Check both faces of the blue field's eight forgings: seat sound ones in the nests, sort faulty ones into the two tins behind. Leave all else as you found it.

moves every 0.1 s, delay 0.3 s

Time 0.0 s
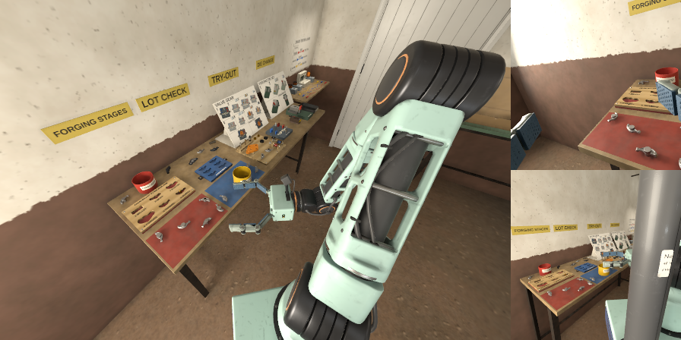C544 R482610326400507499499498600138e556520308

hold
B502499503
B508497512
B516495523
B524492535
B531490545
B538489555
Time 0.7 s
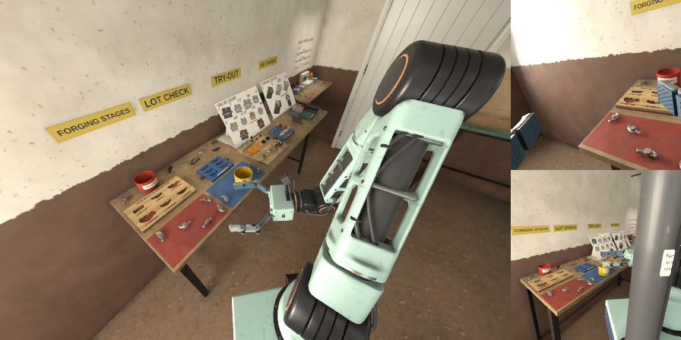C543 R482610326400507499499498600138e556520307

B544488563
B547486568
B550486572
B552486575
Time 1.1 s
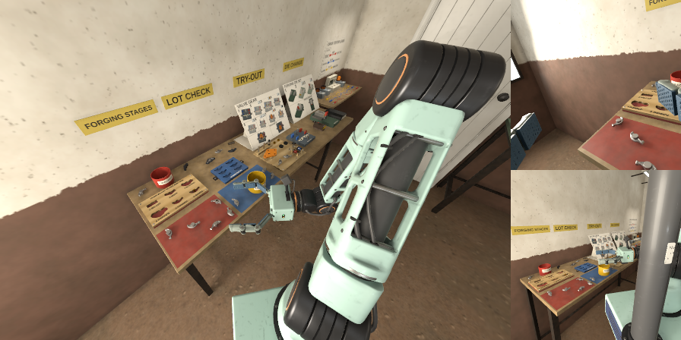C544 R482610326400507499499498600138e556520305

B554485578
B553485577
B552486575
B548487570
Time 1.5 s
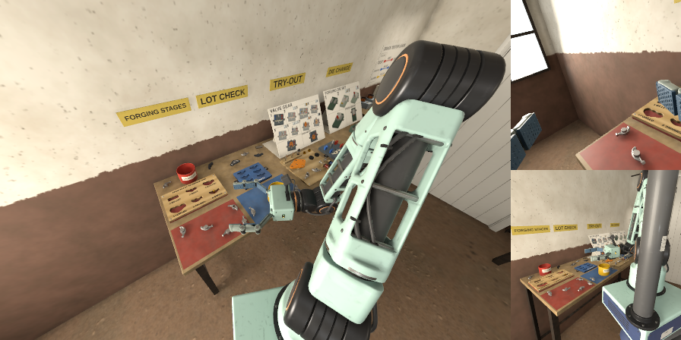C544 R482610326400507499499498600138e557520304

B544487564
B539488556
B533490548
B526492538
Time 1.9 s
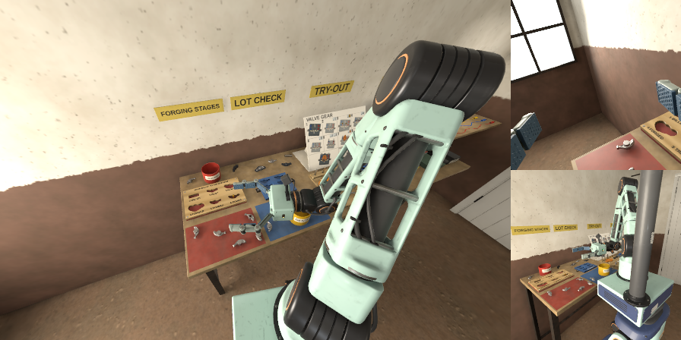C544 R482610326400507499498498600138e556520304

B518494527
B510497515
hold
hold
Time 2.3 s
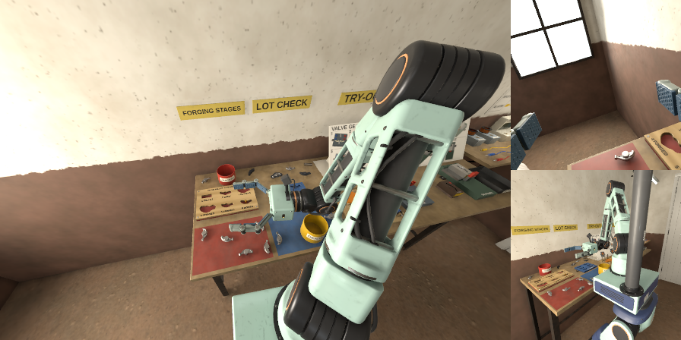C544 R482610326400507498498498600138e556520306

hold
hold
hold
hold
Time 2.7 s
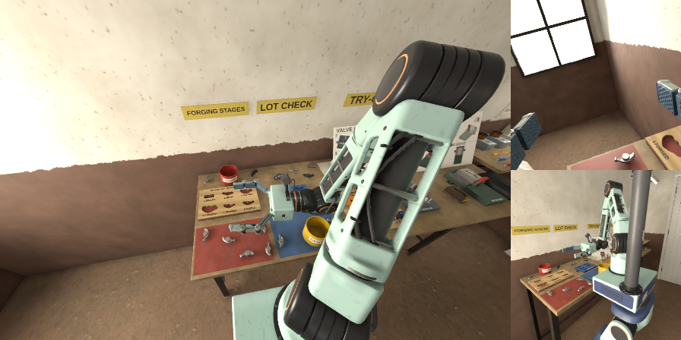C544 R482610326400507499498498600138e556520308

R522504505501499496460
R544508510502498492460
R553509512502497490460
R552510512502497490460
R551511512502497490460
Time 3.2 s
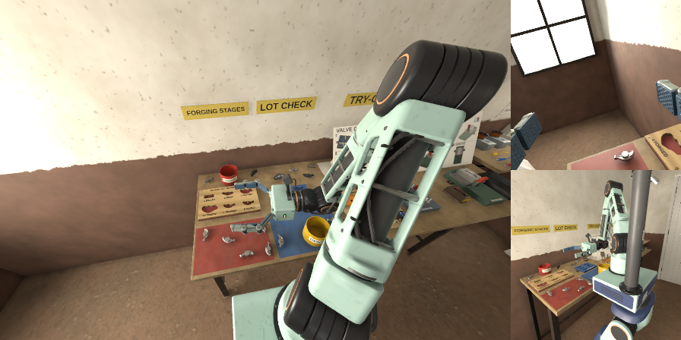C544 R486611327400509498498498600136e557519307

R552511511501497490460
R552511512501497490460
R552512512502496490470
R551513512502496490500
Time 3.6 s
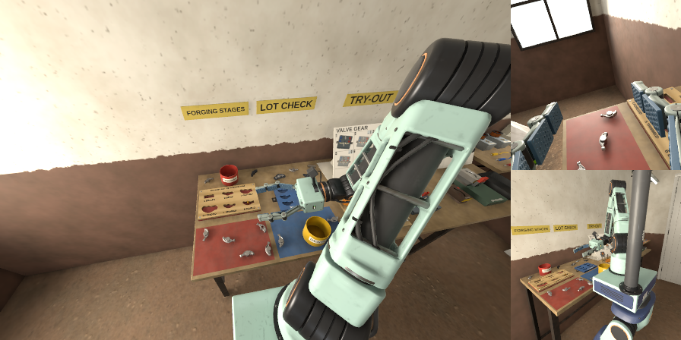C544 R508615332403524495493495600085e560518303

R551513512501496490500
R552514512501496490500
R552515512501496490500
R551517512501496490500
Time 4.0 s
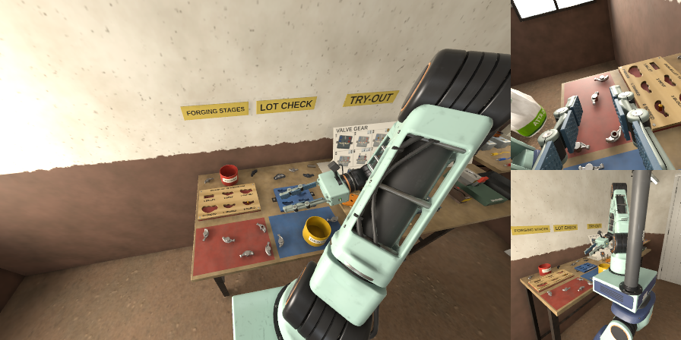C544 R531620337408538490487494599040e564521304

R550518511501495490500
R549520511501495490500
R548522511501495490500
R546525511501495490500
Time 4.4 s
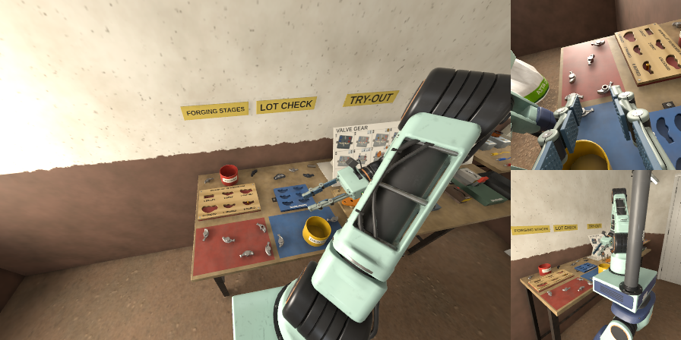C544 R553626342415551486481496598040e570527309

R544529511501495491500
R536531508501496491500
R527530506501496492500
R514519504
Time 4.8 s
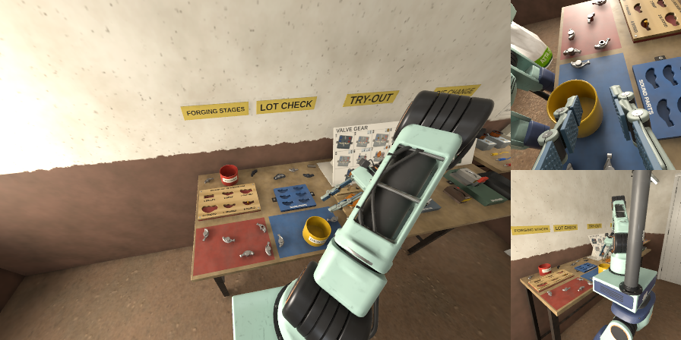C544 R577637347426564479472498596040e578540316

R505507502
R501501500
hold
R500502500500500500489
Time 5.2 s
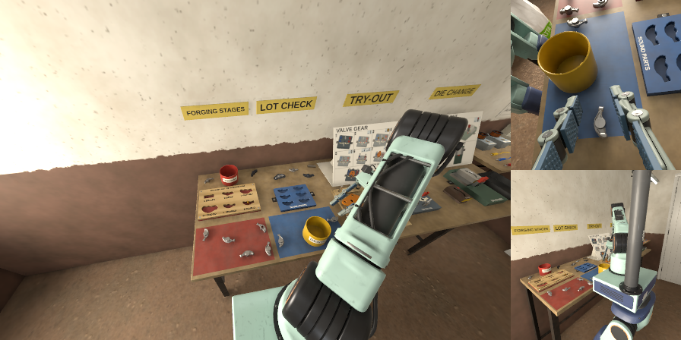C544 R586647349432570477467500595040e580546319

R501513498499501502500
R503525496498502504500
R504529496498502505500
R503526496499502504500
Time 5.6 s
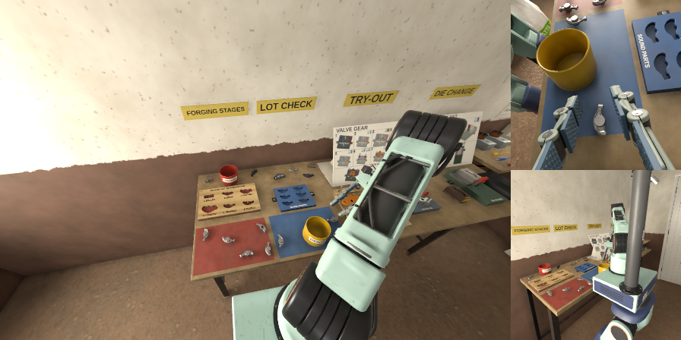C544 R586648349433570477467500595039e580546319

R501519497
R501512500
R500508501500500500500
R500507500
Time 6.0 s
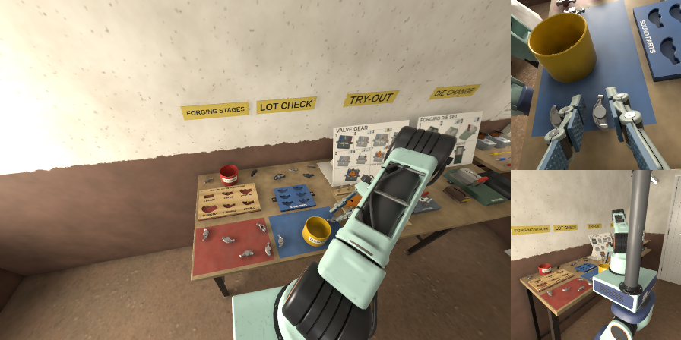C544 R588659348428565477470500595029e586557321

R500505500
hold
R500500500
hold
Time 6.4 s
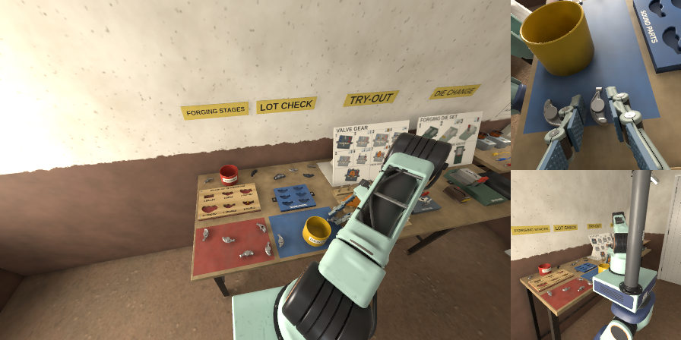C544 R588663348427565477470500596029e587560322

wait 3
R500501500
hold
R500502500
hold
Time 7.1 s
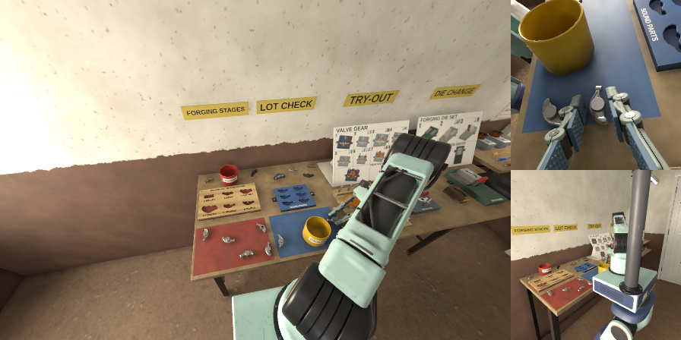C544 R588663348427565477470500596029e587561322

R500502500
hold
R500500500
hold
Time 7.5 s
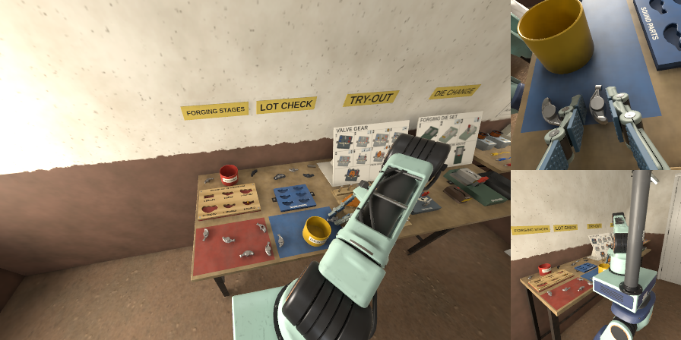C544 R588664348427565477470500596029e588561322

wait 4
R500499500
R500498500500500501488
R500498500
hold
hold
hold
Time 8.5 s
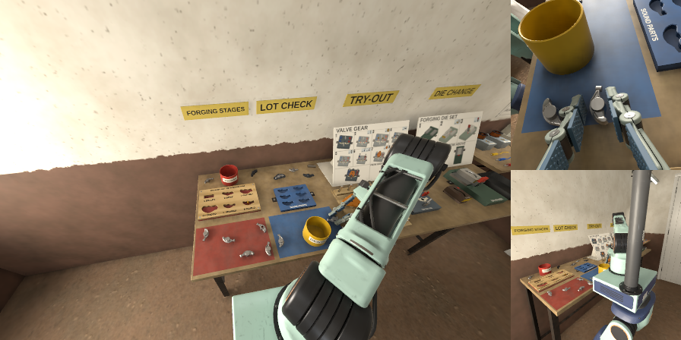C544 R588664348427564477470500596020e588561322

R500499500500500500496
hold
R500500500
hold
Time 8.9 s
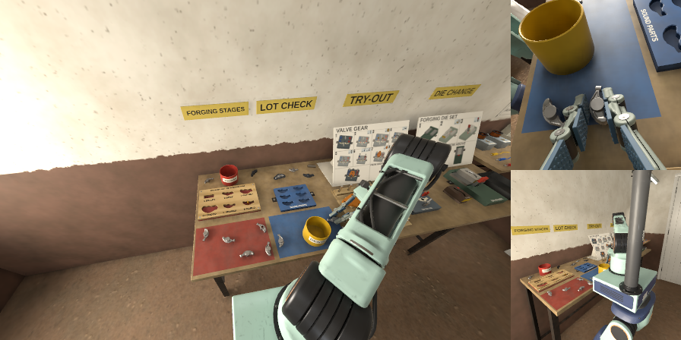C544 R588663348427564477470500596020e588561322

R500498500
R500486500
R500475500499500499500
R500477500496501494500
R499485500493503490500
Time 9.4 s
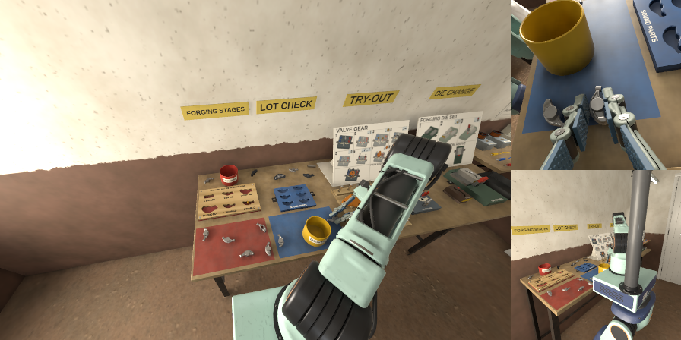C544 R588662347427564477470500596020e588561322

R499491501491504487500
R499493501490503485500
R498493501490503485500
R498492501491504485500
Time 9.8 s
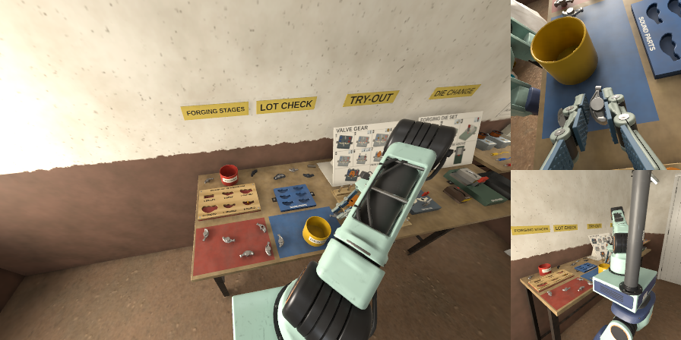C544 R588654348433570475474510596020e582552321

R499493501491505484500
R499493501492505484500
R498493501492505484500
R498493502492505484500
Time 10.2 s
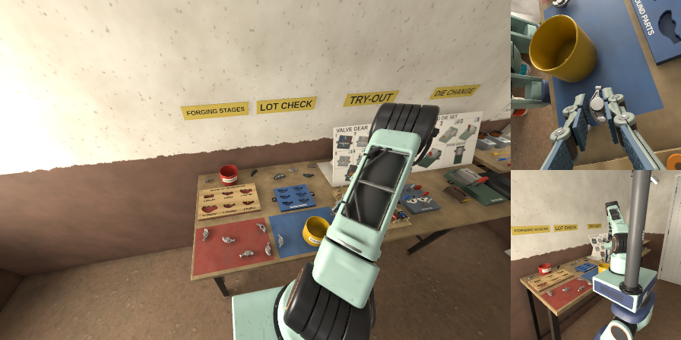C544 R587650348451581467487530594020e569542325

R499494502493505484500
R500495501493505484500
R500498501493505484500
R500502502494505484500
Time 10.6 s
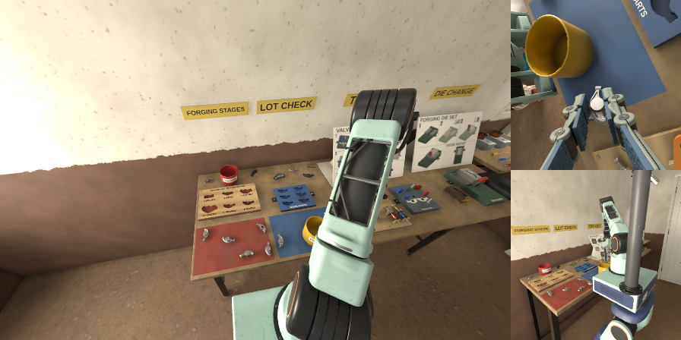C544 R586648349466586461501542591020e560538326

R499505502495505484500
R499506501495505483500
R499505501495505483500
R498505501495505483500
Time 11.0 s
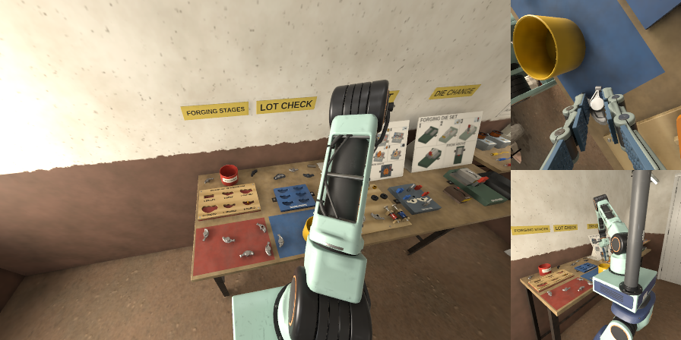C544 R586648349484588455519548586020e549536329

R498506501496505483500
R498507501497505483500
R499506501497505482500
R499506501497505482500
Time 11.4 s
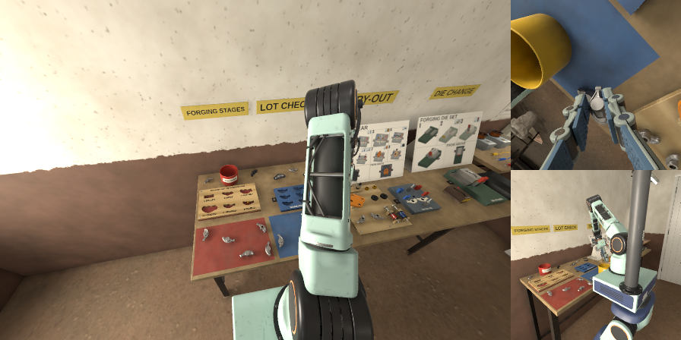C544 R586650350503586449538546580020e538538332

R498506501497504483500
R498506501498504483500
R498506501499504482500
R498507500499504482500
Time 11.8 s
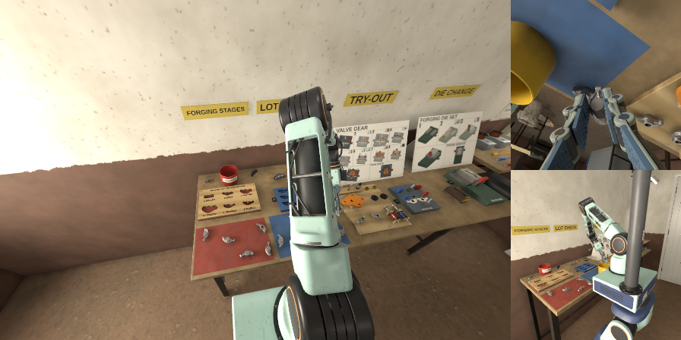C544 R585653350521580444556537574020e526542336

R498507500499504482500
R499507501499504482500
R498507501500503482500
R498507500500503482500
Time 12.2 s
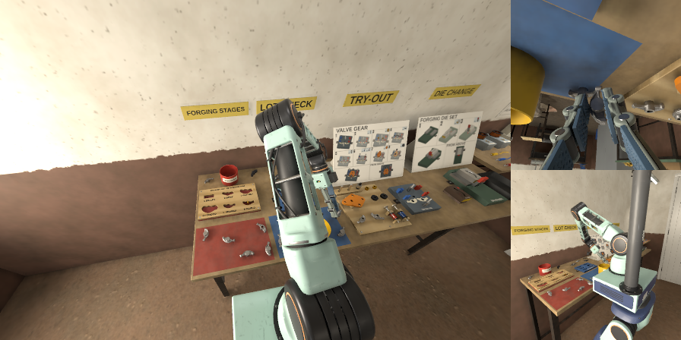C544 R584656350537571441568522570020e514550340

R499509500500502487500
R499510500500501493500
R498508502
R496505504
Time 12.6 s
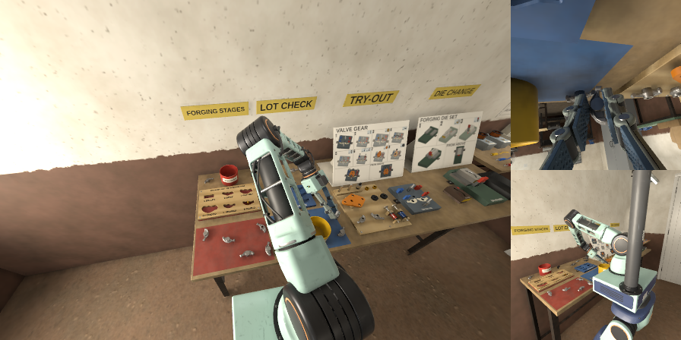C544 R583660351552558438576502566020e501565342

R496503505500500500500
R496503506
R495504506
R496505504
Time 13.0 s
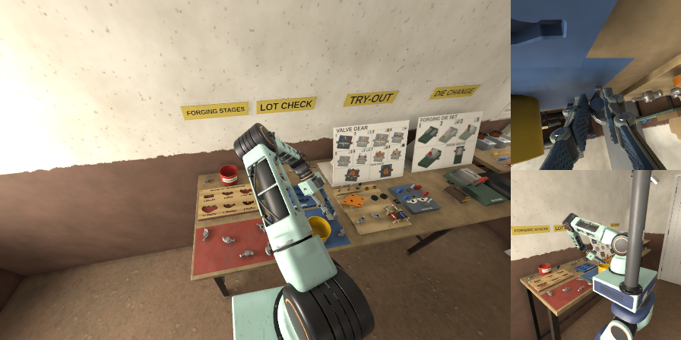C544 R582662352553557438576500565020e500567343

R498504503
R499503501501500501510
R500502500501500501503
hold
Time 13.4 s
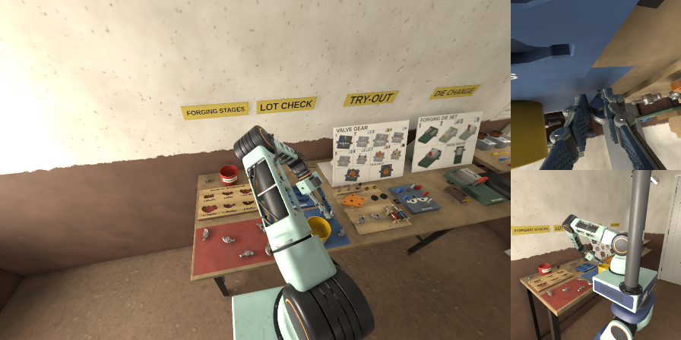C544 R581664354554557437576500565020e500569344

R500500500500500500500
hold
hold
hold
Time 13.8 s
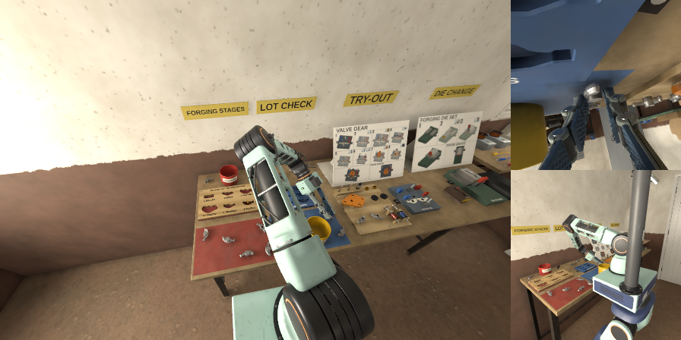C544 R581664354553558438576500565023e500569344

hold
R500497500505499505517
R500495500510499511500
R501494499513500514500
R501496499512500513500
R500497500512499513500
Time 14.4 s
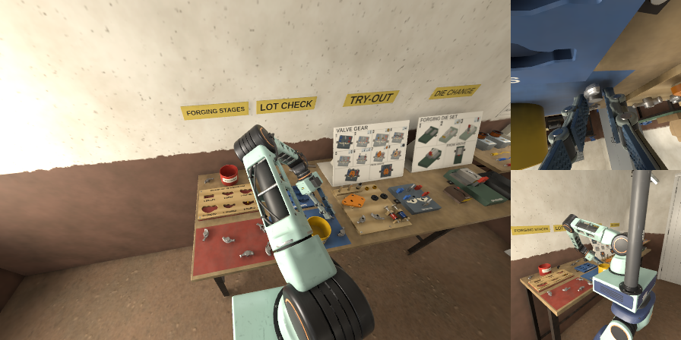C544 R581664354552560440576500566024e501567342

R500497499512499513500
R501497499512499513500
R501497499512499513500
R500497499512499513500
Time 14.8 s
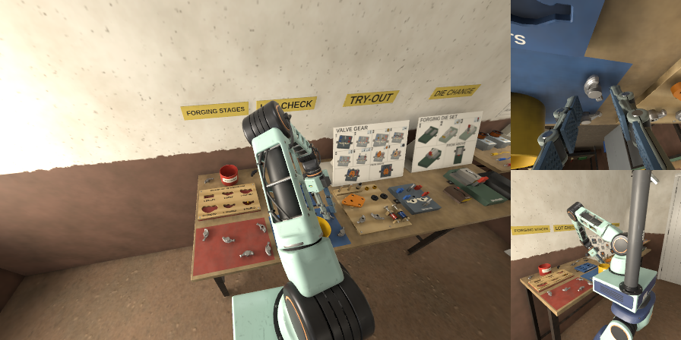C544 R581662354536582456574503567040e511545336

R500497499513499513500
R501498499513499513500
R501498499512499513500
R500498499512499513500
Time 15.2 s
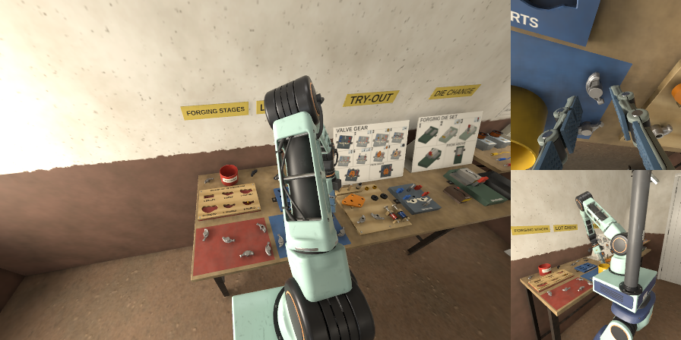C544 R581660353522593470572505569040e520535330

R500498498513499513500
R501498498513499513500
R501499499513499513500
R501499499513499512500
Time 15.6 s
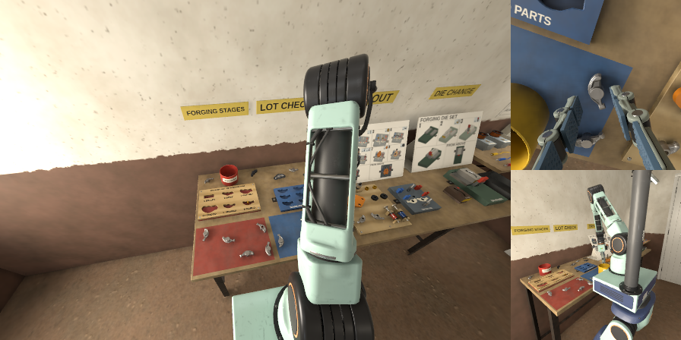C544 R581660353504599489570505571040e535525321

R501499499513499512500
R501499499513499513500
R501499499513499513500
R500500499514499512500
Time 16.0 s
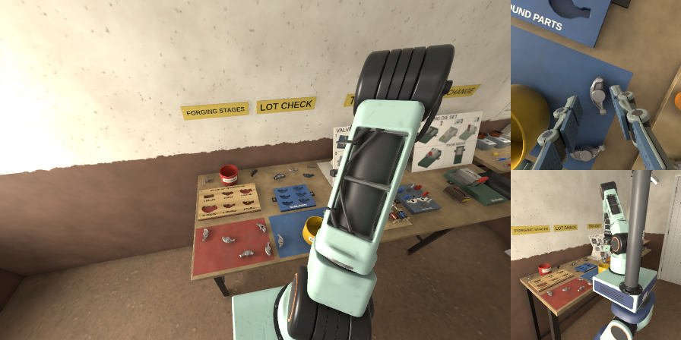C544 R582659352486599508568504573040e551521311

R500500499513499511500
R500500500508499507500
hold
R499500500
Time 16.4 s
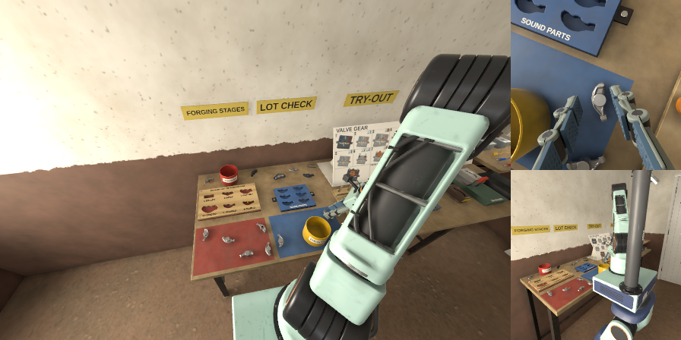C544 R582658352468591527567501575040e566522304

hold
hold
hold
R499501502499506500496
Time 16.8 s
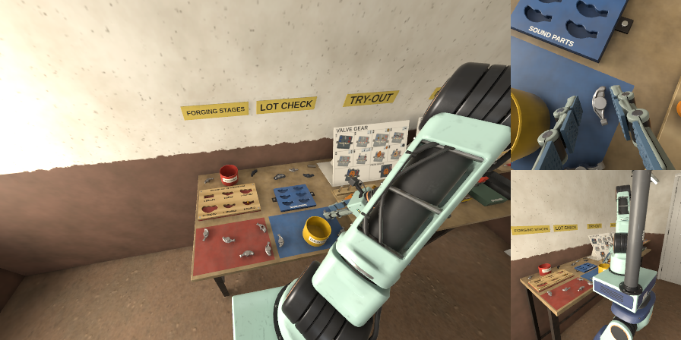C544 R582658352462586533566500575040e571523302

R498502504499511500500
R498505504500508500500e503500497
R499508502
R501509500
R500507500
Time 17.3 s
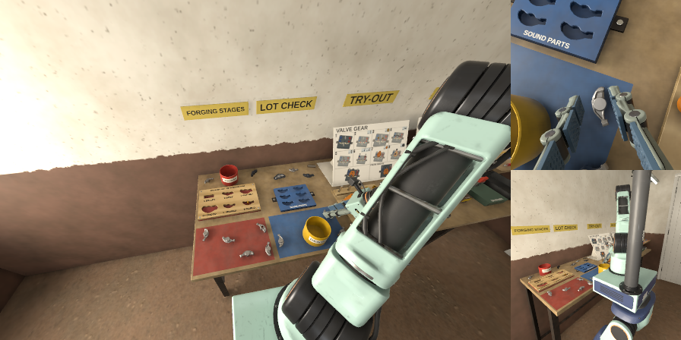C544 R582659353466587536573500569036e571523301

R500504500
hold
hold
R500500500500501500481
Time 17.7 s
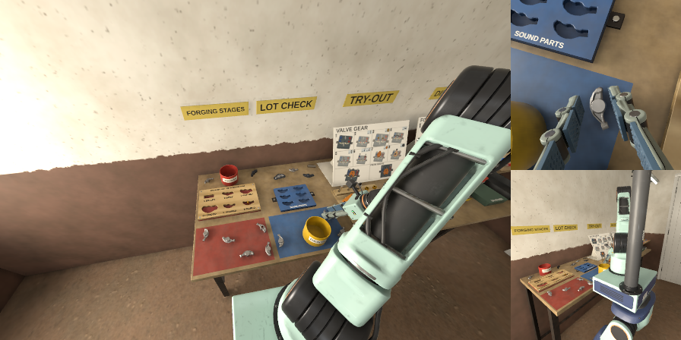C544 R582662353466587536573500568036e573525302

hold
R500500500500500500500
hold
hold
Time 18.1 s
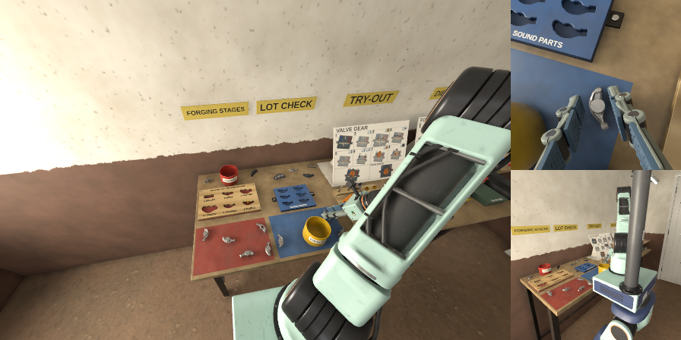C544 R582663353466587537574500567030e573525302

hold
R496490503500496499496
R490480507499492498500
R482480513498488498500
R475486518498484498500
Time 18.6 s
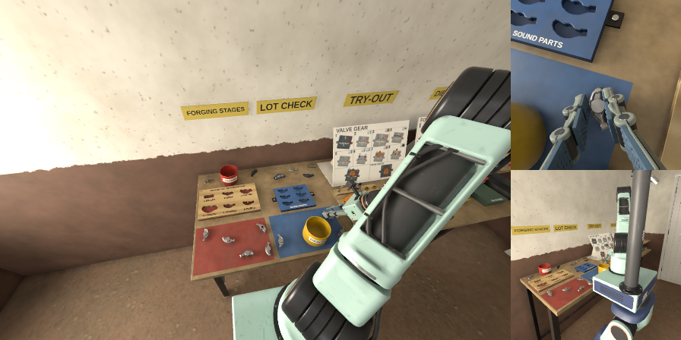C544 R581662353466587536573500568020e573525302

R473491521499483498500
R471493521499482498500
R471494521499482499500
R471495521499483500500
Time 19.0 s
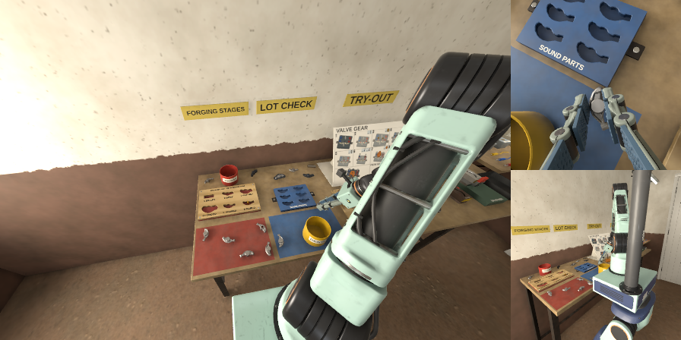C544 R573655359463589527558500581020e565521303

R471497521500483500500
R471498521500482500500
R471499521500482501500
R471500521500482502500
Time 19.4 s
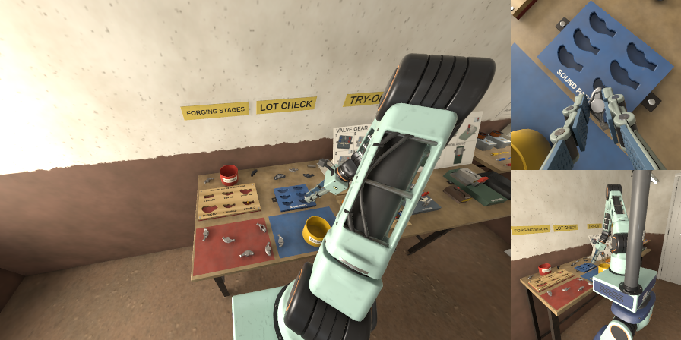C544 R560652369458590515534501594020e559522310

R471502521501482503500
R471504521501483503500
R472507521501483503500
R476510518501485503500
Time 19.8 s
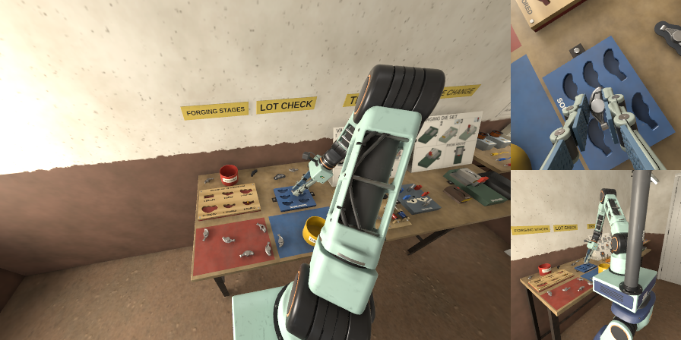C544 R546652379454589501504501600020e554529320

R484507511501491503500
hold
R500499500
R501500500500500500500
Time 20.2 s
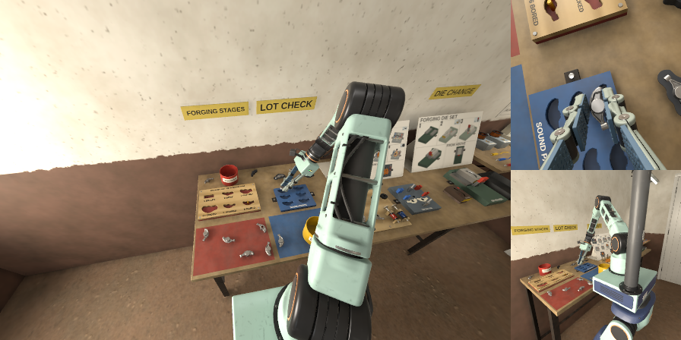C544 R536656386451587491483500599020e553536327

hold
hold
R499504499499500500500
R498508500
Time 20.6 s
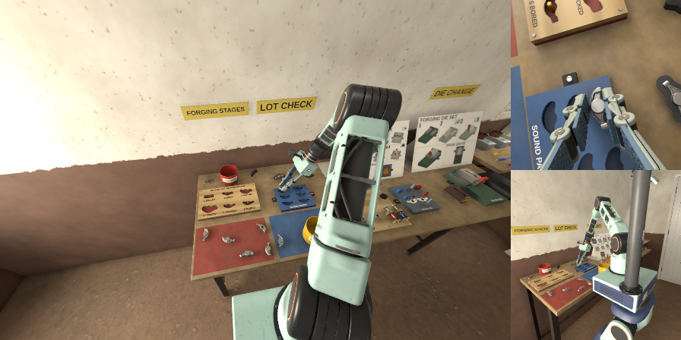C544 R536656386451587491482500598020e553537329

R498508500
R500506500
R500505500
R500505501500500500510
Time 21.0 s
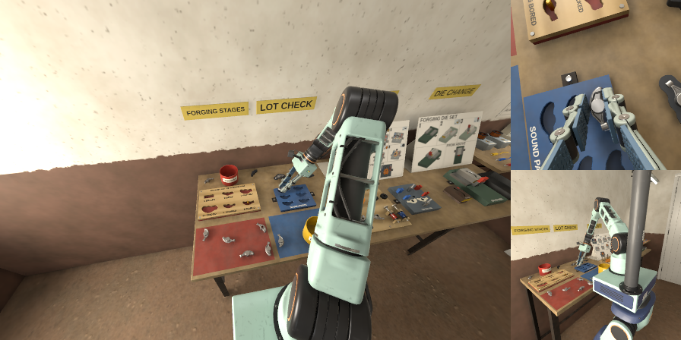C544 R535658386451587490482501598020e553539330

R500503500500500500506
hold
hold
hold
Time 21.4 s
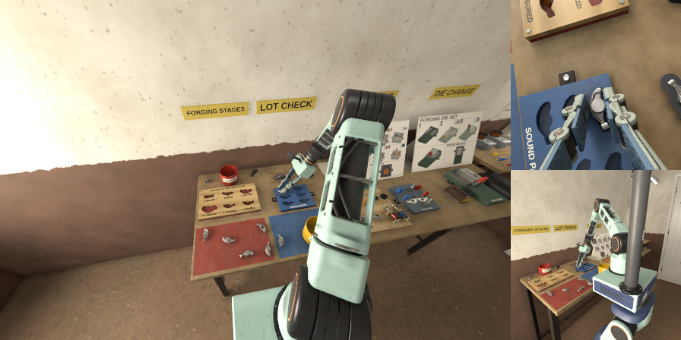C544 R535660386451586490482501598026e553540331

hold
R503488506500500498500
R507478515500501497518
R514479528501503495500
R520487539501504494500
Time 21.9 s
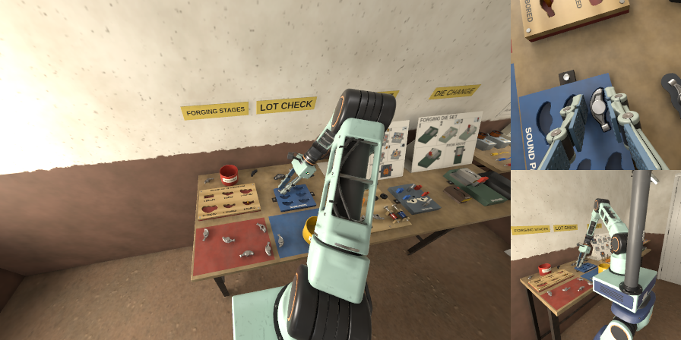C544 R535660386451587490482501598026e553540331

R522493545500503493500
R522497546501504493500
R522501546502504493500
R522505545502504493500
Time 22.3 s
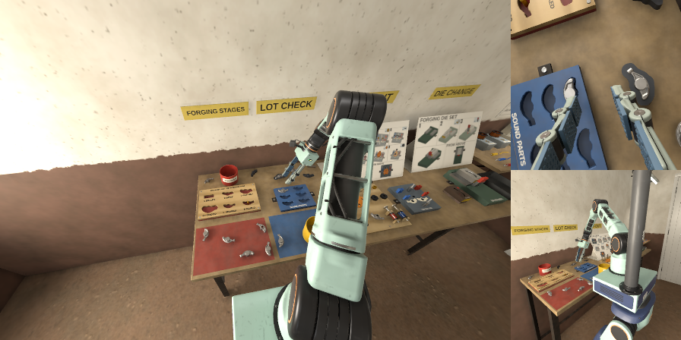C544 R542652400458590493486501599044e550541332

R520510540502504493500
R515513533502504494500
R509509519
hold
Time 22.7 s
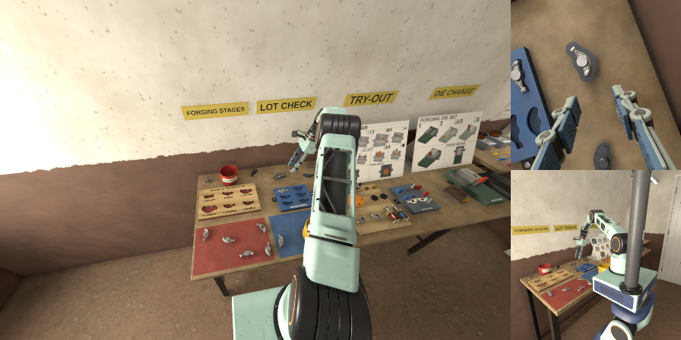C544 R552652420467594496492501600044e550557341

hold
hold
R498508499500497500492
R497515498500494500500
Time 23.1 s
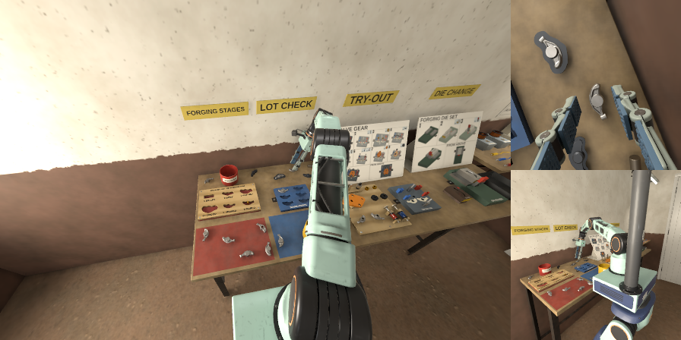C544 R555655426471596498495501600044e550569346

R498515498
R500510500
R500508500
R500508500
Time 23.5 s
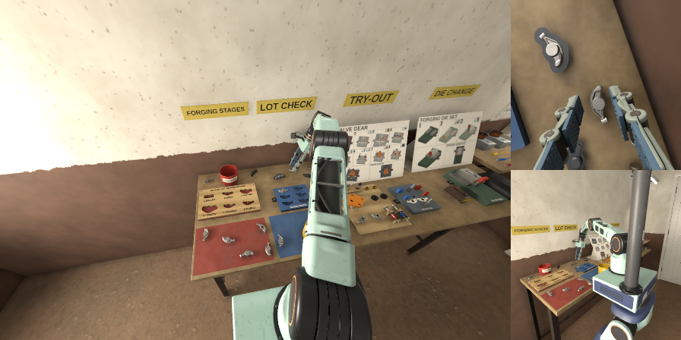C544 R554659426471596497490500599036e550571346

hold
R500501500
R500500500501500500481
hold
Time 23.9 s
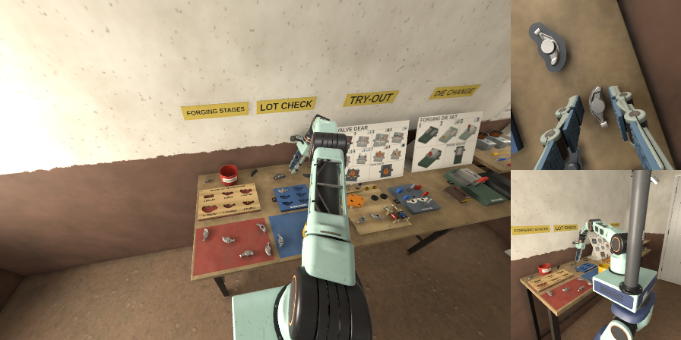C544 R554663425471596497490500599036e550573347

hold
hold
hold
hold
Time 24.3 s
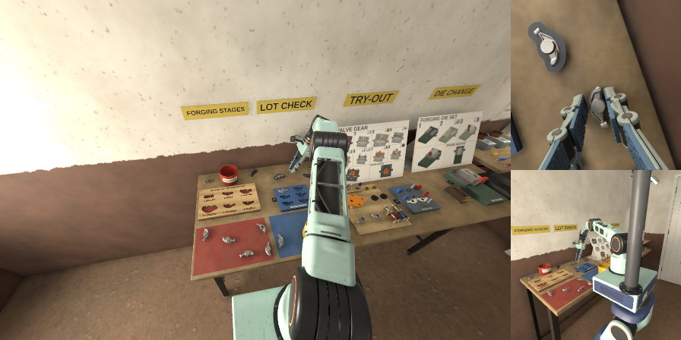C544 R554663426471596498490499599020e550572346

R497488496498502502496
R492476491496505504500
R487469485494508506500
R482469478491511509500
R482470475490512510500
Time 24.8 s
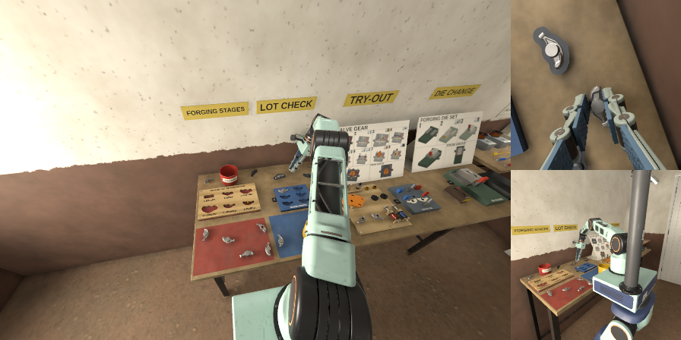C544 R553659424469595497492501600020e550571346

R482470473489512510500
R482472472488511510500
R483473471488511510500
R484474470488511510500
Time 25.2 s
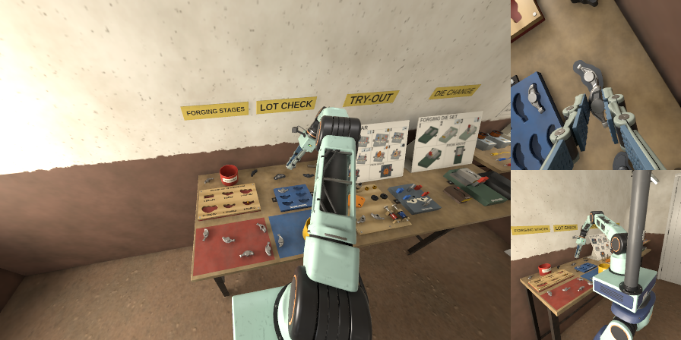C544 R546646415456590491507513599020e551559342

R485475470487511509500
R487476470486510509500
R488477470486509509500
R489478470486509508500
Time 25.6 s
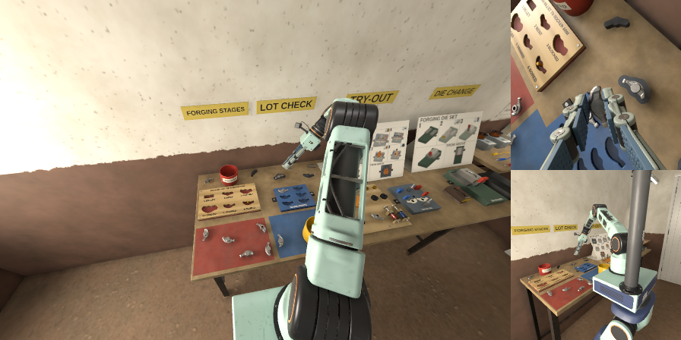C544 R538635402442580485521532592020e552548336

R490479471486509508500
R492480472485508508500
R493481472485507508500
R494481472485507508500
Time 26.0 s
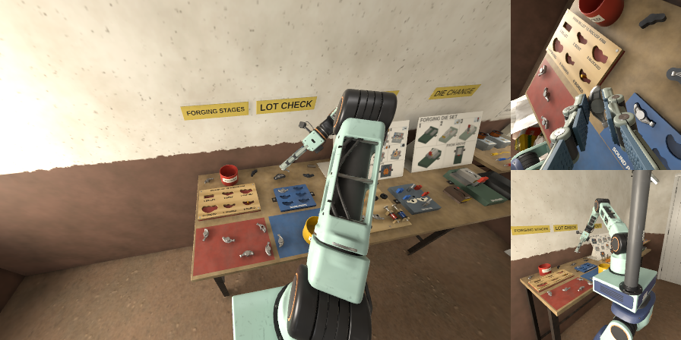C544 R533625389430568480529553580020e553540330

R496481472484507508500
R497481473484507508500
R498482474484506507500
R500483474483505507500
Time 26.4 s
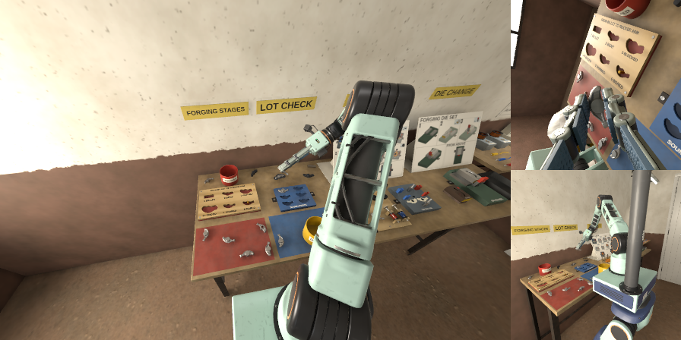C544 R530616377420554475530572562020e555535326

R502483475483504507500
R504484477483504507500
R505484477483504507500e514500492
R506484478483503507500e522501489
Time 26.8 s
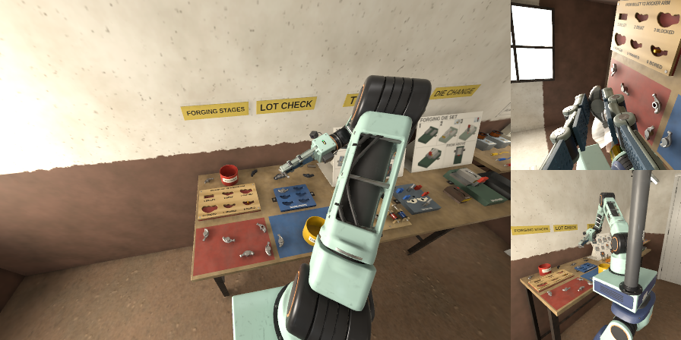C544 R530608365412538471526588539020e557532322

R508484478483502507500e524502488
R510485480483502507500e524503488
R511485481483501507500e525504487
R513485481483500506500e530506483
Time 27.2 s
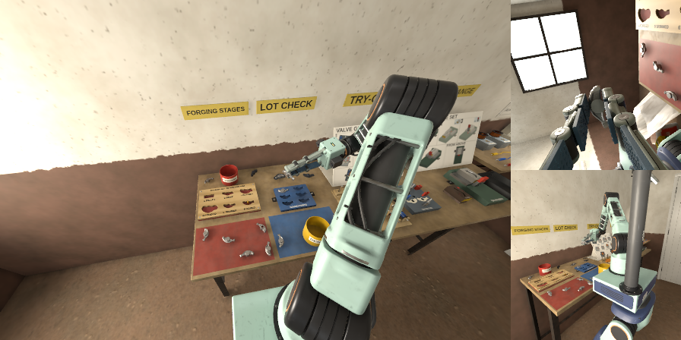C544 R532601355408521469518597514020e562531318

R515485482483500506500e538510477
R517485483482500507500e545516471
R517487485484500507500e543519471
R511492492491499504500e527513481
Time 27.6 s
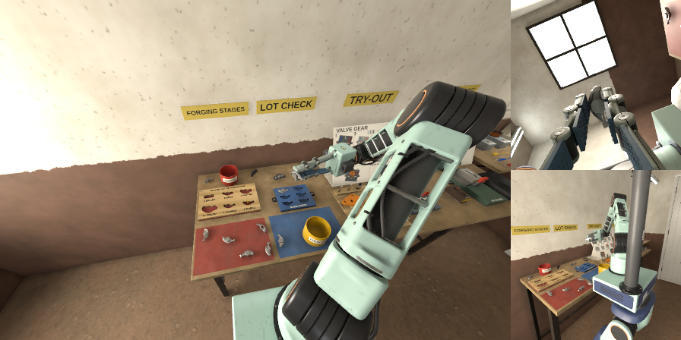C544 R537595346406504467509599488020e574533312

R503497498497499501500e509505493
hold
R500500500
R501501500501501500500
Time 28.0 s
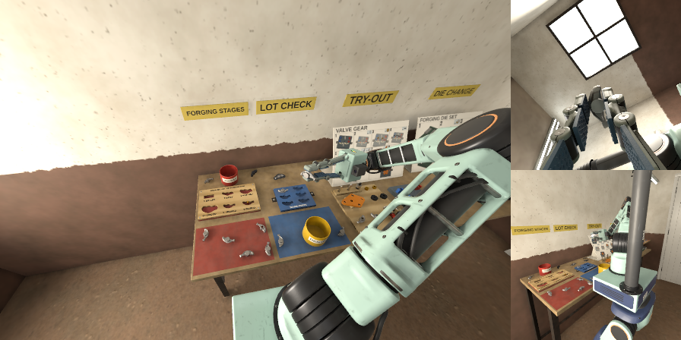C544 R543590341406491467502595470020e590539301

R500508505508501497500
R499514510515501495500
R499517513517500494500
R499518512518500494500
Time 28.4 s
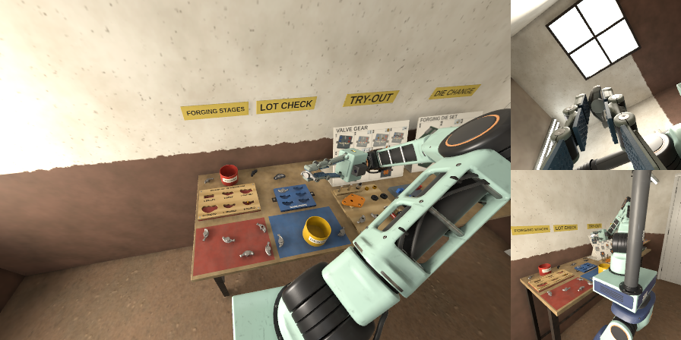C544 R543591342406492467502596472020e590539301

R499518512518500493500
R499518511518499493500
R499518511518498493500
R498518511518497493500e499499500
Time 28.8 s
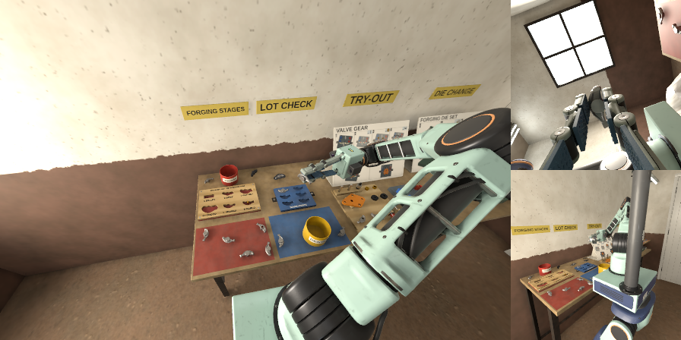C544 R542599348406512468512599501020e589539302

R498518511518497493500
R499518511517497494500
R499518510517496494500
R499519510517495493500
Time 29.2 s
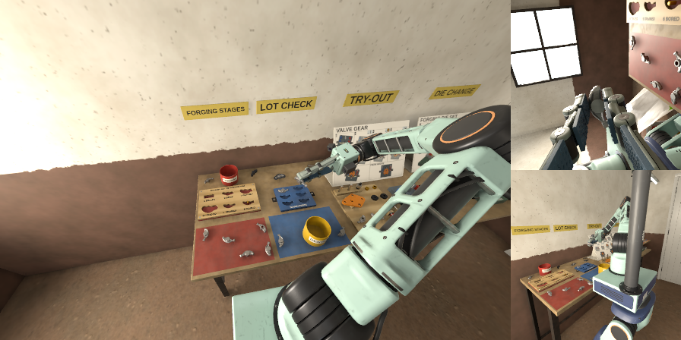C544 R542606352409528469521595525020e589539303

R499519510517494492500
R498519510516494492500
R498519509516494492500
R498519508516493493500
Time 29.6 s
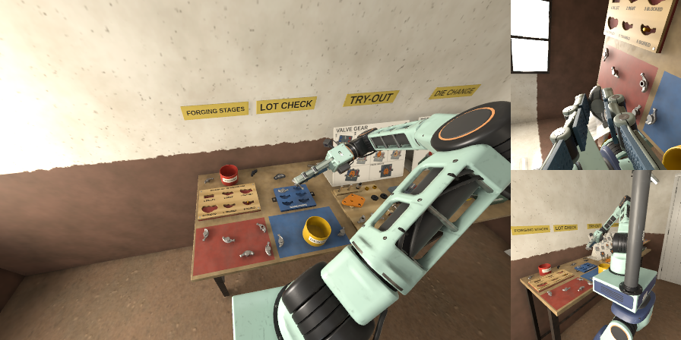C544 R541615356415544472526583550020e587538303

R499519507516492493500e497496498
R499519507515492492500e497495498
R498520507515491491500e495494499
R497520507515491491500
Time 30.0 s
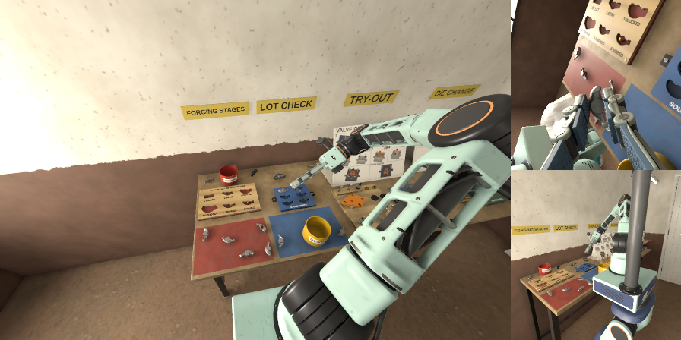C544 R541623360423560476528565571020e585535303

R498520507514490492500
R499520506513490492500
R499521506513490491500
R498520504513489491500
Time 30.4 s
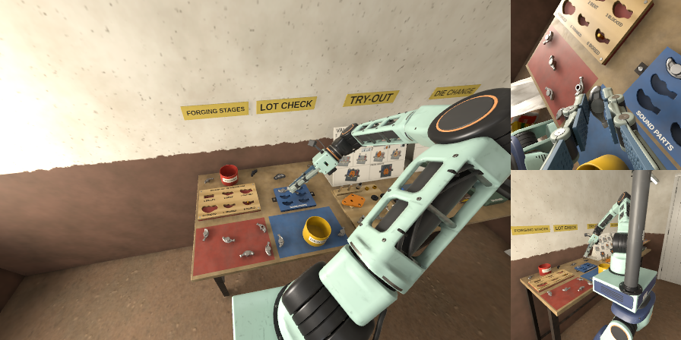C544 R540632363435574481524543587020e583533303

R498520504512489491500
R498521504512489491500
R498522503511488490500
R498522502511488489500e491496505
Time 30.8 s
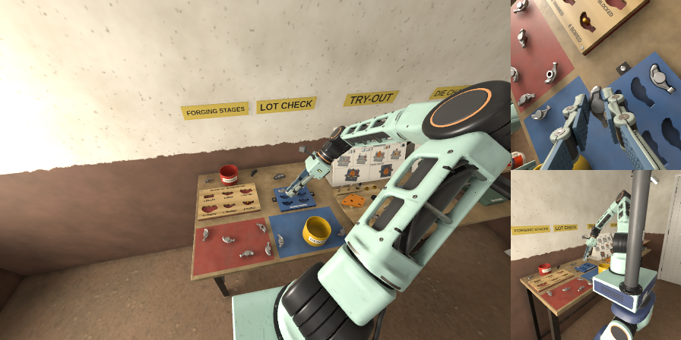C544 R539641366448584487513523597020e580531304

R498521502510488490500
R498519501509488491500
R499512501505492494500
hold
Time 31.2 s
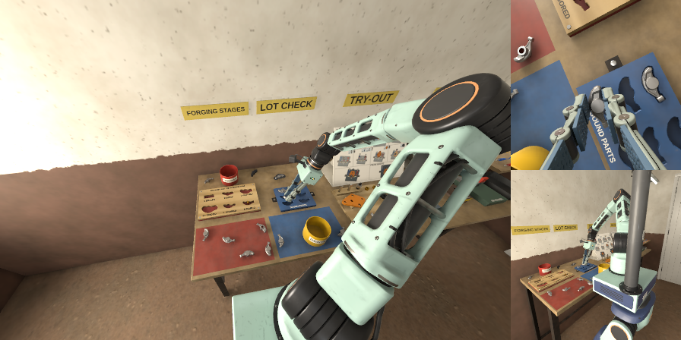C544 R538651367463593494497506600020e576530306

hold
hold
R500505500501501500500
R500510500
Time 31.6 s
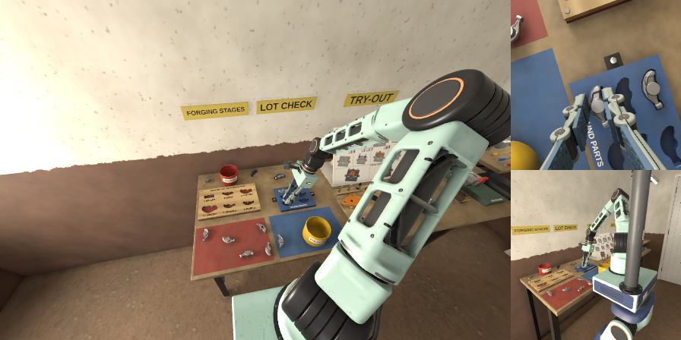C544 R538656368471595496488500599020e573529308

R500512499
R501510500500501499510
R501505500500501499507
R500501500
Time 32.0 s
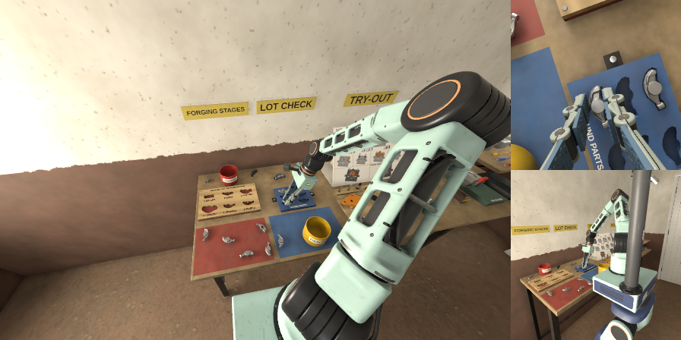C544 R538658368470595498488499599020e573530309

hold
hold
hold
R500483500
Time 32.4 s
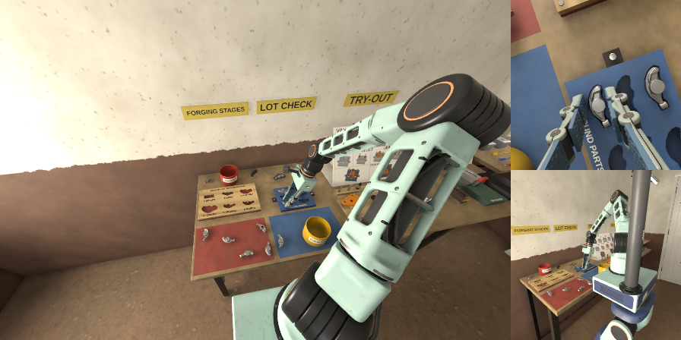C544 R538660368471596498489499599027e573531310

R502466499500499501517
R510458493499493501500e500484476
R521460486497487501500e506489475
R532467479496484502500
R539475474496483503500
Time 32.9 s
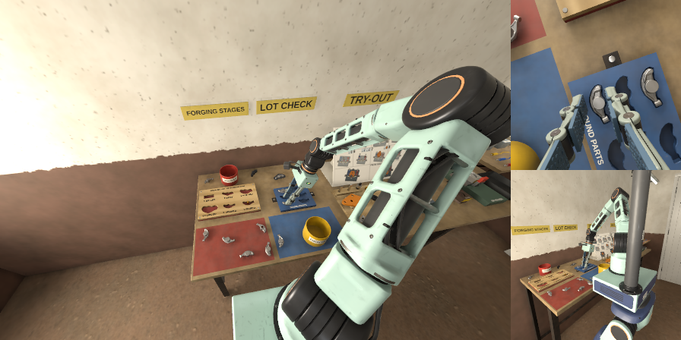C544 R538653368471596498489499599027e572527306

R544483471496483504500
R546490470496482505500
R546496469496482505500
R545501469496483505500e522512489
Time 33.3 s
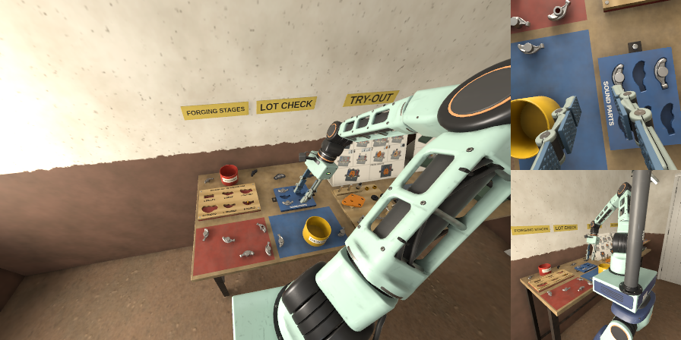C544 R553637358470594486465503594044e577523294

R545506469496483505500e525516491
R544512471497483506500e524519494
R540523473497483506500e525524499
R534531477497485506500e525529504
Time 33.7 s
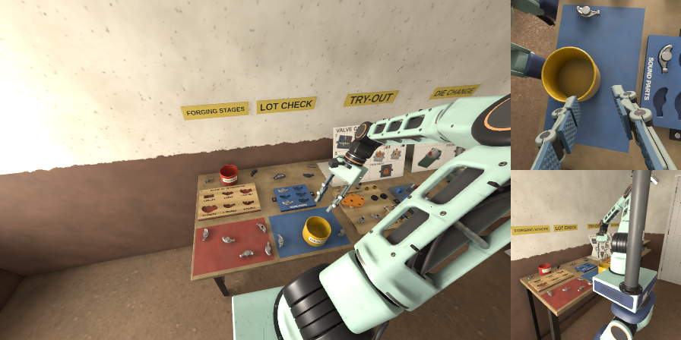C544 R571636346469592475444503583044e584526289

R521538486497490504500e521529508
R508538494499495501500e515525511
R500523499500498499500
R499507500
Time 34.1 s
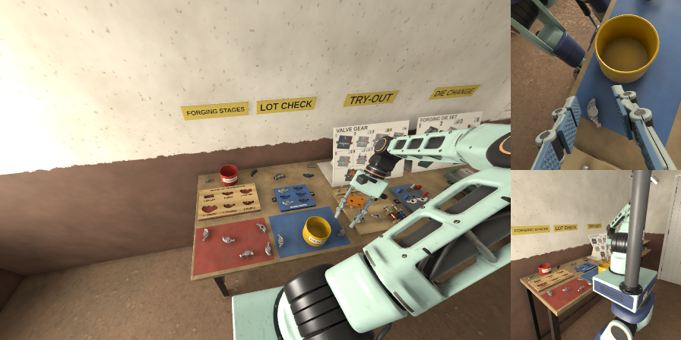C544 R588645334467587464426500567044e594536288

hold
hold
hold
R500510500500500500492
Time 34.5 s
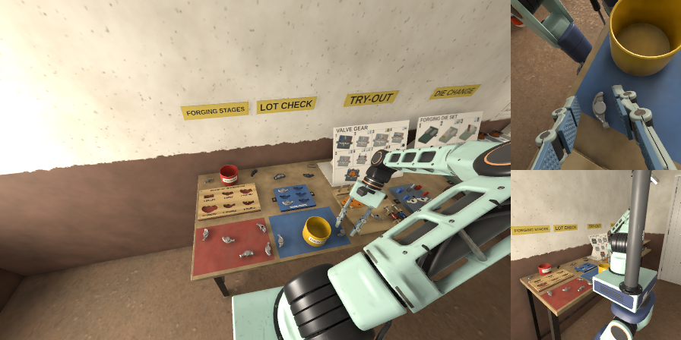C544 R590655332468586461422500563044e599543291

R501519500500499500500
R501519500
R500513500
R500507499
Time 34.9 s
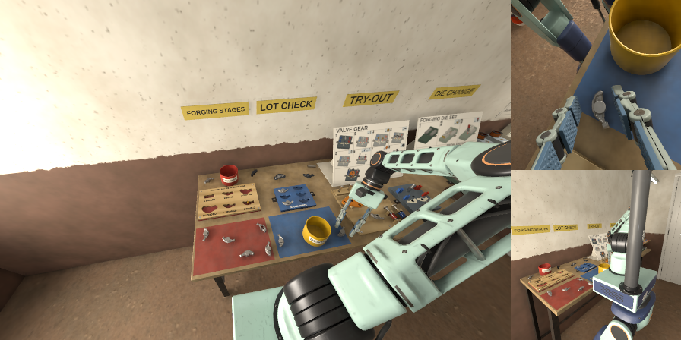C544 R590658333468586461422500563039e599543291

R500502500
hold
R500499500500500500481
hold
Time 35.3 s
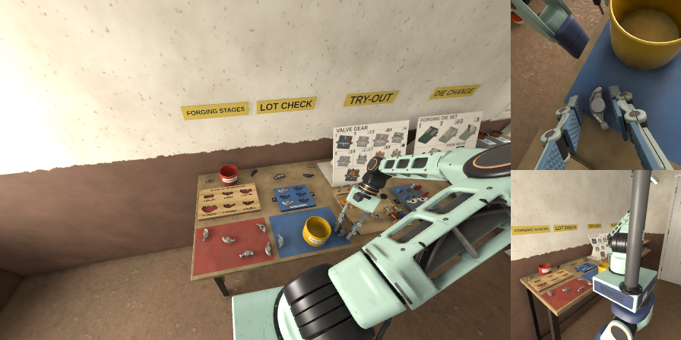C544 R590663333469586461422500563036e600547293

R500500500
hold
hold
hold
R500500500500500500496
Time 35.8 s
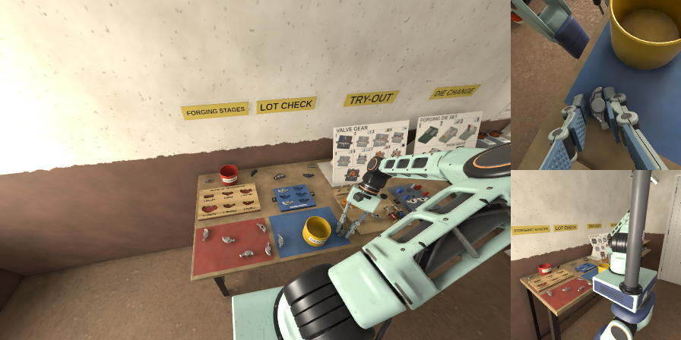C544 R590663333469586461422500563020e600547293

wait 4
R499489500499503501500
R499478501497507502500e499494494
R498473501495511503500e500496494
R496474501492514504500
R495475501491516505500
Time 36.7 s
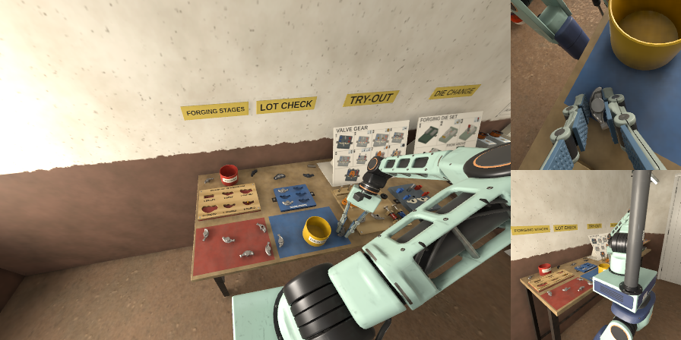C544 R590661332467586461423500564020e600546293

R494475502491516505500
R493476502490515505500
R491476502489514505500
R490477502488514505500
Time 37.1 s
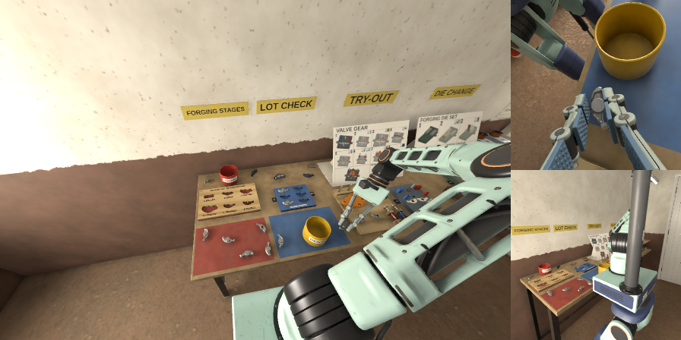C544 R588649333455580460437503578020e599544291

R490477502488513504500e501502501
R489478502488512504500
R488478502488512505500
R487479503487512505500
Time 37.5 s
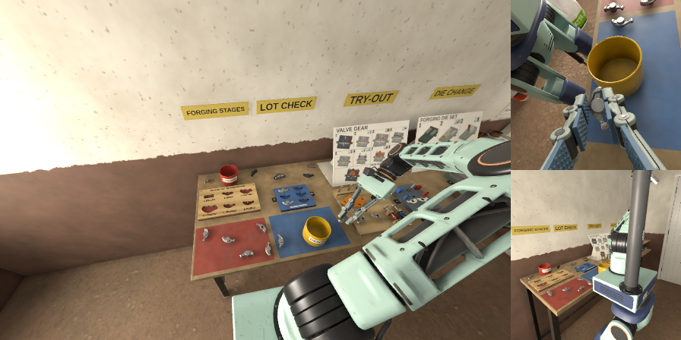C544 R585639334441570460456513589020e599544292

R487480503486512505500
R486480502486511505500
R485480502486510505500
R485480503485510504500
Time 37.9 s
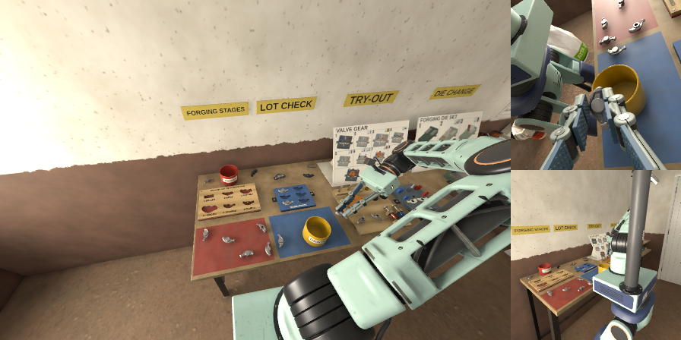C544 R580629335429558460471528592020e599545293

R484480503484509505500
R484481503484508505500
R484482503484508505500e500502502
R483482503484507505500
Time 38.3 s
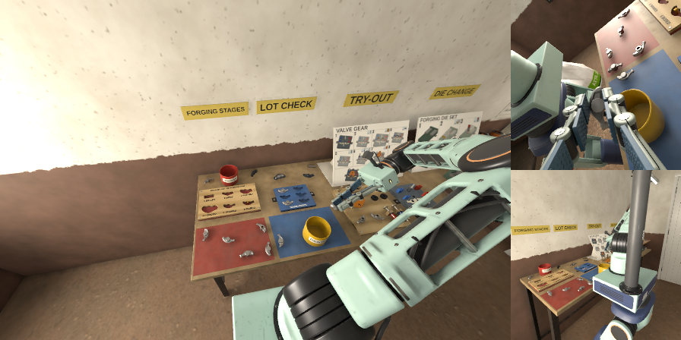C544 R572619336418543462485548586020e597544296

R483482502484507505500
R483482503484506505500
R482482503483505505500
R482483503482504505500
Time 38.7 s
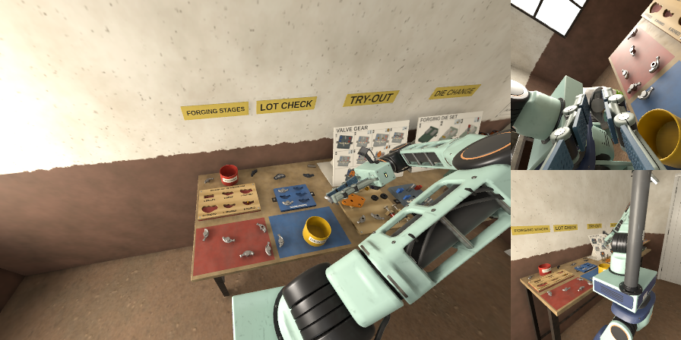C544 R566612337412529463489565575020e596544297

R482483503483504506500
R481483503483503506500
R481483503483503505500e500500501
R481484504483502505500e503502498
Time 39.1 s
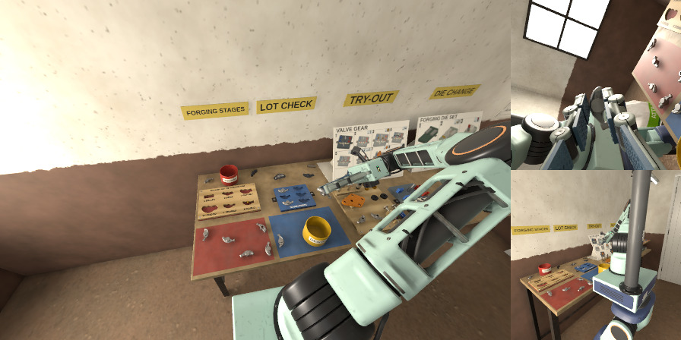C544 R558604338407513464489581557020e594543299

R482484503483501506500e502503500
R481484503483500506500e500501501
R481485503483500505500e499500502
R489491502490500503500
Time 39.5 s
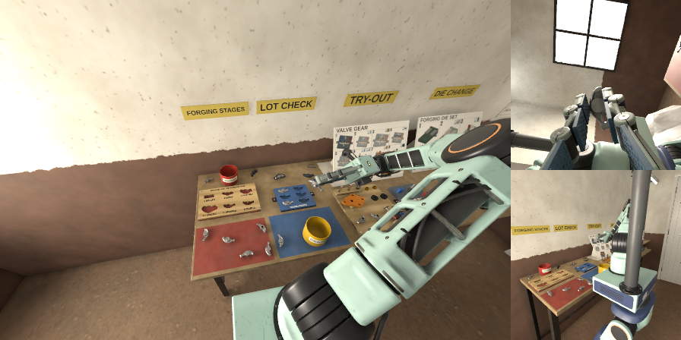C544 R550597340406496467484592535020e594543300

R497497500497500501500
hold
hold
R506506498505501494500e505499489
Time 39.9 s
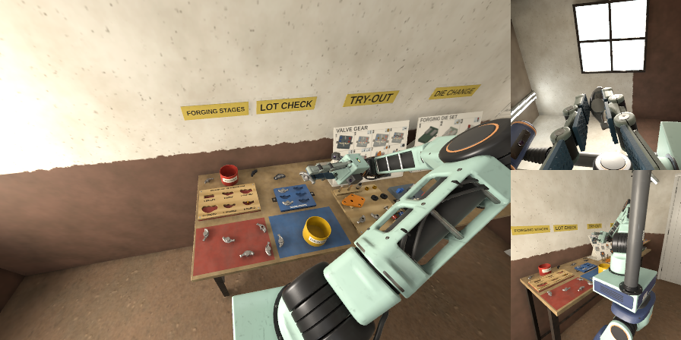C544 R543591341406483469477596514020e593543301

R511512496509501487500e505493482
R514515495511501484500e499486483
R512515495511501484500
R512515496511500484500
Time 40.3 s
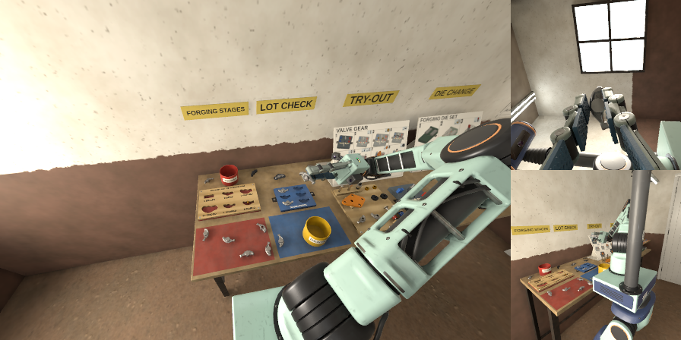C544 R543592341406486469480597516020e594543299

R512515495511500484500
R511515495511500484500
R511515494511499484500
R510515495511499484500
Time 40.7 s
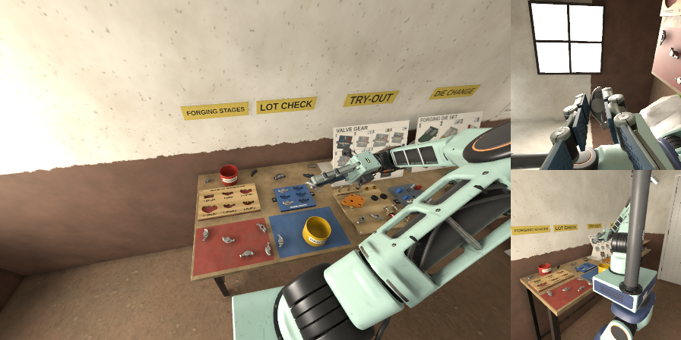C544 R549599339405514471504595532020e592536293

R509516496511499484500e485482486
R509517495510498484500e482481488
R509517495510498484500e477479490
R507517496510498484500
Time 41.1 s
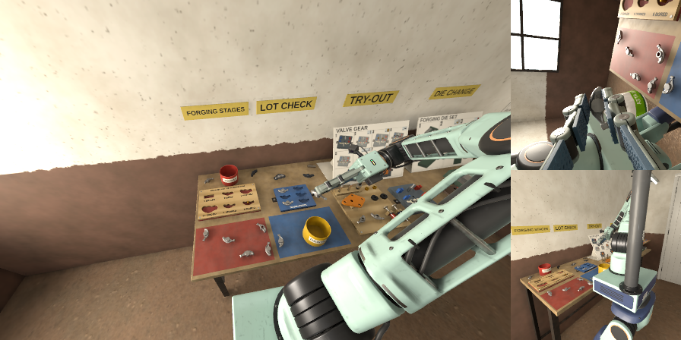C544 R554605336412541475526584548020e586527288

R507517495510498484500
R507517496510498484500
R506518496510497483500
R504518496509497483500
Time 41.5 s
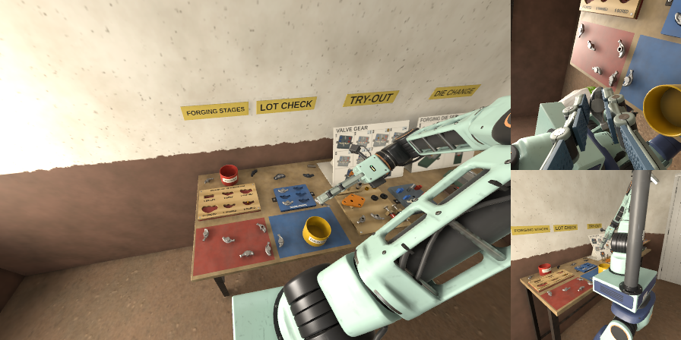C544 R557613334425564481543567560020e577519283

R503518496509497483500
R503519497509497484500
R503520497509497483500
R502520497509497483500
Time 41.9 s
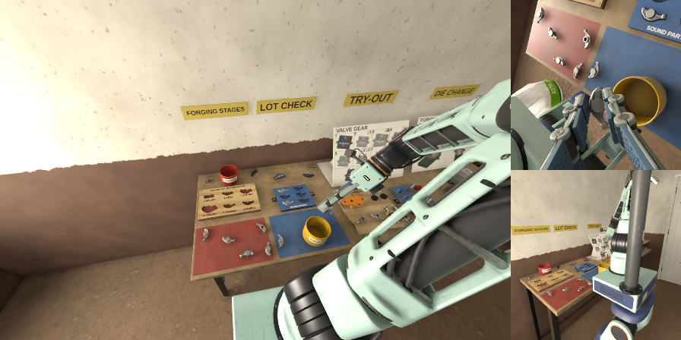C544 R560621333445583490554545571020e565511278

R501520497508496483500
R500520497508496483500
R500519498507497484500
R500511499504498490500
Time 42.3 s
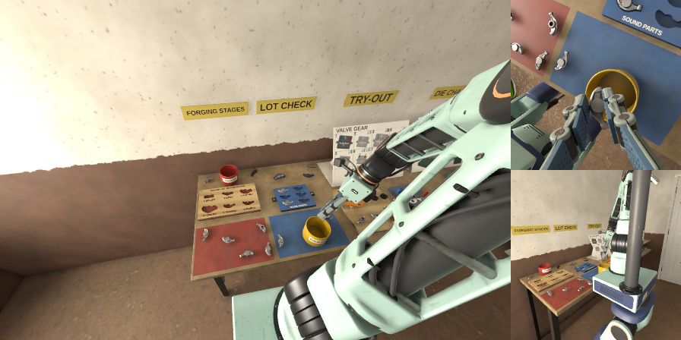C544 R561630331467595500559521578020e552506274

R500503500
R501500500500500500500
R500500500
R499502500
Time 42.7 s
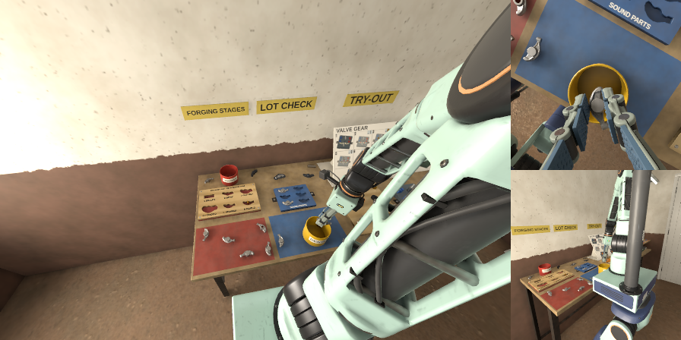C544 R561637330488599508557500582020e543504272

R499514500
R500527500
R500533500e534511516
R500532500e531512517
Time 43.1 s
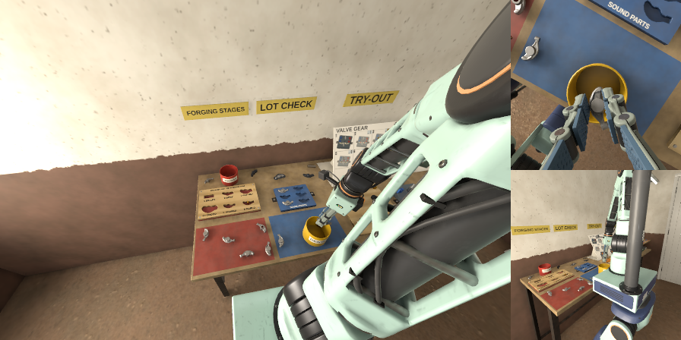C544 R561638330488599508557500582020e543504272

R500528500e524511518
R499525499500501499500e519511518
R500520499e513509515
R500514499500500500510
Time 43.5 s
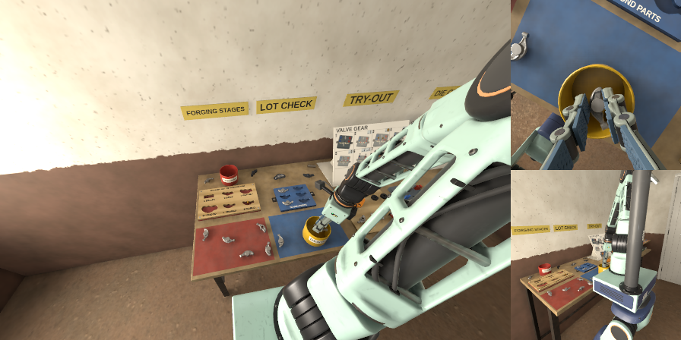C544 R561651330488599508557501582020e556508279

R500507500500500500507
R500502500
hold
hold
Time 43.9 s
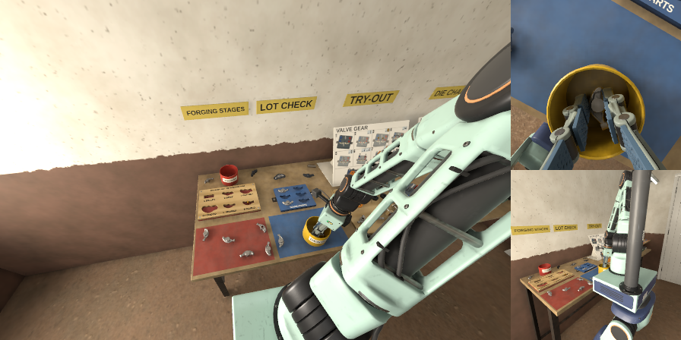C544 R561660330488599508558500581020e563512286

hold
R500483501
R500465501
R498455501
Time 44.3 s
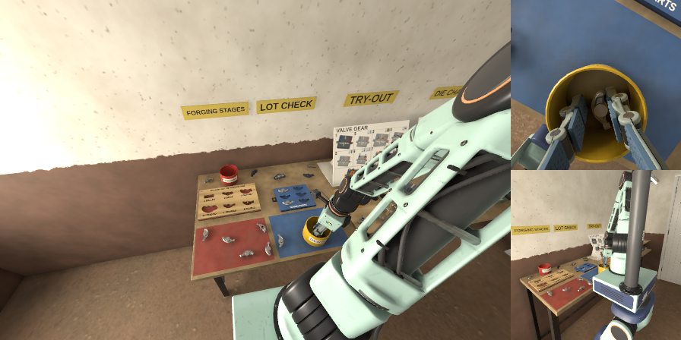C544 R561660330489599508558500581027e563513286

R492455504500499500517
R474469510499496501500
R457486516499493501500
R449497517499492501500
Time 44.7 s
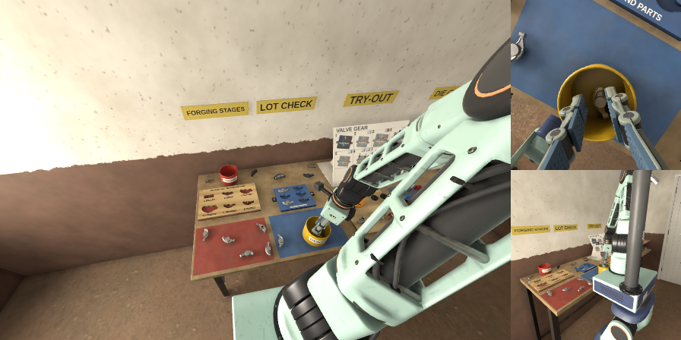C544 R560645331489599508558500581027e548505275

R446501513499492501500
R445504509499492501500e500502512
R445505507500492501500e501503514
R446506503501492501500e498503515
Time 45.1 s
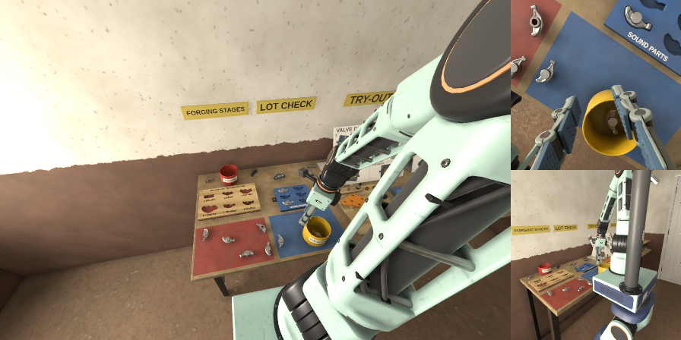C544 R545640336488599506551501586044e542504275

R445507499501492501500e496503517
R445509496501492501500e494504519
R446510493501492501500e492505520
R447511489501493502500
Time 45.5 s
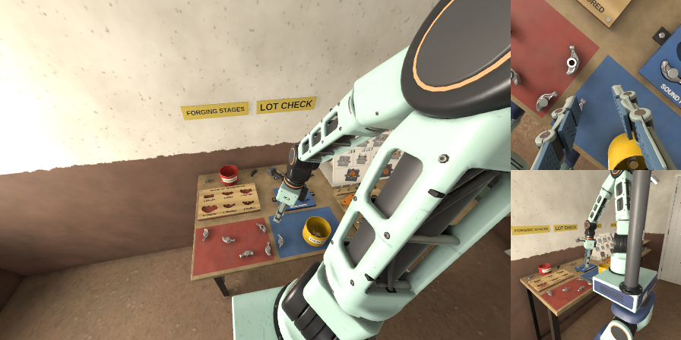C544 R518642339488599504539501592044e540505283

R448512486501493502500
R450513483501493502500
R453515481501493502500
R459518479500493502500
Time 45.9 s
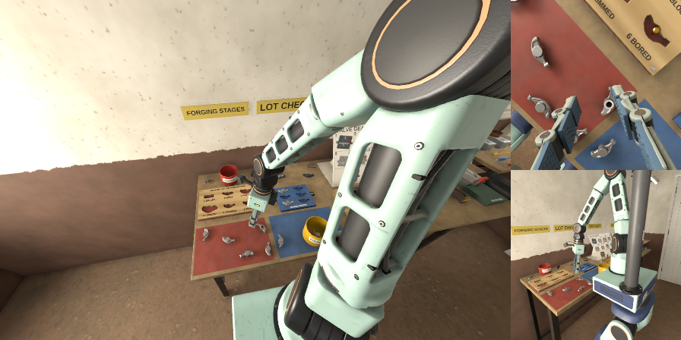C544 R494646335486599504528500596044e535507292

R468518480500494502500
R483512488
hold
R500500500
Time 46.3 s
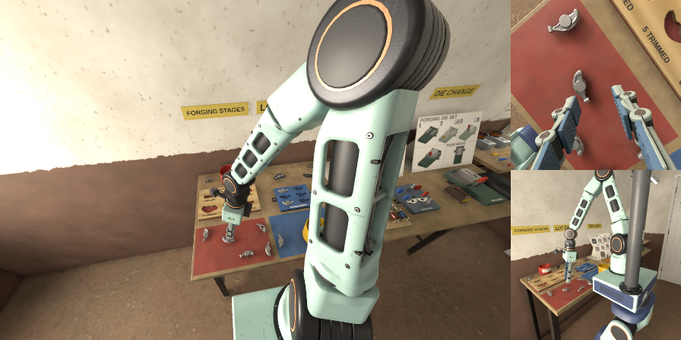C544 R477652328485599503519500598044e526510298

R500499500500500501500
R500500500
hold
hold
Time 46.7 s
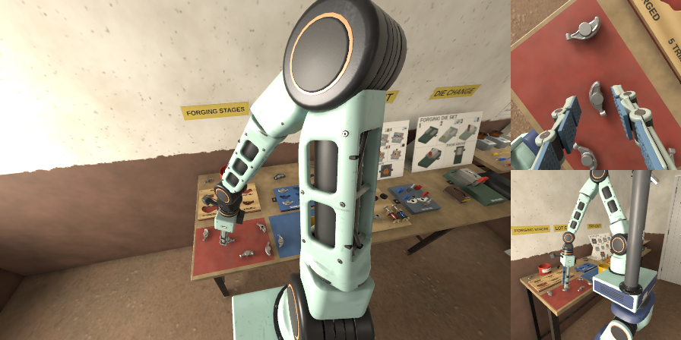C544 R472655325483599503516500599044e522511300

hold
R499509500500499500492e490503505
R498518500500498500500e482508510
R497518500500498500500e483508511
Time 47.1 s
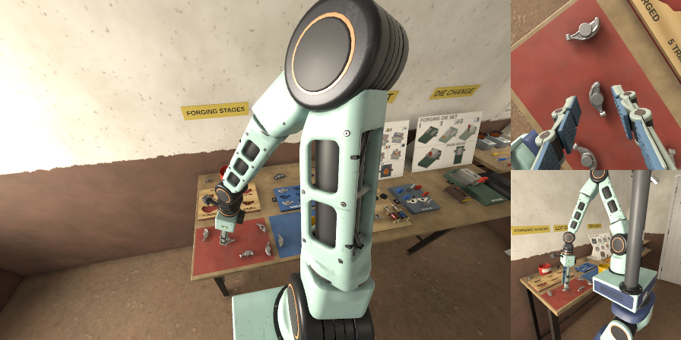C544 R472656325483598503516500599044e523511300

R498513500
R500507499500499500500
R500502500
hold
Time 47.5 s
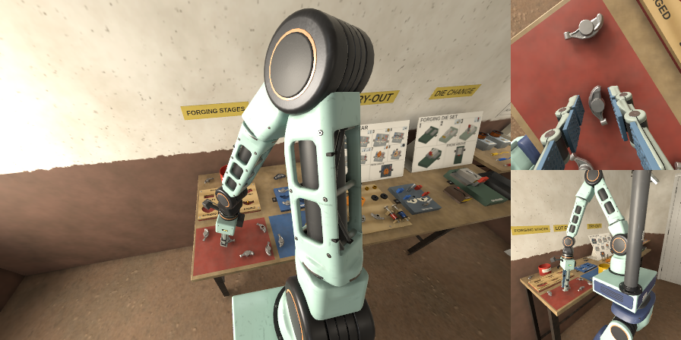C544 R471662325483598502514500599036e517514304

R500499500500500500481
hold
R500500500
hold
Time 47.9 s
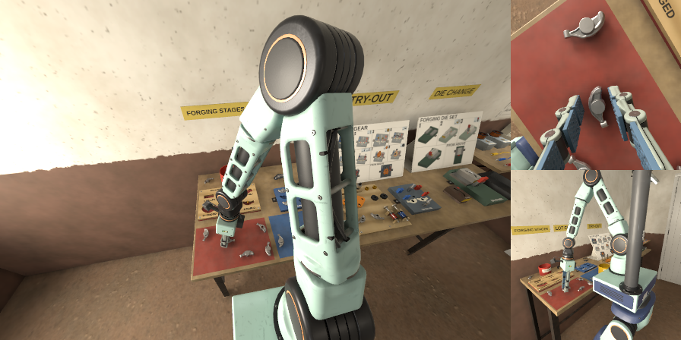C544 R471663325482598502513500599036e516515305

hold
hold
R502488501499499502496
R504476501498497505500
R507473502497496508500
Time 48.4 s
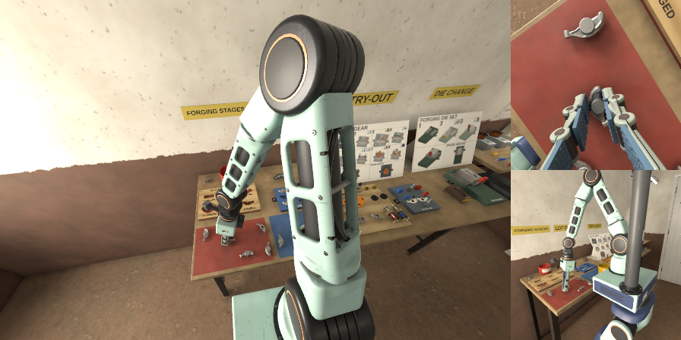C544 R471663325482598502513500599020e516515305

R508476502496496510500e548497494
R509477503496495511500e546499492
R511475503496495512500e547501490
R514474504496495513500e546503488
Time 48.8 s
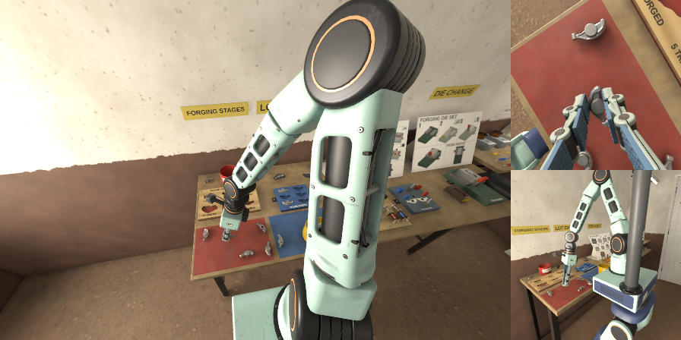C544 R473654325475597498509504600020e529512303

R517472505496494514500e548506486
R519471505496493515500
R522471506496493516500
R525471507496494517500
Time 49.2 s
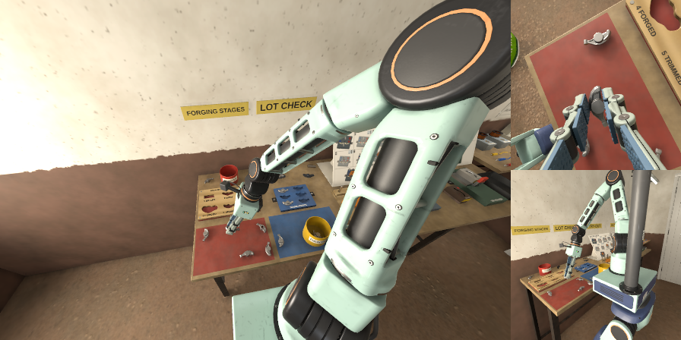C544 R479643327459591491500510599020e548512297

R526472507496494517500
R527474506497494517500
R527475507497494517500e544530492
R528476507497494517500e540532494
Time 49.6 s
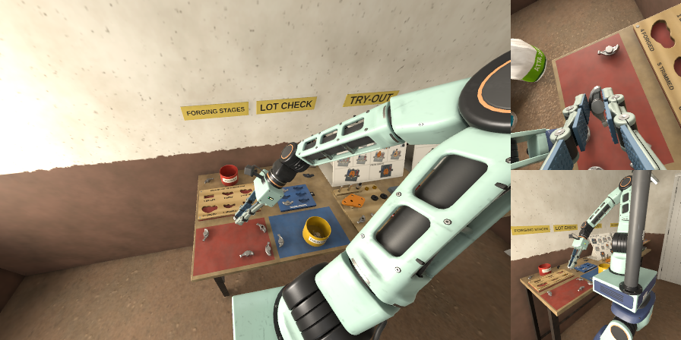C544 R489630329440578482487514598020e570517291

R521482505507488516500e534532496
R509492502524478516500e532533497
R501499500537471515500e530535499
R499500500541469515500
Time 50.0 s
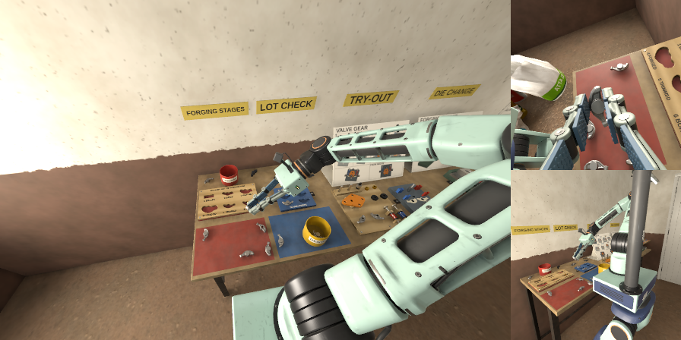C544 R501619332424560473475511596020e588529286

R500500500542469516500
R500500500541469516500e525544499
R500500500541469516500
R500500501541470516500
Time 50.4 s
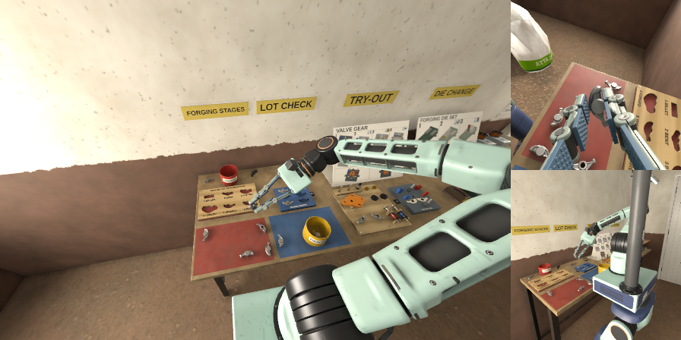C544 R502618332423557472439447560020e604548285

R500500500542469516500e516548503
R499500500542469516500
R499500500541469516500
R500500500541470515500e504548507
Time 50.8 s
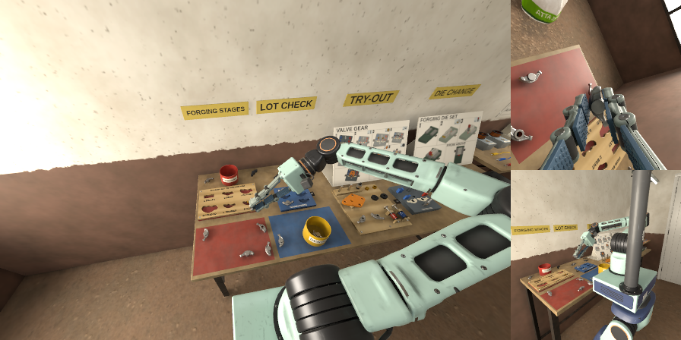C544 R503618333423557472442419496020e611563285

R500500500541470515500
R500500499541469516500
R499500500541469516500
R499500500541470516500e492544510
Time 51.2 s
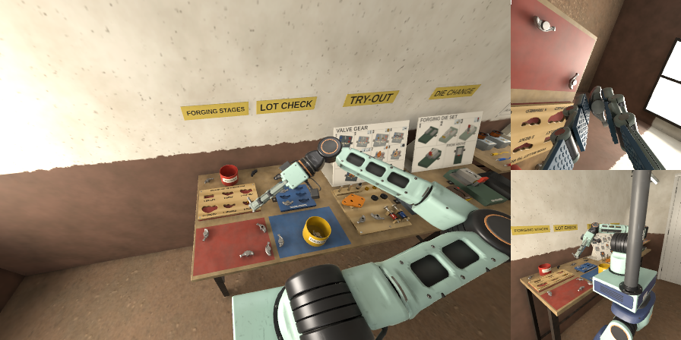C544 R503618333423557472479435427020e615584288

R507495501532476516500e494535503
R519486504515487516500e501515490
R528479506502494517500e505500484
R530477507498496518500e504503485
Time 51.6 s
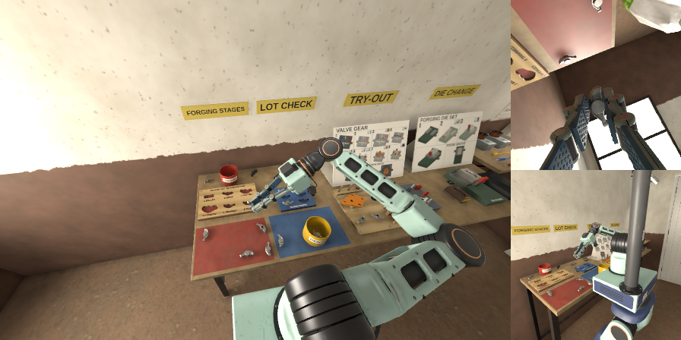C544 R504617333422555471532495405020e613607291

R530479508498496518500e502504490
R530479508499497518500e501506492
R530480507499498517500e501502494
R530480506499498517500e502497494
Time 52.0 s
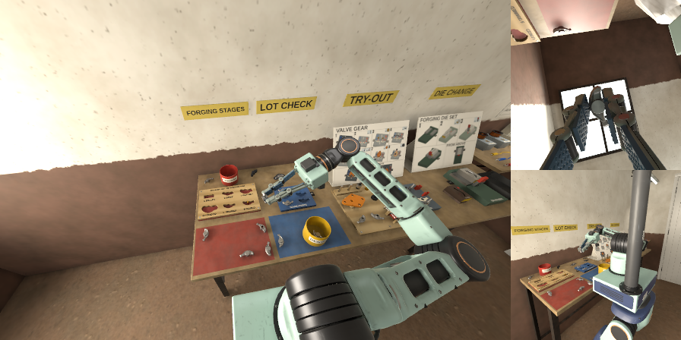C544 R515609335413536466539505408020e614609286

R530480507499498517500e501498497
R530481507499498518500e500500500
R530481507499499518500e500502499
R530481507499500517500e500500501
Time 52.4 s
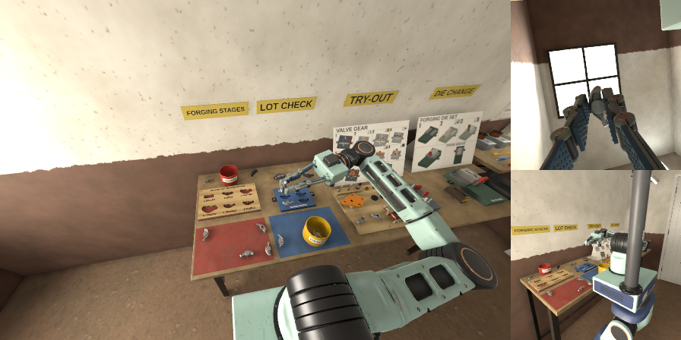C544 R528600338408512462539515409020e615609282

R522486505499500513500e500498502
R510494502499499507500e500497502
Re500499501
R499500500
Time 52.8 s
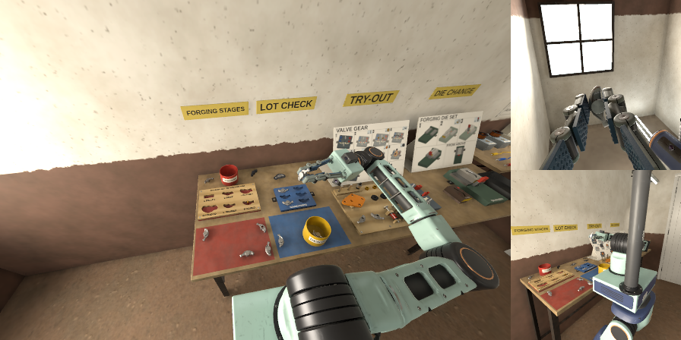C544 R541591341408488462535523409020e615609282

hold
hold
R510508505500500492500
R519517510499500483500
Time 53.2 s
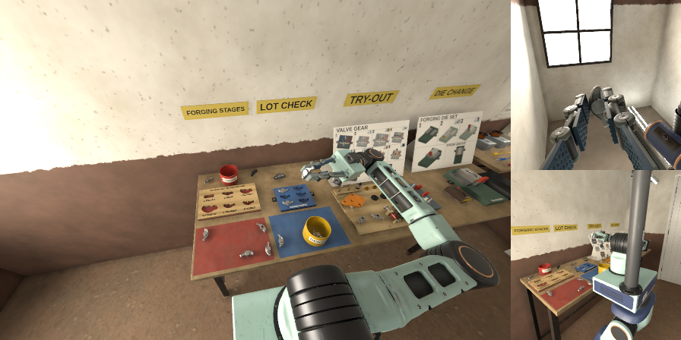C544 R543591342409484461535524409020e615609282

R521522514499500480500
R517523515499500480500
R514524516499501480500
R512524517499502480500
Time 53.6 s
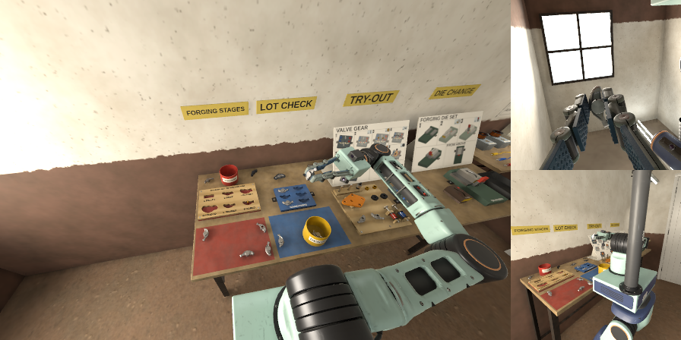C544 R548595345408498461538518409020e616604284

R509525518499502481500
R507525519500503481500
R505525520500504480500
R504524519500504481500e495484509
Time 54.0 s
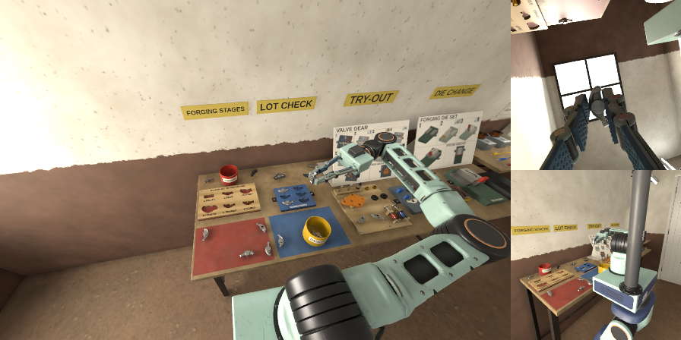C544 R554606352410524463539505408020e615593290

R502525519500505481500
R501524519497507481500
R500514511483515481500
R500504504468526482500
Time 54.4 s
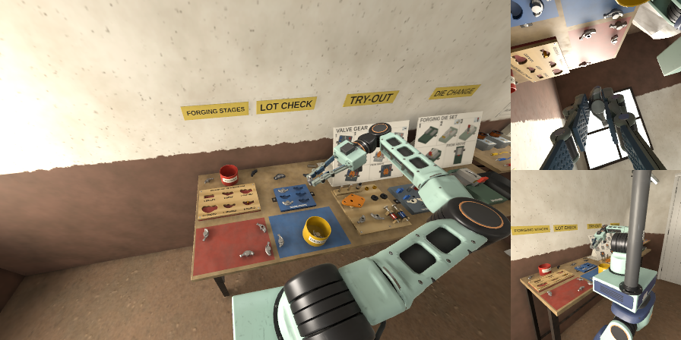C544 R556619361420551468533492406020e612584296

R501500500461531483500e494474500
R501500500460532484500
R500500500460532484500
R500499500460531484500
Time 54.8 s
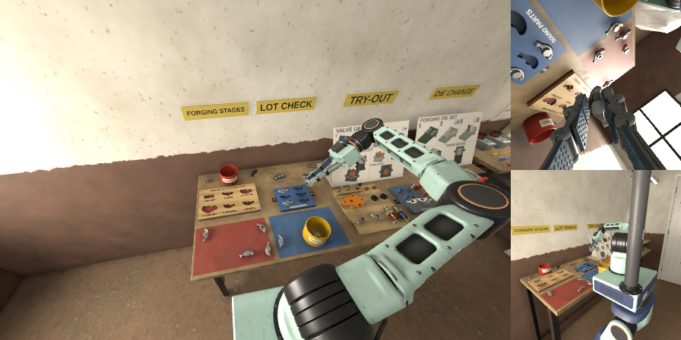C544 R556622364426560470501456410020e610575298

R500499500459531483500e488478506
R500500500459532483500
R500500499460532483500
R500500500460532484500
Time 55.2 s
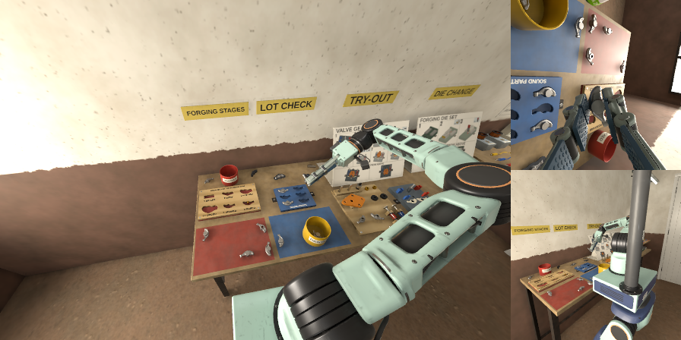C544 R557622364425559469453421462020e605564300

R500500500460531484500
R500500500459531483500e485484509
R500499500459531483500
R501501501463530484500
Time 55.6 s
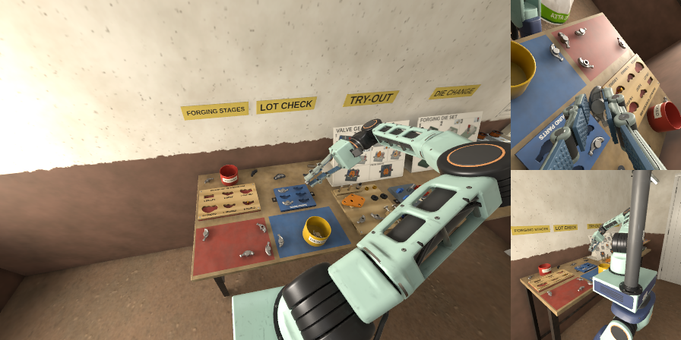C544 R556622364425559470434435538020e599554303

R500510508478522483500
R499520516492512482500
R498524520500507482500
R499525520502507482500
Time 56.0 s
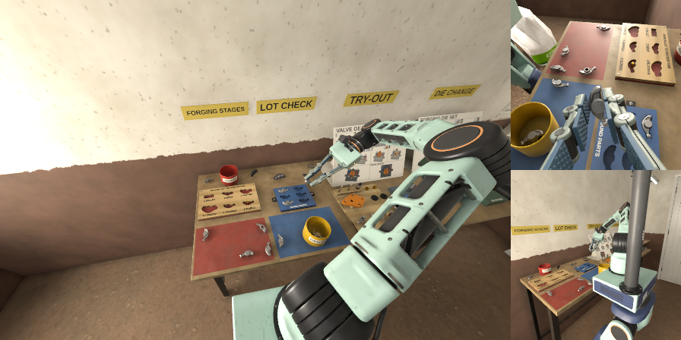C544 R556623365426560470454487588020e593547307

R499525518503507482500
R498525519503507483500e484489506
R498525519503508483500e484491507
R498525519504508483500
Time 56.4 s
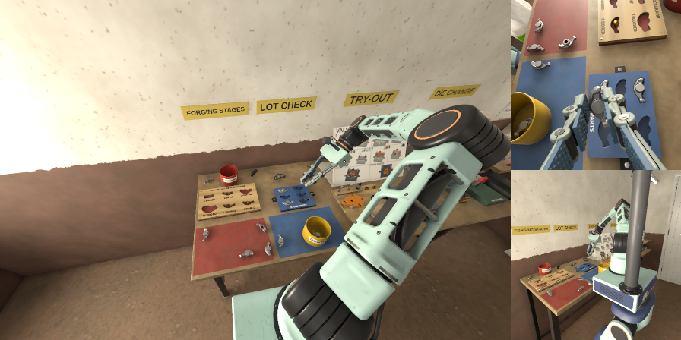C544 R556633373441577478464499593020e585542311

R498525519504508483500
R498526519505509483500
R498526519505509484500
R498524517505508485500
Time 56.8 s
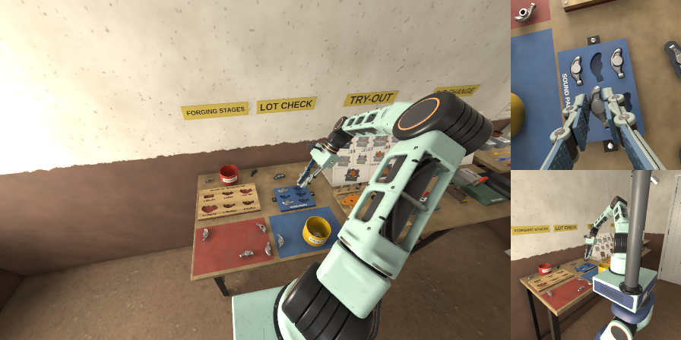C544 R555645382460591487475503597020e578538314

R499514511504505490500
hold
hold
hold
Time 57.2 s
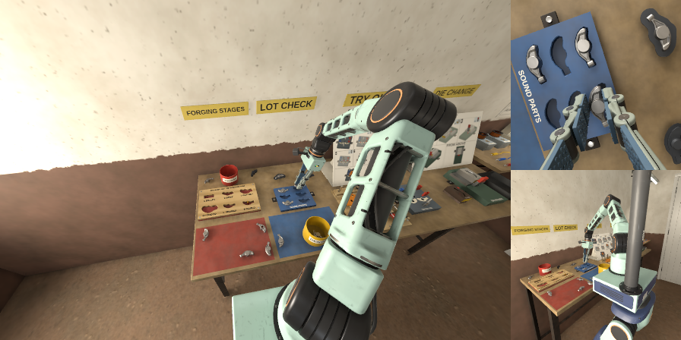C544 R554655389481598497488501599020e567536320

R499506500
R499511500499499500500
R500512500
R500510500499500500510
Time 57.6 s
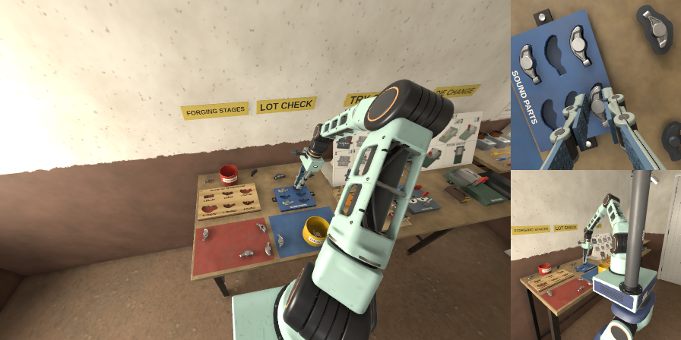C544 R554656390482598498489500599020e566535320

R500506500499500500507
hold
hold
hold
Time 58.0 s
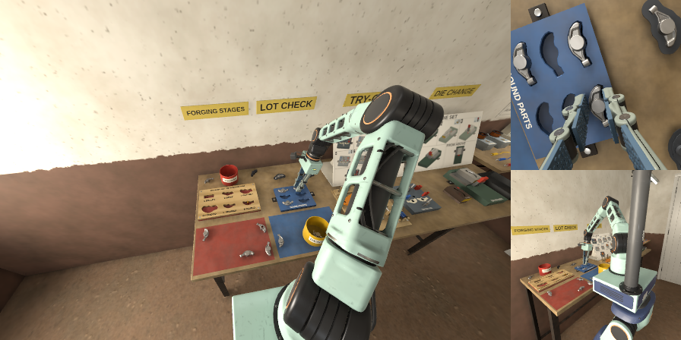C544 R554660390482598497488501599024e566538323

hold
R497491494498496500500
R493482488496492500510e499491493
R488481481494488500500
R486488475492485501500
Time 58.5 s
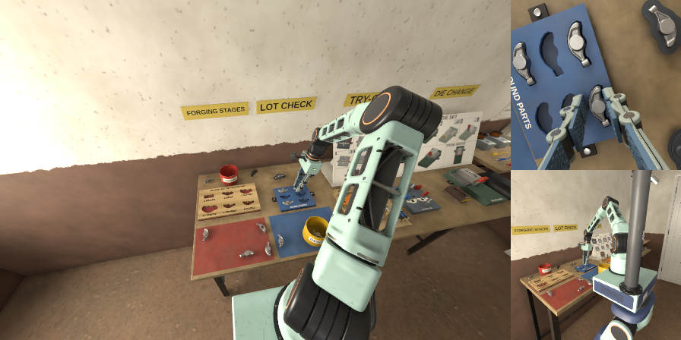C544 R554660390482598496487502599027e566538323

R484493472491483502500
R484495472490484502500
R484496472490484503500
R483497472490484503500
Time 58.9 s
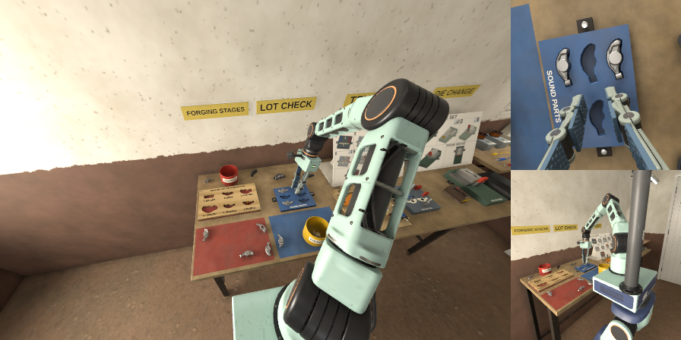C544 R549654381484597483468511594029e564535321

R484498471491484504500
R483498471490484505500
R484498472490485505500
R484499472490485506500e501508506
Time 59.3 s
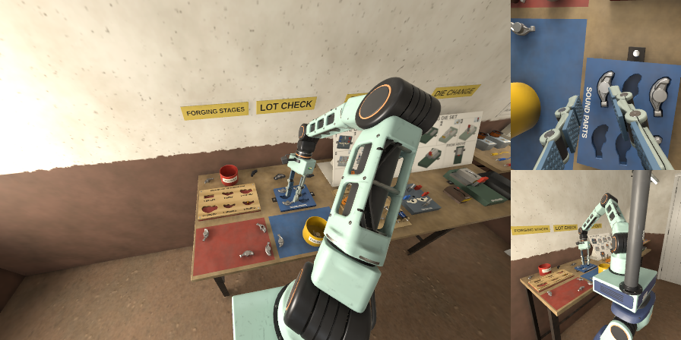C544 R541652368486593466446521581037e562535322

R483500471490485507500e503509506
R484500471490486508500
R484500471490487508500
R484501472490487508500
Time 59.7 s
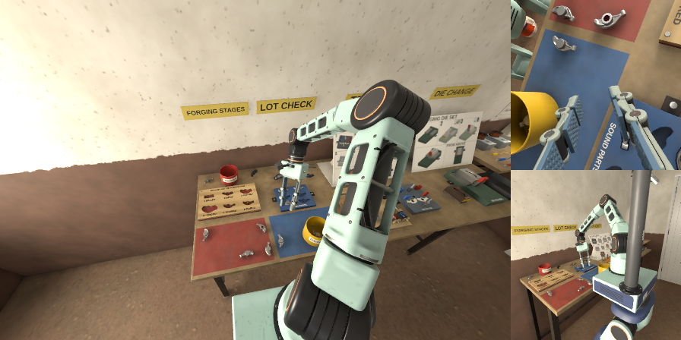C544 R534651356489586450427526563037e561536324

R483502471489487509500
R483502471489487510500
R484502471490488510500
R484503471490489510500e503518510
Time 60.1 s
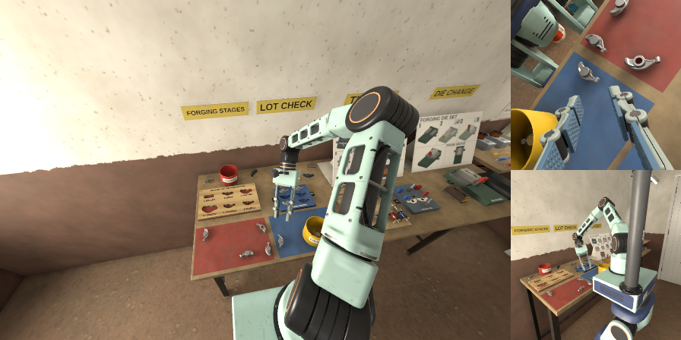C544 R526652341491575434411524539037e561541329

R483504471489489511500
R484505471489489512500
R484508472489490512500
R486510474490492511500
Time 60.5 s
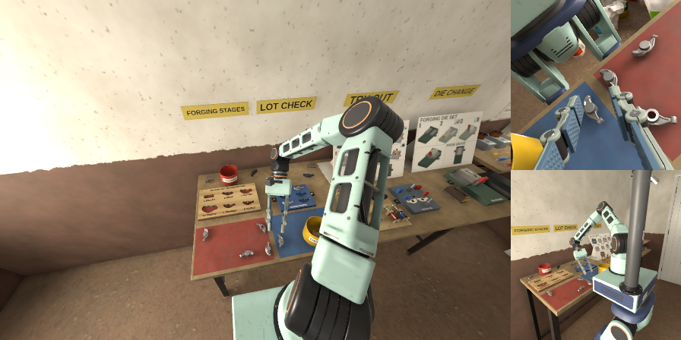C544 R520653330493564423404515522037e561546332

R491507484494495507500
hold
R500500500500500501500
hold
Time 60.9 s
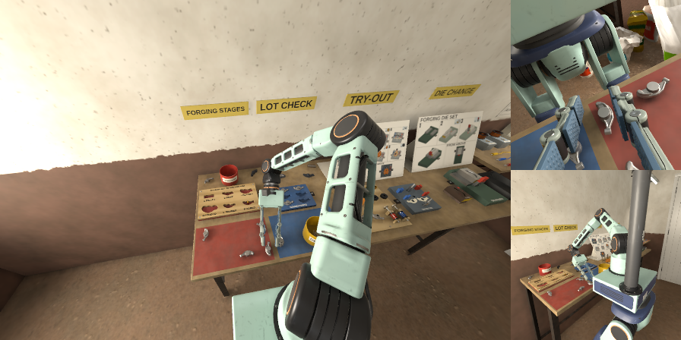C544 R513656318495550414400501506037e561557337

R500500500
R499501500500500500495
R499509500500499499500
R499517501
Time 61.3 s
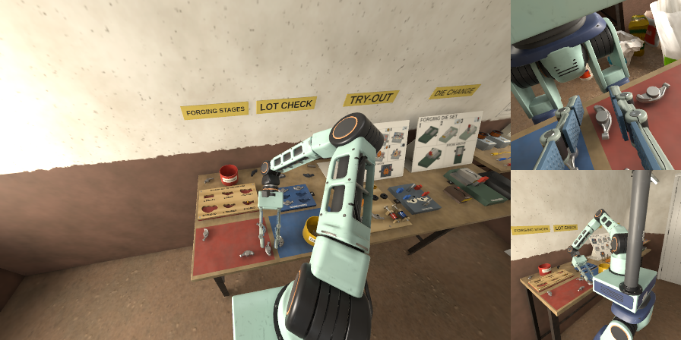C544 R513656318495550413400499506037e561558338

R499518501
R499513501501499500500e499511505
R499506500
R500502500
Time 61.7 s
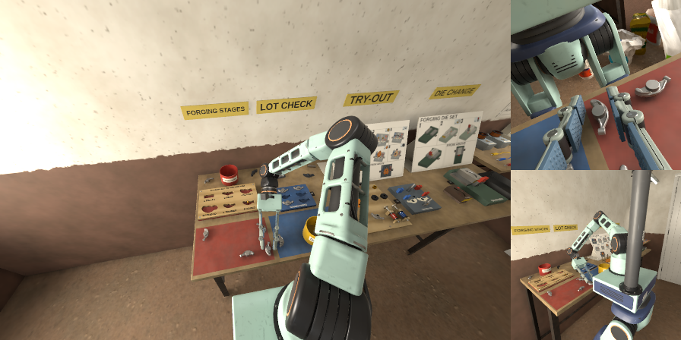C544 R513661318496549413400500505032e560561340

hold
R500500500500500500485
hold
R500500500
hold
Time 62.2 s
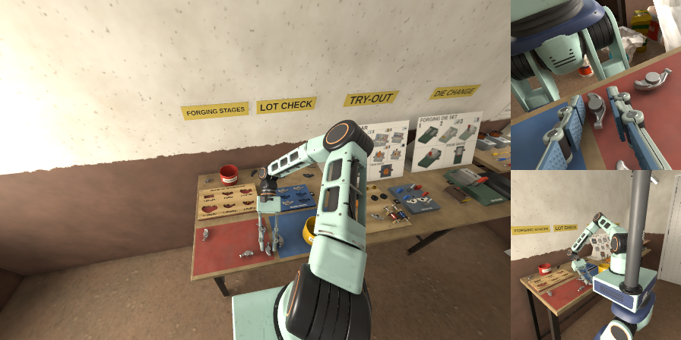C544 R512664318497550414400500504032e560564341

hold
hold
R502487500503500503496
R503474501506499506500
R507469501510499509500
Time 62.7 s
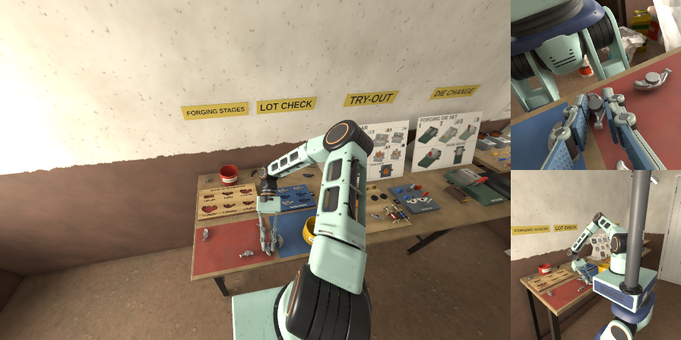C544 R512664318497550414400500504020e560564341

R509470502511499512500e525463467
R512470503512499514500e528465462
R515471503513498514500e525466458
R517474504513498513500e522469457
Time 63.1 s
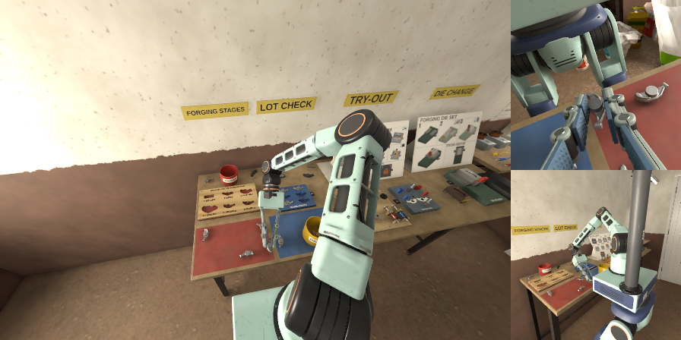C544 R515654319492560420401489502020e567549330

R519475505513497512500e520473455
R521477506514497512500
R522480506514497512500
R524482507514497512500
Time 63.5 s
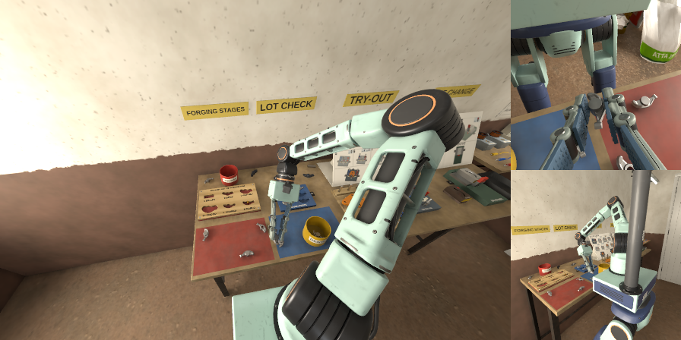C544 R520643320482571432404472496020e575537316

R526484507514497511500
R526486507514496511500e516495458
R527488508515496510500e517500459
R528491508515496510500
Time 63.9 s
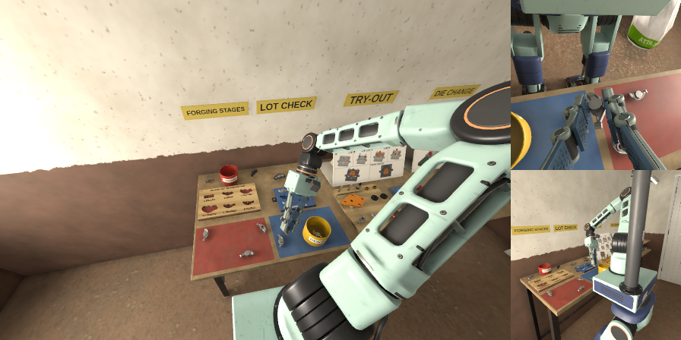C544 R530633323471580448411457483020e582527295

R529493508515496510500
R529495508516496509500
R529497509516497509500
R528500508516497509500
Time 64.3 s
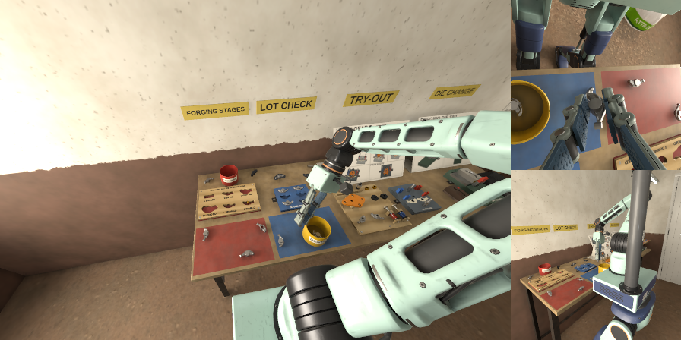C544 R542628326461585465420450467020e589527276

R530503509517496508500e522526468
R529505508517496508500
R528507508517496508500
R528509508517497507500
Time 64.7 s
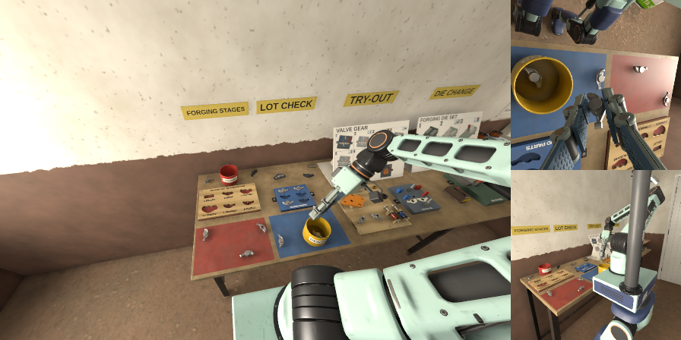C544 R555626329450585484429449451020e597533260

R527512508517497506500
R526515508518497506500
R524517507517497506500
R522520506518498506500
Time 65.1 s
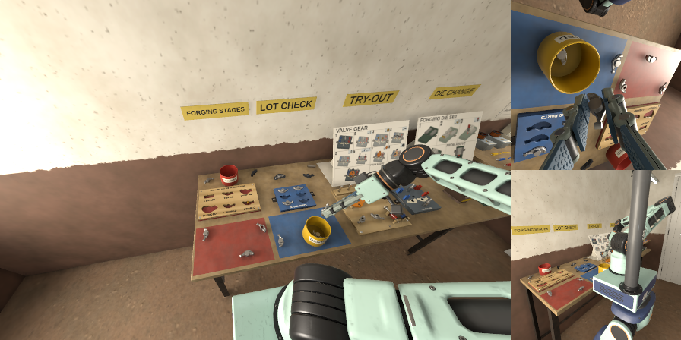C544 R568629333441580502439456434020e606547248

R521523505518498505500e509549477
R518525505518498505500
R515527504518498505500
R512528503518499504500
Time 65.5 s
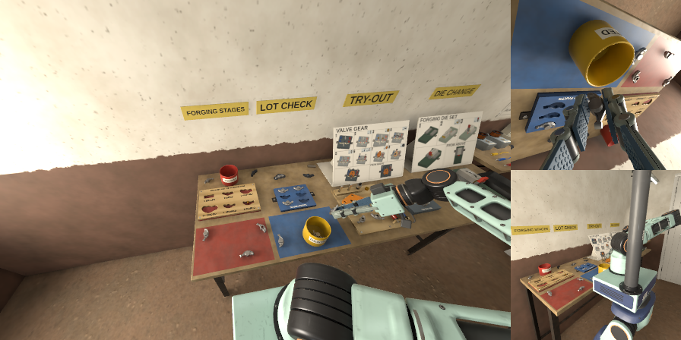C544 R580638336432570522446473420020e613571236

R510530502518499504500
R506530501513499503500
R503529501508500501500
R501525500e497522498
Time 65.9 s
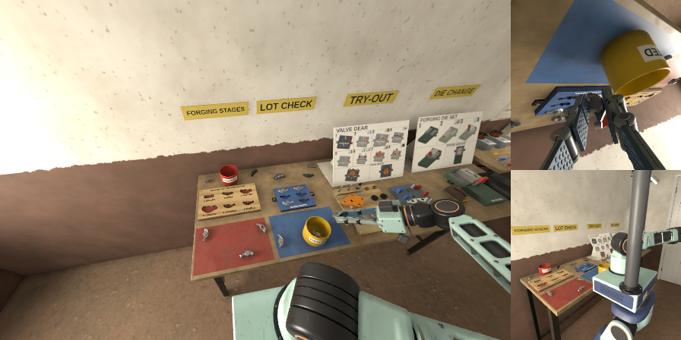C544 R586649338427558536450489414020e614588230

R500518500e499514502
R502511499e500505502
R503505498
hold
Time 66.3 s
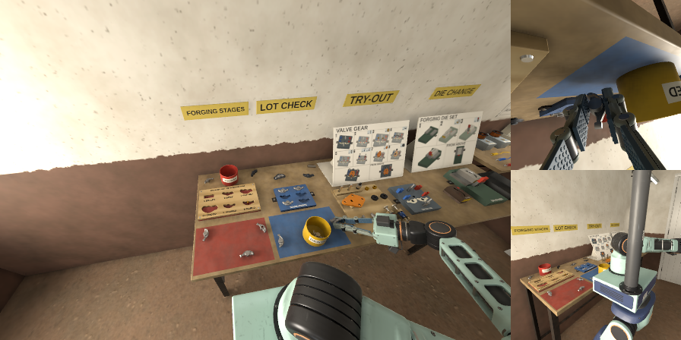C544 R588661338425550543450500413020e612603228

R500500500500500500510
R500500500500500500503
hold
hold
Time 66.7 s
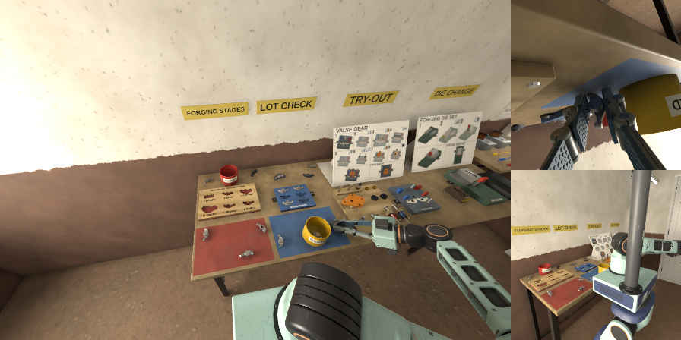C544 R588664337425550543450500413020e612605228

hold
hold
hold
R500498501496499494517
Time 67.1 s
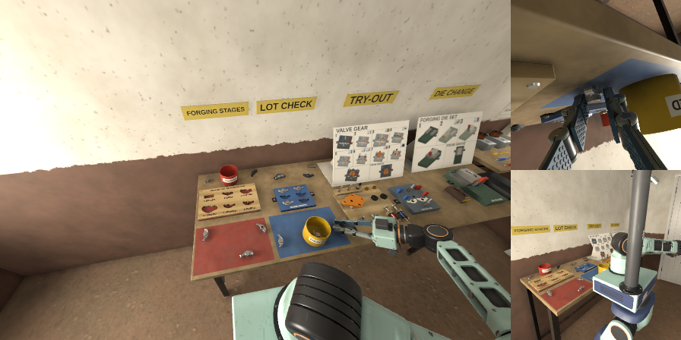C544 R588664337425550543450500413023e612605228

R500497501492499487500
R499496500491500484500
R500496499491500484500
R501496500491500483500
R500496500490500483500
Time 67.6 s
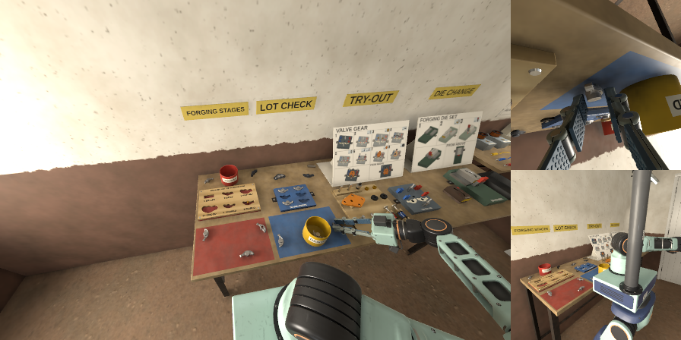C544 R588664338430560539451500413031e614598230

R499496500490500484500
R500497500491500484500e495457523
R500497500491500484500
R500497500491500484500
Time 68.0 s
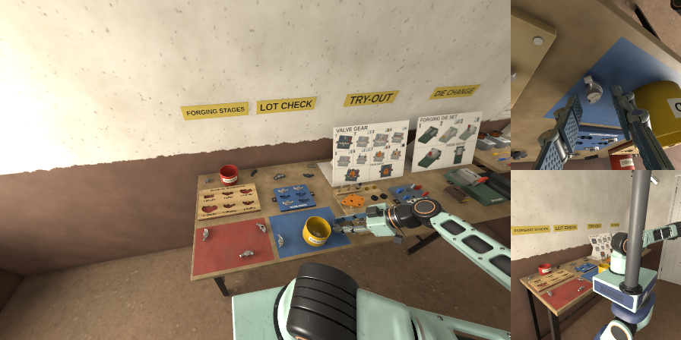C544 R588662338448580529451500413040e614576235

R500497500491500484500
R500497500491500484500
R499497500490500484500
R499498501490500484500e483471540
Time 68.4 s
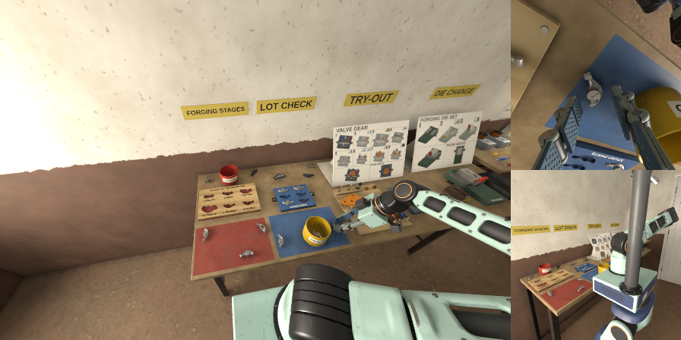C544 R588660338472595515450500413040e609552251

R499499501491500484500
R500499500491500484500
R499499500490500483500
R499499500490500483500
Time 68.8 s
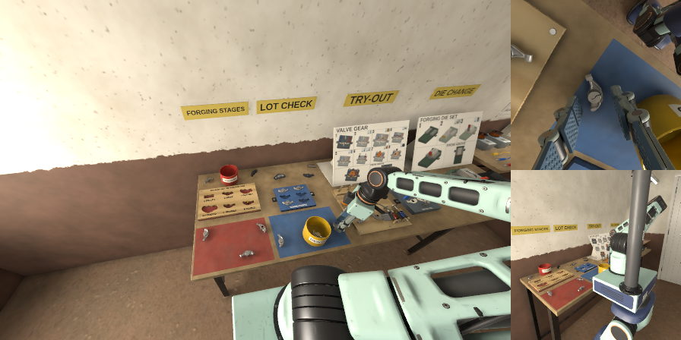C544 R588659338493600503450499413040e604541263

R500499500491500484500
R500499500491500484500e485501540
R500499501491500483500
R499500501491500484500
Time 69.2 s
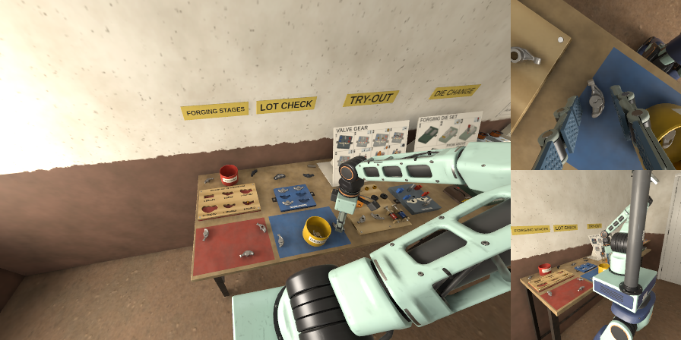C544 R587659338521597487450499414040e593533286

R499500500494499491500
R500500500
R501499499500500500500
R500500500
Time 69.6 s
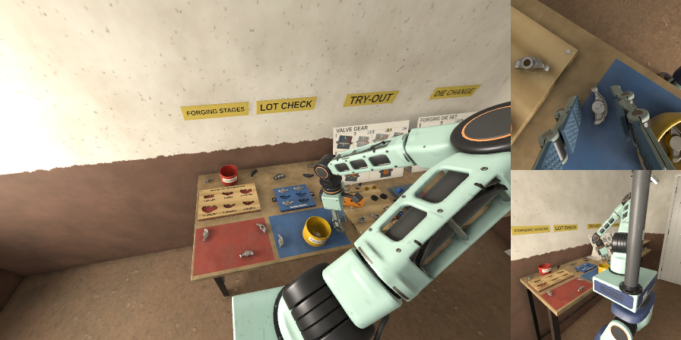C544 R587659338541588476449500414040e587535300

R500500500501500501496
R500501500503502505500
R500501499506504510500
R500502499508504513500
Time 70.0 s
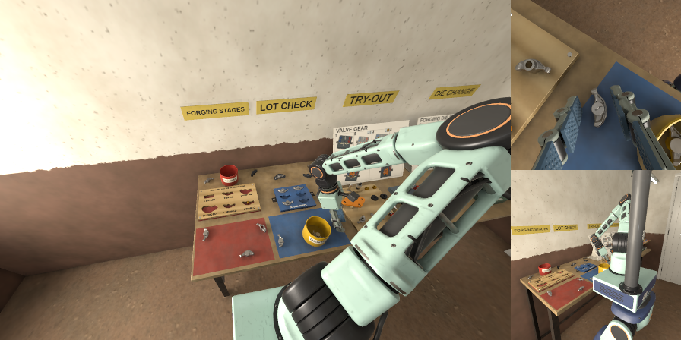C544 R587659338543587475450500413040e587536302

R501502500508504512500e515499468
R500504500505503507500
R500508500
R499509500
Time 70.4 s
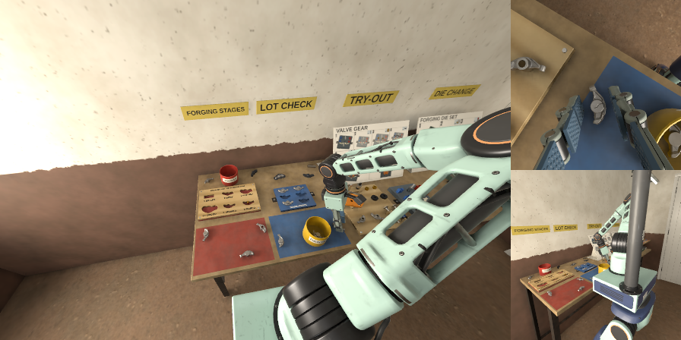C544 R587659338531593480446500416036e590534293

R500508500
hold
hold
hold
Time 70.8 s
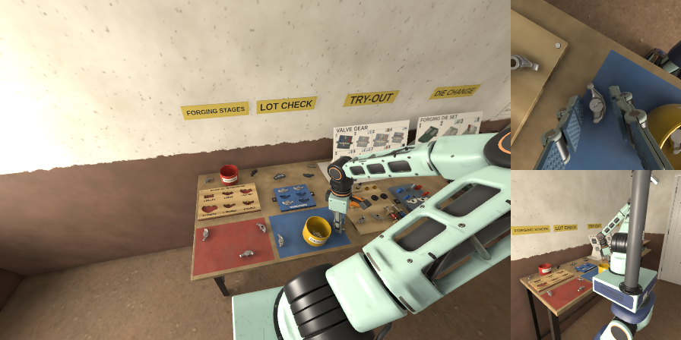C544 R587662338525596484444500417036e593536289

R500500500500500500481
hold
hold
hold
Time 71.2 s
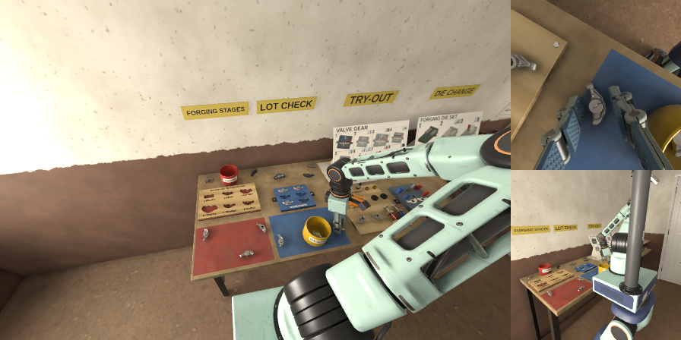C544 R588663338525596484444500417036e594536290

hold
hold
R500500500500500500496
hold
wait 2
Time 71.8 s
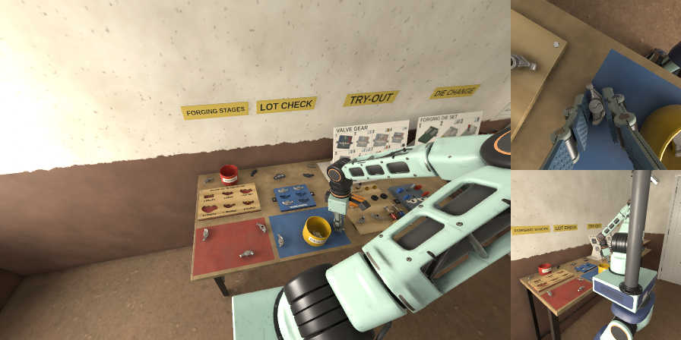C544 R588663338525596484444500417020e594536290

hold
R500486500
R499471501
R492460505502504501500e486478482
R484457510504509501500e484478483
R475459515505512501500e481479491
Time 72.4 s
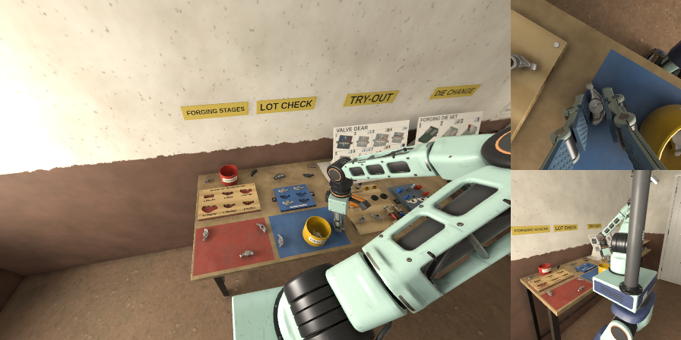C544 R587661338525596484444500417020e592535289

R466464520506513501500e480482498
R462470523506514502500
R460473524506514502500
R458476526506514503500
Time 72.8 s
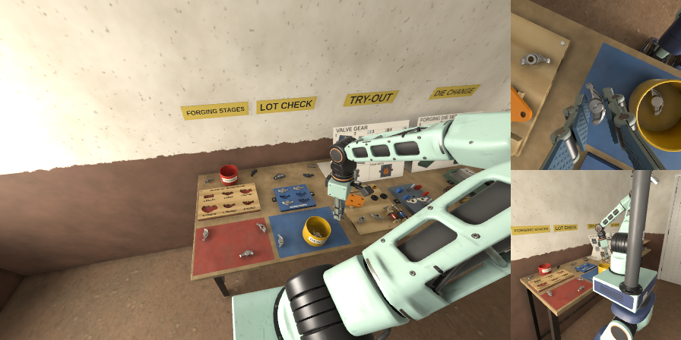C544 R581643342522597487435504424020e585525283

R456479526506514503500
R456482527506513503500e485496516
R456484527506513503500e486498517
R455486527506514503500e485500519
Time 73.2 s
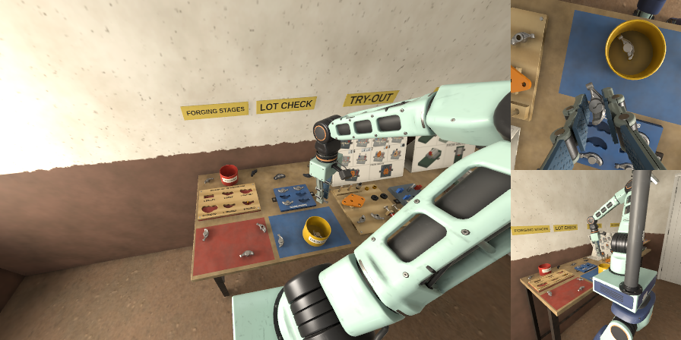C544 R563630353517598492421509440020e576519286

R455487527506514503500e484501520
R454488528505514503500
R454491528505514504500
R454493528506513504500
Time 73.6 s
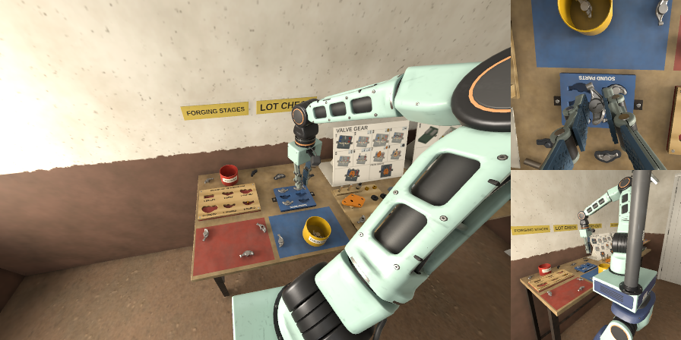C544 R543623364512599497410510459020e569518294

R454493527506513504500e483506523
R454495528505514504500
R453497529505514505500
R453499528505514505500
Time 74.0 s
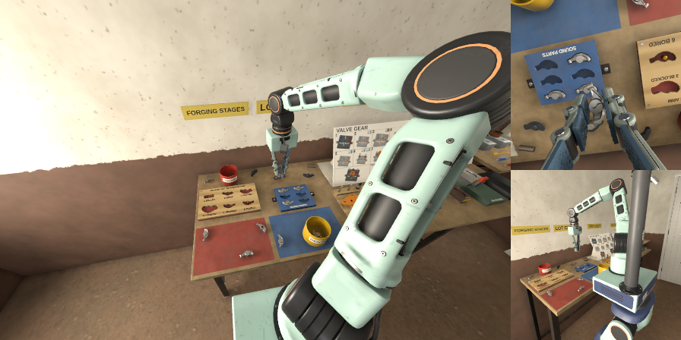C544 R523619377507600503402507479020e561519304

R453500528505514505500
R454503528504514505500e477515525
R454506528504514505500e476517525
R454510528504514505500e474518524
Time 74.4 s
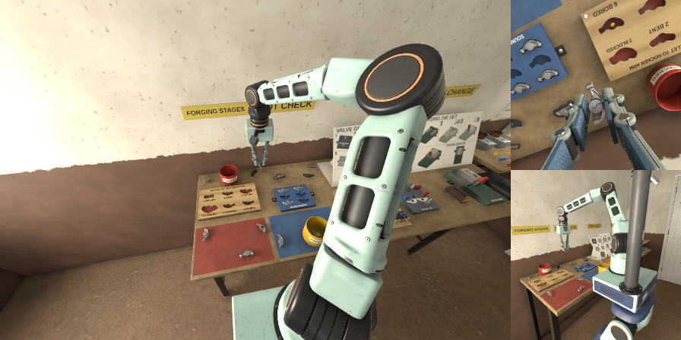C544 R500617390501600509400501504020e548525318

R455514527505513505500e473519521
R458522525504513506500
R464530522504512506500
R479536514503509504500
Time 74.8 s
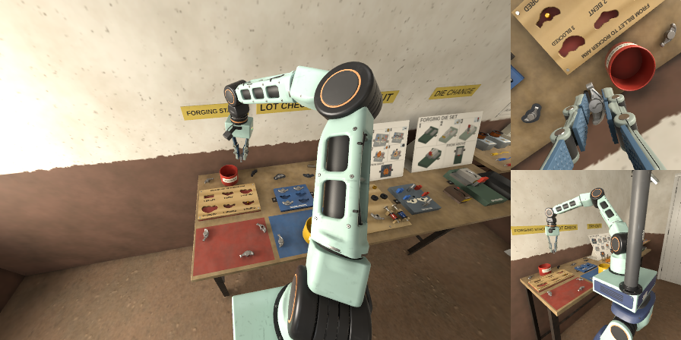C544 R482619401497599513403494522020e540531327

R492537505502504502500
R500524501
R501508500
hold
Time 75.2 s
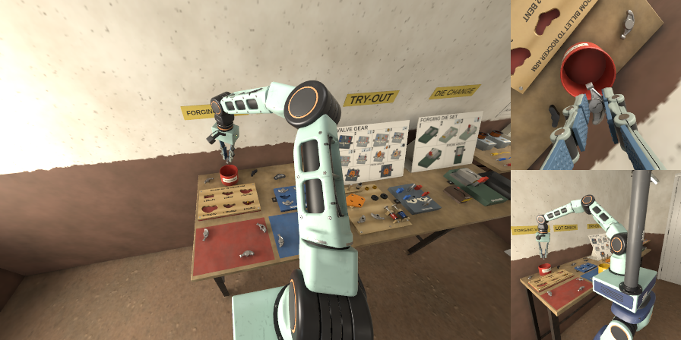C544 R467631410493598518409486538020e529540335

hold
R500509498
R498518496
R498528497e500511507
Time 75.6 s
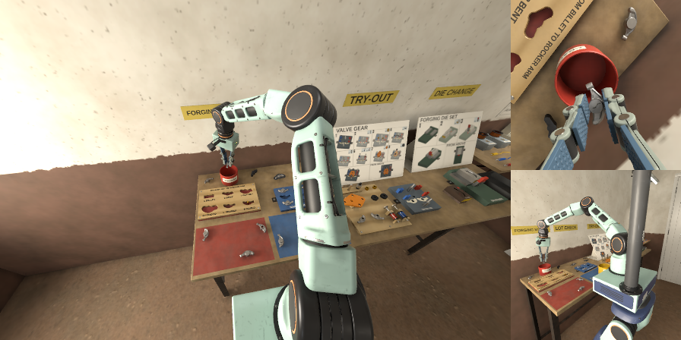C544 R466637410492598519409485539020e529542336

R499532499500501501500
R500533500
R500530499500500500500
R500523500
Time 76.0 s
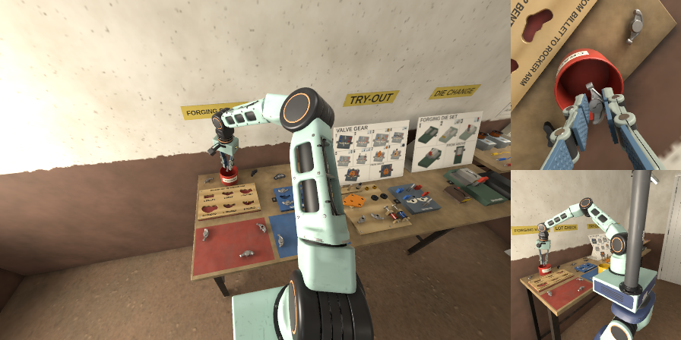C544 R466647409492598519409485539020e528546339

R500517500500500500510
R500509500500500500507
hold
hold
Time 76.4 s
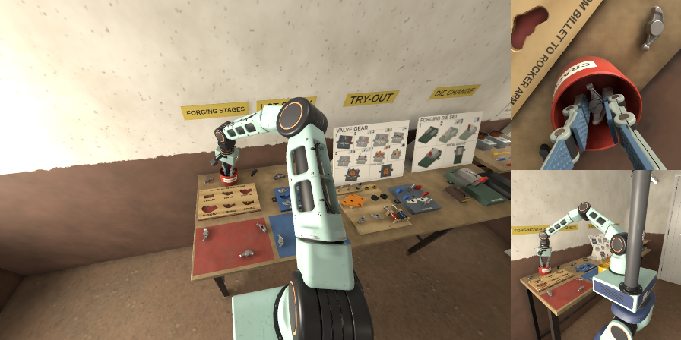C544 R466658409492598519409485540020e527550341

hold
hold
R500485500
R500470500e506487493
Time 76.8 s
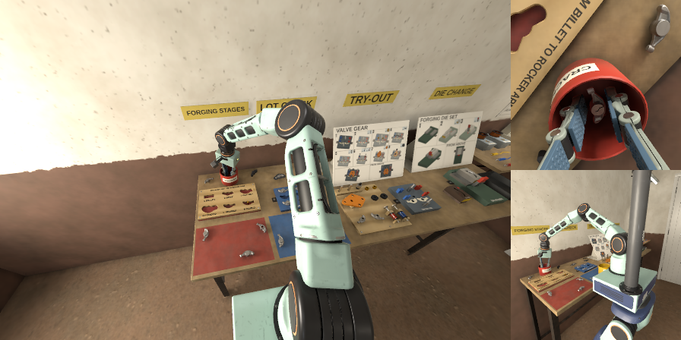C544 R466660409492598519409485539027e526551341

R500459500e507484491
R501457498500499499500e506481489
R505468481500495496500
R510483463499490492517
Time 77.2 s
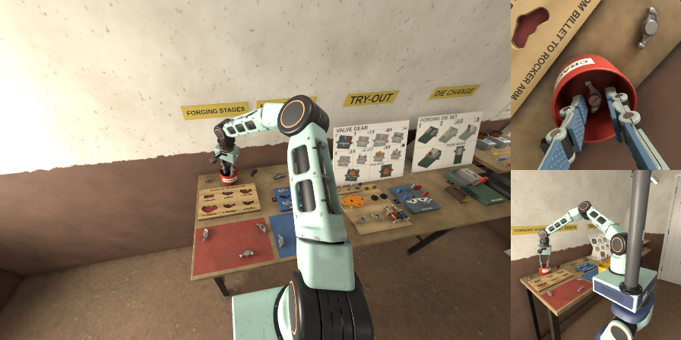C544 R466651409492598519409485540027e528548340

R513493454499487490500
R513498453499487489500
R514501452498487489500e500480482
R514503452497487489500e500484484
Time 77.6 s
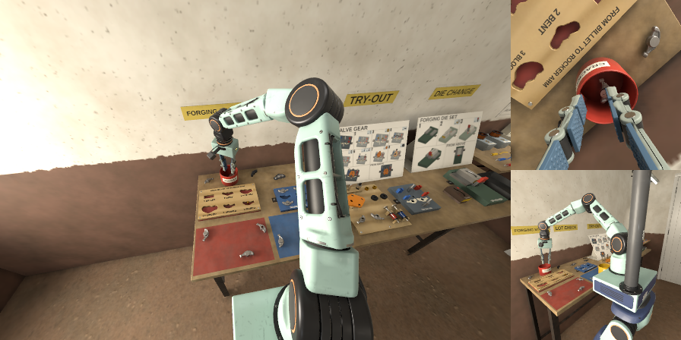C544 R469640399498598519405492530034e530538333

R514504453497487489500e497485484
R513504453497487489500e495486484
R513505451496487489500e494487485
R512505455495485490500e495491489
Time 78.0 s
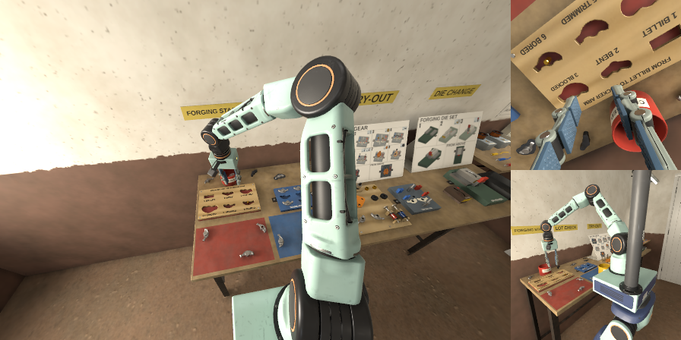C544 R475640378510598518401508511044e530528324

R507503474492471490500e501499499
R502501491489456491500e508507509
R500501499487449491500e512511513
R500501501487448491500
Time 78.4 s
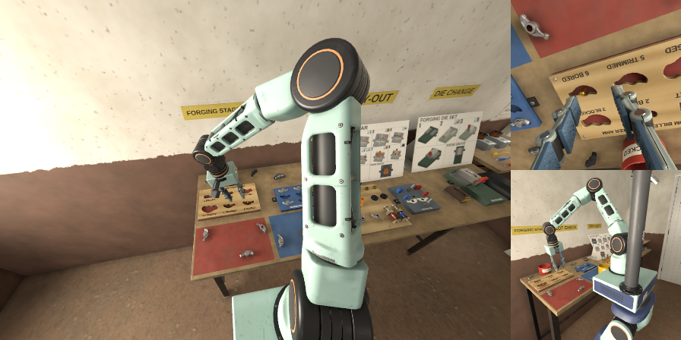C544 R480642359521596517404524486044e528522317

R500500501488448491500
R501500497488451492500e511511511
R505503480490465491500
R510506463494479490500
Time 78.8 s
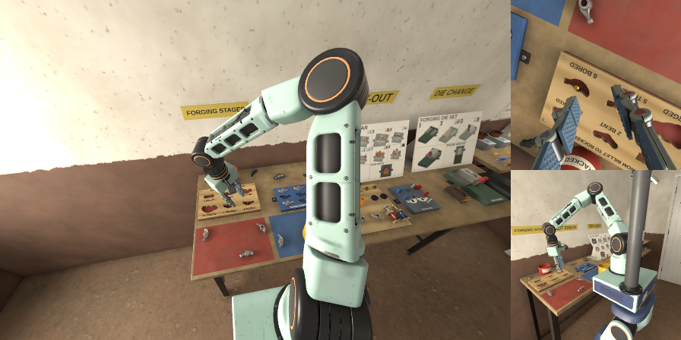C544 R480642358522596516445526421044e532525321

R512507455496486490500e490495495
R513508454495488490500e490498498
R513510455494489490500e487501502
R513510454494489490500
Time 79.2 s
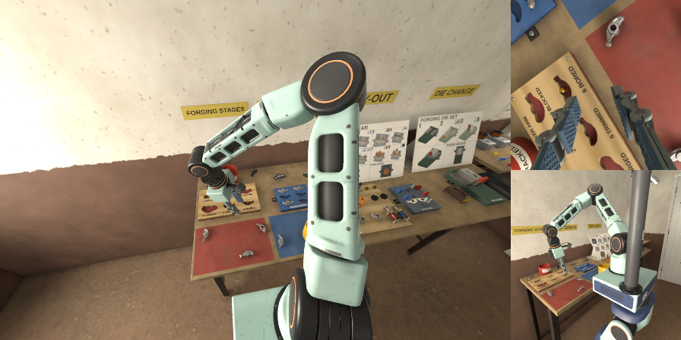C544 R483644347529594516491519402044e533526323

R513512455493489490500
R512514458493490491500
R510516463493491491500e477515513
R508515471494492493500e478518514
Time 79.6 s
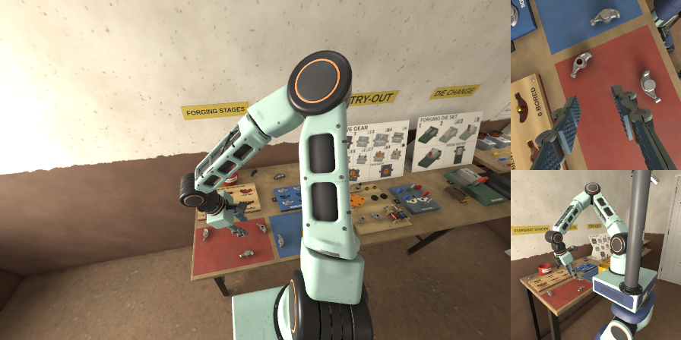C544 R489648327540591515511511401044e527526323

R505510483496495496500e486512509
R502504495
hold
hold
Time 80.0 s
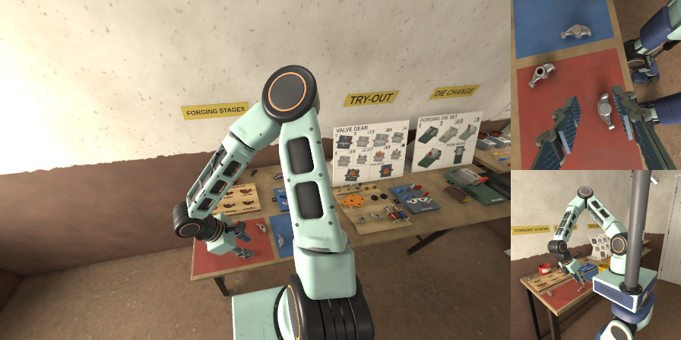C544 R493655312548587513525500403044e517532327

R497507500500500500492
R495513499
R496513500
R499511500
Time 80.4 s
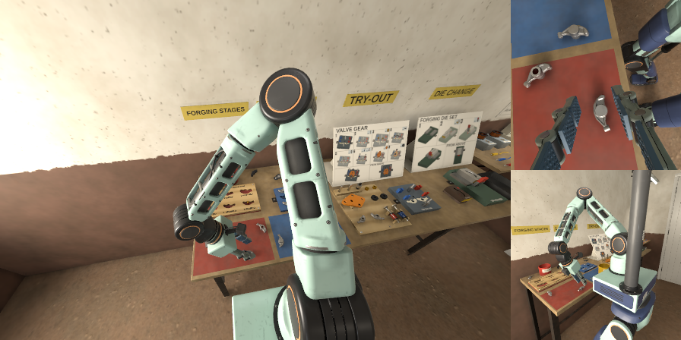C544 R493656312549587512525500403044e516533328

R500509500
R500507500
R500504500
hold
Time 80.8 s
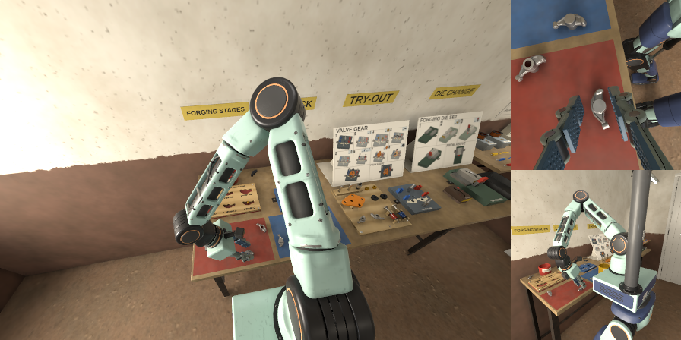C544 R492662312549586513526500403036e511538331

hold
R500500500500500500481
hold
hold
hold
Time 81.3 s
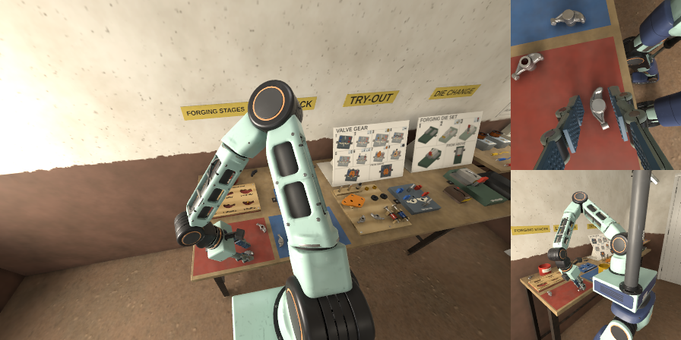C544 R492663312549586513526500403036e511538331

hold
hold
R501487501498500504496
R503474502496499507500e542474487
R507467503493499511500
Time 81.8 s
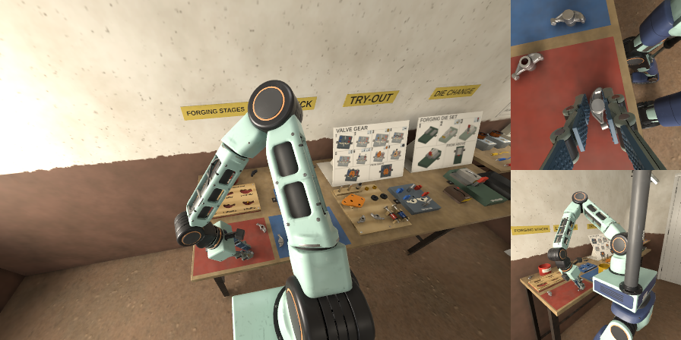C544 R492663312549586513525500403020e511538331

R509467505490498514500e568466466
R511469507490498514500e563465454
R511471507491498514500e554471449
R511473507491498513500e553485458
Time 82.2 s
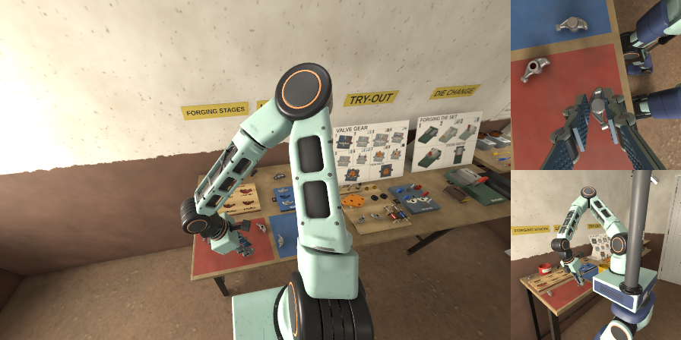C544 R493653313539592508527497404020e527529325

R511474508492498513500e557502472
R513474509492498514500
R515473509491498514500
R517472511491497515500
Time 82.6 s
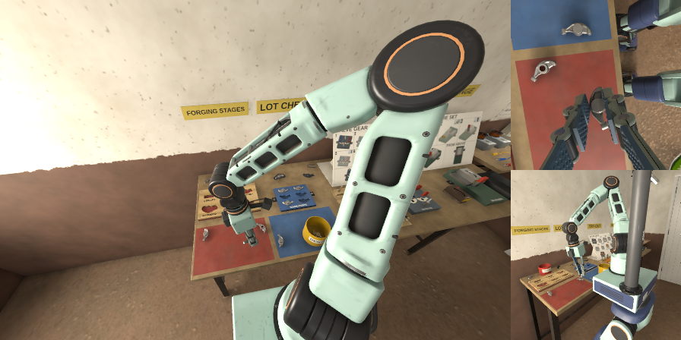C544 R498640316519598496532490406020e553517306

R518472512491497516500
R519473512491498517500
R519474512491498516500
R520475513491497516500
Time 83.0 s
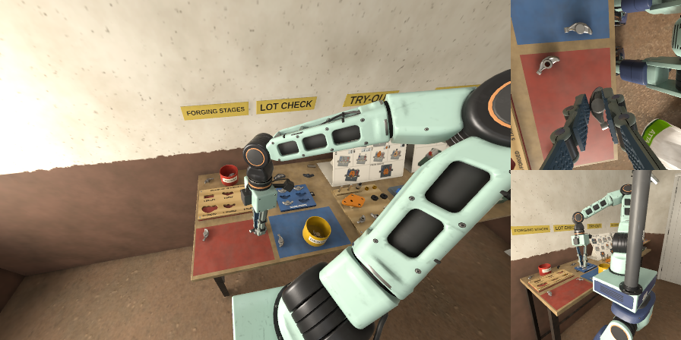C544 R505627320494598482539486409020e586531294

R520476513492497516500
R521477513492498517500
R521477513492498517500
R521478514492497517500
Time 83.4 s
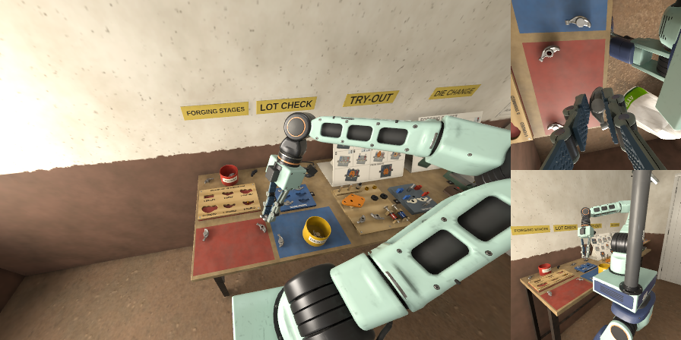C544 R513616325474592471545485412020e599543290

R521478514492498516500
R522478513492498516500
R522479513493498517500
R521480514493498517500e506530509
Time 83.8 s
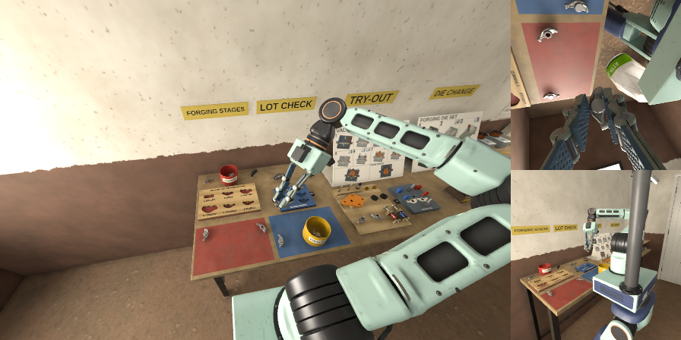C544 R522606331452578460552488415020e608558288

R521481514493499517500
R521480514493499517500
R522480514493499517500
R517484511494499514500
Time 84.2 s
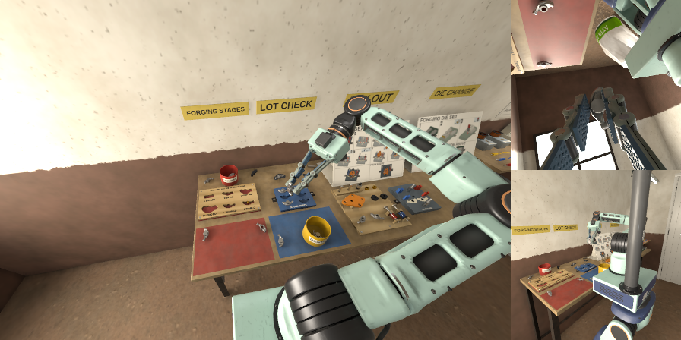C544 R533596337434556450557494418020e612573292

R508492506497500508500
hold
hold
R500500500
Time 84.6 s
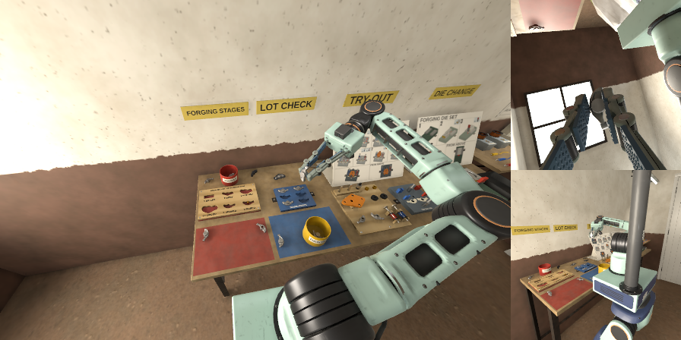C544 R541589342424536446558500419020e611580296

R503504504500501497500
R508516513500503492500
R512527521501505487500
R513531523501507486500
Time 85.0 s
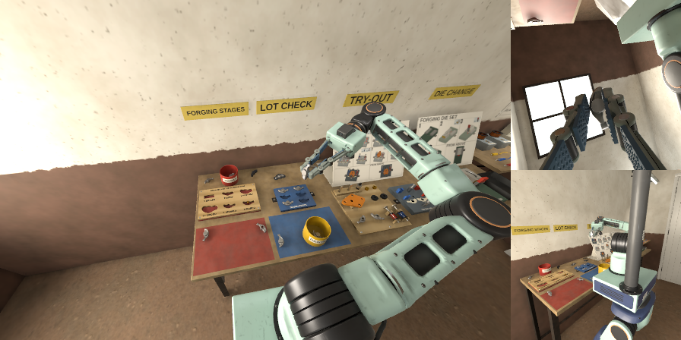C544 R542588343423535446558500418020e611580296

R513531522501508486500
R513532522502508485500
R513533522502509485500e498497503
R512534521502510486500
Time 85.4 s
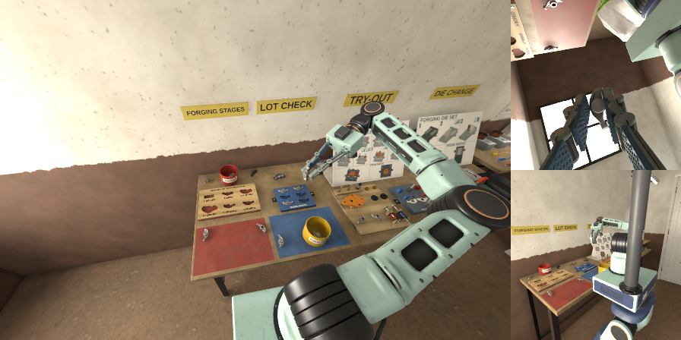C544 R546598350426547451551492415020e610578298

R510529516496514486500
R505515508482523483500
R501503502470531481500
R500499500465535481500
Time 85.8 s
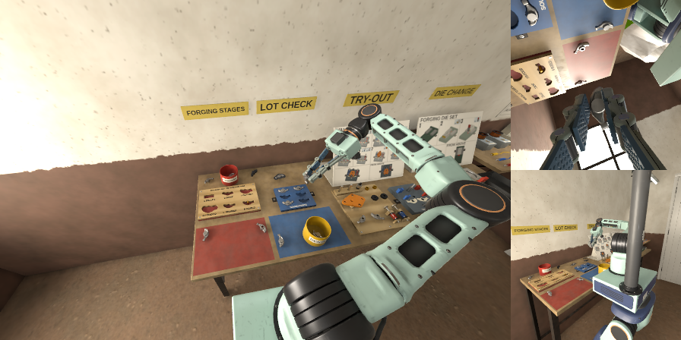C544 R552612360432563462537484408020e609576300

R500499500464536481500e491474500
R500500500464536481500
R500500500464536481500
R500500500464535481500
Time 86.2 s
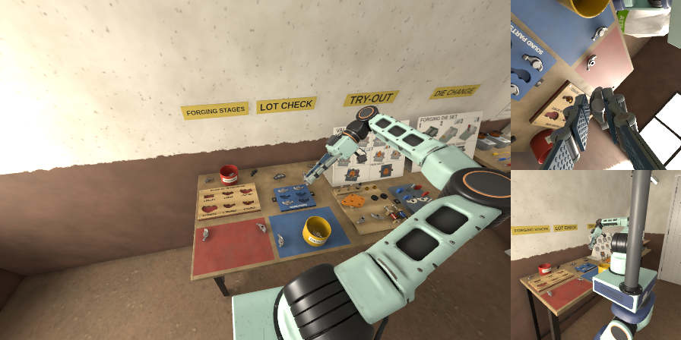C544 R553616362434566465481440422020e605563299

R500499500465535481500
R500499500465535481500e485478504
R500500499465535481500
R500500500464536481500
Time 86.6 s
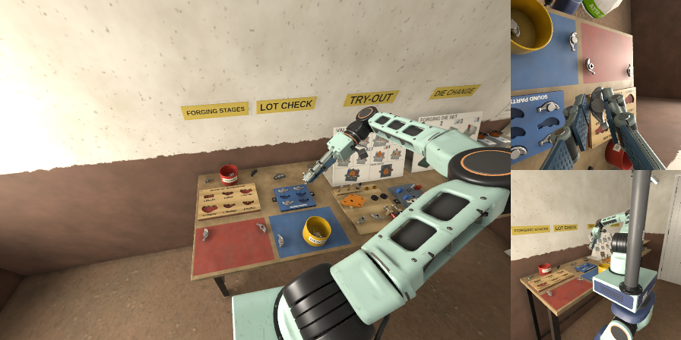C544 R553616362433566465434426486020e599551301

R500500500464536481500e484483506
R500500500464536480500
R502507503470532482500
R506523511485523484500
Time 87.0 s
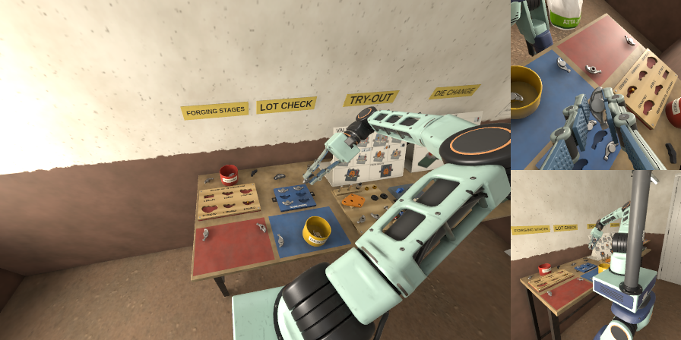C544 R553616362433566465427452549020e593545303

R510538516498516486500
R510544516503513487500e500500500
R509546513504513487500e500499498
R507547511505514487500e498496498
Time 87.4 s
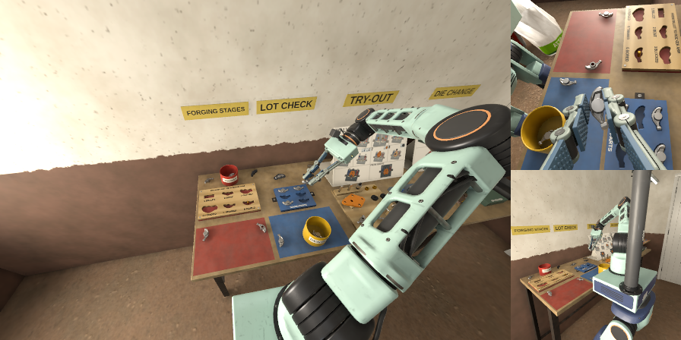C544 R555621364435570469454498589020e587540306

R505546507505512488500e499498499
R503544503503508492500
R501535502502505496500
R500518501
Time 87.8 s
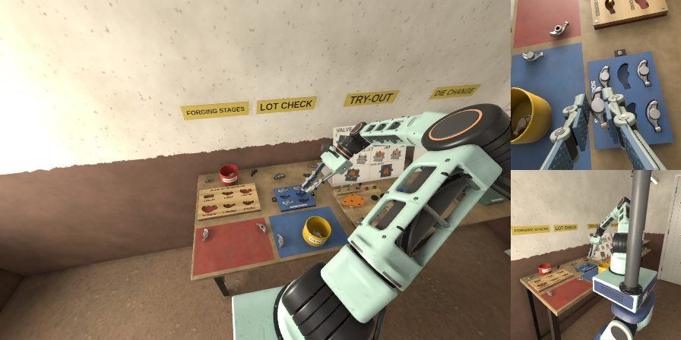C544 R558641370445582484473501596020e587540306

hold
hold
hold
R501505500
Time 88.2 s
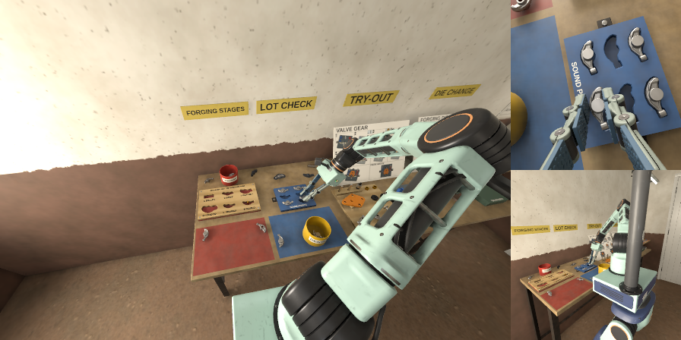C544 R559656371450586491482499598020e588542308

R501510501
R501511501499500500500
R500509500499500500510
R500505500500500500507
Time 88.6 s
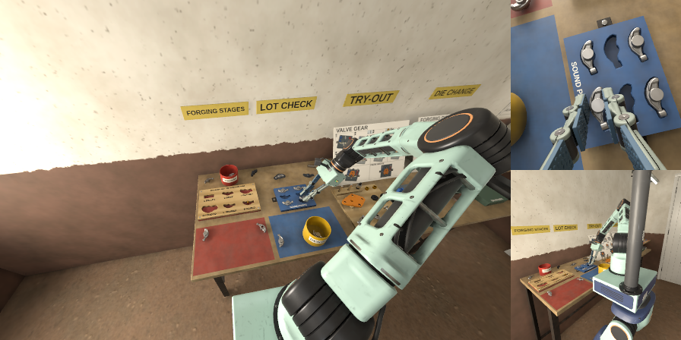C544 R559657371450586491482499598020e588543309

hold
hold
hold
hold
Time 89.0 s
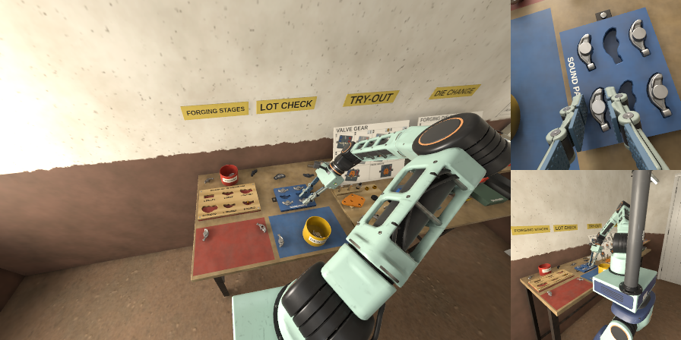C544 R559660371450586491482500598027e589545310

R500483500
R498466501500499499517
R487458503504497495500e482468486
R475459506508495491500
R464465509511494488500
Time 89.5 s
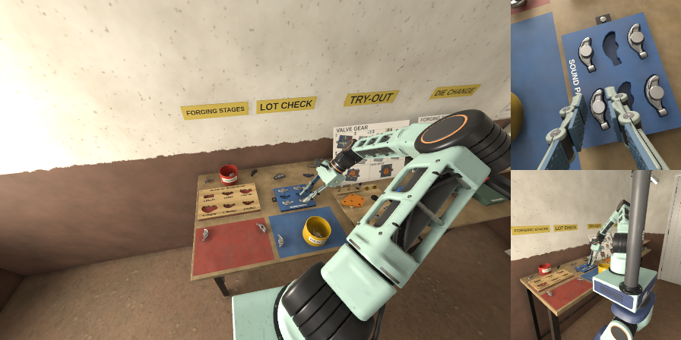C544 R559653372451587491481500598028e586541308

R457472512511493488500
R452477513510492487500
R451481514510492487500
R450486514510492487500
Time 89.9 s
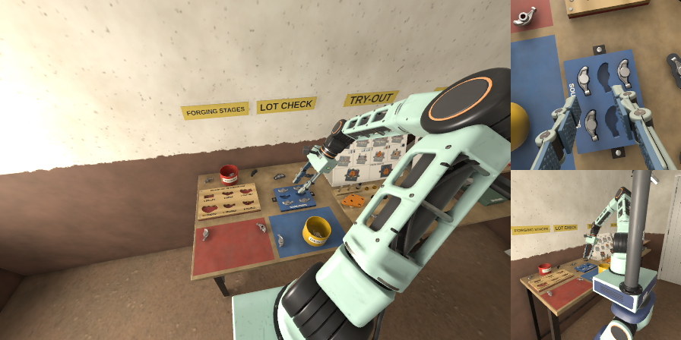C544 R544637376466594501472489595044e571524302

R450489514509492487500e460487503
R449491515509492486500e460492506
R448493515509492486500e459495508
R448495515508492486500e459500511
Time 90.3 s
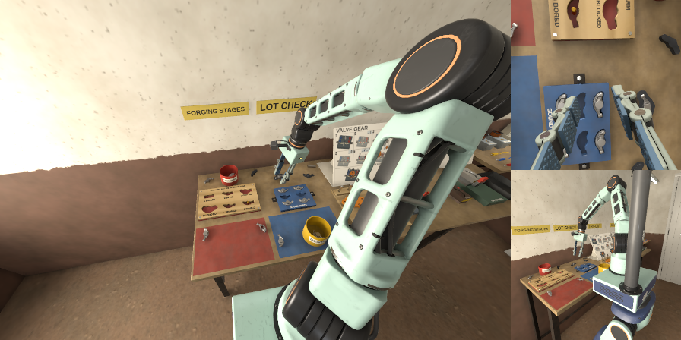C544 R525631381483598510459483590044e556516302

R451496514508489486500e462503513
R469499508504474486500e481504510
R490500502500457487500e502504507
R501500500497449488500
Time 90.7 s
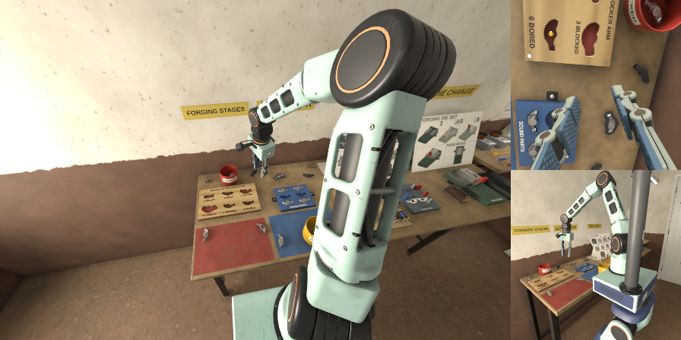C544 R503628387502598522445483581044e538514305

R502500500496448488500
R500500500496447487500
R500500500497448487500e515506506
R500500500497448487500
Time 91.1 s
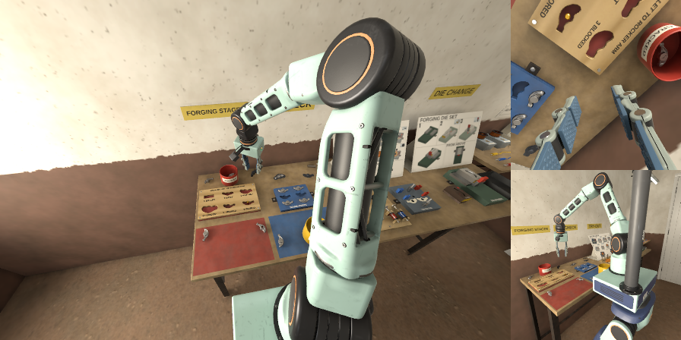C544 R497628389507597525402501522044e536516310

R501501500496448487500
R500500500496448487500
R500500500497448487500e516509507
R500500500497448487500
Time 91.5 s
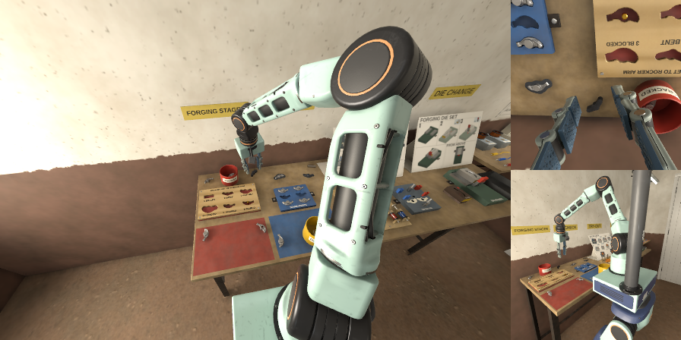C544 R497628389507597525413518455044e541518311

R500501500497448487500
R499500500497448487500
R496500500497451486500e511512510
R479501506500467486500
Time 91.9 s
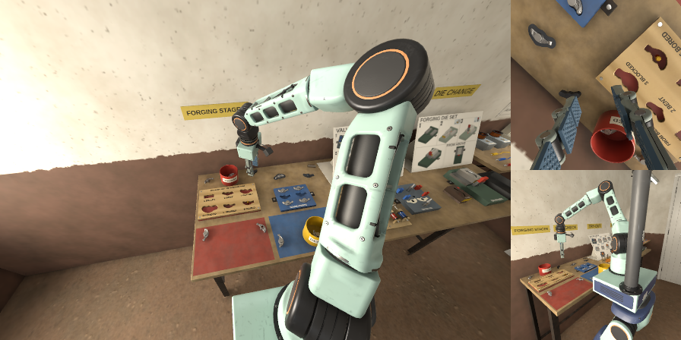C544 R498628389506597525476526407044e548522314

R460502512504483485500
R448503514506491484500
R448504514506493484500
R449506514506494485500e439526524
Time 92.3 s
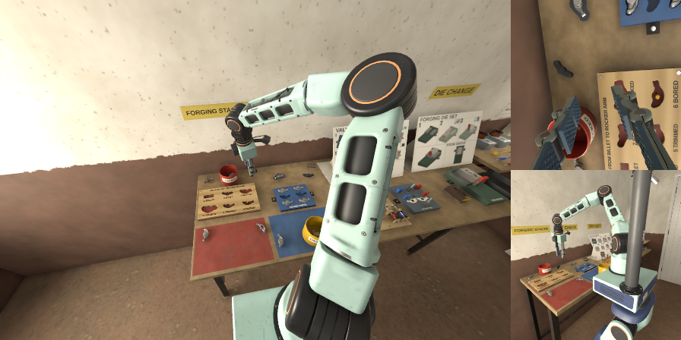C544 R491628390510595528537522410044e549526319

R449508514506494485500e438531520
R451511514506494484500e436535514
R452514514506493484500e434539508
R452518514505493484500e433546503
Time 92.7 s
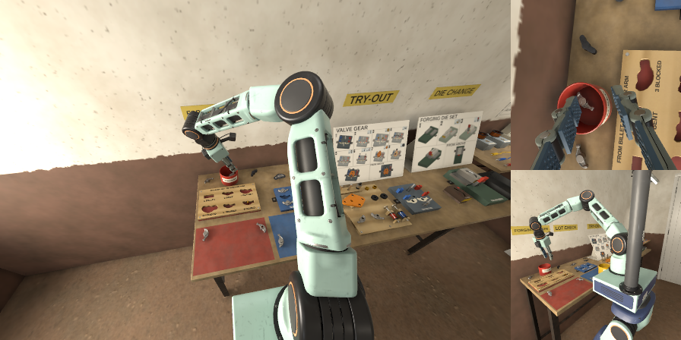C544 R469630397529588537552518416044e524535330

R454522514505494484500
R458529512505494484500
R465534509504495485500
R479538506503496490500
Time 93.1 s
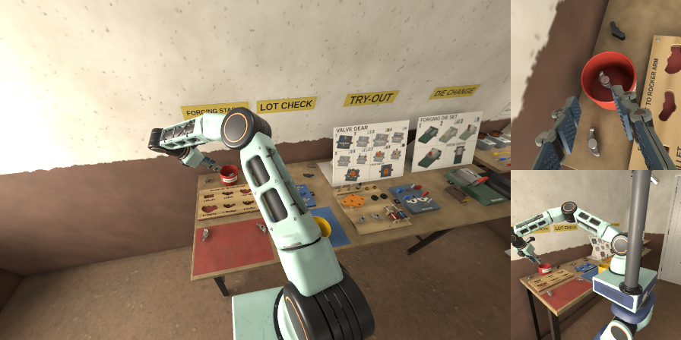C544 R448637403546576546563509423044e495553335

R492537503
R500523502
R500507501501499500500
hold
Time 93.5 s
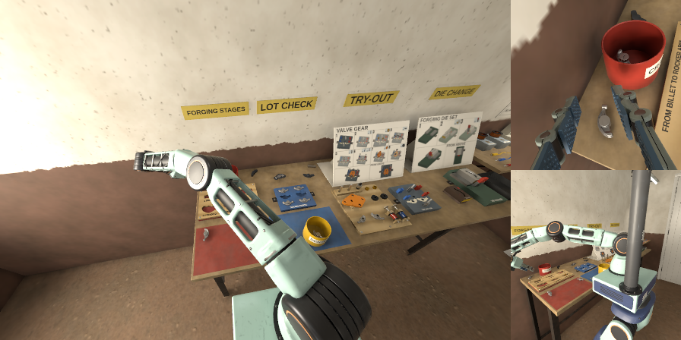C544 R436654406556565551568500427044e470582328

hold
hold
hold
R499508498500500500492
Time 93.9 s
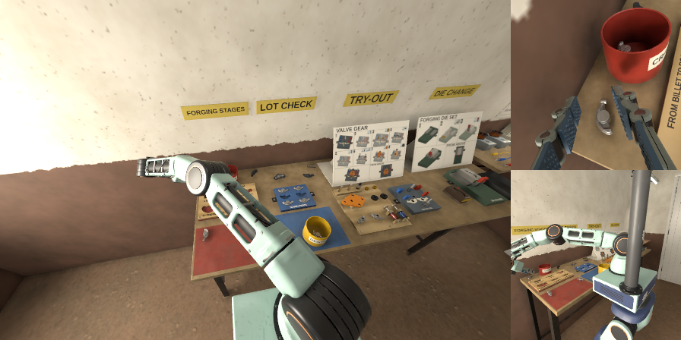C544 R436656406556564553568500427044e469583328

R498515497
R498515497
R499511499
R500508500
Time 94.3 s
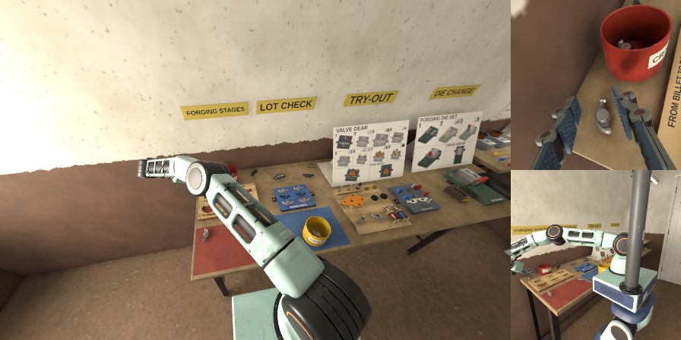C544 R436658405556564553569500427040e469583328

R500508500
hold
hold
R500500500500499501481
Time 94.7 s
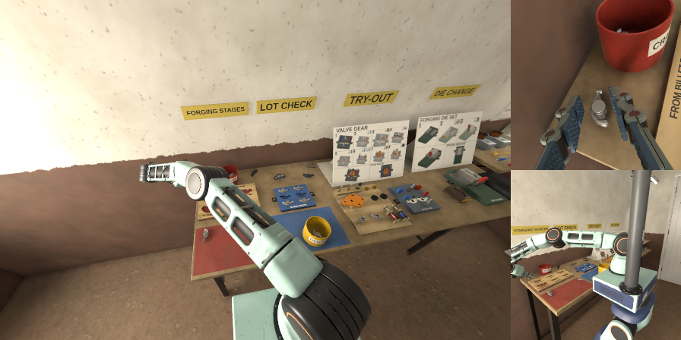C544 R436663405556564552568500427036e468587327

hold
hold
R500500500
hold
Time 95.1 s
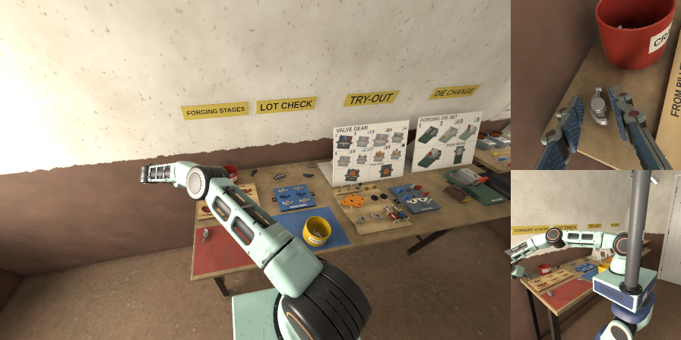C544 R435663405555564553569501428031e468587328

hold
R500488500
R501475499500501500500e503486503
R505464494501505502500e506478505
R510462488502510503500
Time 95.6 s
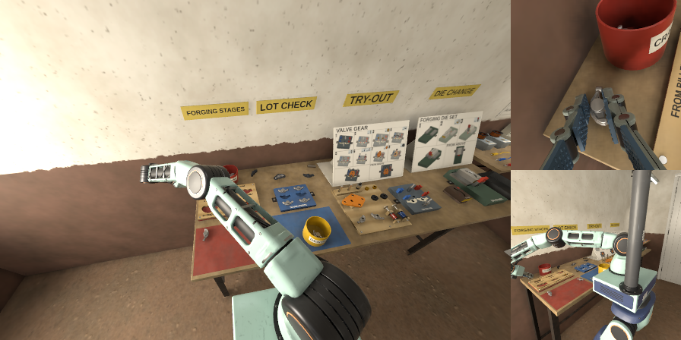C544 R435663405555565553569500428020e468587328

R516465479504513504500
R523470471505515504500
R528477466505515504500
R530482464505516504500e522469504
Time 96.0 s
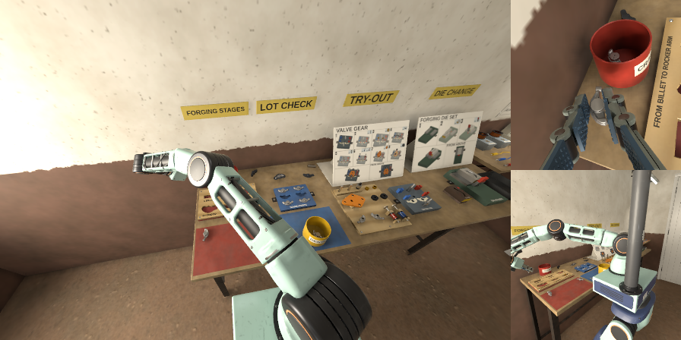C544 R438648401558565549562505422020e472577329

R530488462505516503500
R531493461505516502500
R531497461506516502500
R529500463508518503500
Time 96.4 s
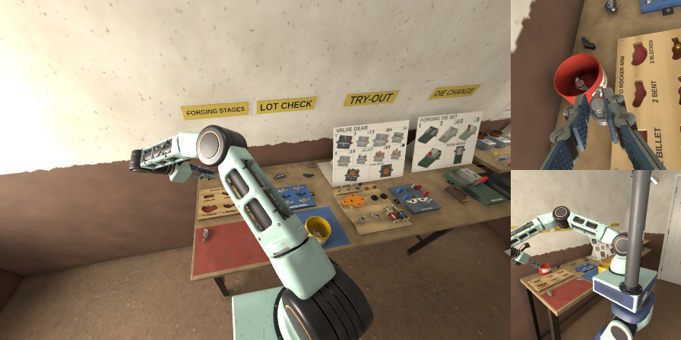C544 R450638386563565542543516411020e481560330

R518501477519525509500e507490498
R506501491530532515500e500495497
R500501499536535518500e496496495
R499500500537534518500
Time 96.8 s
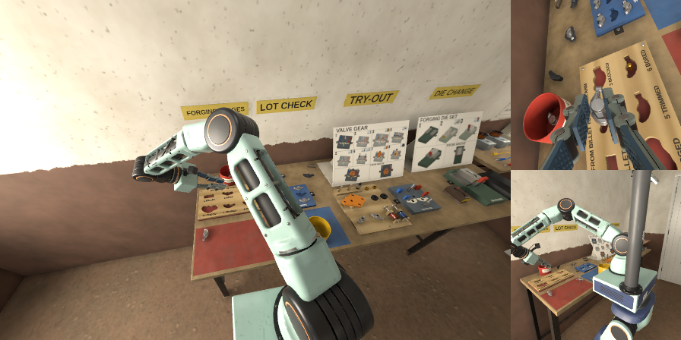C544 R462637371569564534519530406020e488550329

R500500500537534518500
R500500500538534518500e496495494
R500500500538534518500
R500500500537534518500
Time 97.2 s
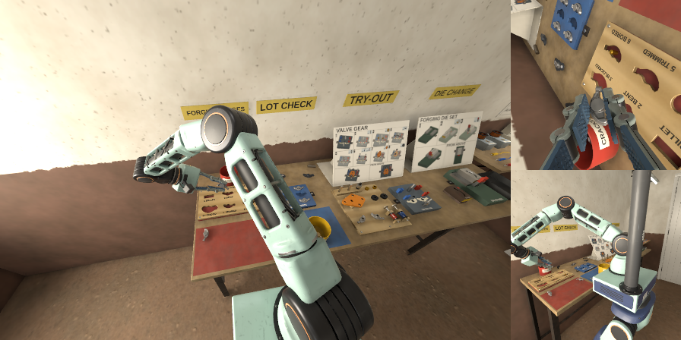C544 R463637370569564533463571440020e487547327

R500500500538535519500
R499500500538535519500e496495493
R500500500538534518500
R502500497536533517500
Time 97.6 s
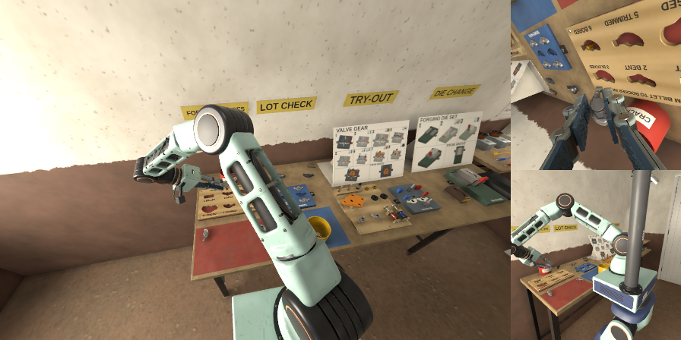C544 R463638370569564533429570512020e485545324

R513502483525526511500
R525505469513518505500e506488495
R530510463509515502500e507490497
R530513463508515501500
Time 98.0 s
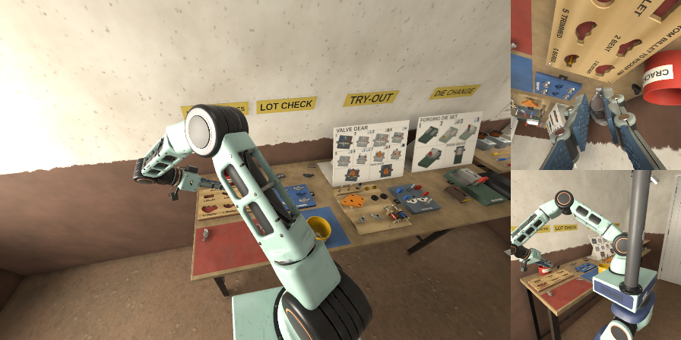C544 R464638368569564533439528574020e482543320

R528518464507515500500
R527521466507515499500
R523525471507513499500
R518527476507511499500
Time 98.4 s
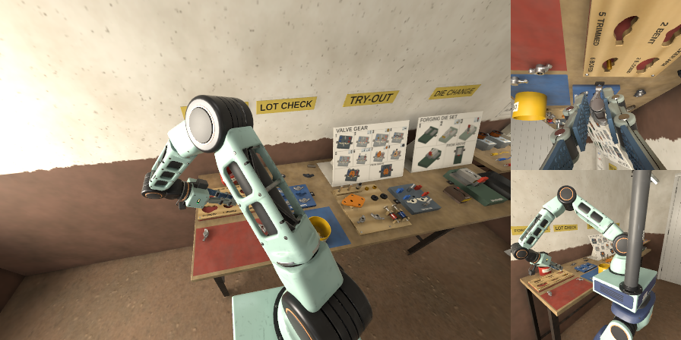C544 R478644351575562525459513591020e484538318

R513526483506510499500
R509524489505508500500e485514499
R504520495503505500500e486511497
R501514498502502500500e490509498
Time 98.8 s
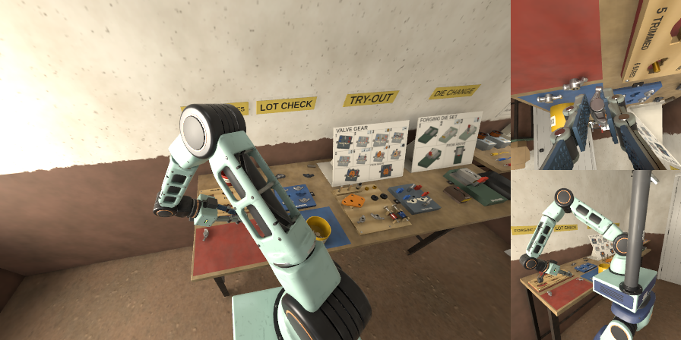C544 R486654341579558518475504597020e481541318

R498509499e493505497
R495505499e493503495
R493503499e492502494
R493503499e492502493
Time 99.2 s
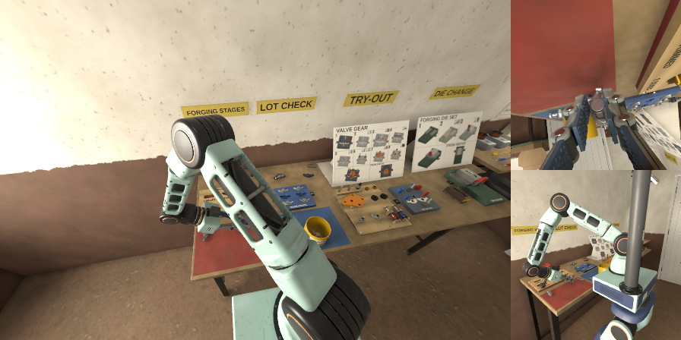C544 R488662339581557516481500598020e476547318

R494504499e493501493
R495504499500500501506e494501494
Re496500496
R499501500500500500510
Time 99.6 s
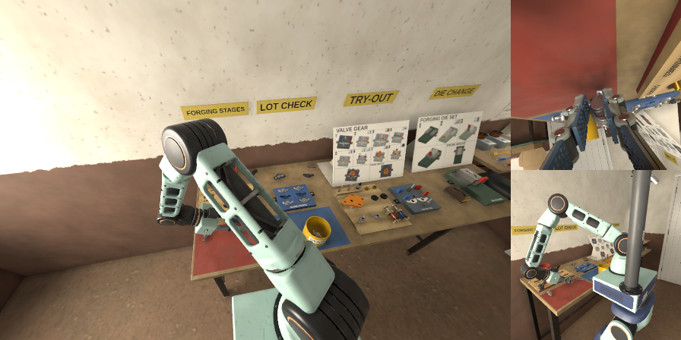C544 R485663338581557516481500598020e472548315

R500500500500500500503
R500500500
hold
hold
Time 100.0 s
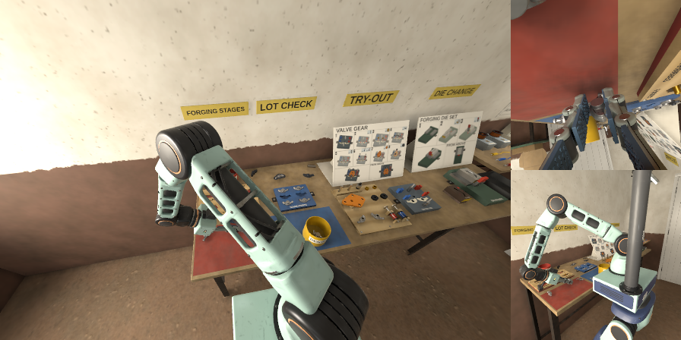C544 R484664338581557516481500598025e470549314

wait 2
R500498500497500508517e509482494
R500496500495500515500
R501494500494500518500
R501496500494500517500
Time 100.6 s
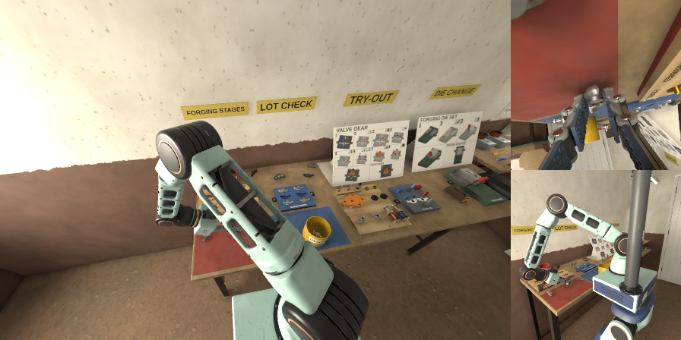C544 R484664338581557516481500598023e470549314

R501496500495500517500
R500497499495499517500
R501497500494499517500
R501497500494499517500
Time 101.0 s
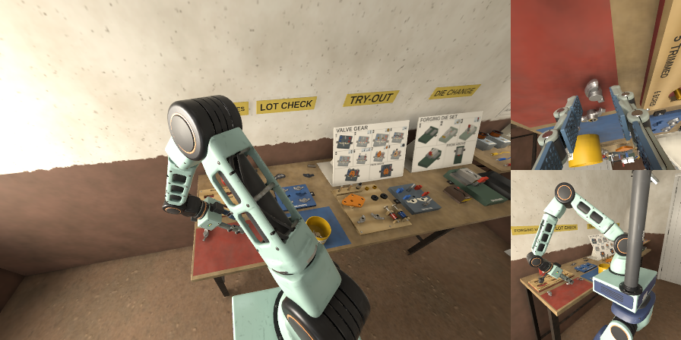C544 R484662338564576511480503598040e482535312

R501497500495499517500
R500497500495499517500
R501498500495500518500
R501498500495500518500
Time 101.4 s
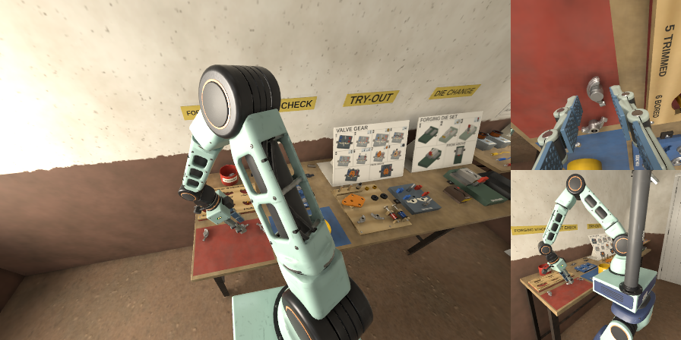C544 R484661338543590505478505597040e496524311

R501498500495499517500
R501498500496498517500
R501499500496499517500
R501499500495499517500
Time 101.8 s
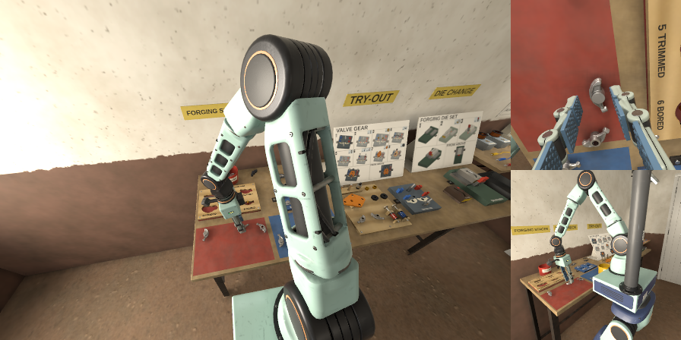C544 R485659338514599498474505597040e515517309

R501499500495499517500
R501499500496499518500
R501499500496499518500
R501500501496499517500e559523512
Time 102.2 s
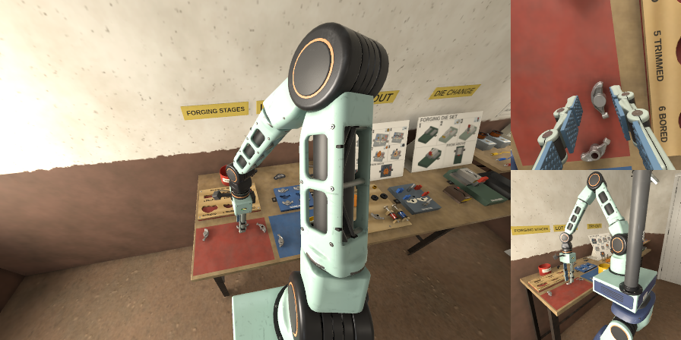C544 R485659338492599493471505596040e528517311

R501500501496499518500
R501499501497499517500
R501499500498499511500
hold
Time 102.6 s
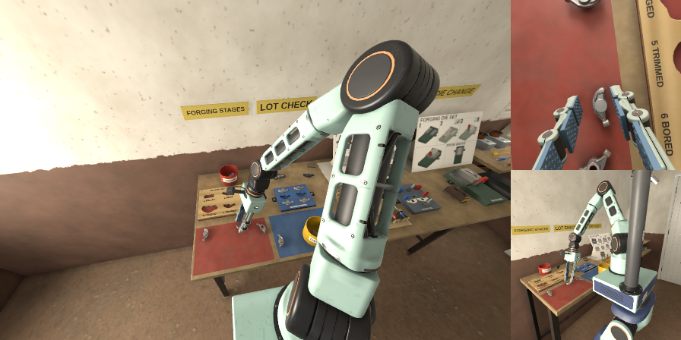C544 R486658338467593487469502595040e551523315

R499501500500500500500
hold
hold
R502501501500503500496
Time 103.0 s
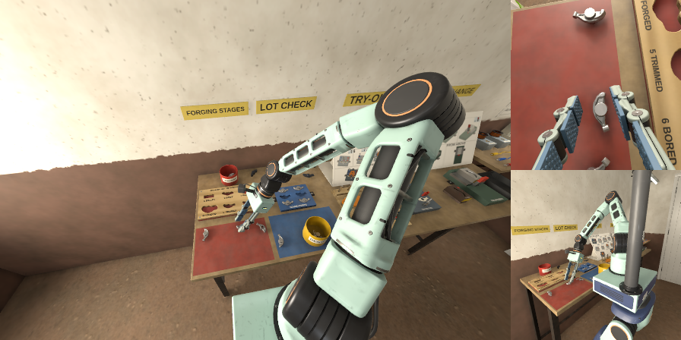C544 R486658338452586483467500595040e567532317

R504502501500505499500
R503505500500504499500
R501508500
R500509500
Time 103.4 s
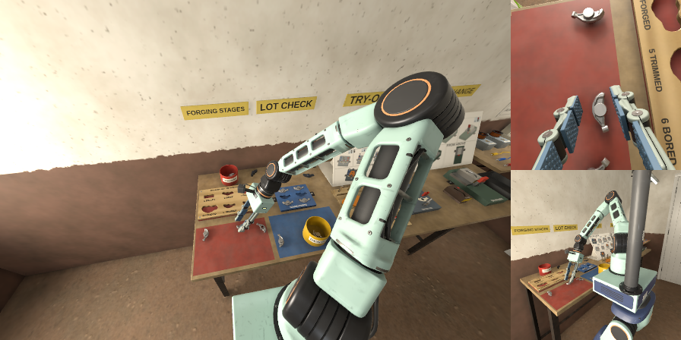C544 R486659339452586485470500596037e566531316

R500508500
hold
hold
R500500500500500500481
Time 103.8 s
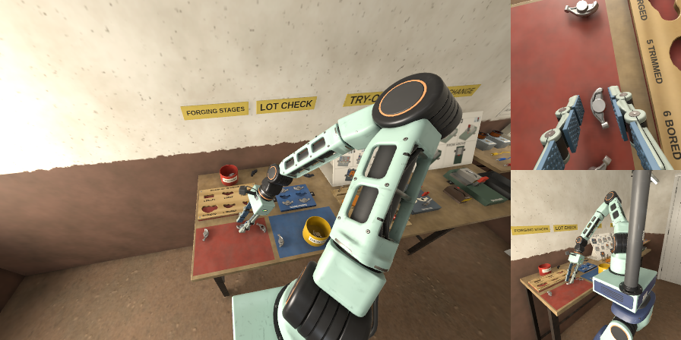C544 R487661339452587486473500596036e566533318

hold
hold
hold
hold
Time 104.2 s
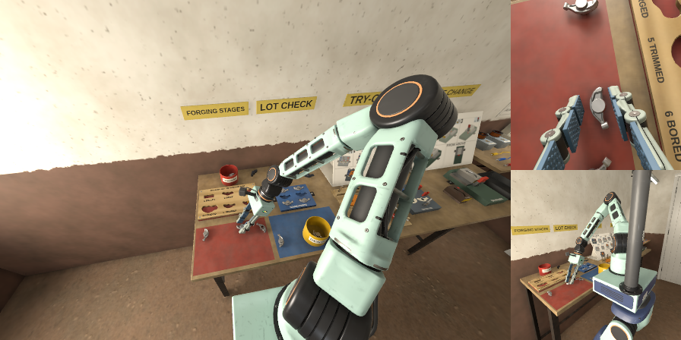C544 R487662339452587486473500596030e566533319

hold
R504490503500500500496
R510481508
R521481516500501500500
R531486524500502501500
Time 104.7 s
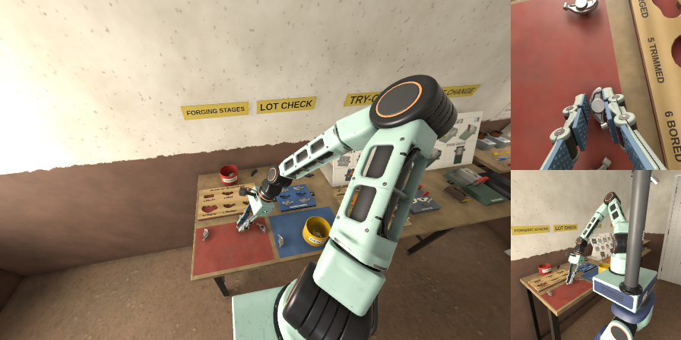C544 R487662339452587486473500596020e566533318

R536489529500502501500
R538492529500502500500e519507492
R539495530500502499500
R539497531500502500500
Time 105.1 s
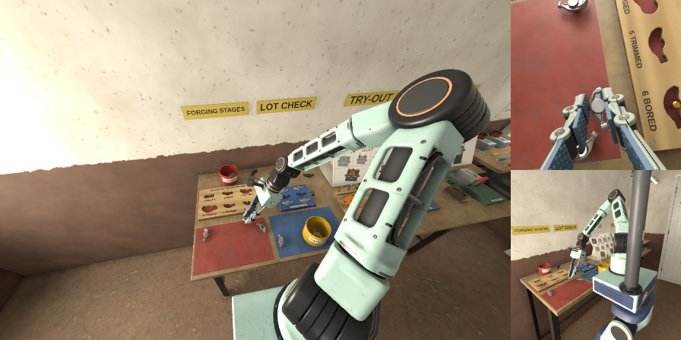C544 R496655345452587487474500597020e571530312

R539498530500502500500
R539500530500502500500
R538502530500502499500e512515504
R536504529500502499500
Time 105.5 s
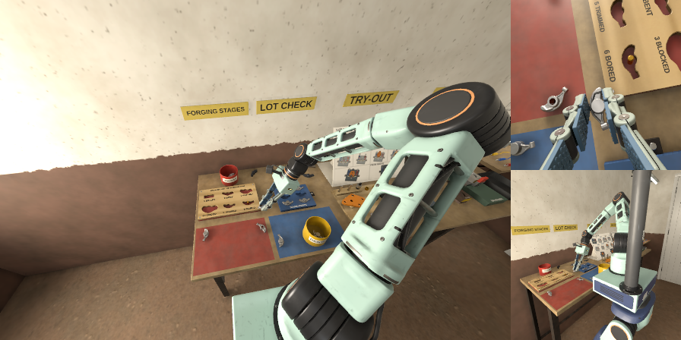C544 R515652360451586488477500597020e580535309

R533508525500502500500
R527510520501502500500
R515507512
R505502504
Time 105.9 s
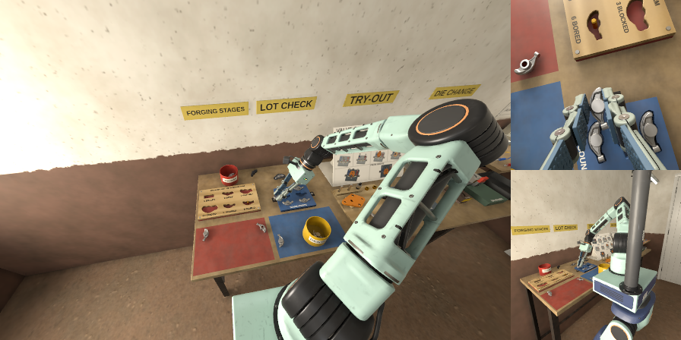C544 R532653373451586489480501598020e585543312

hold
hold
R499505500
R498509500
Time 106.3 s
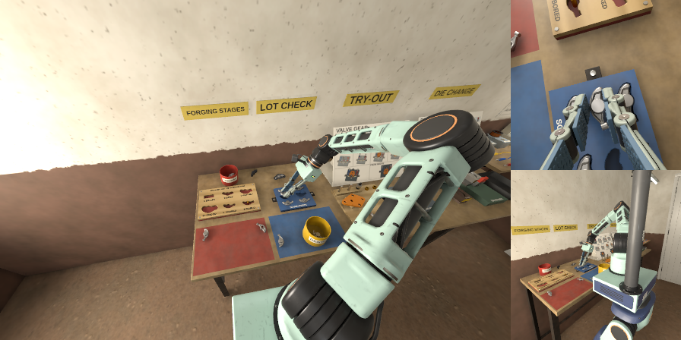C544 R537656377450586491481500598020e586545313

R498510500500501499500
R500509500500501499510
R500505500500500500507
R500501500500500500500
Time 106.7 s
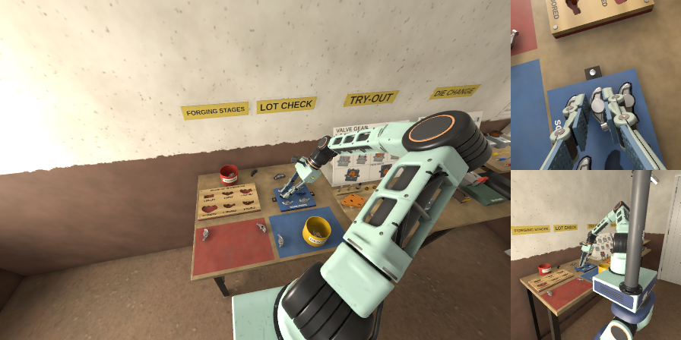C544 R537658377451586491481500598020e586546314

hold
hold
hold
R492490501500503499500
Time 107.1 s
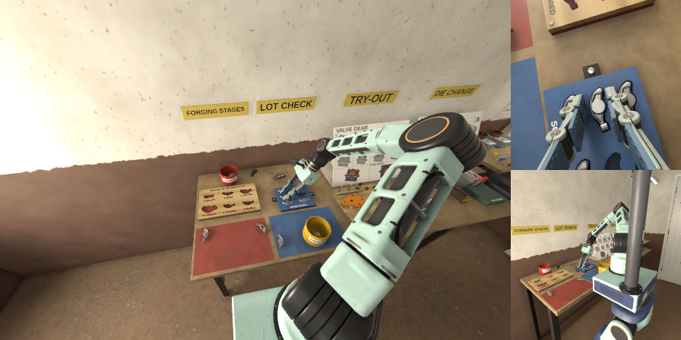C544 R537660377451587491482500598027e586547315

R481482501501508497517e489479492
R468483500502512496500
R460489499503516495500
R457493499503518496500
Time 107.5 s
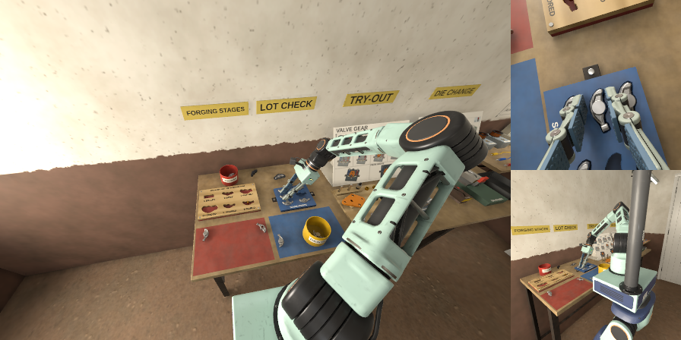C544 R535659377451587492484500599027e584545314

R459495497503518496500
R461496496504518497500
R461496496505517498500
R462497494505518499500
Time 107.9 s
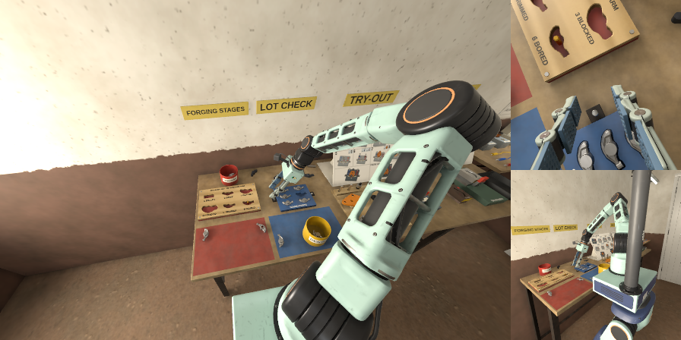C544 R517653377458590508510496599044e569529312

R464497493504518499500
R465498491505518500500
R466499490506518501500
R468499488506517501500
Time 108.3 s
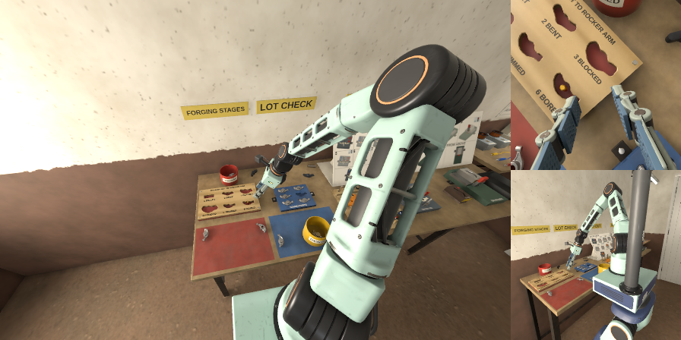C544 R502651375464591522533490594044e555521310

R469499488506517502500
R470499486506517503500
R471500484507517503500
R473500483507516503500
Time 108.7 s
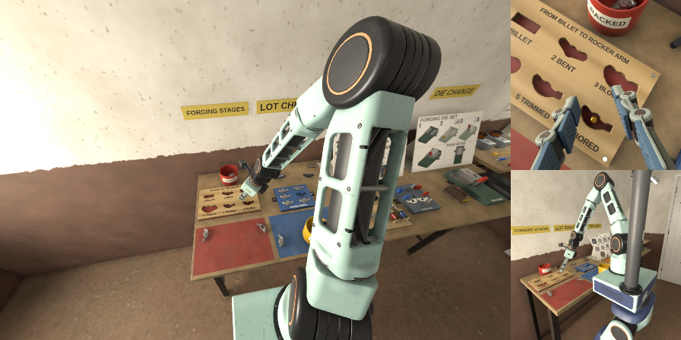C544 R487651371471588538557483581044e533514307

R474501481508516504500
R475502479508516505500
R476502477508516506500
R478502476508515507500
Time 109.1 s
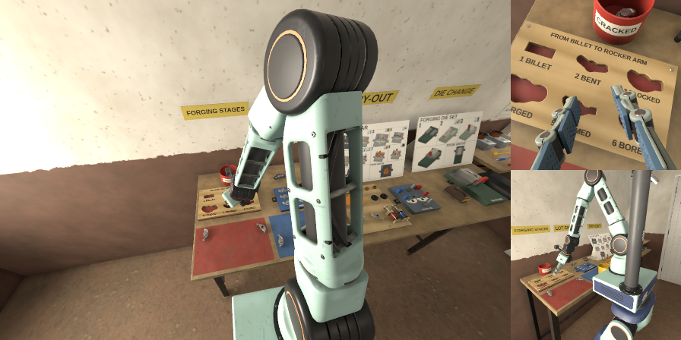C544 R474651364479582554576480561044e515513302

R479503474509514507500
R479503473509514507500
R480504471510514508500
R482505469510513509500
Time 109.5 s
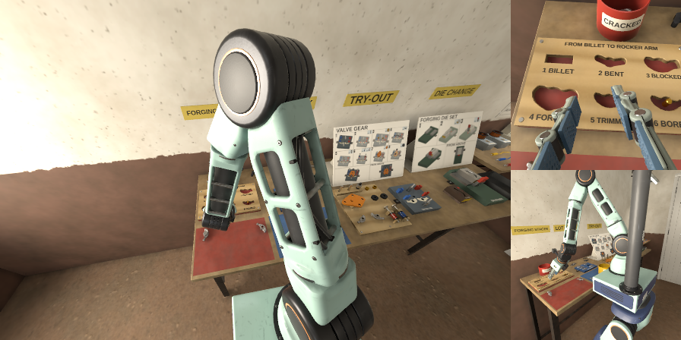C544 R464651354486573567591482538044e501517303

R483505468510512509500
R487505473508509507500
R492506479506506505500e472525498
R494508482506505505500e482538524
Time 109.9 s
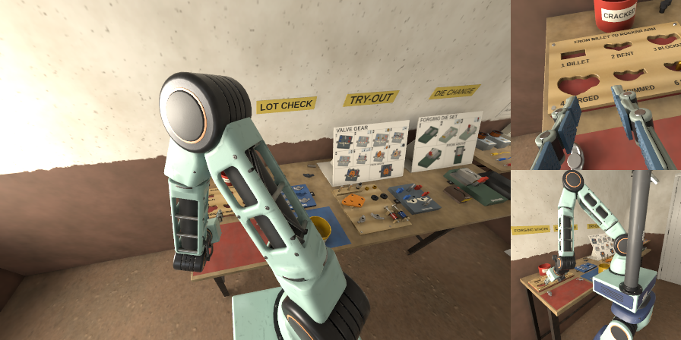C544 R455653341494561579598489516044e482528303

R494506484505504504500e496552550
R497503493502503503500e504537540
R499500500e504513516
hold
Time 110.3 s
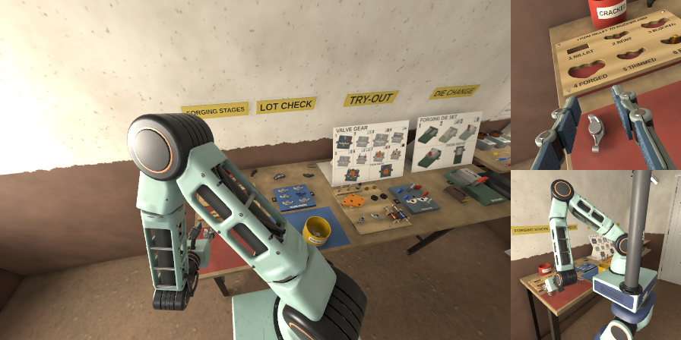C543 R451656330498552586600498504044e469541305

R500500500
R500502500500500500492
R498508499500502500500
R496514498500503499500e493520507
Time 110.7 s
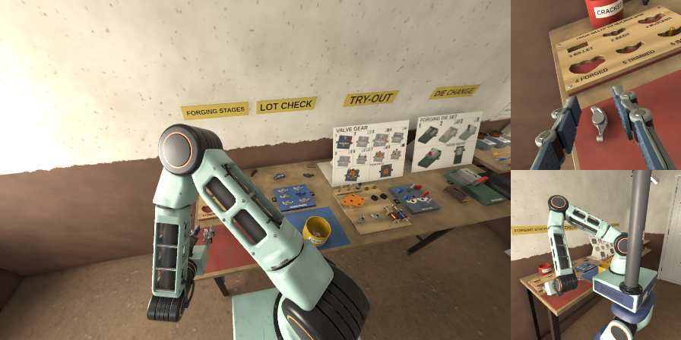C544 R450656328499550587600500501044e470551315

R497513499e496522510
R499510500e499517510
R500508500e500514508
R500507500e500511506
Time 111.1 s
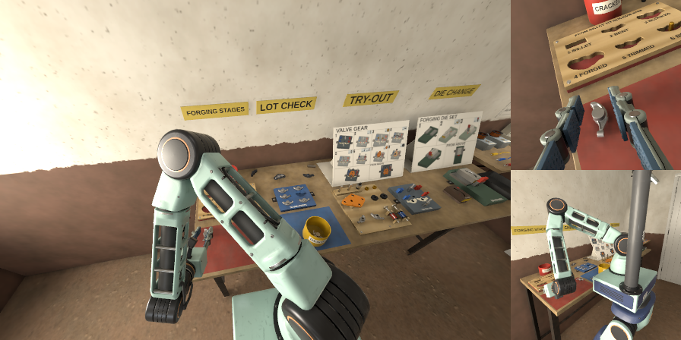C544 R449660328501550587600500499036e468555317

Re500506503
R500501500
hold
R500500500500500500481
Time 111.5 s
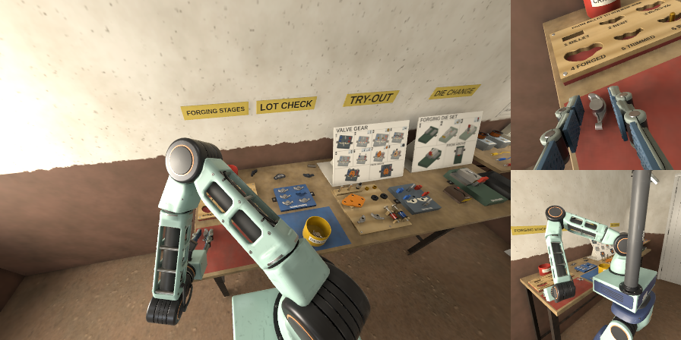C544 R449664328502550587600499498036e468562320

hold
hold
hold
hold
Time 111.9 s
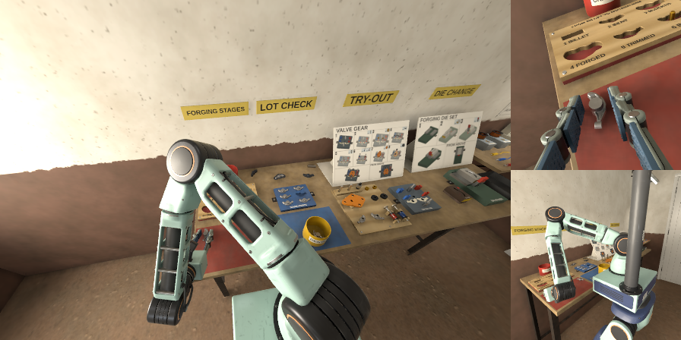C544 R449664328502550587600499498026e468562320

hold
R501492501496500503496
R503484501492500505500
R508484501488500507500
R510489502485501509500
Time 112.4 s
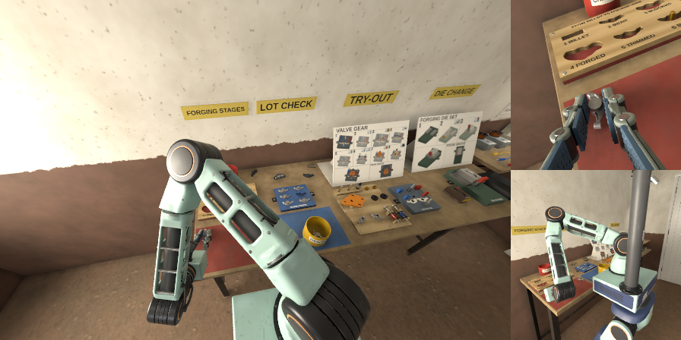C544 R449664328502551586600500498020e470560321

R510493503484501510500
R511494503483501509500
R512495503483502509500e564476511
R512495503483502509500e566480508
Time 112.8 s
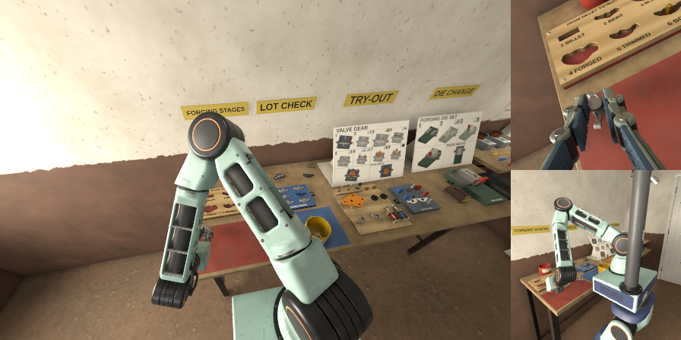C544 R452658328496564577599510497020e484548326

R511497503483502509500
R512497503483502509500
R513498504483503509500
R512498504483503508500
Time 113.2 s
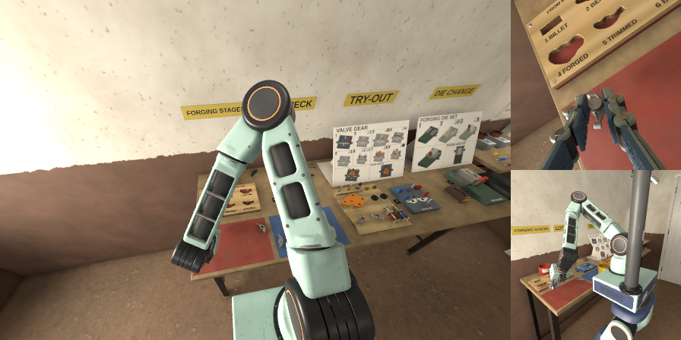C544 R457655330486582556597523490020e518536331

R512498504482502508500
R512499503482502508500e554503490
R512499504482503508500e549510492
R511500504482503507500e545516495
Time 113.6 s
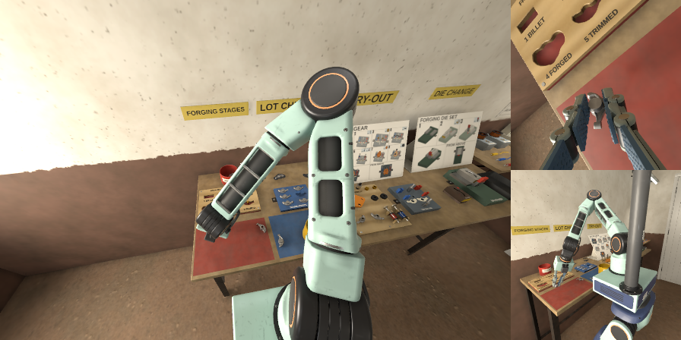C544 R462655331479590537593530480020e538533328

R511500504482503507500e545526500
R512501504483503506500e546537504
R512501504482502506500e543545505
R512502503482502506500e540548503
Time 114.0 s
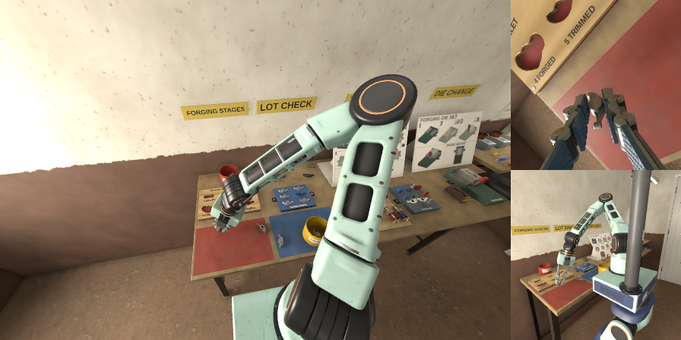C544 R467654333469594512588534468020e560536325

R512502503482502505500
R511503502481502505500
R511503502481502505500
R511504503482502504500
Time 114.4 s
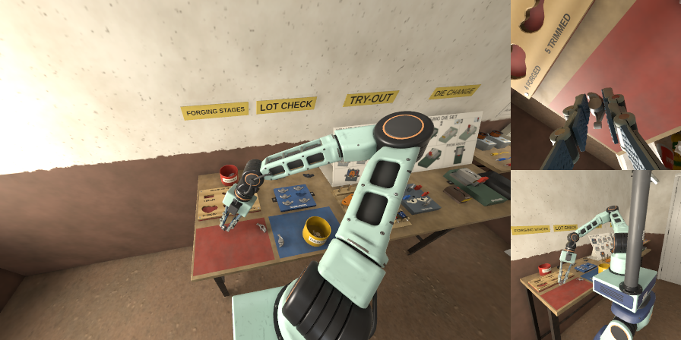C544 R473655335460591489584532455020e579555326

R511505503482501504500
R511506503481501504500
R511506503481502503500
R511506503482501503500e499532504
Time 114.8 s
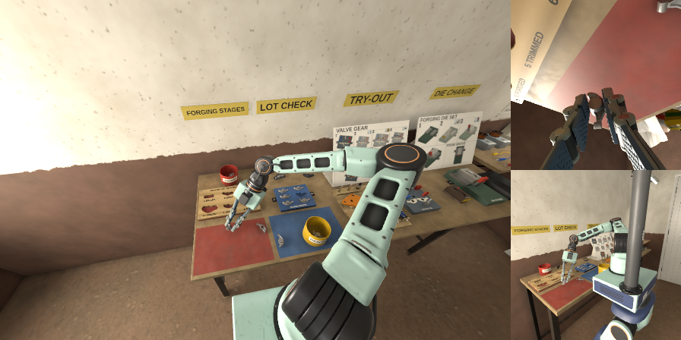C544 R478656336452581466580524444020e588573327

R510508503481501503500e497533505
R508509503482501502500e493532506
R505511502487500502500e493525505
R503513501492500501500
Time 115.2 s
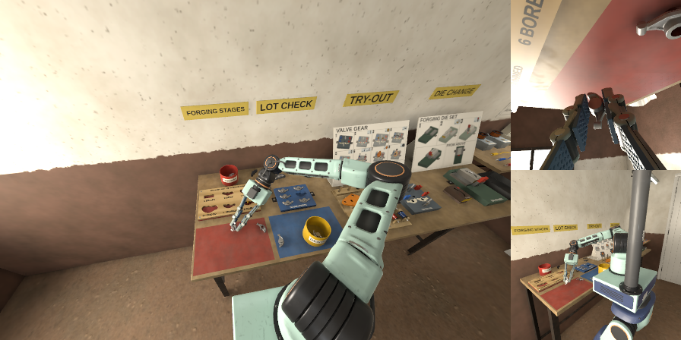C544 R483658337447565445578511438020e589588328

R502509501
R502504502
hold
R501501501500500500510
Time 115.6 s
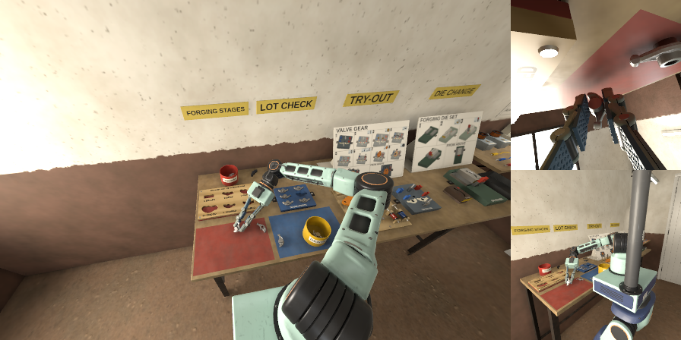C544 R486663338444550434577501436020e587600330

R500501501500500500503
R500500500501500499500
R500498500506500495500
R500496500512500490500
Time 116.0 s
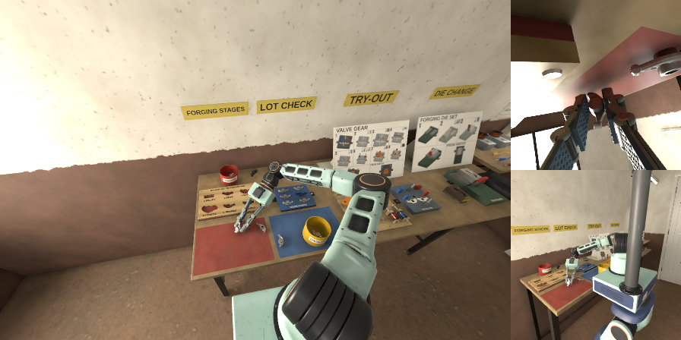C544 R486664339444550433577500436020e586600330

R500495500515500488500
R500496500515500488517
R501496500514500489500
R500496500514500489500
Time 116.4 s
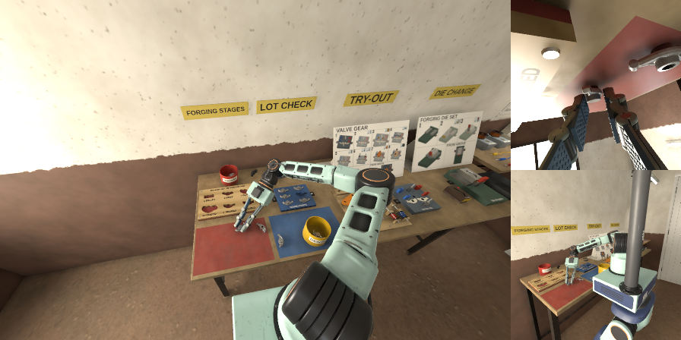C544 R486663339450563440577500436023e586588331

R500496500515500488500e488460499
R500497500515500488500e484459499
R500497500514500488500
R500497500514500488500
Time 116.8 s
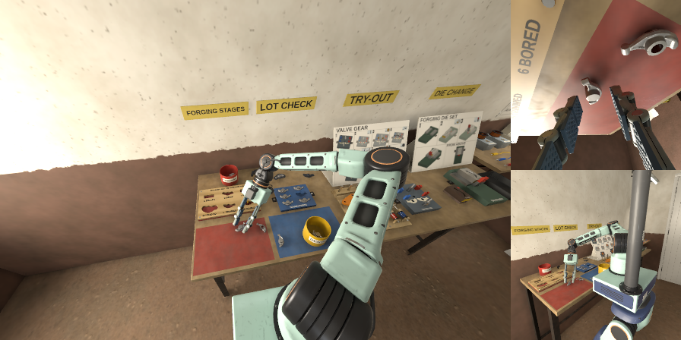C544 R486661339463582456577501436040e583570330

R499497500515500489500
R500497499515500489500
R500498499514500488500
R500498500514499488500e461467495
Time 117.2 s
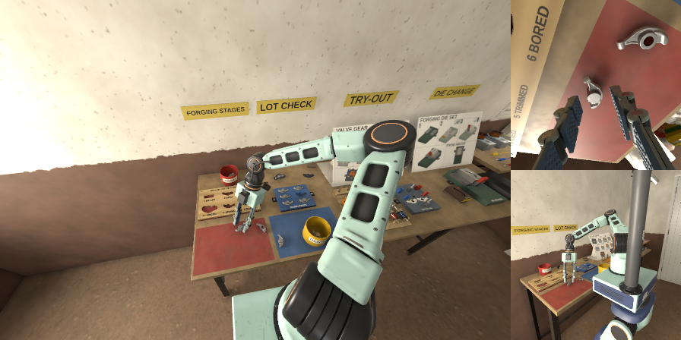C544 R486660339478594473577500436040e575556330

R500498500514499488500
R500498499514500488500
R499499499514500488500
R499499499515500488500
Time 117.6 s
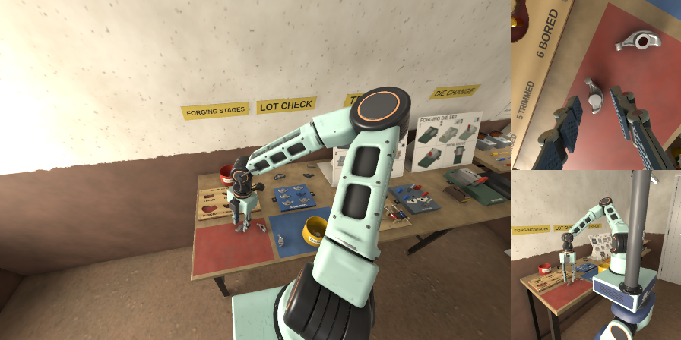C544 R486659339497600498578501437040e555536327

R500499499515500488500e455492500
R500499500514500488500
R500500500514500488500
R499500500514500489500
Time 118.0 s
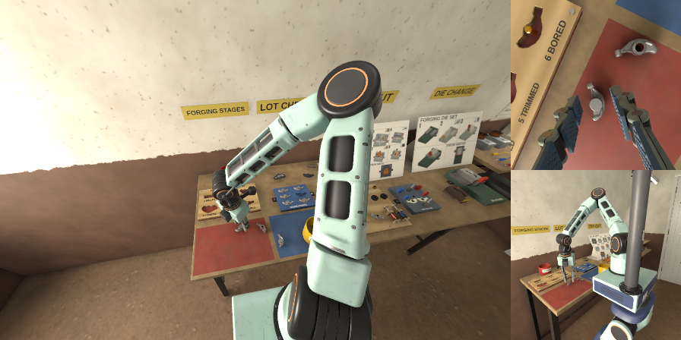C544 R485659338513598517578501437040e539529325

R499500500509500493500
hold
R501500500
hold
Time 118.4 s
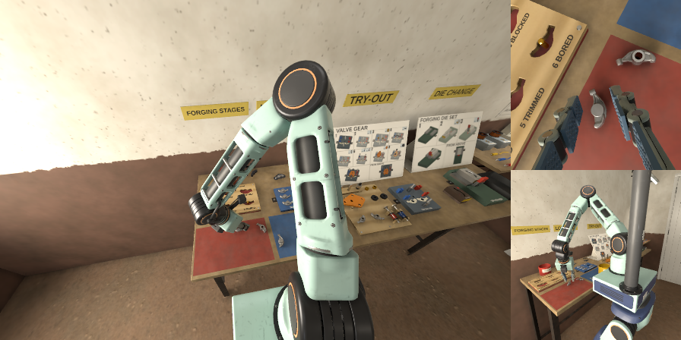C544 R485659338529588537578501437040e520530326

R499500499499500500496
R498500498
R496501497
R497505497
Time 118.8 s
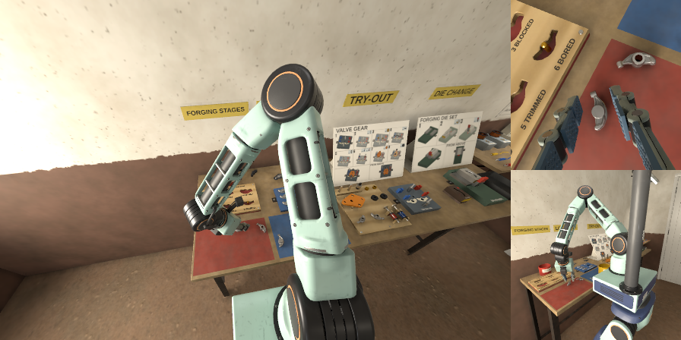C544 R485659338531587539578501437040e517531326

R499508499
R500508500
R500507500
R501505499
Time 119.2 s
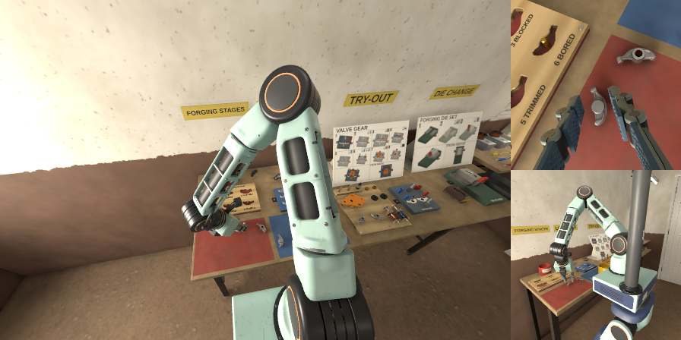C544 R484660337531587539578500437036e516532327

hold
R500500500
R499499500500500500481
hold
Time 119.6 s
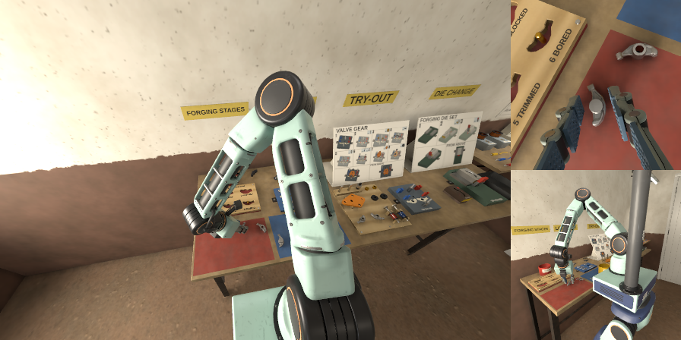C544 R484663337531587539578500437036e514534328

R500500500
hold
hold
hold
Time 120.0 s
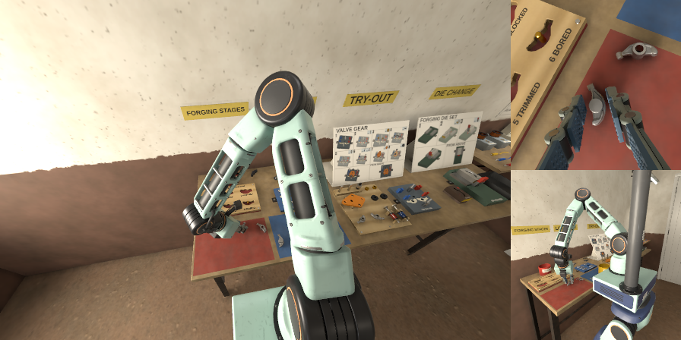C544 R484663337531587539578500437024e514534328

R507491504499502500496
R515481509499505500500e523484489
R527481517499508501500e533483487
R538486524499511501500e537485487
R545490527499513501500e537487488
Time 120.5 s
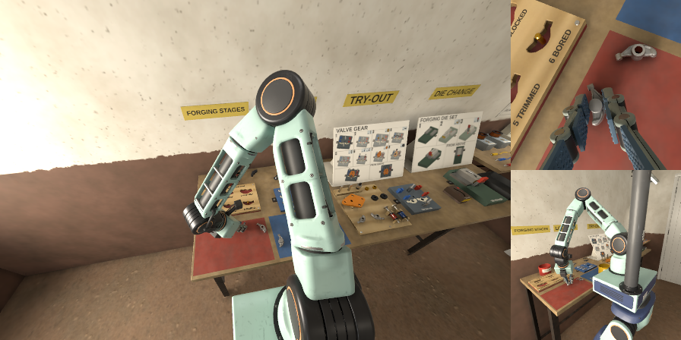C544 R486660338532587537577500436020e519530326

R547492528500513500500e533491489
R547495528500513500500e529494490
R546496528500513500500e526497492
R546496529500513500500e524500495
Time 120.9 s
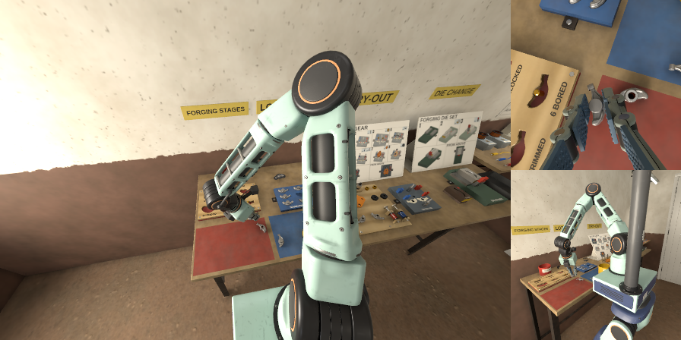C544 R503654348536588530565500424020e535525321

R547498529500513499500e522503498
R547499529501513499500e520506501
R546500528501513498500e519508503
R546502528501513498500e518511505
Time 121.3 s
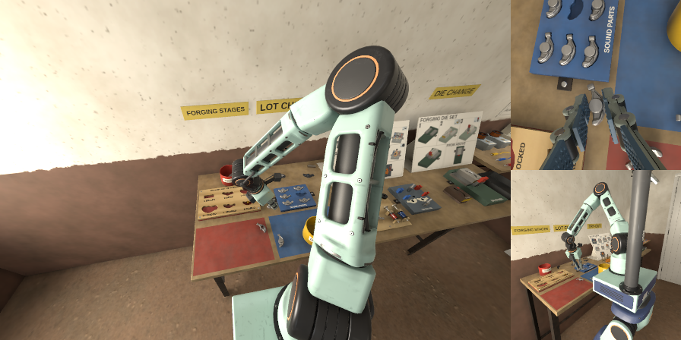C544 R521652359540589523550499413020e544524318

R545504527501513498500e516513507
R540507525501511498500e514515510
R533509521502509498500
R519507512
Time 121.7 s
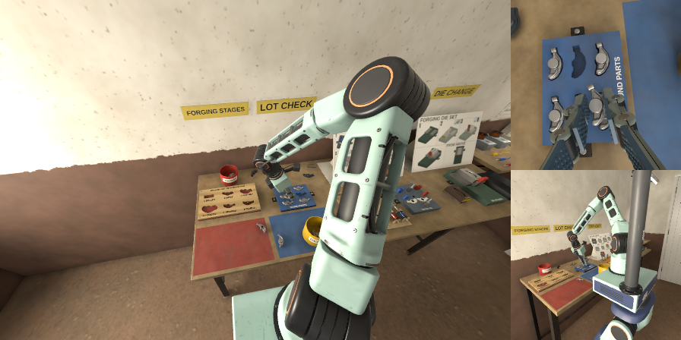C544 R542652372546588514531499405020e553528320

R506502503501501499500
hold
hold
hold
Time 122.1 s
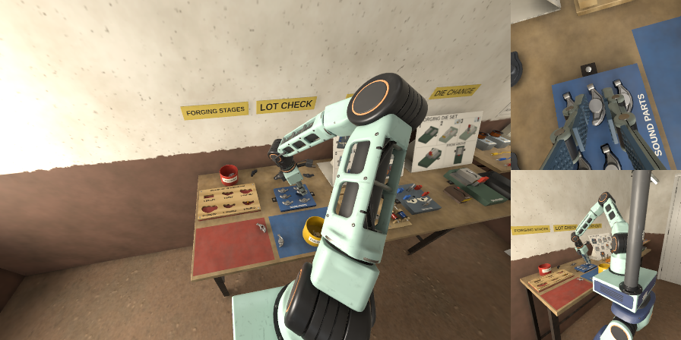C544 R556656380549587509518499402020e558534323

hold
R499500500
R499500501
hold
R499500500
hold
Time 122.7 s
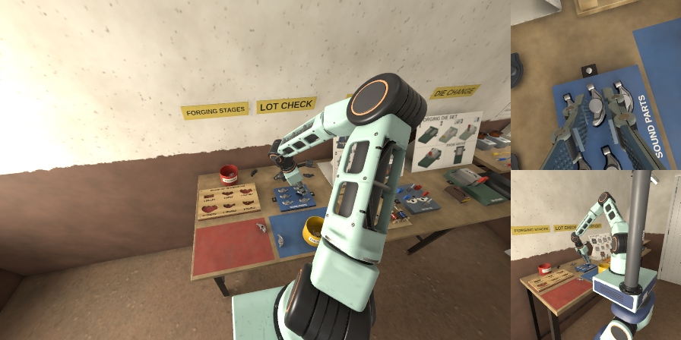C544 R556656381549587509518500402020e558534324

hold
R500504500
R499509500500500501500
R499511500
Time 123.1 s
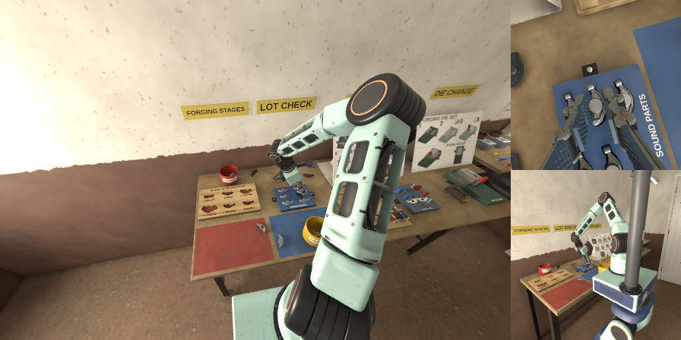C544 R556656381549587509518500402020e558534324

R499509500500501500510
R500504500500501500506
R500501500
hold
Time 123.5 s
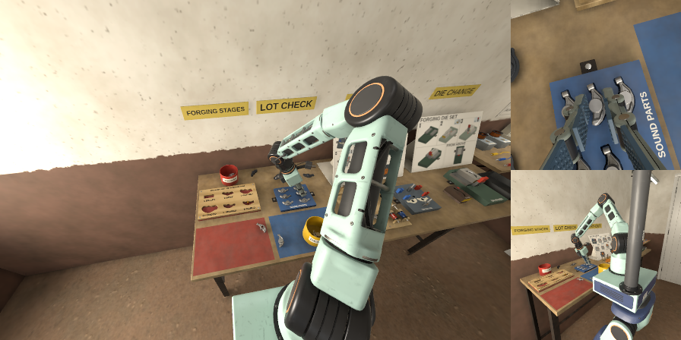C544 R556659381548587509518500402020e558535325

hold
hold
R500484498
R499466496500500500540
R497455489501500500540e498470471
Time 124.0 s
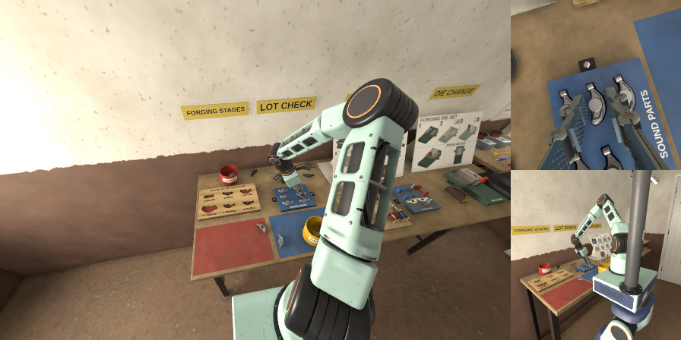C544 R555660381549587508517500402026e558536326

R496453482500500500540e496468466
R495454477499500500540e492467462
R494458475499500500540e488470461
R494468474500500500540e487475464
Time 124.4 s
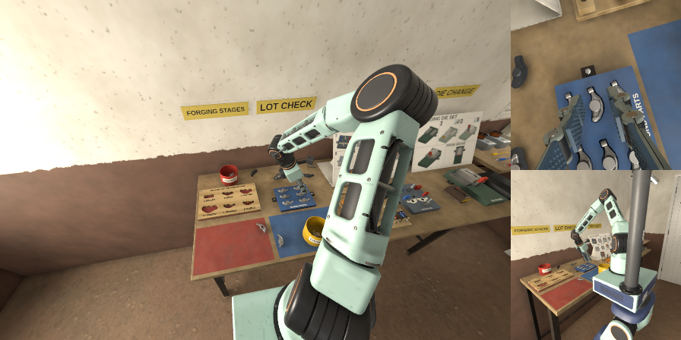C544 R555648378548587509518501402037e557528318

R494479475500501500540
R497491485499501500540
R499498496499500500531
R500501500
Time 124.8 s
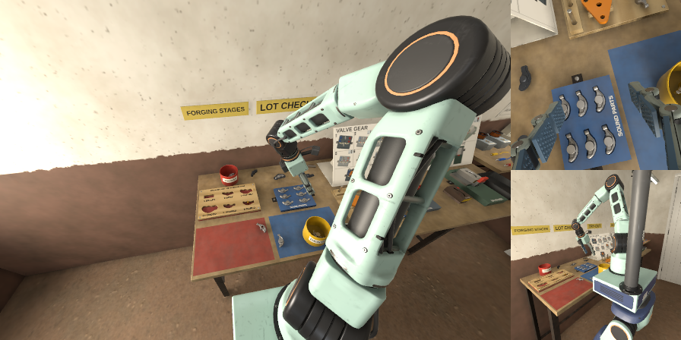C544 R552629366548587510518501402100e551513298

hold
hold
hold
hold
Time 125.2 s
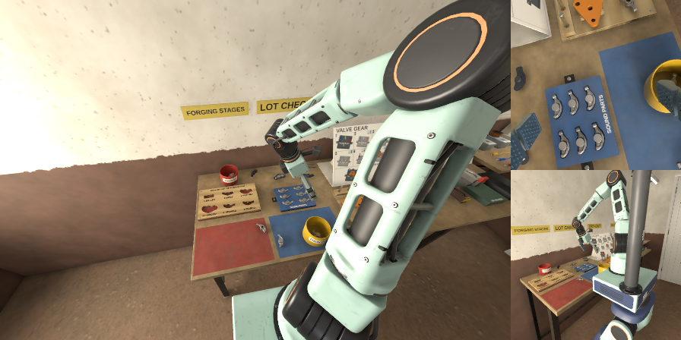C544 R551628364548587509518500402138e550512297

hold
hold
hold
hold
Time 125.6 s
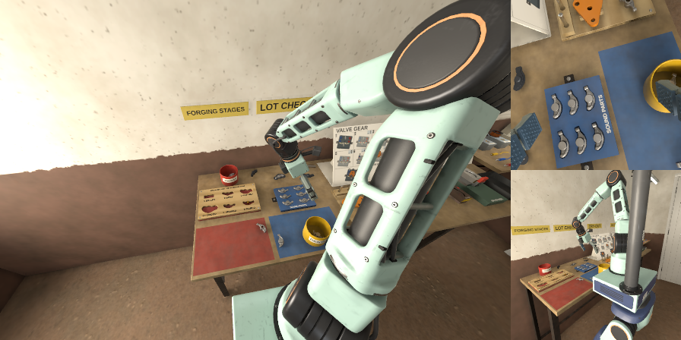C544 R551628364548587509518500402138e550512297

hold
hold
hold
hold
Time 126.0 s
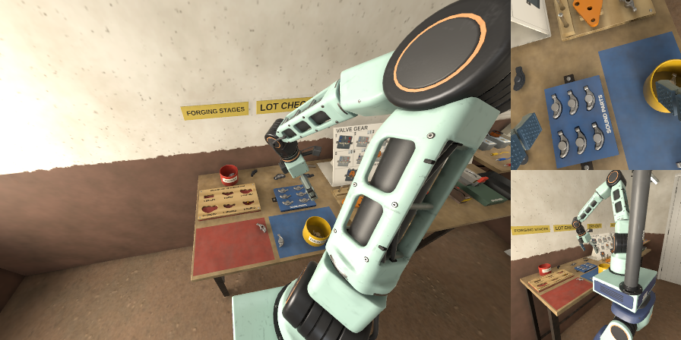C544 R551628364548587509518500402138e550512297

done
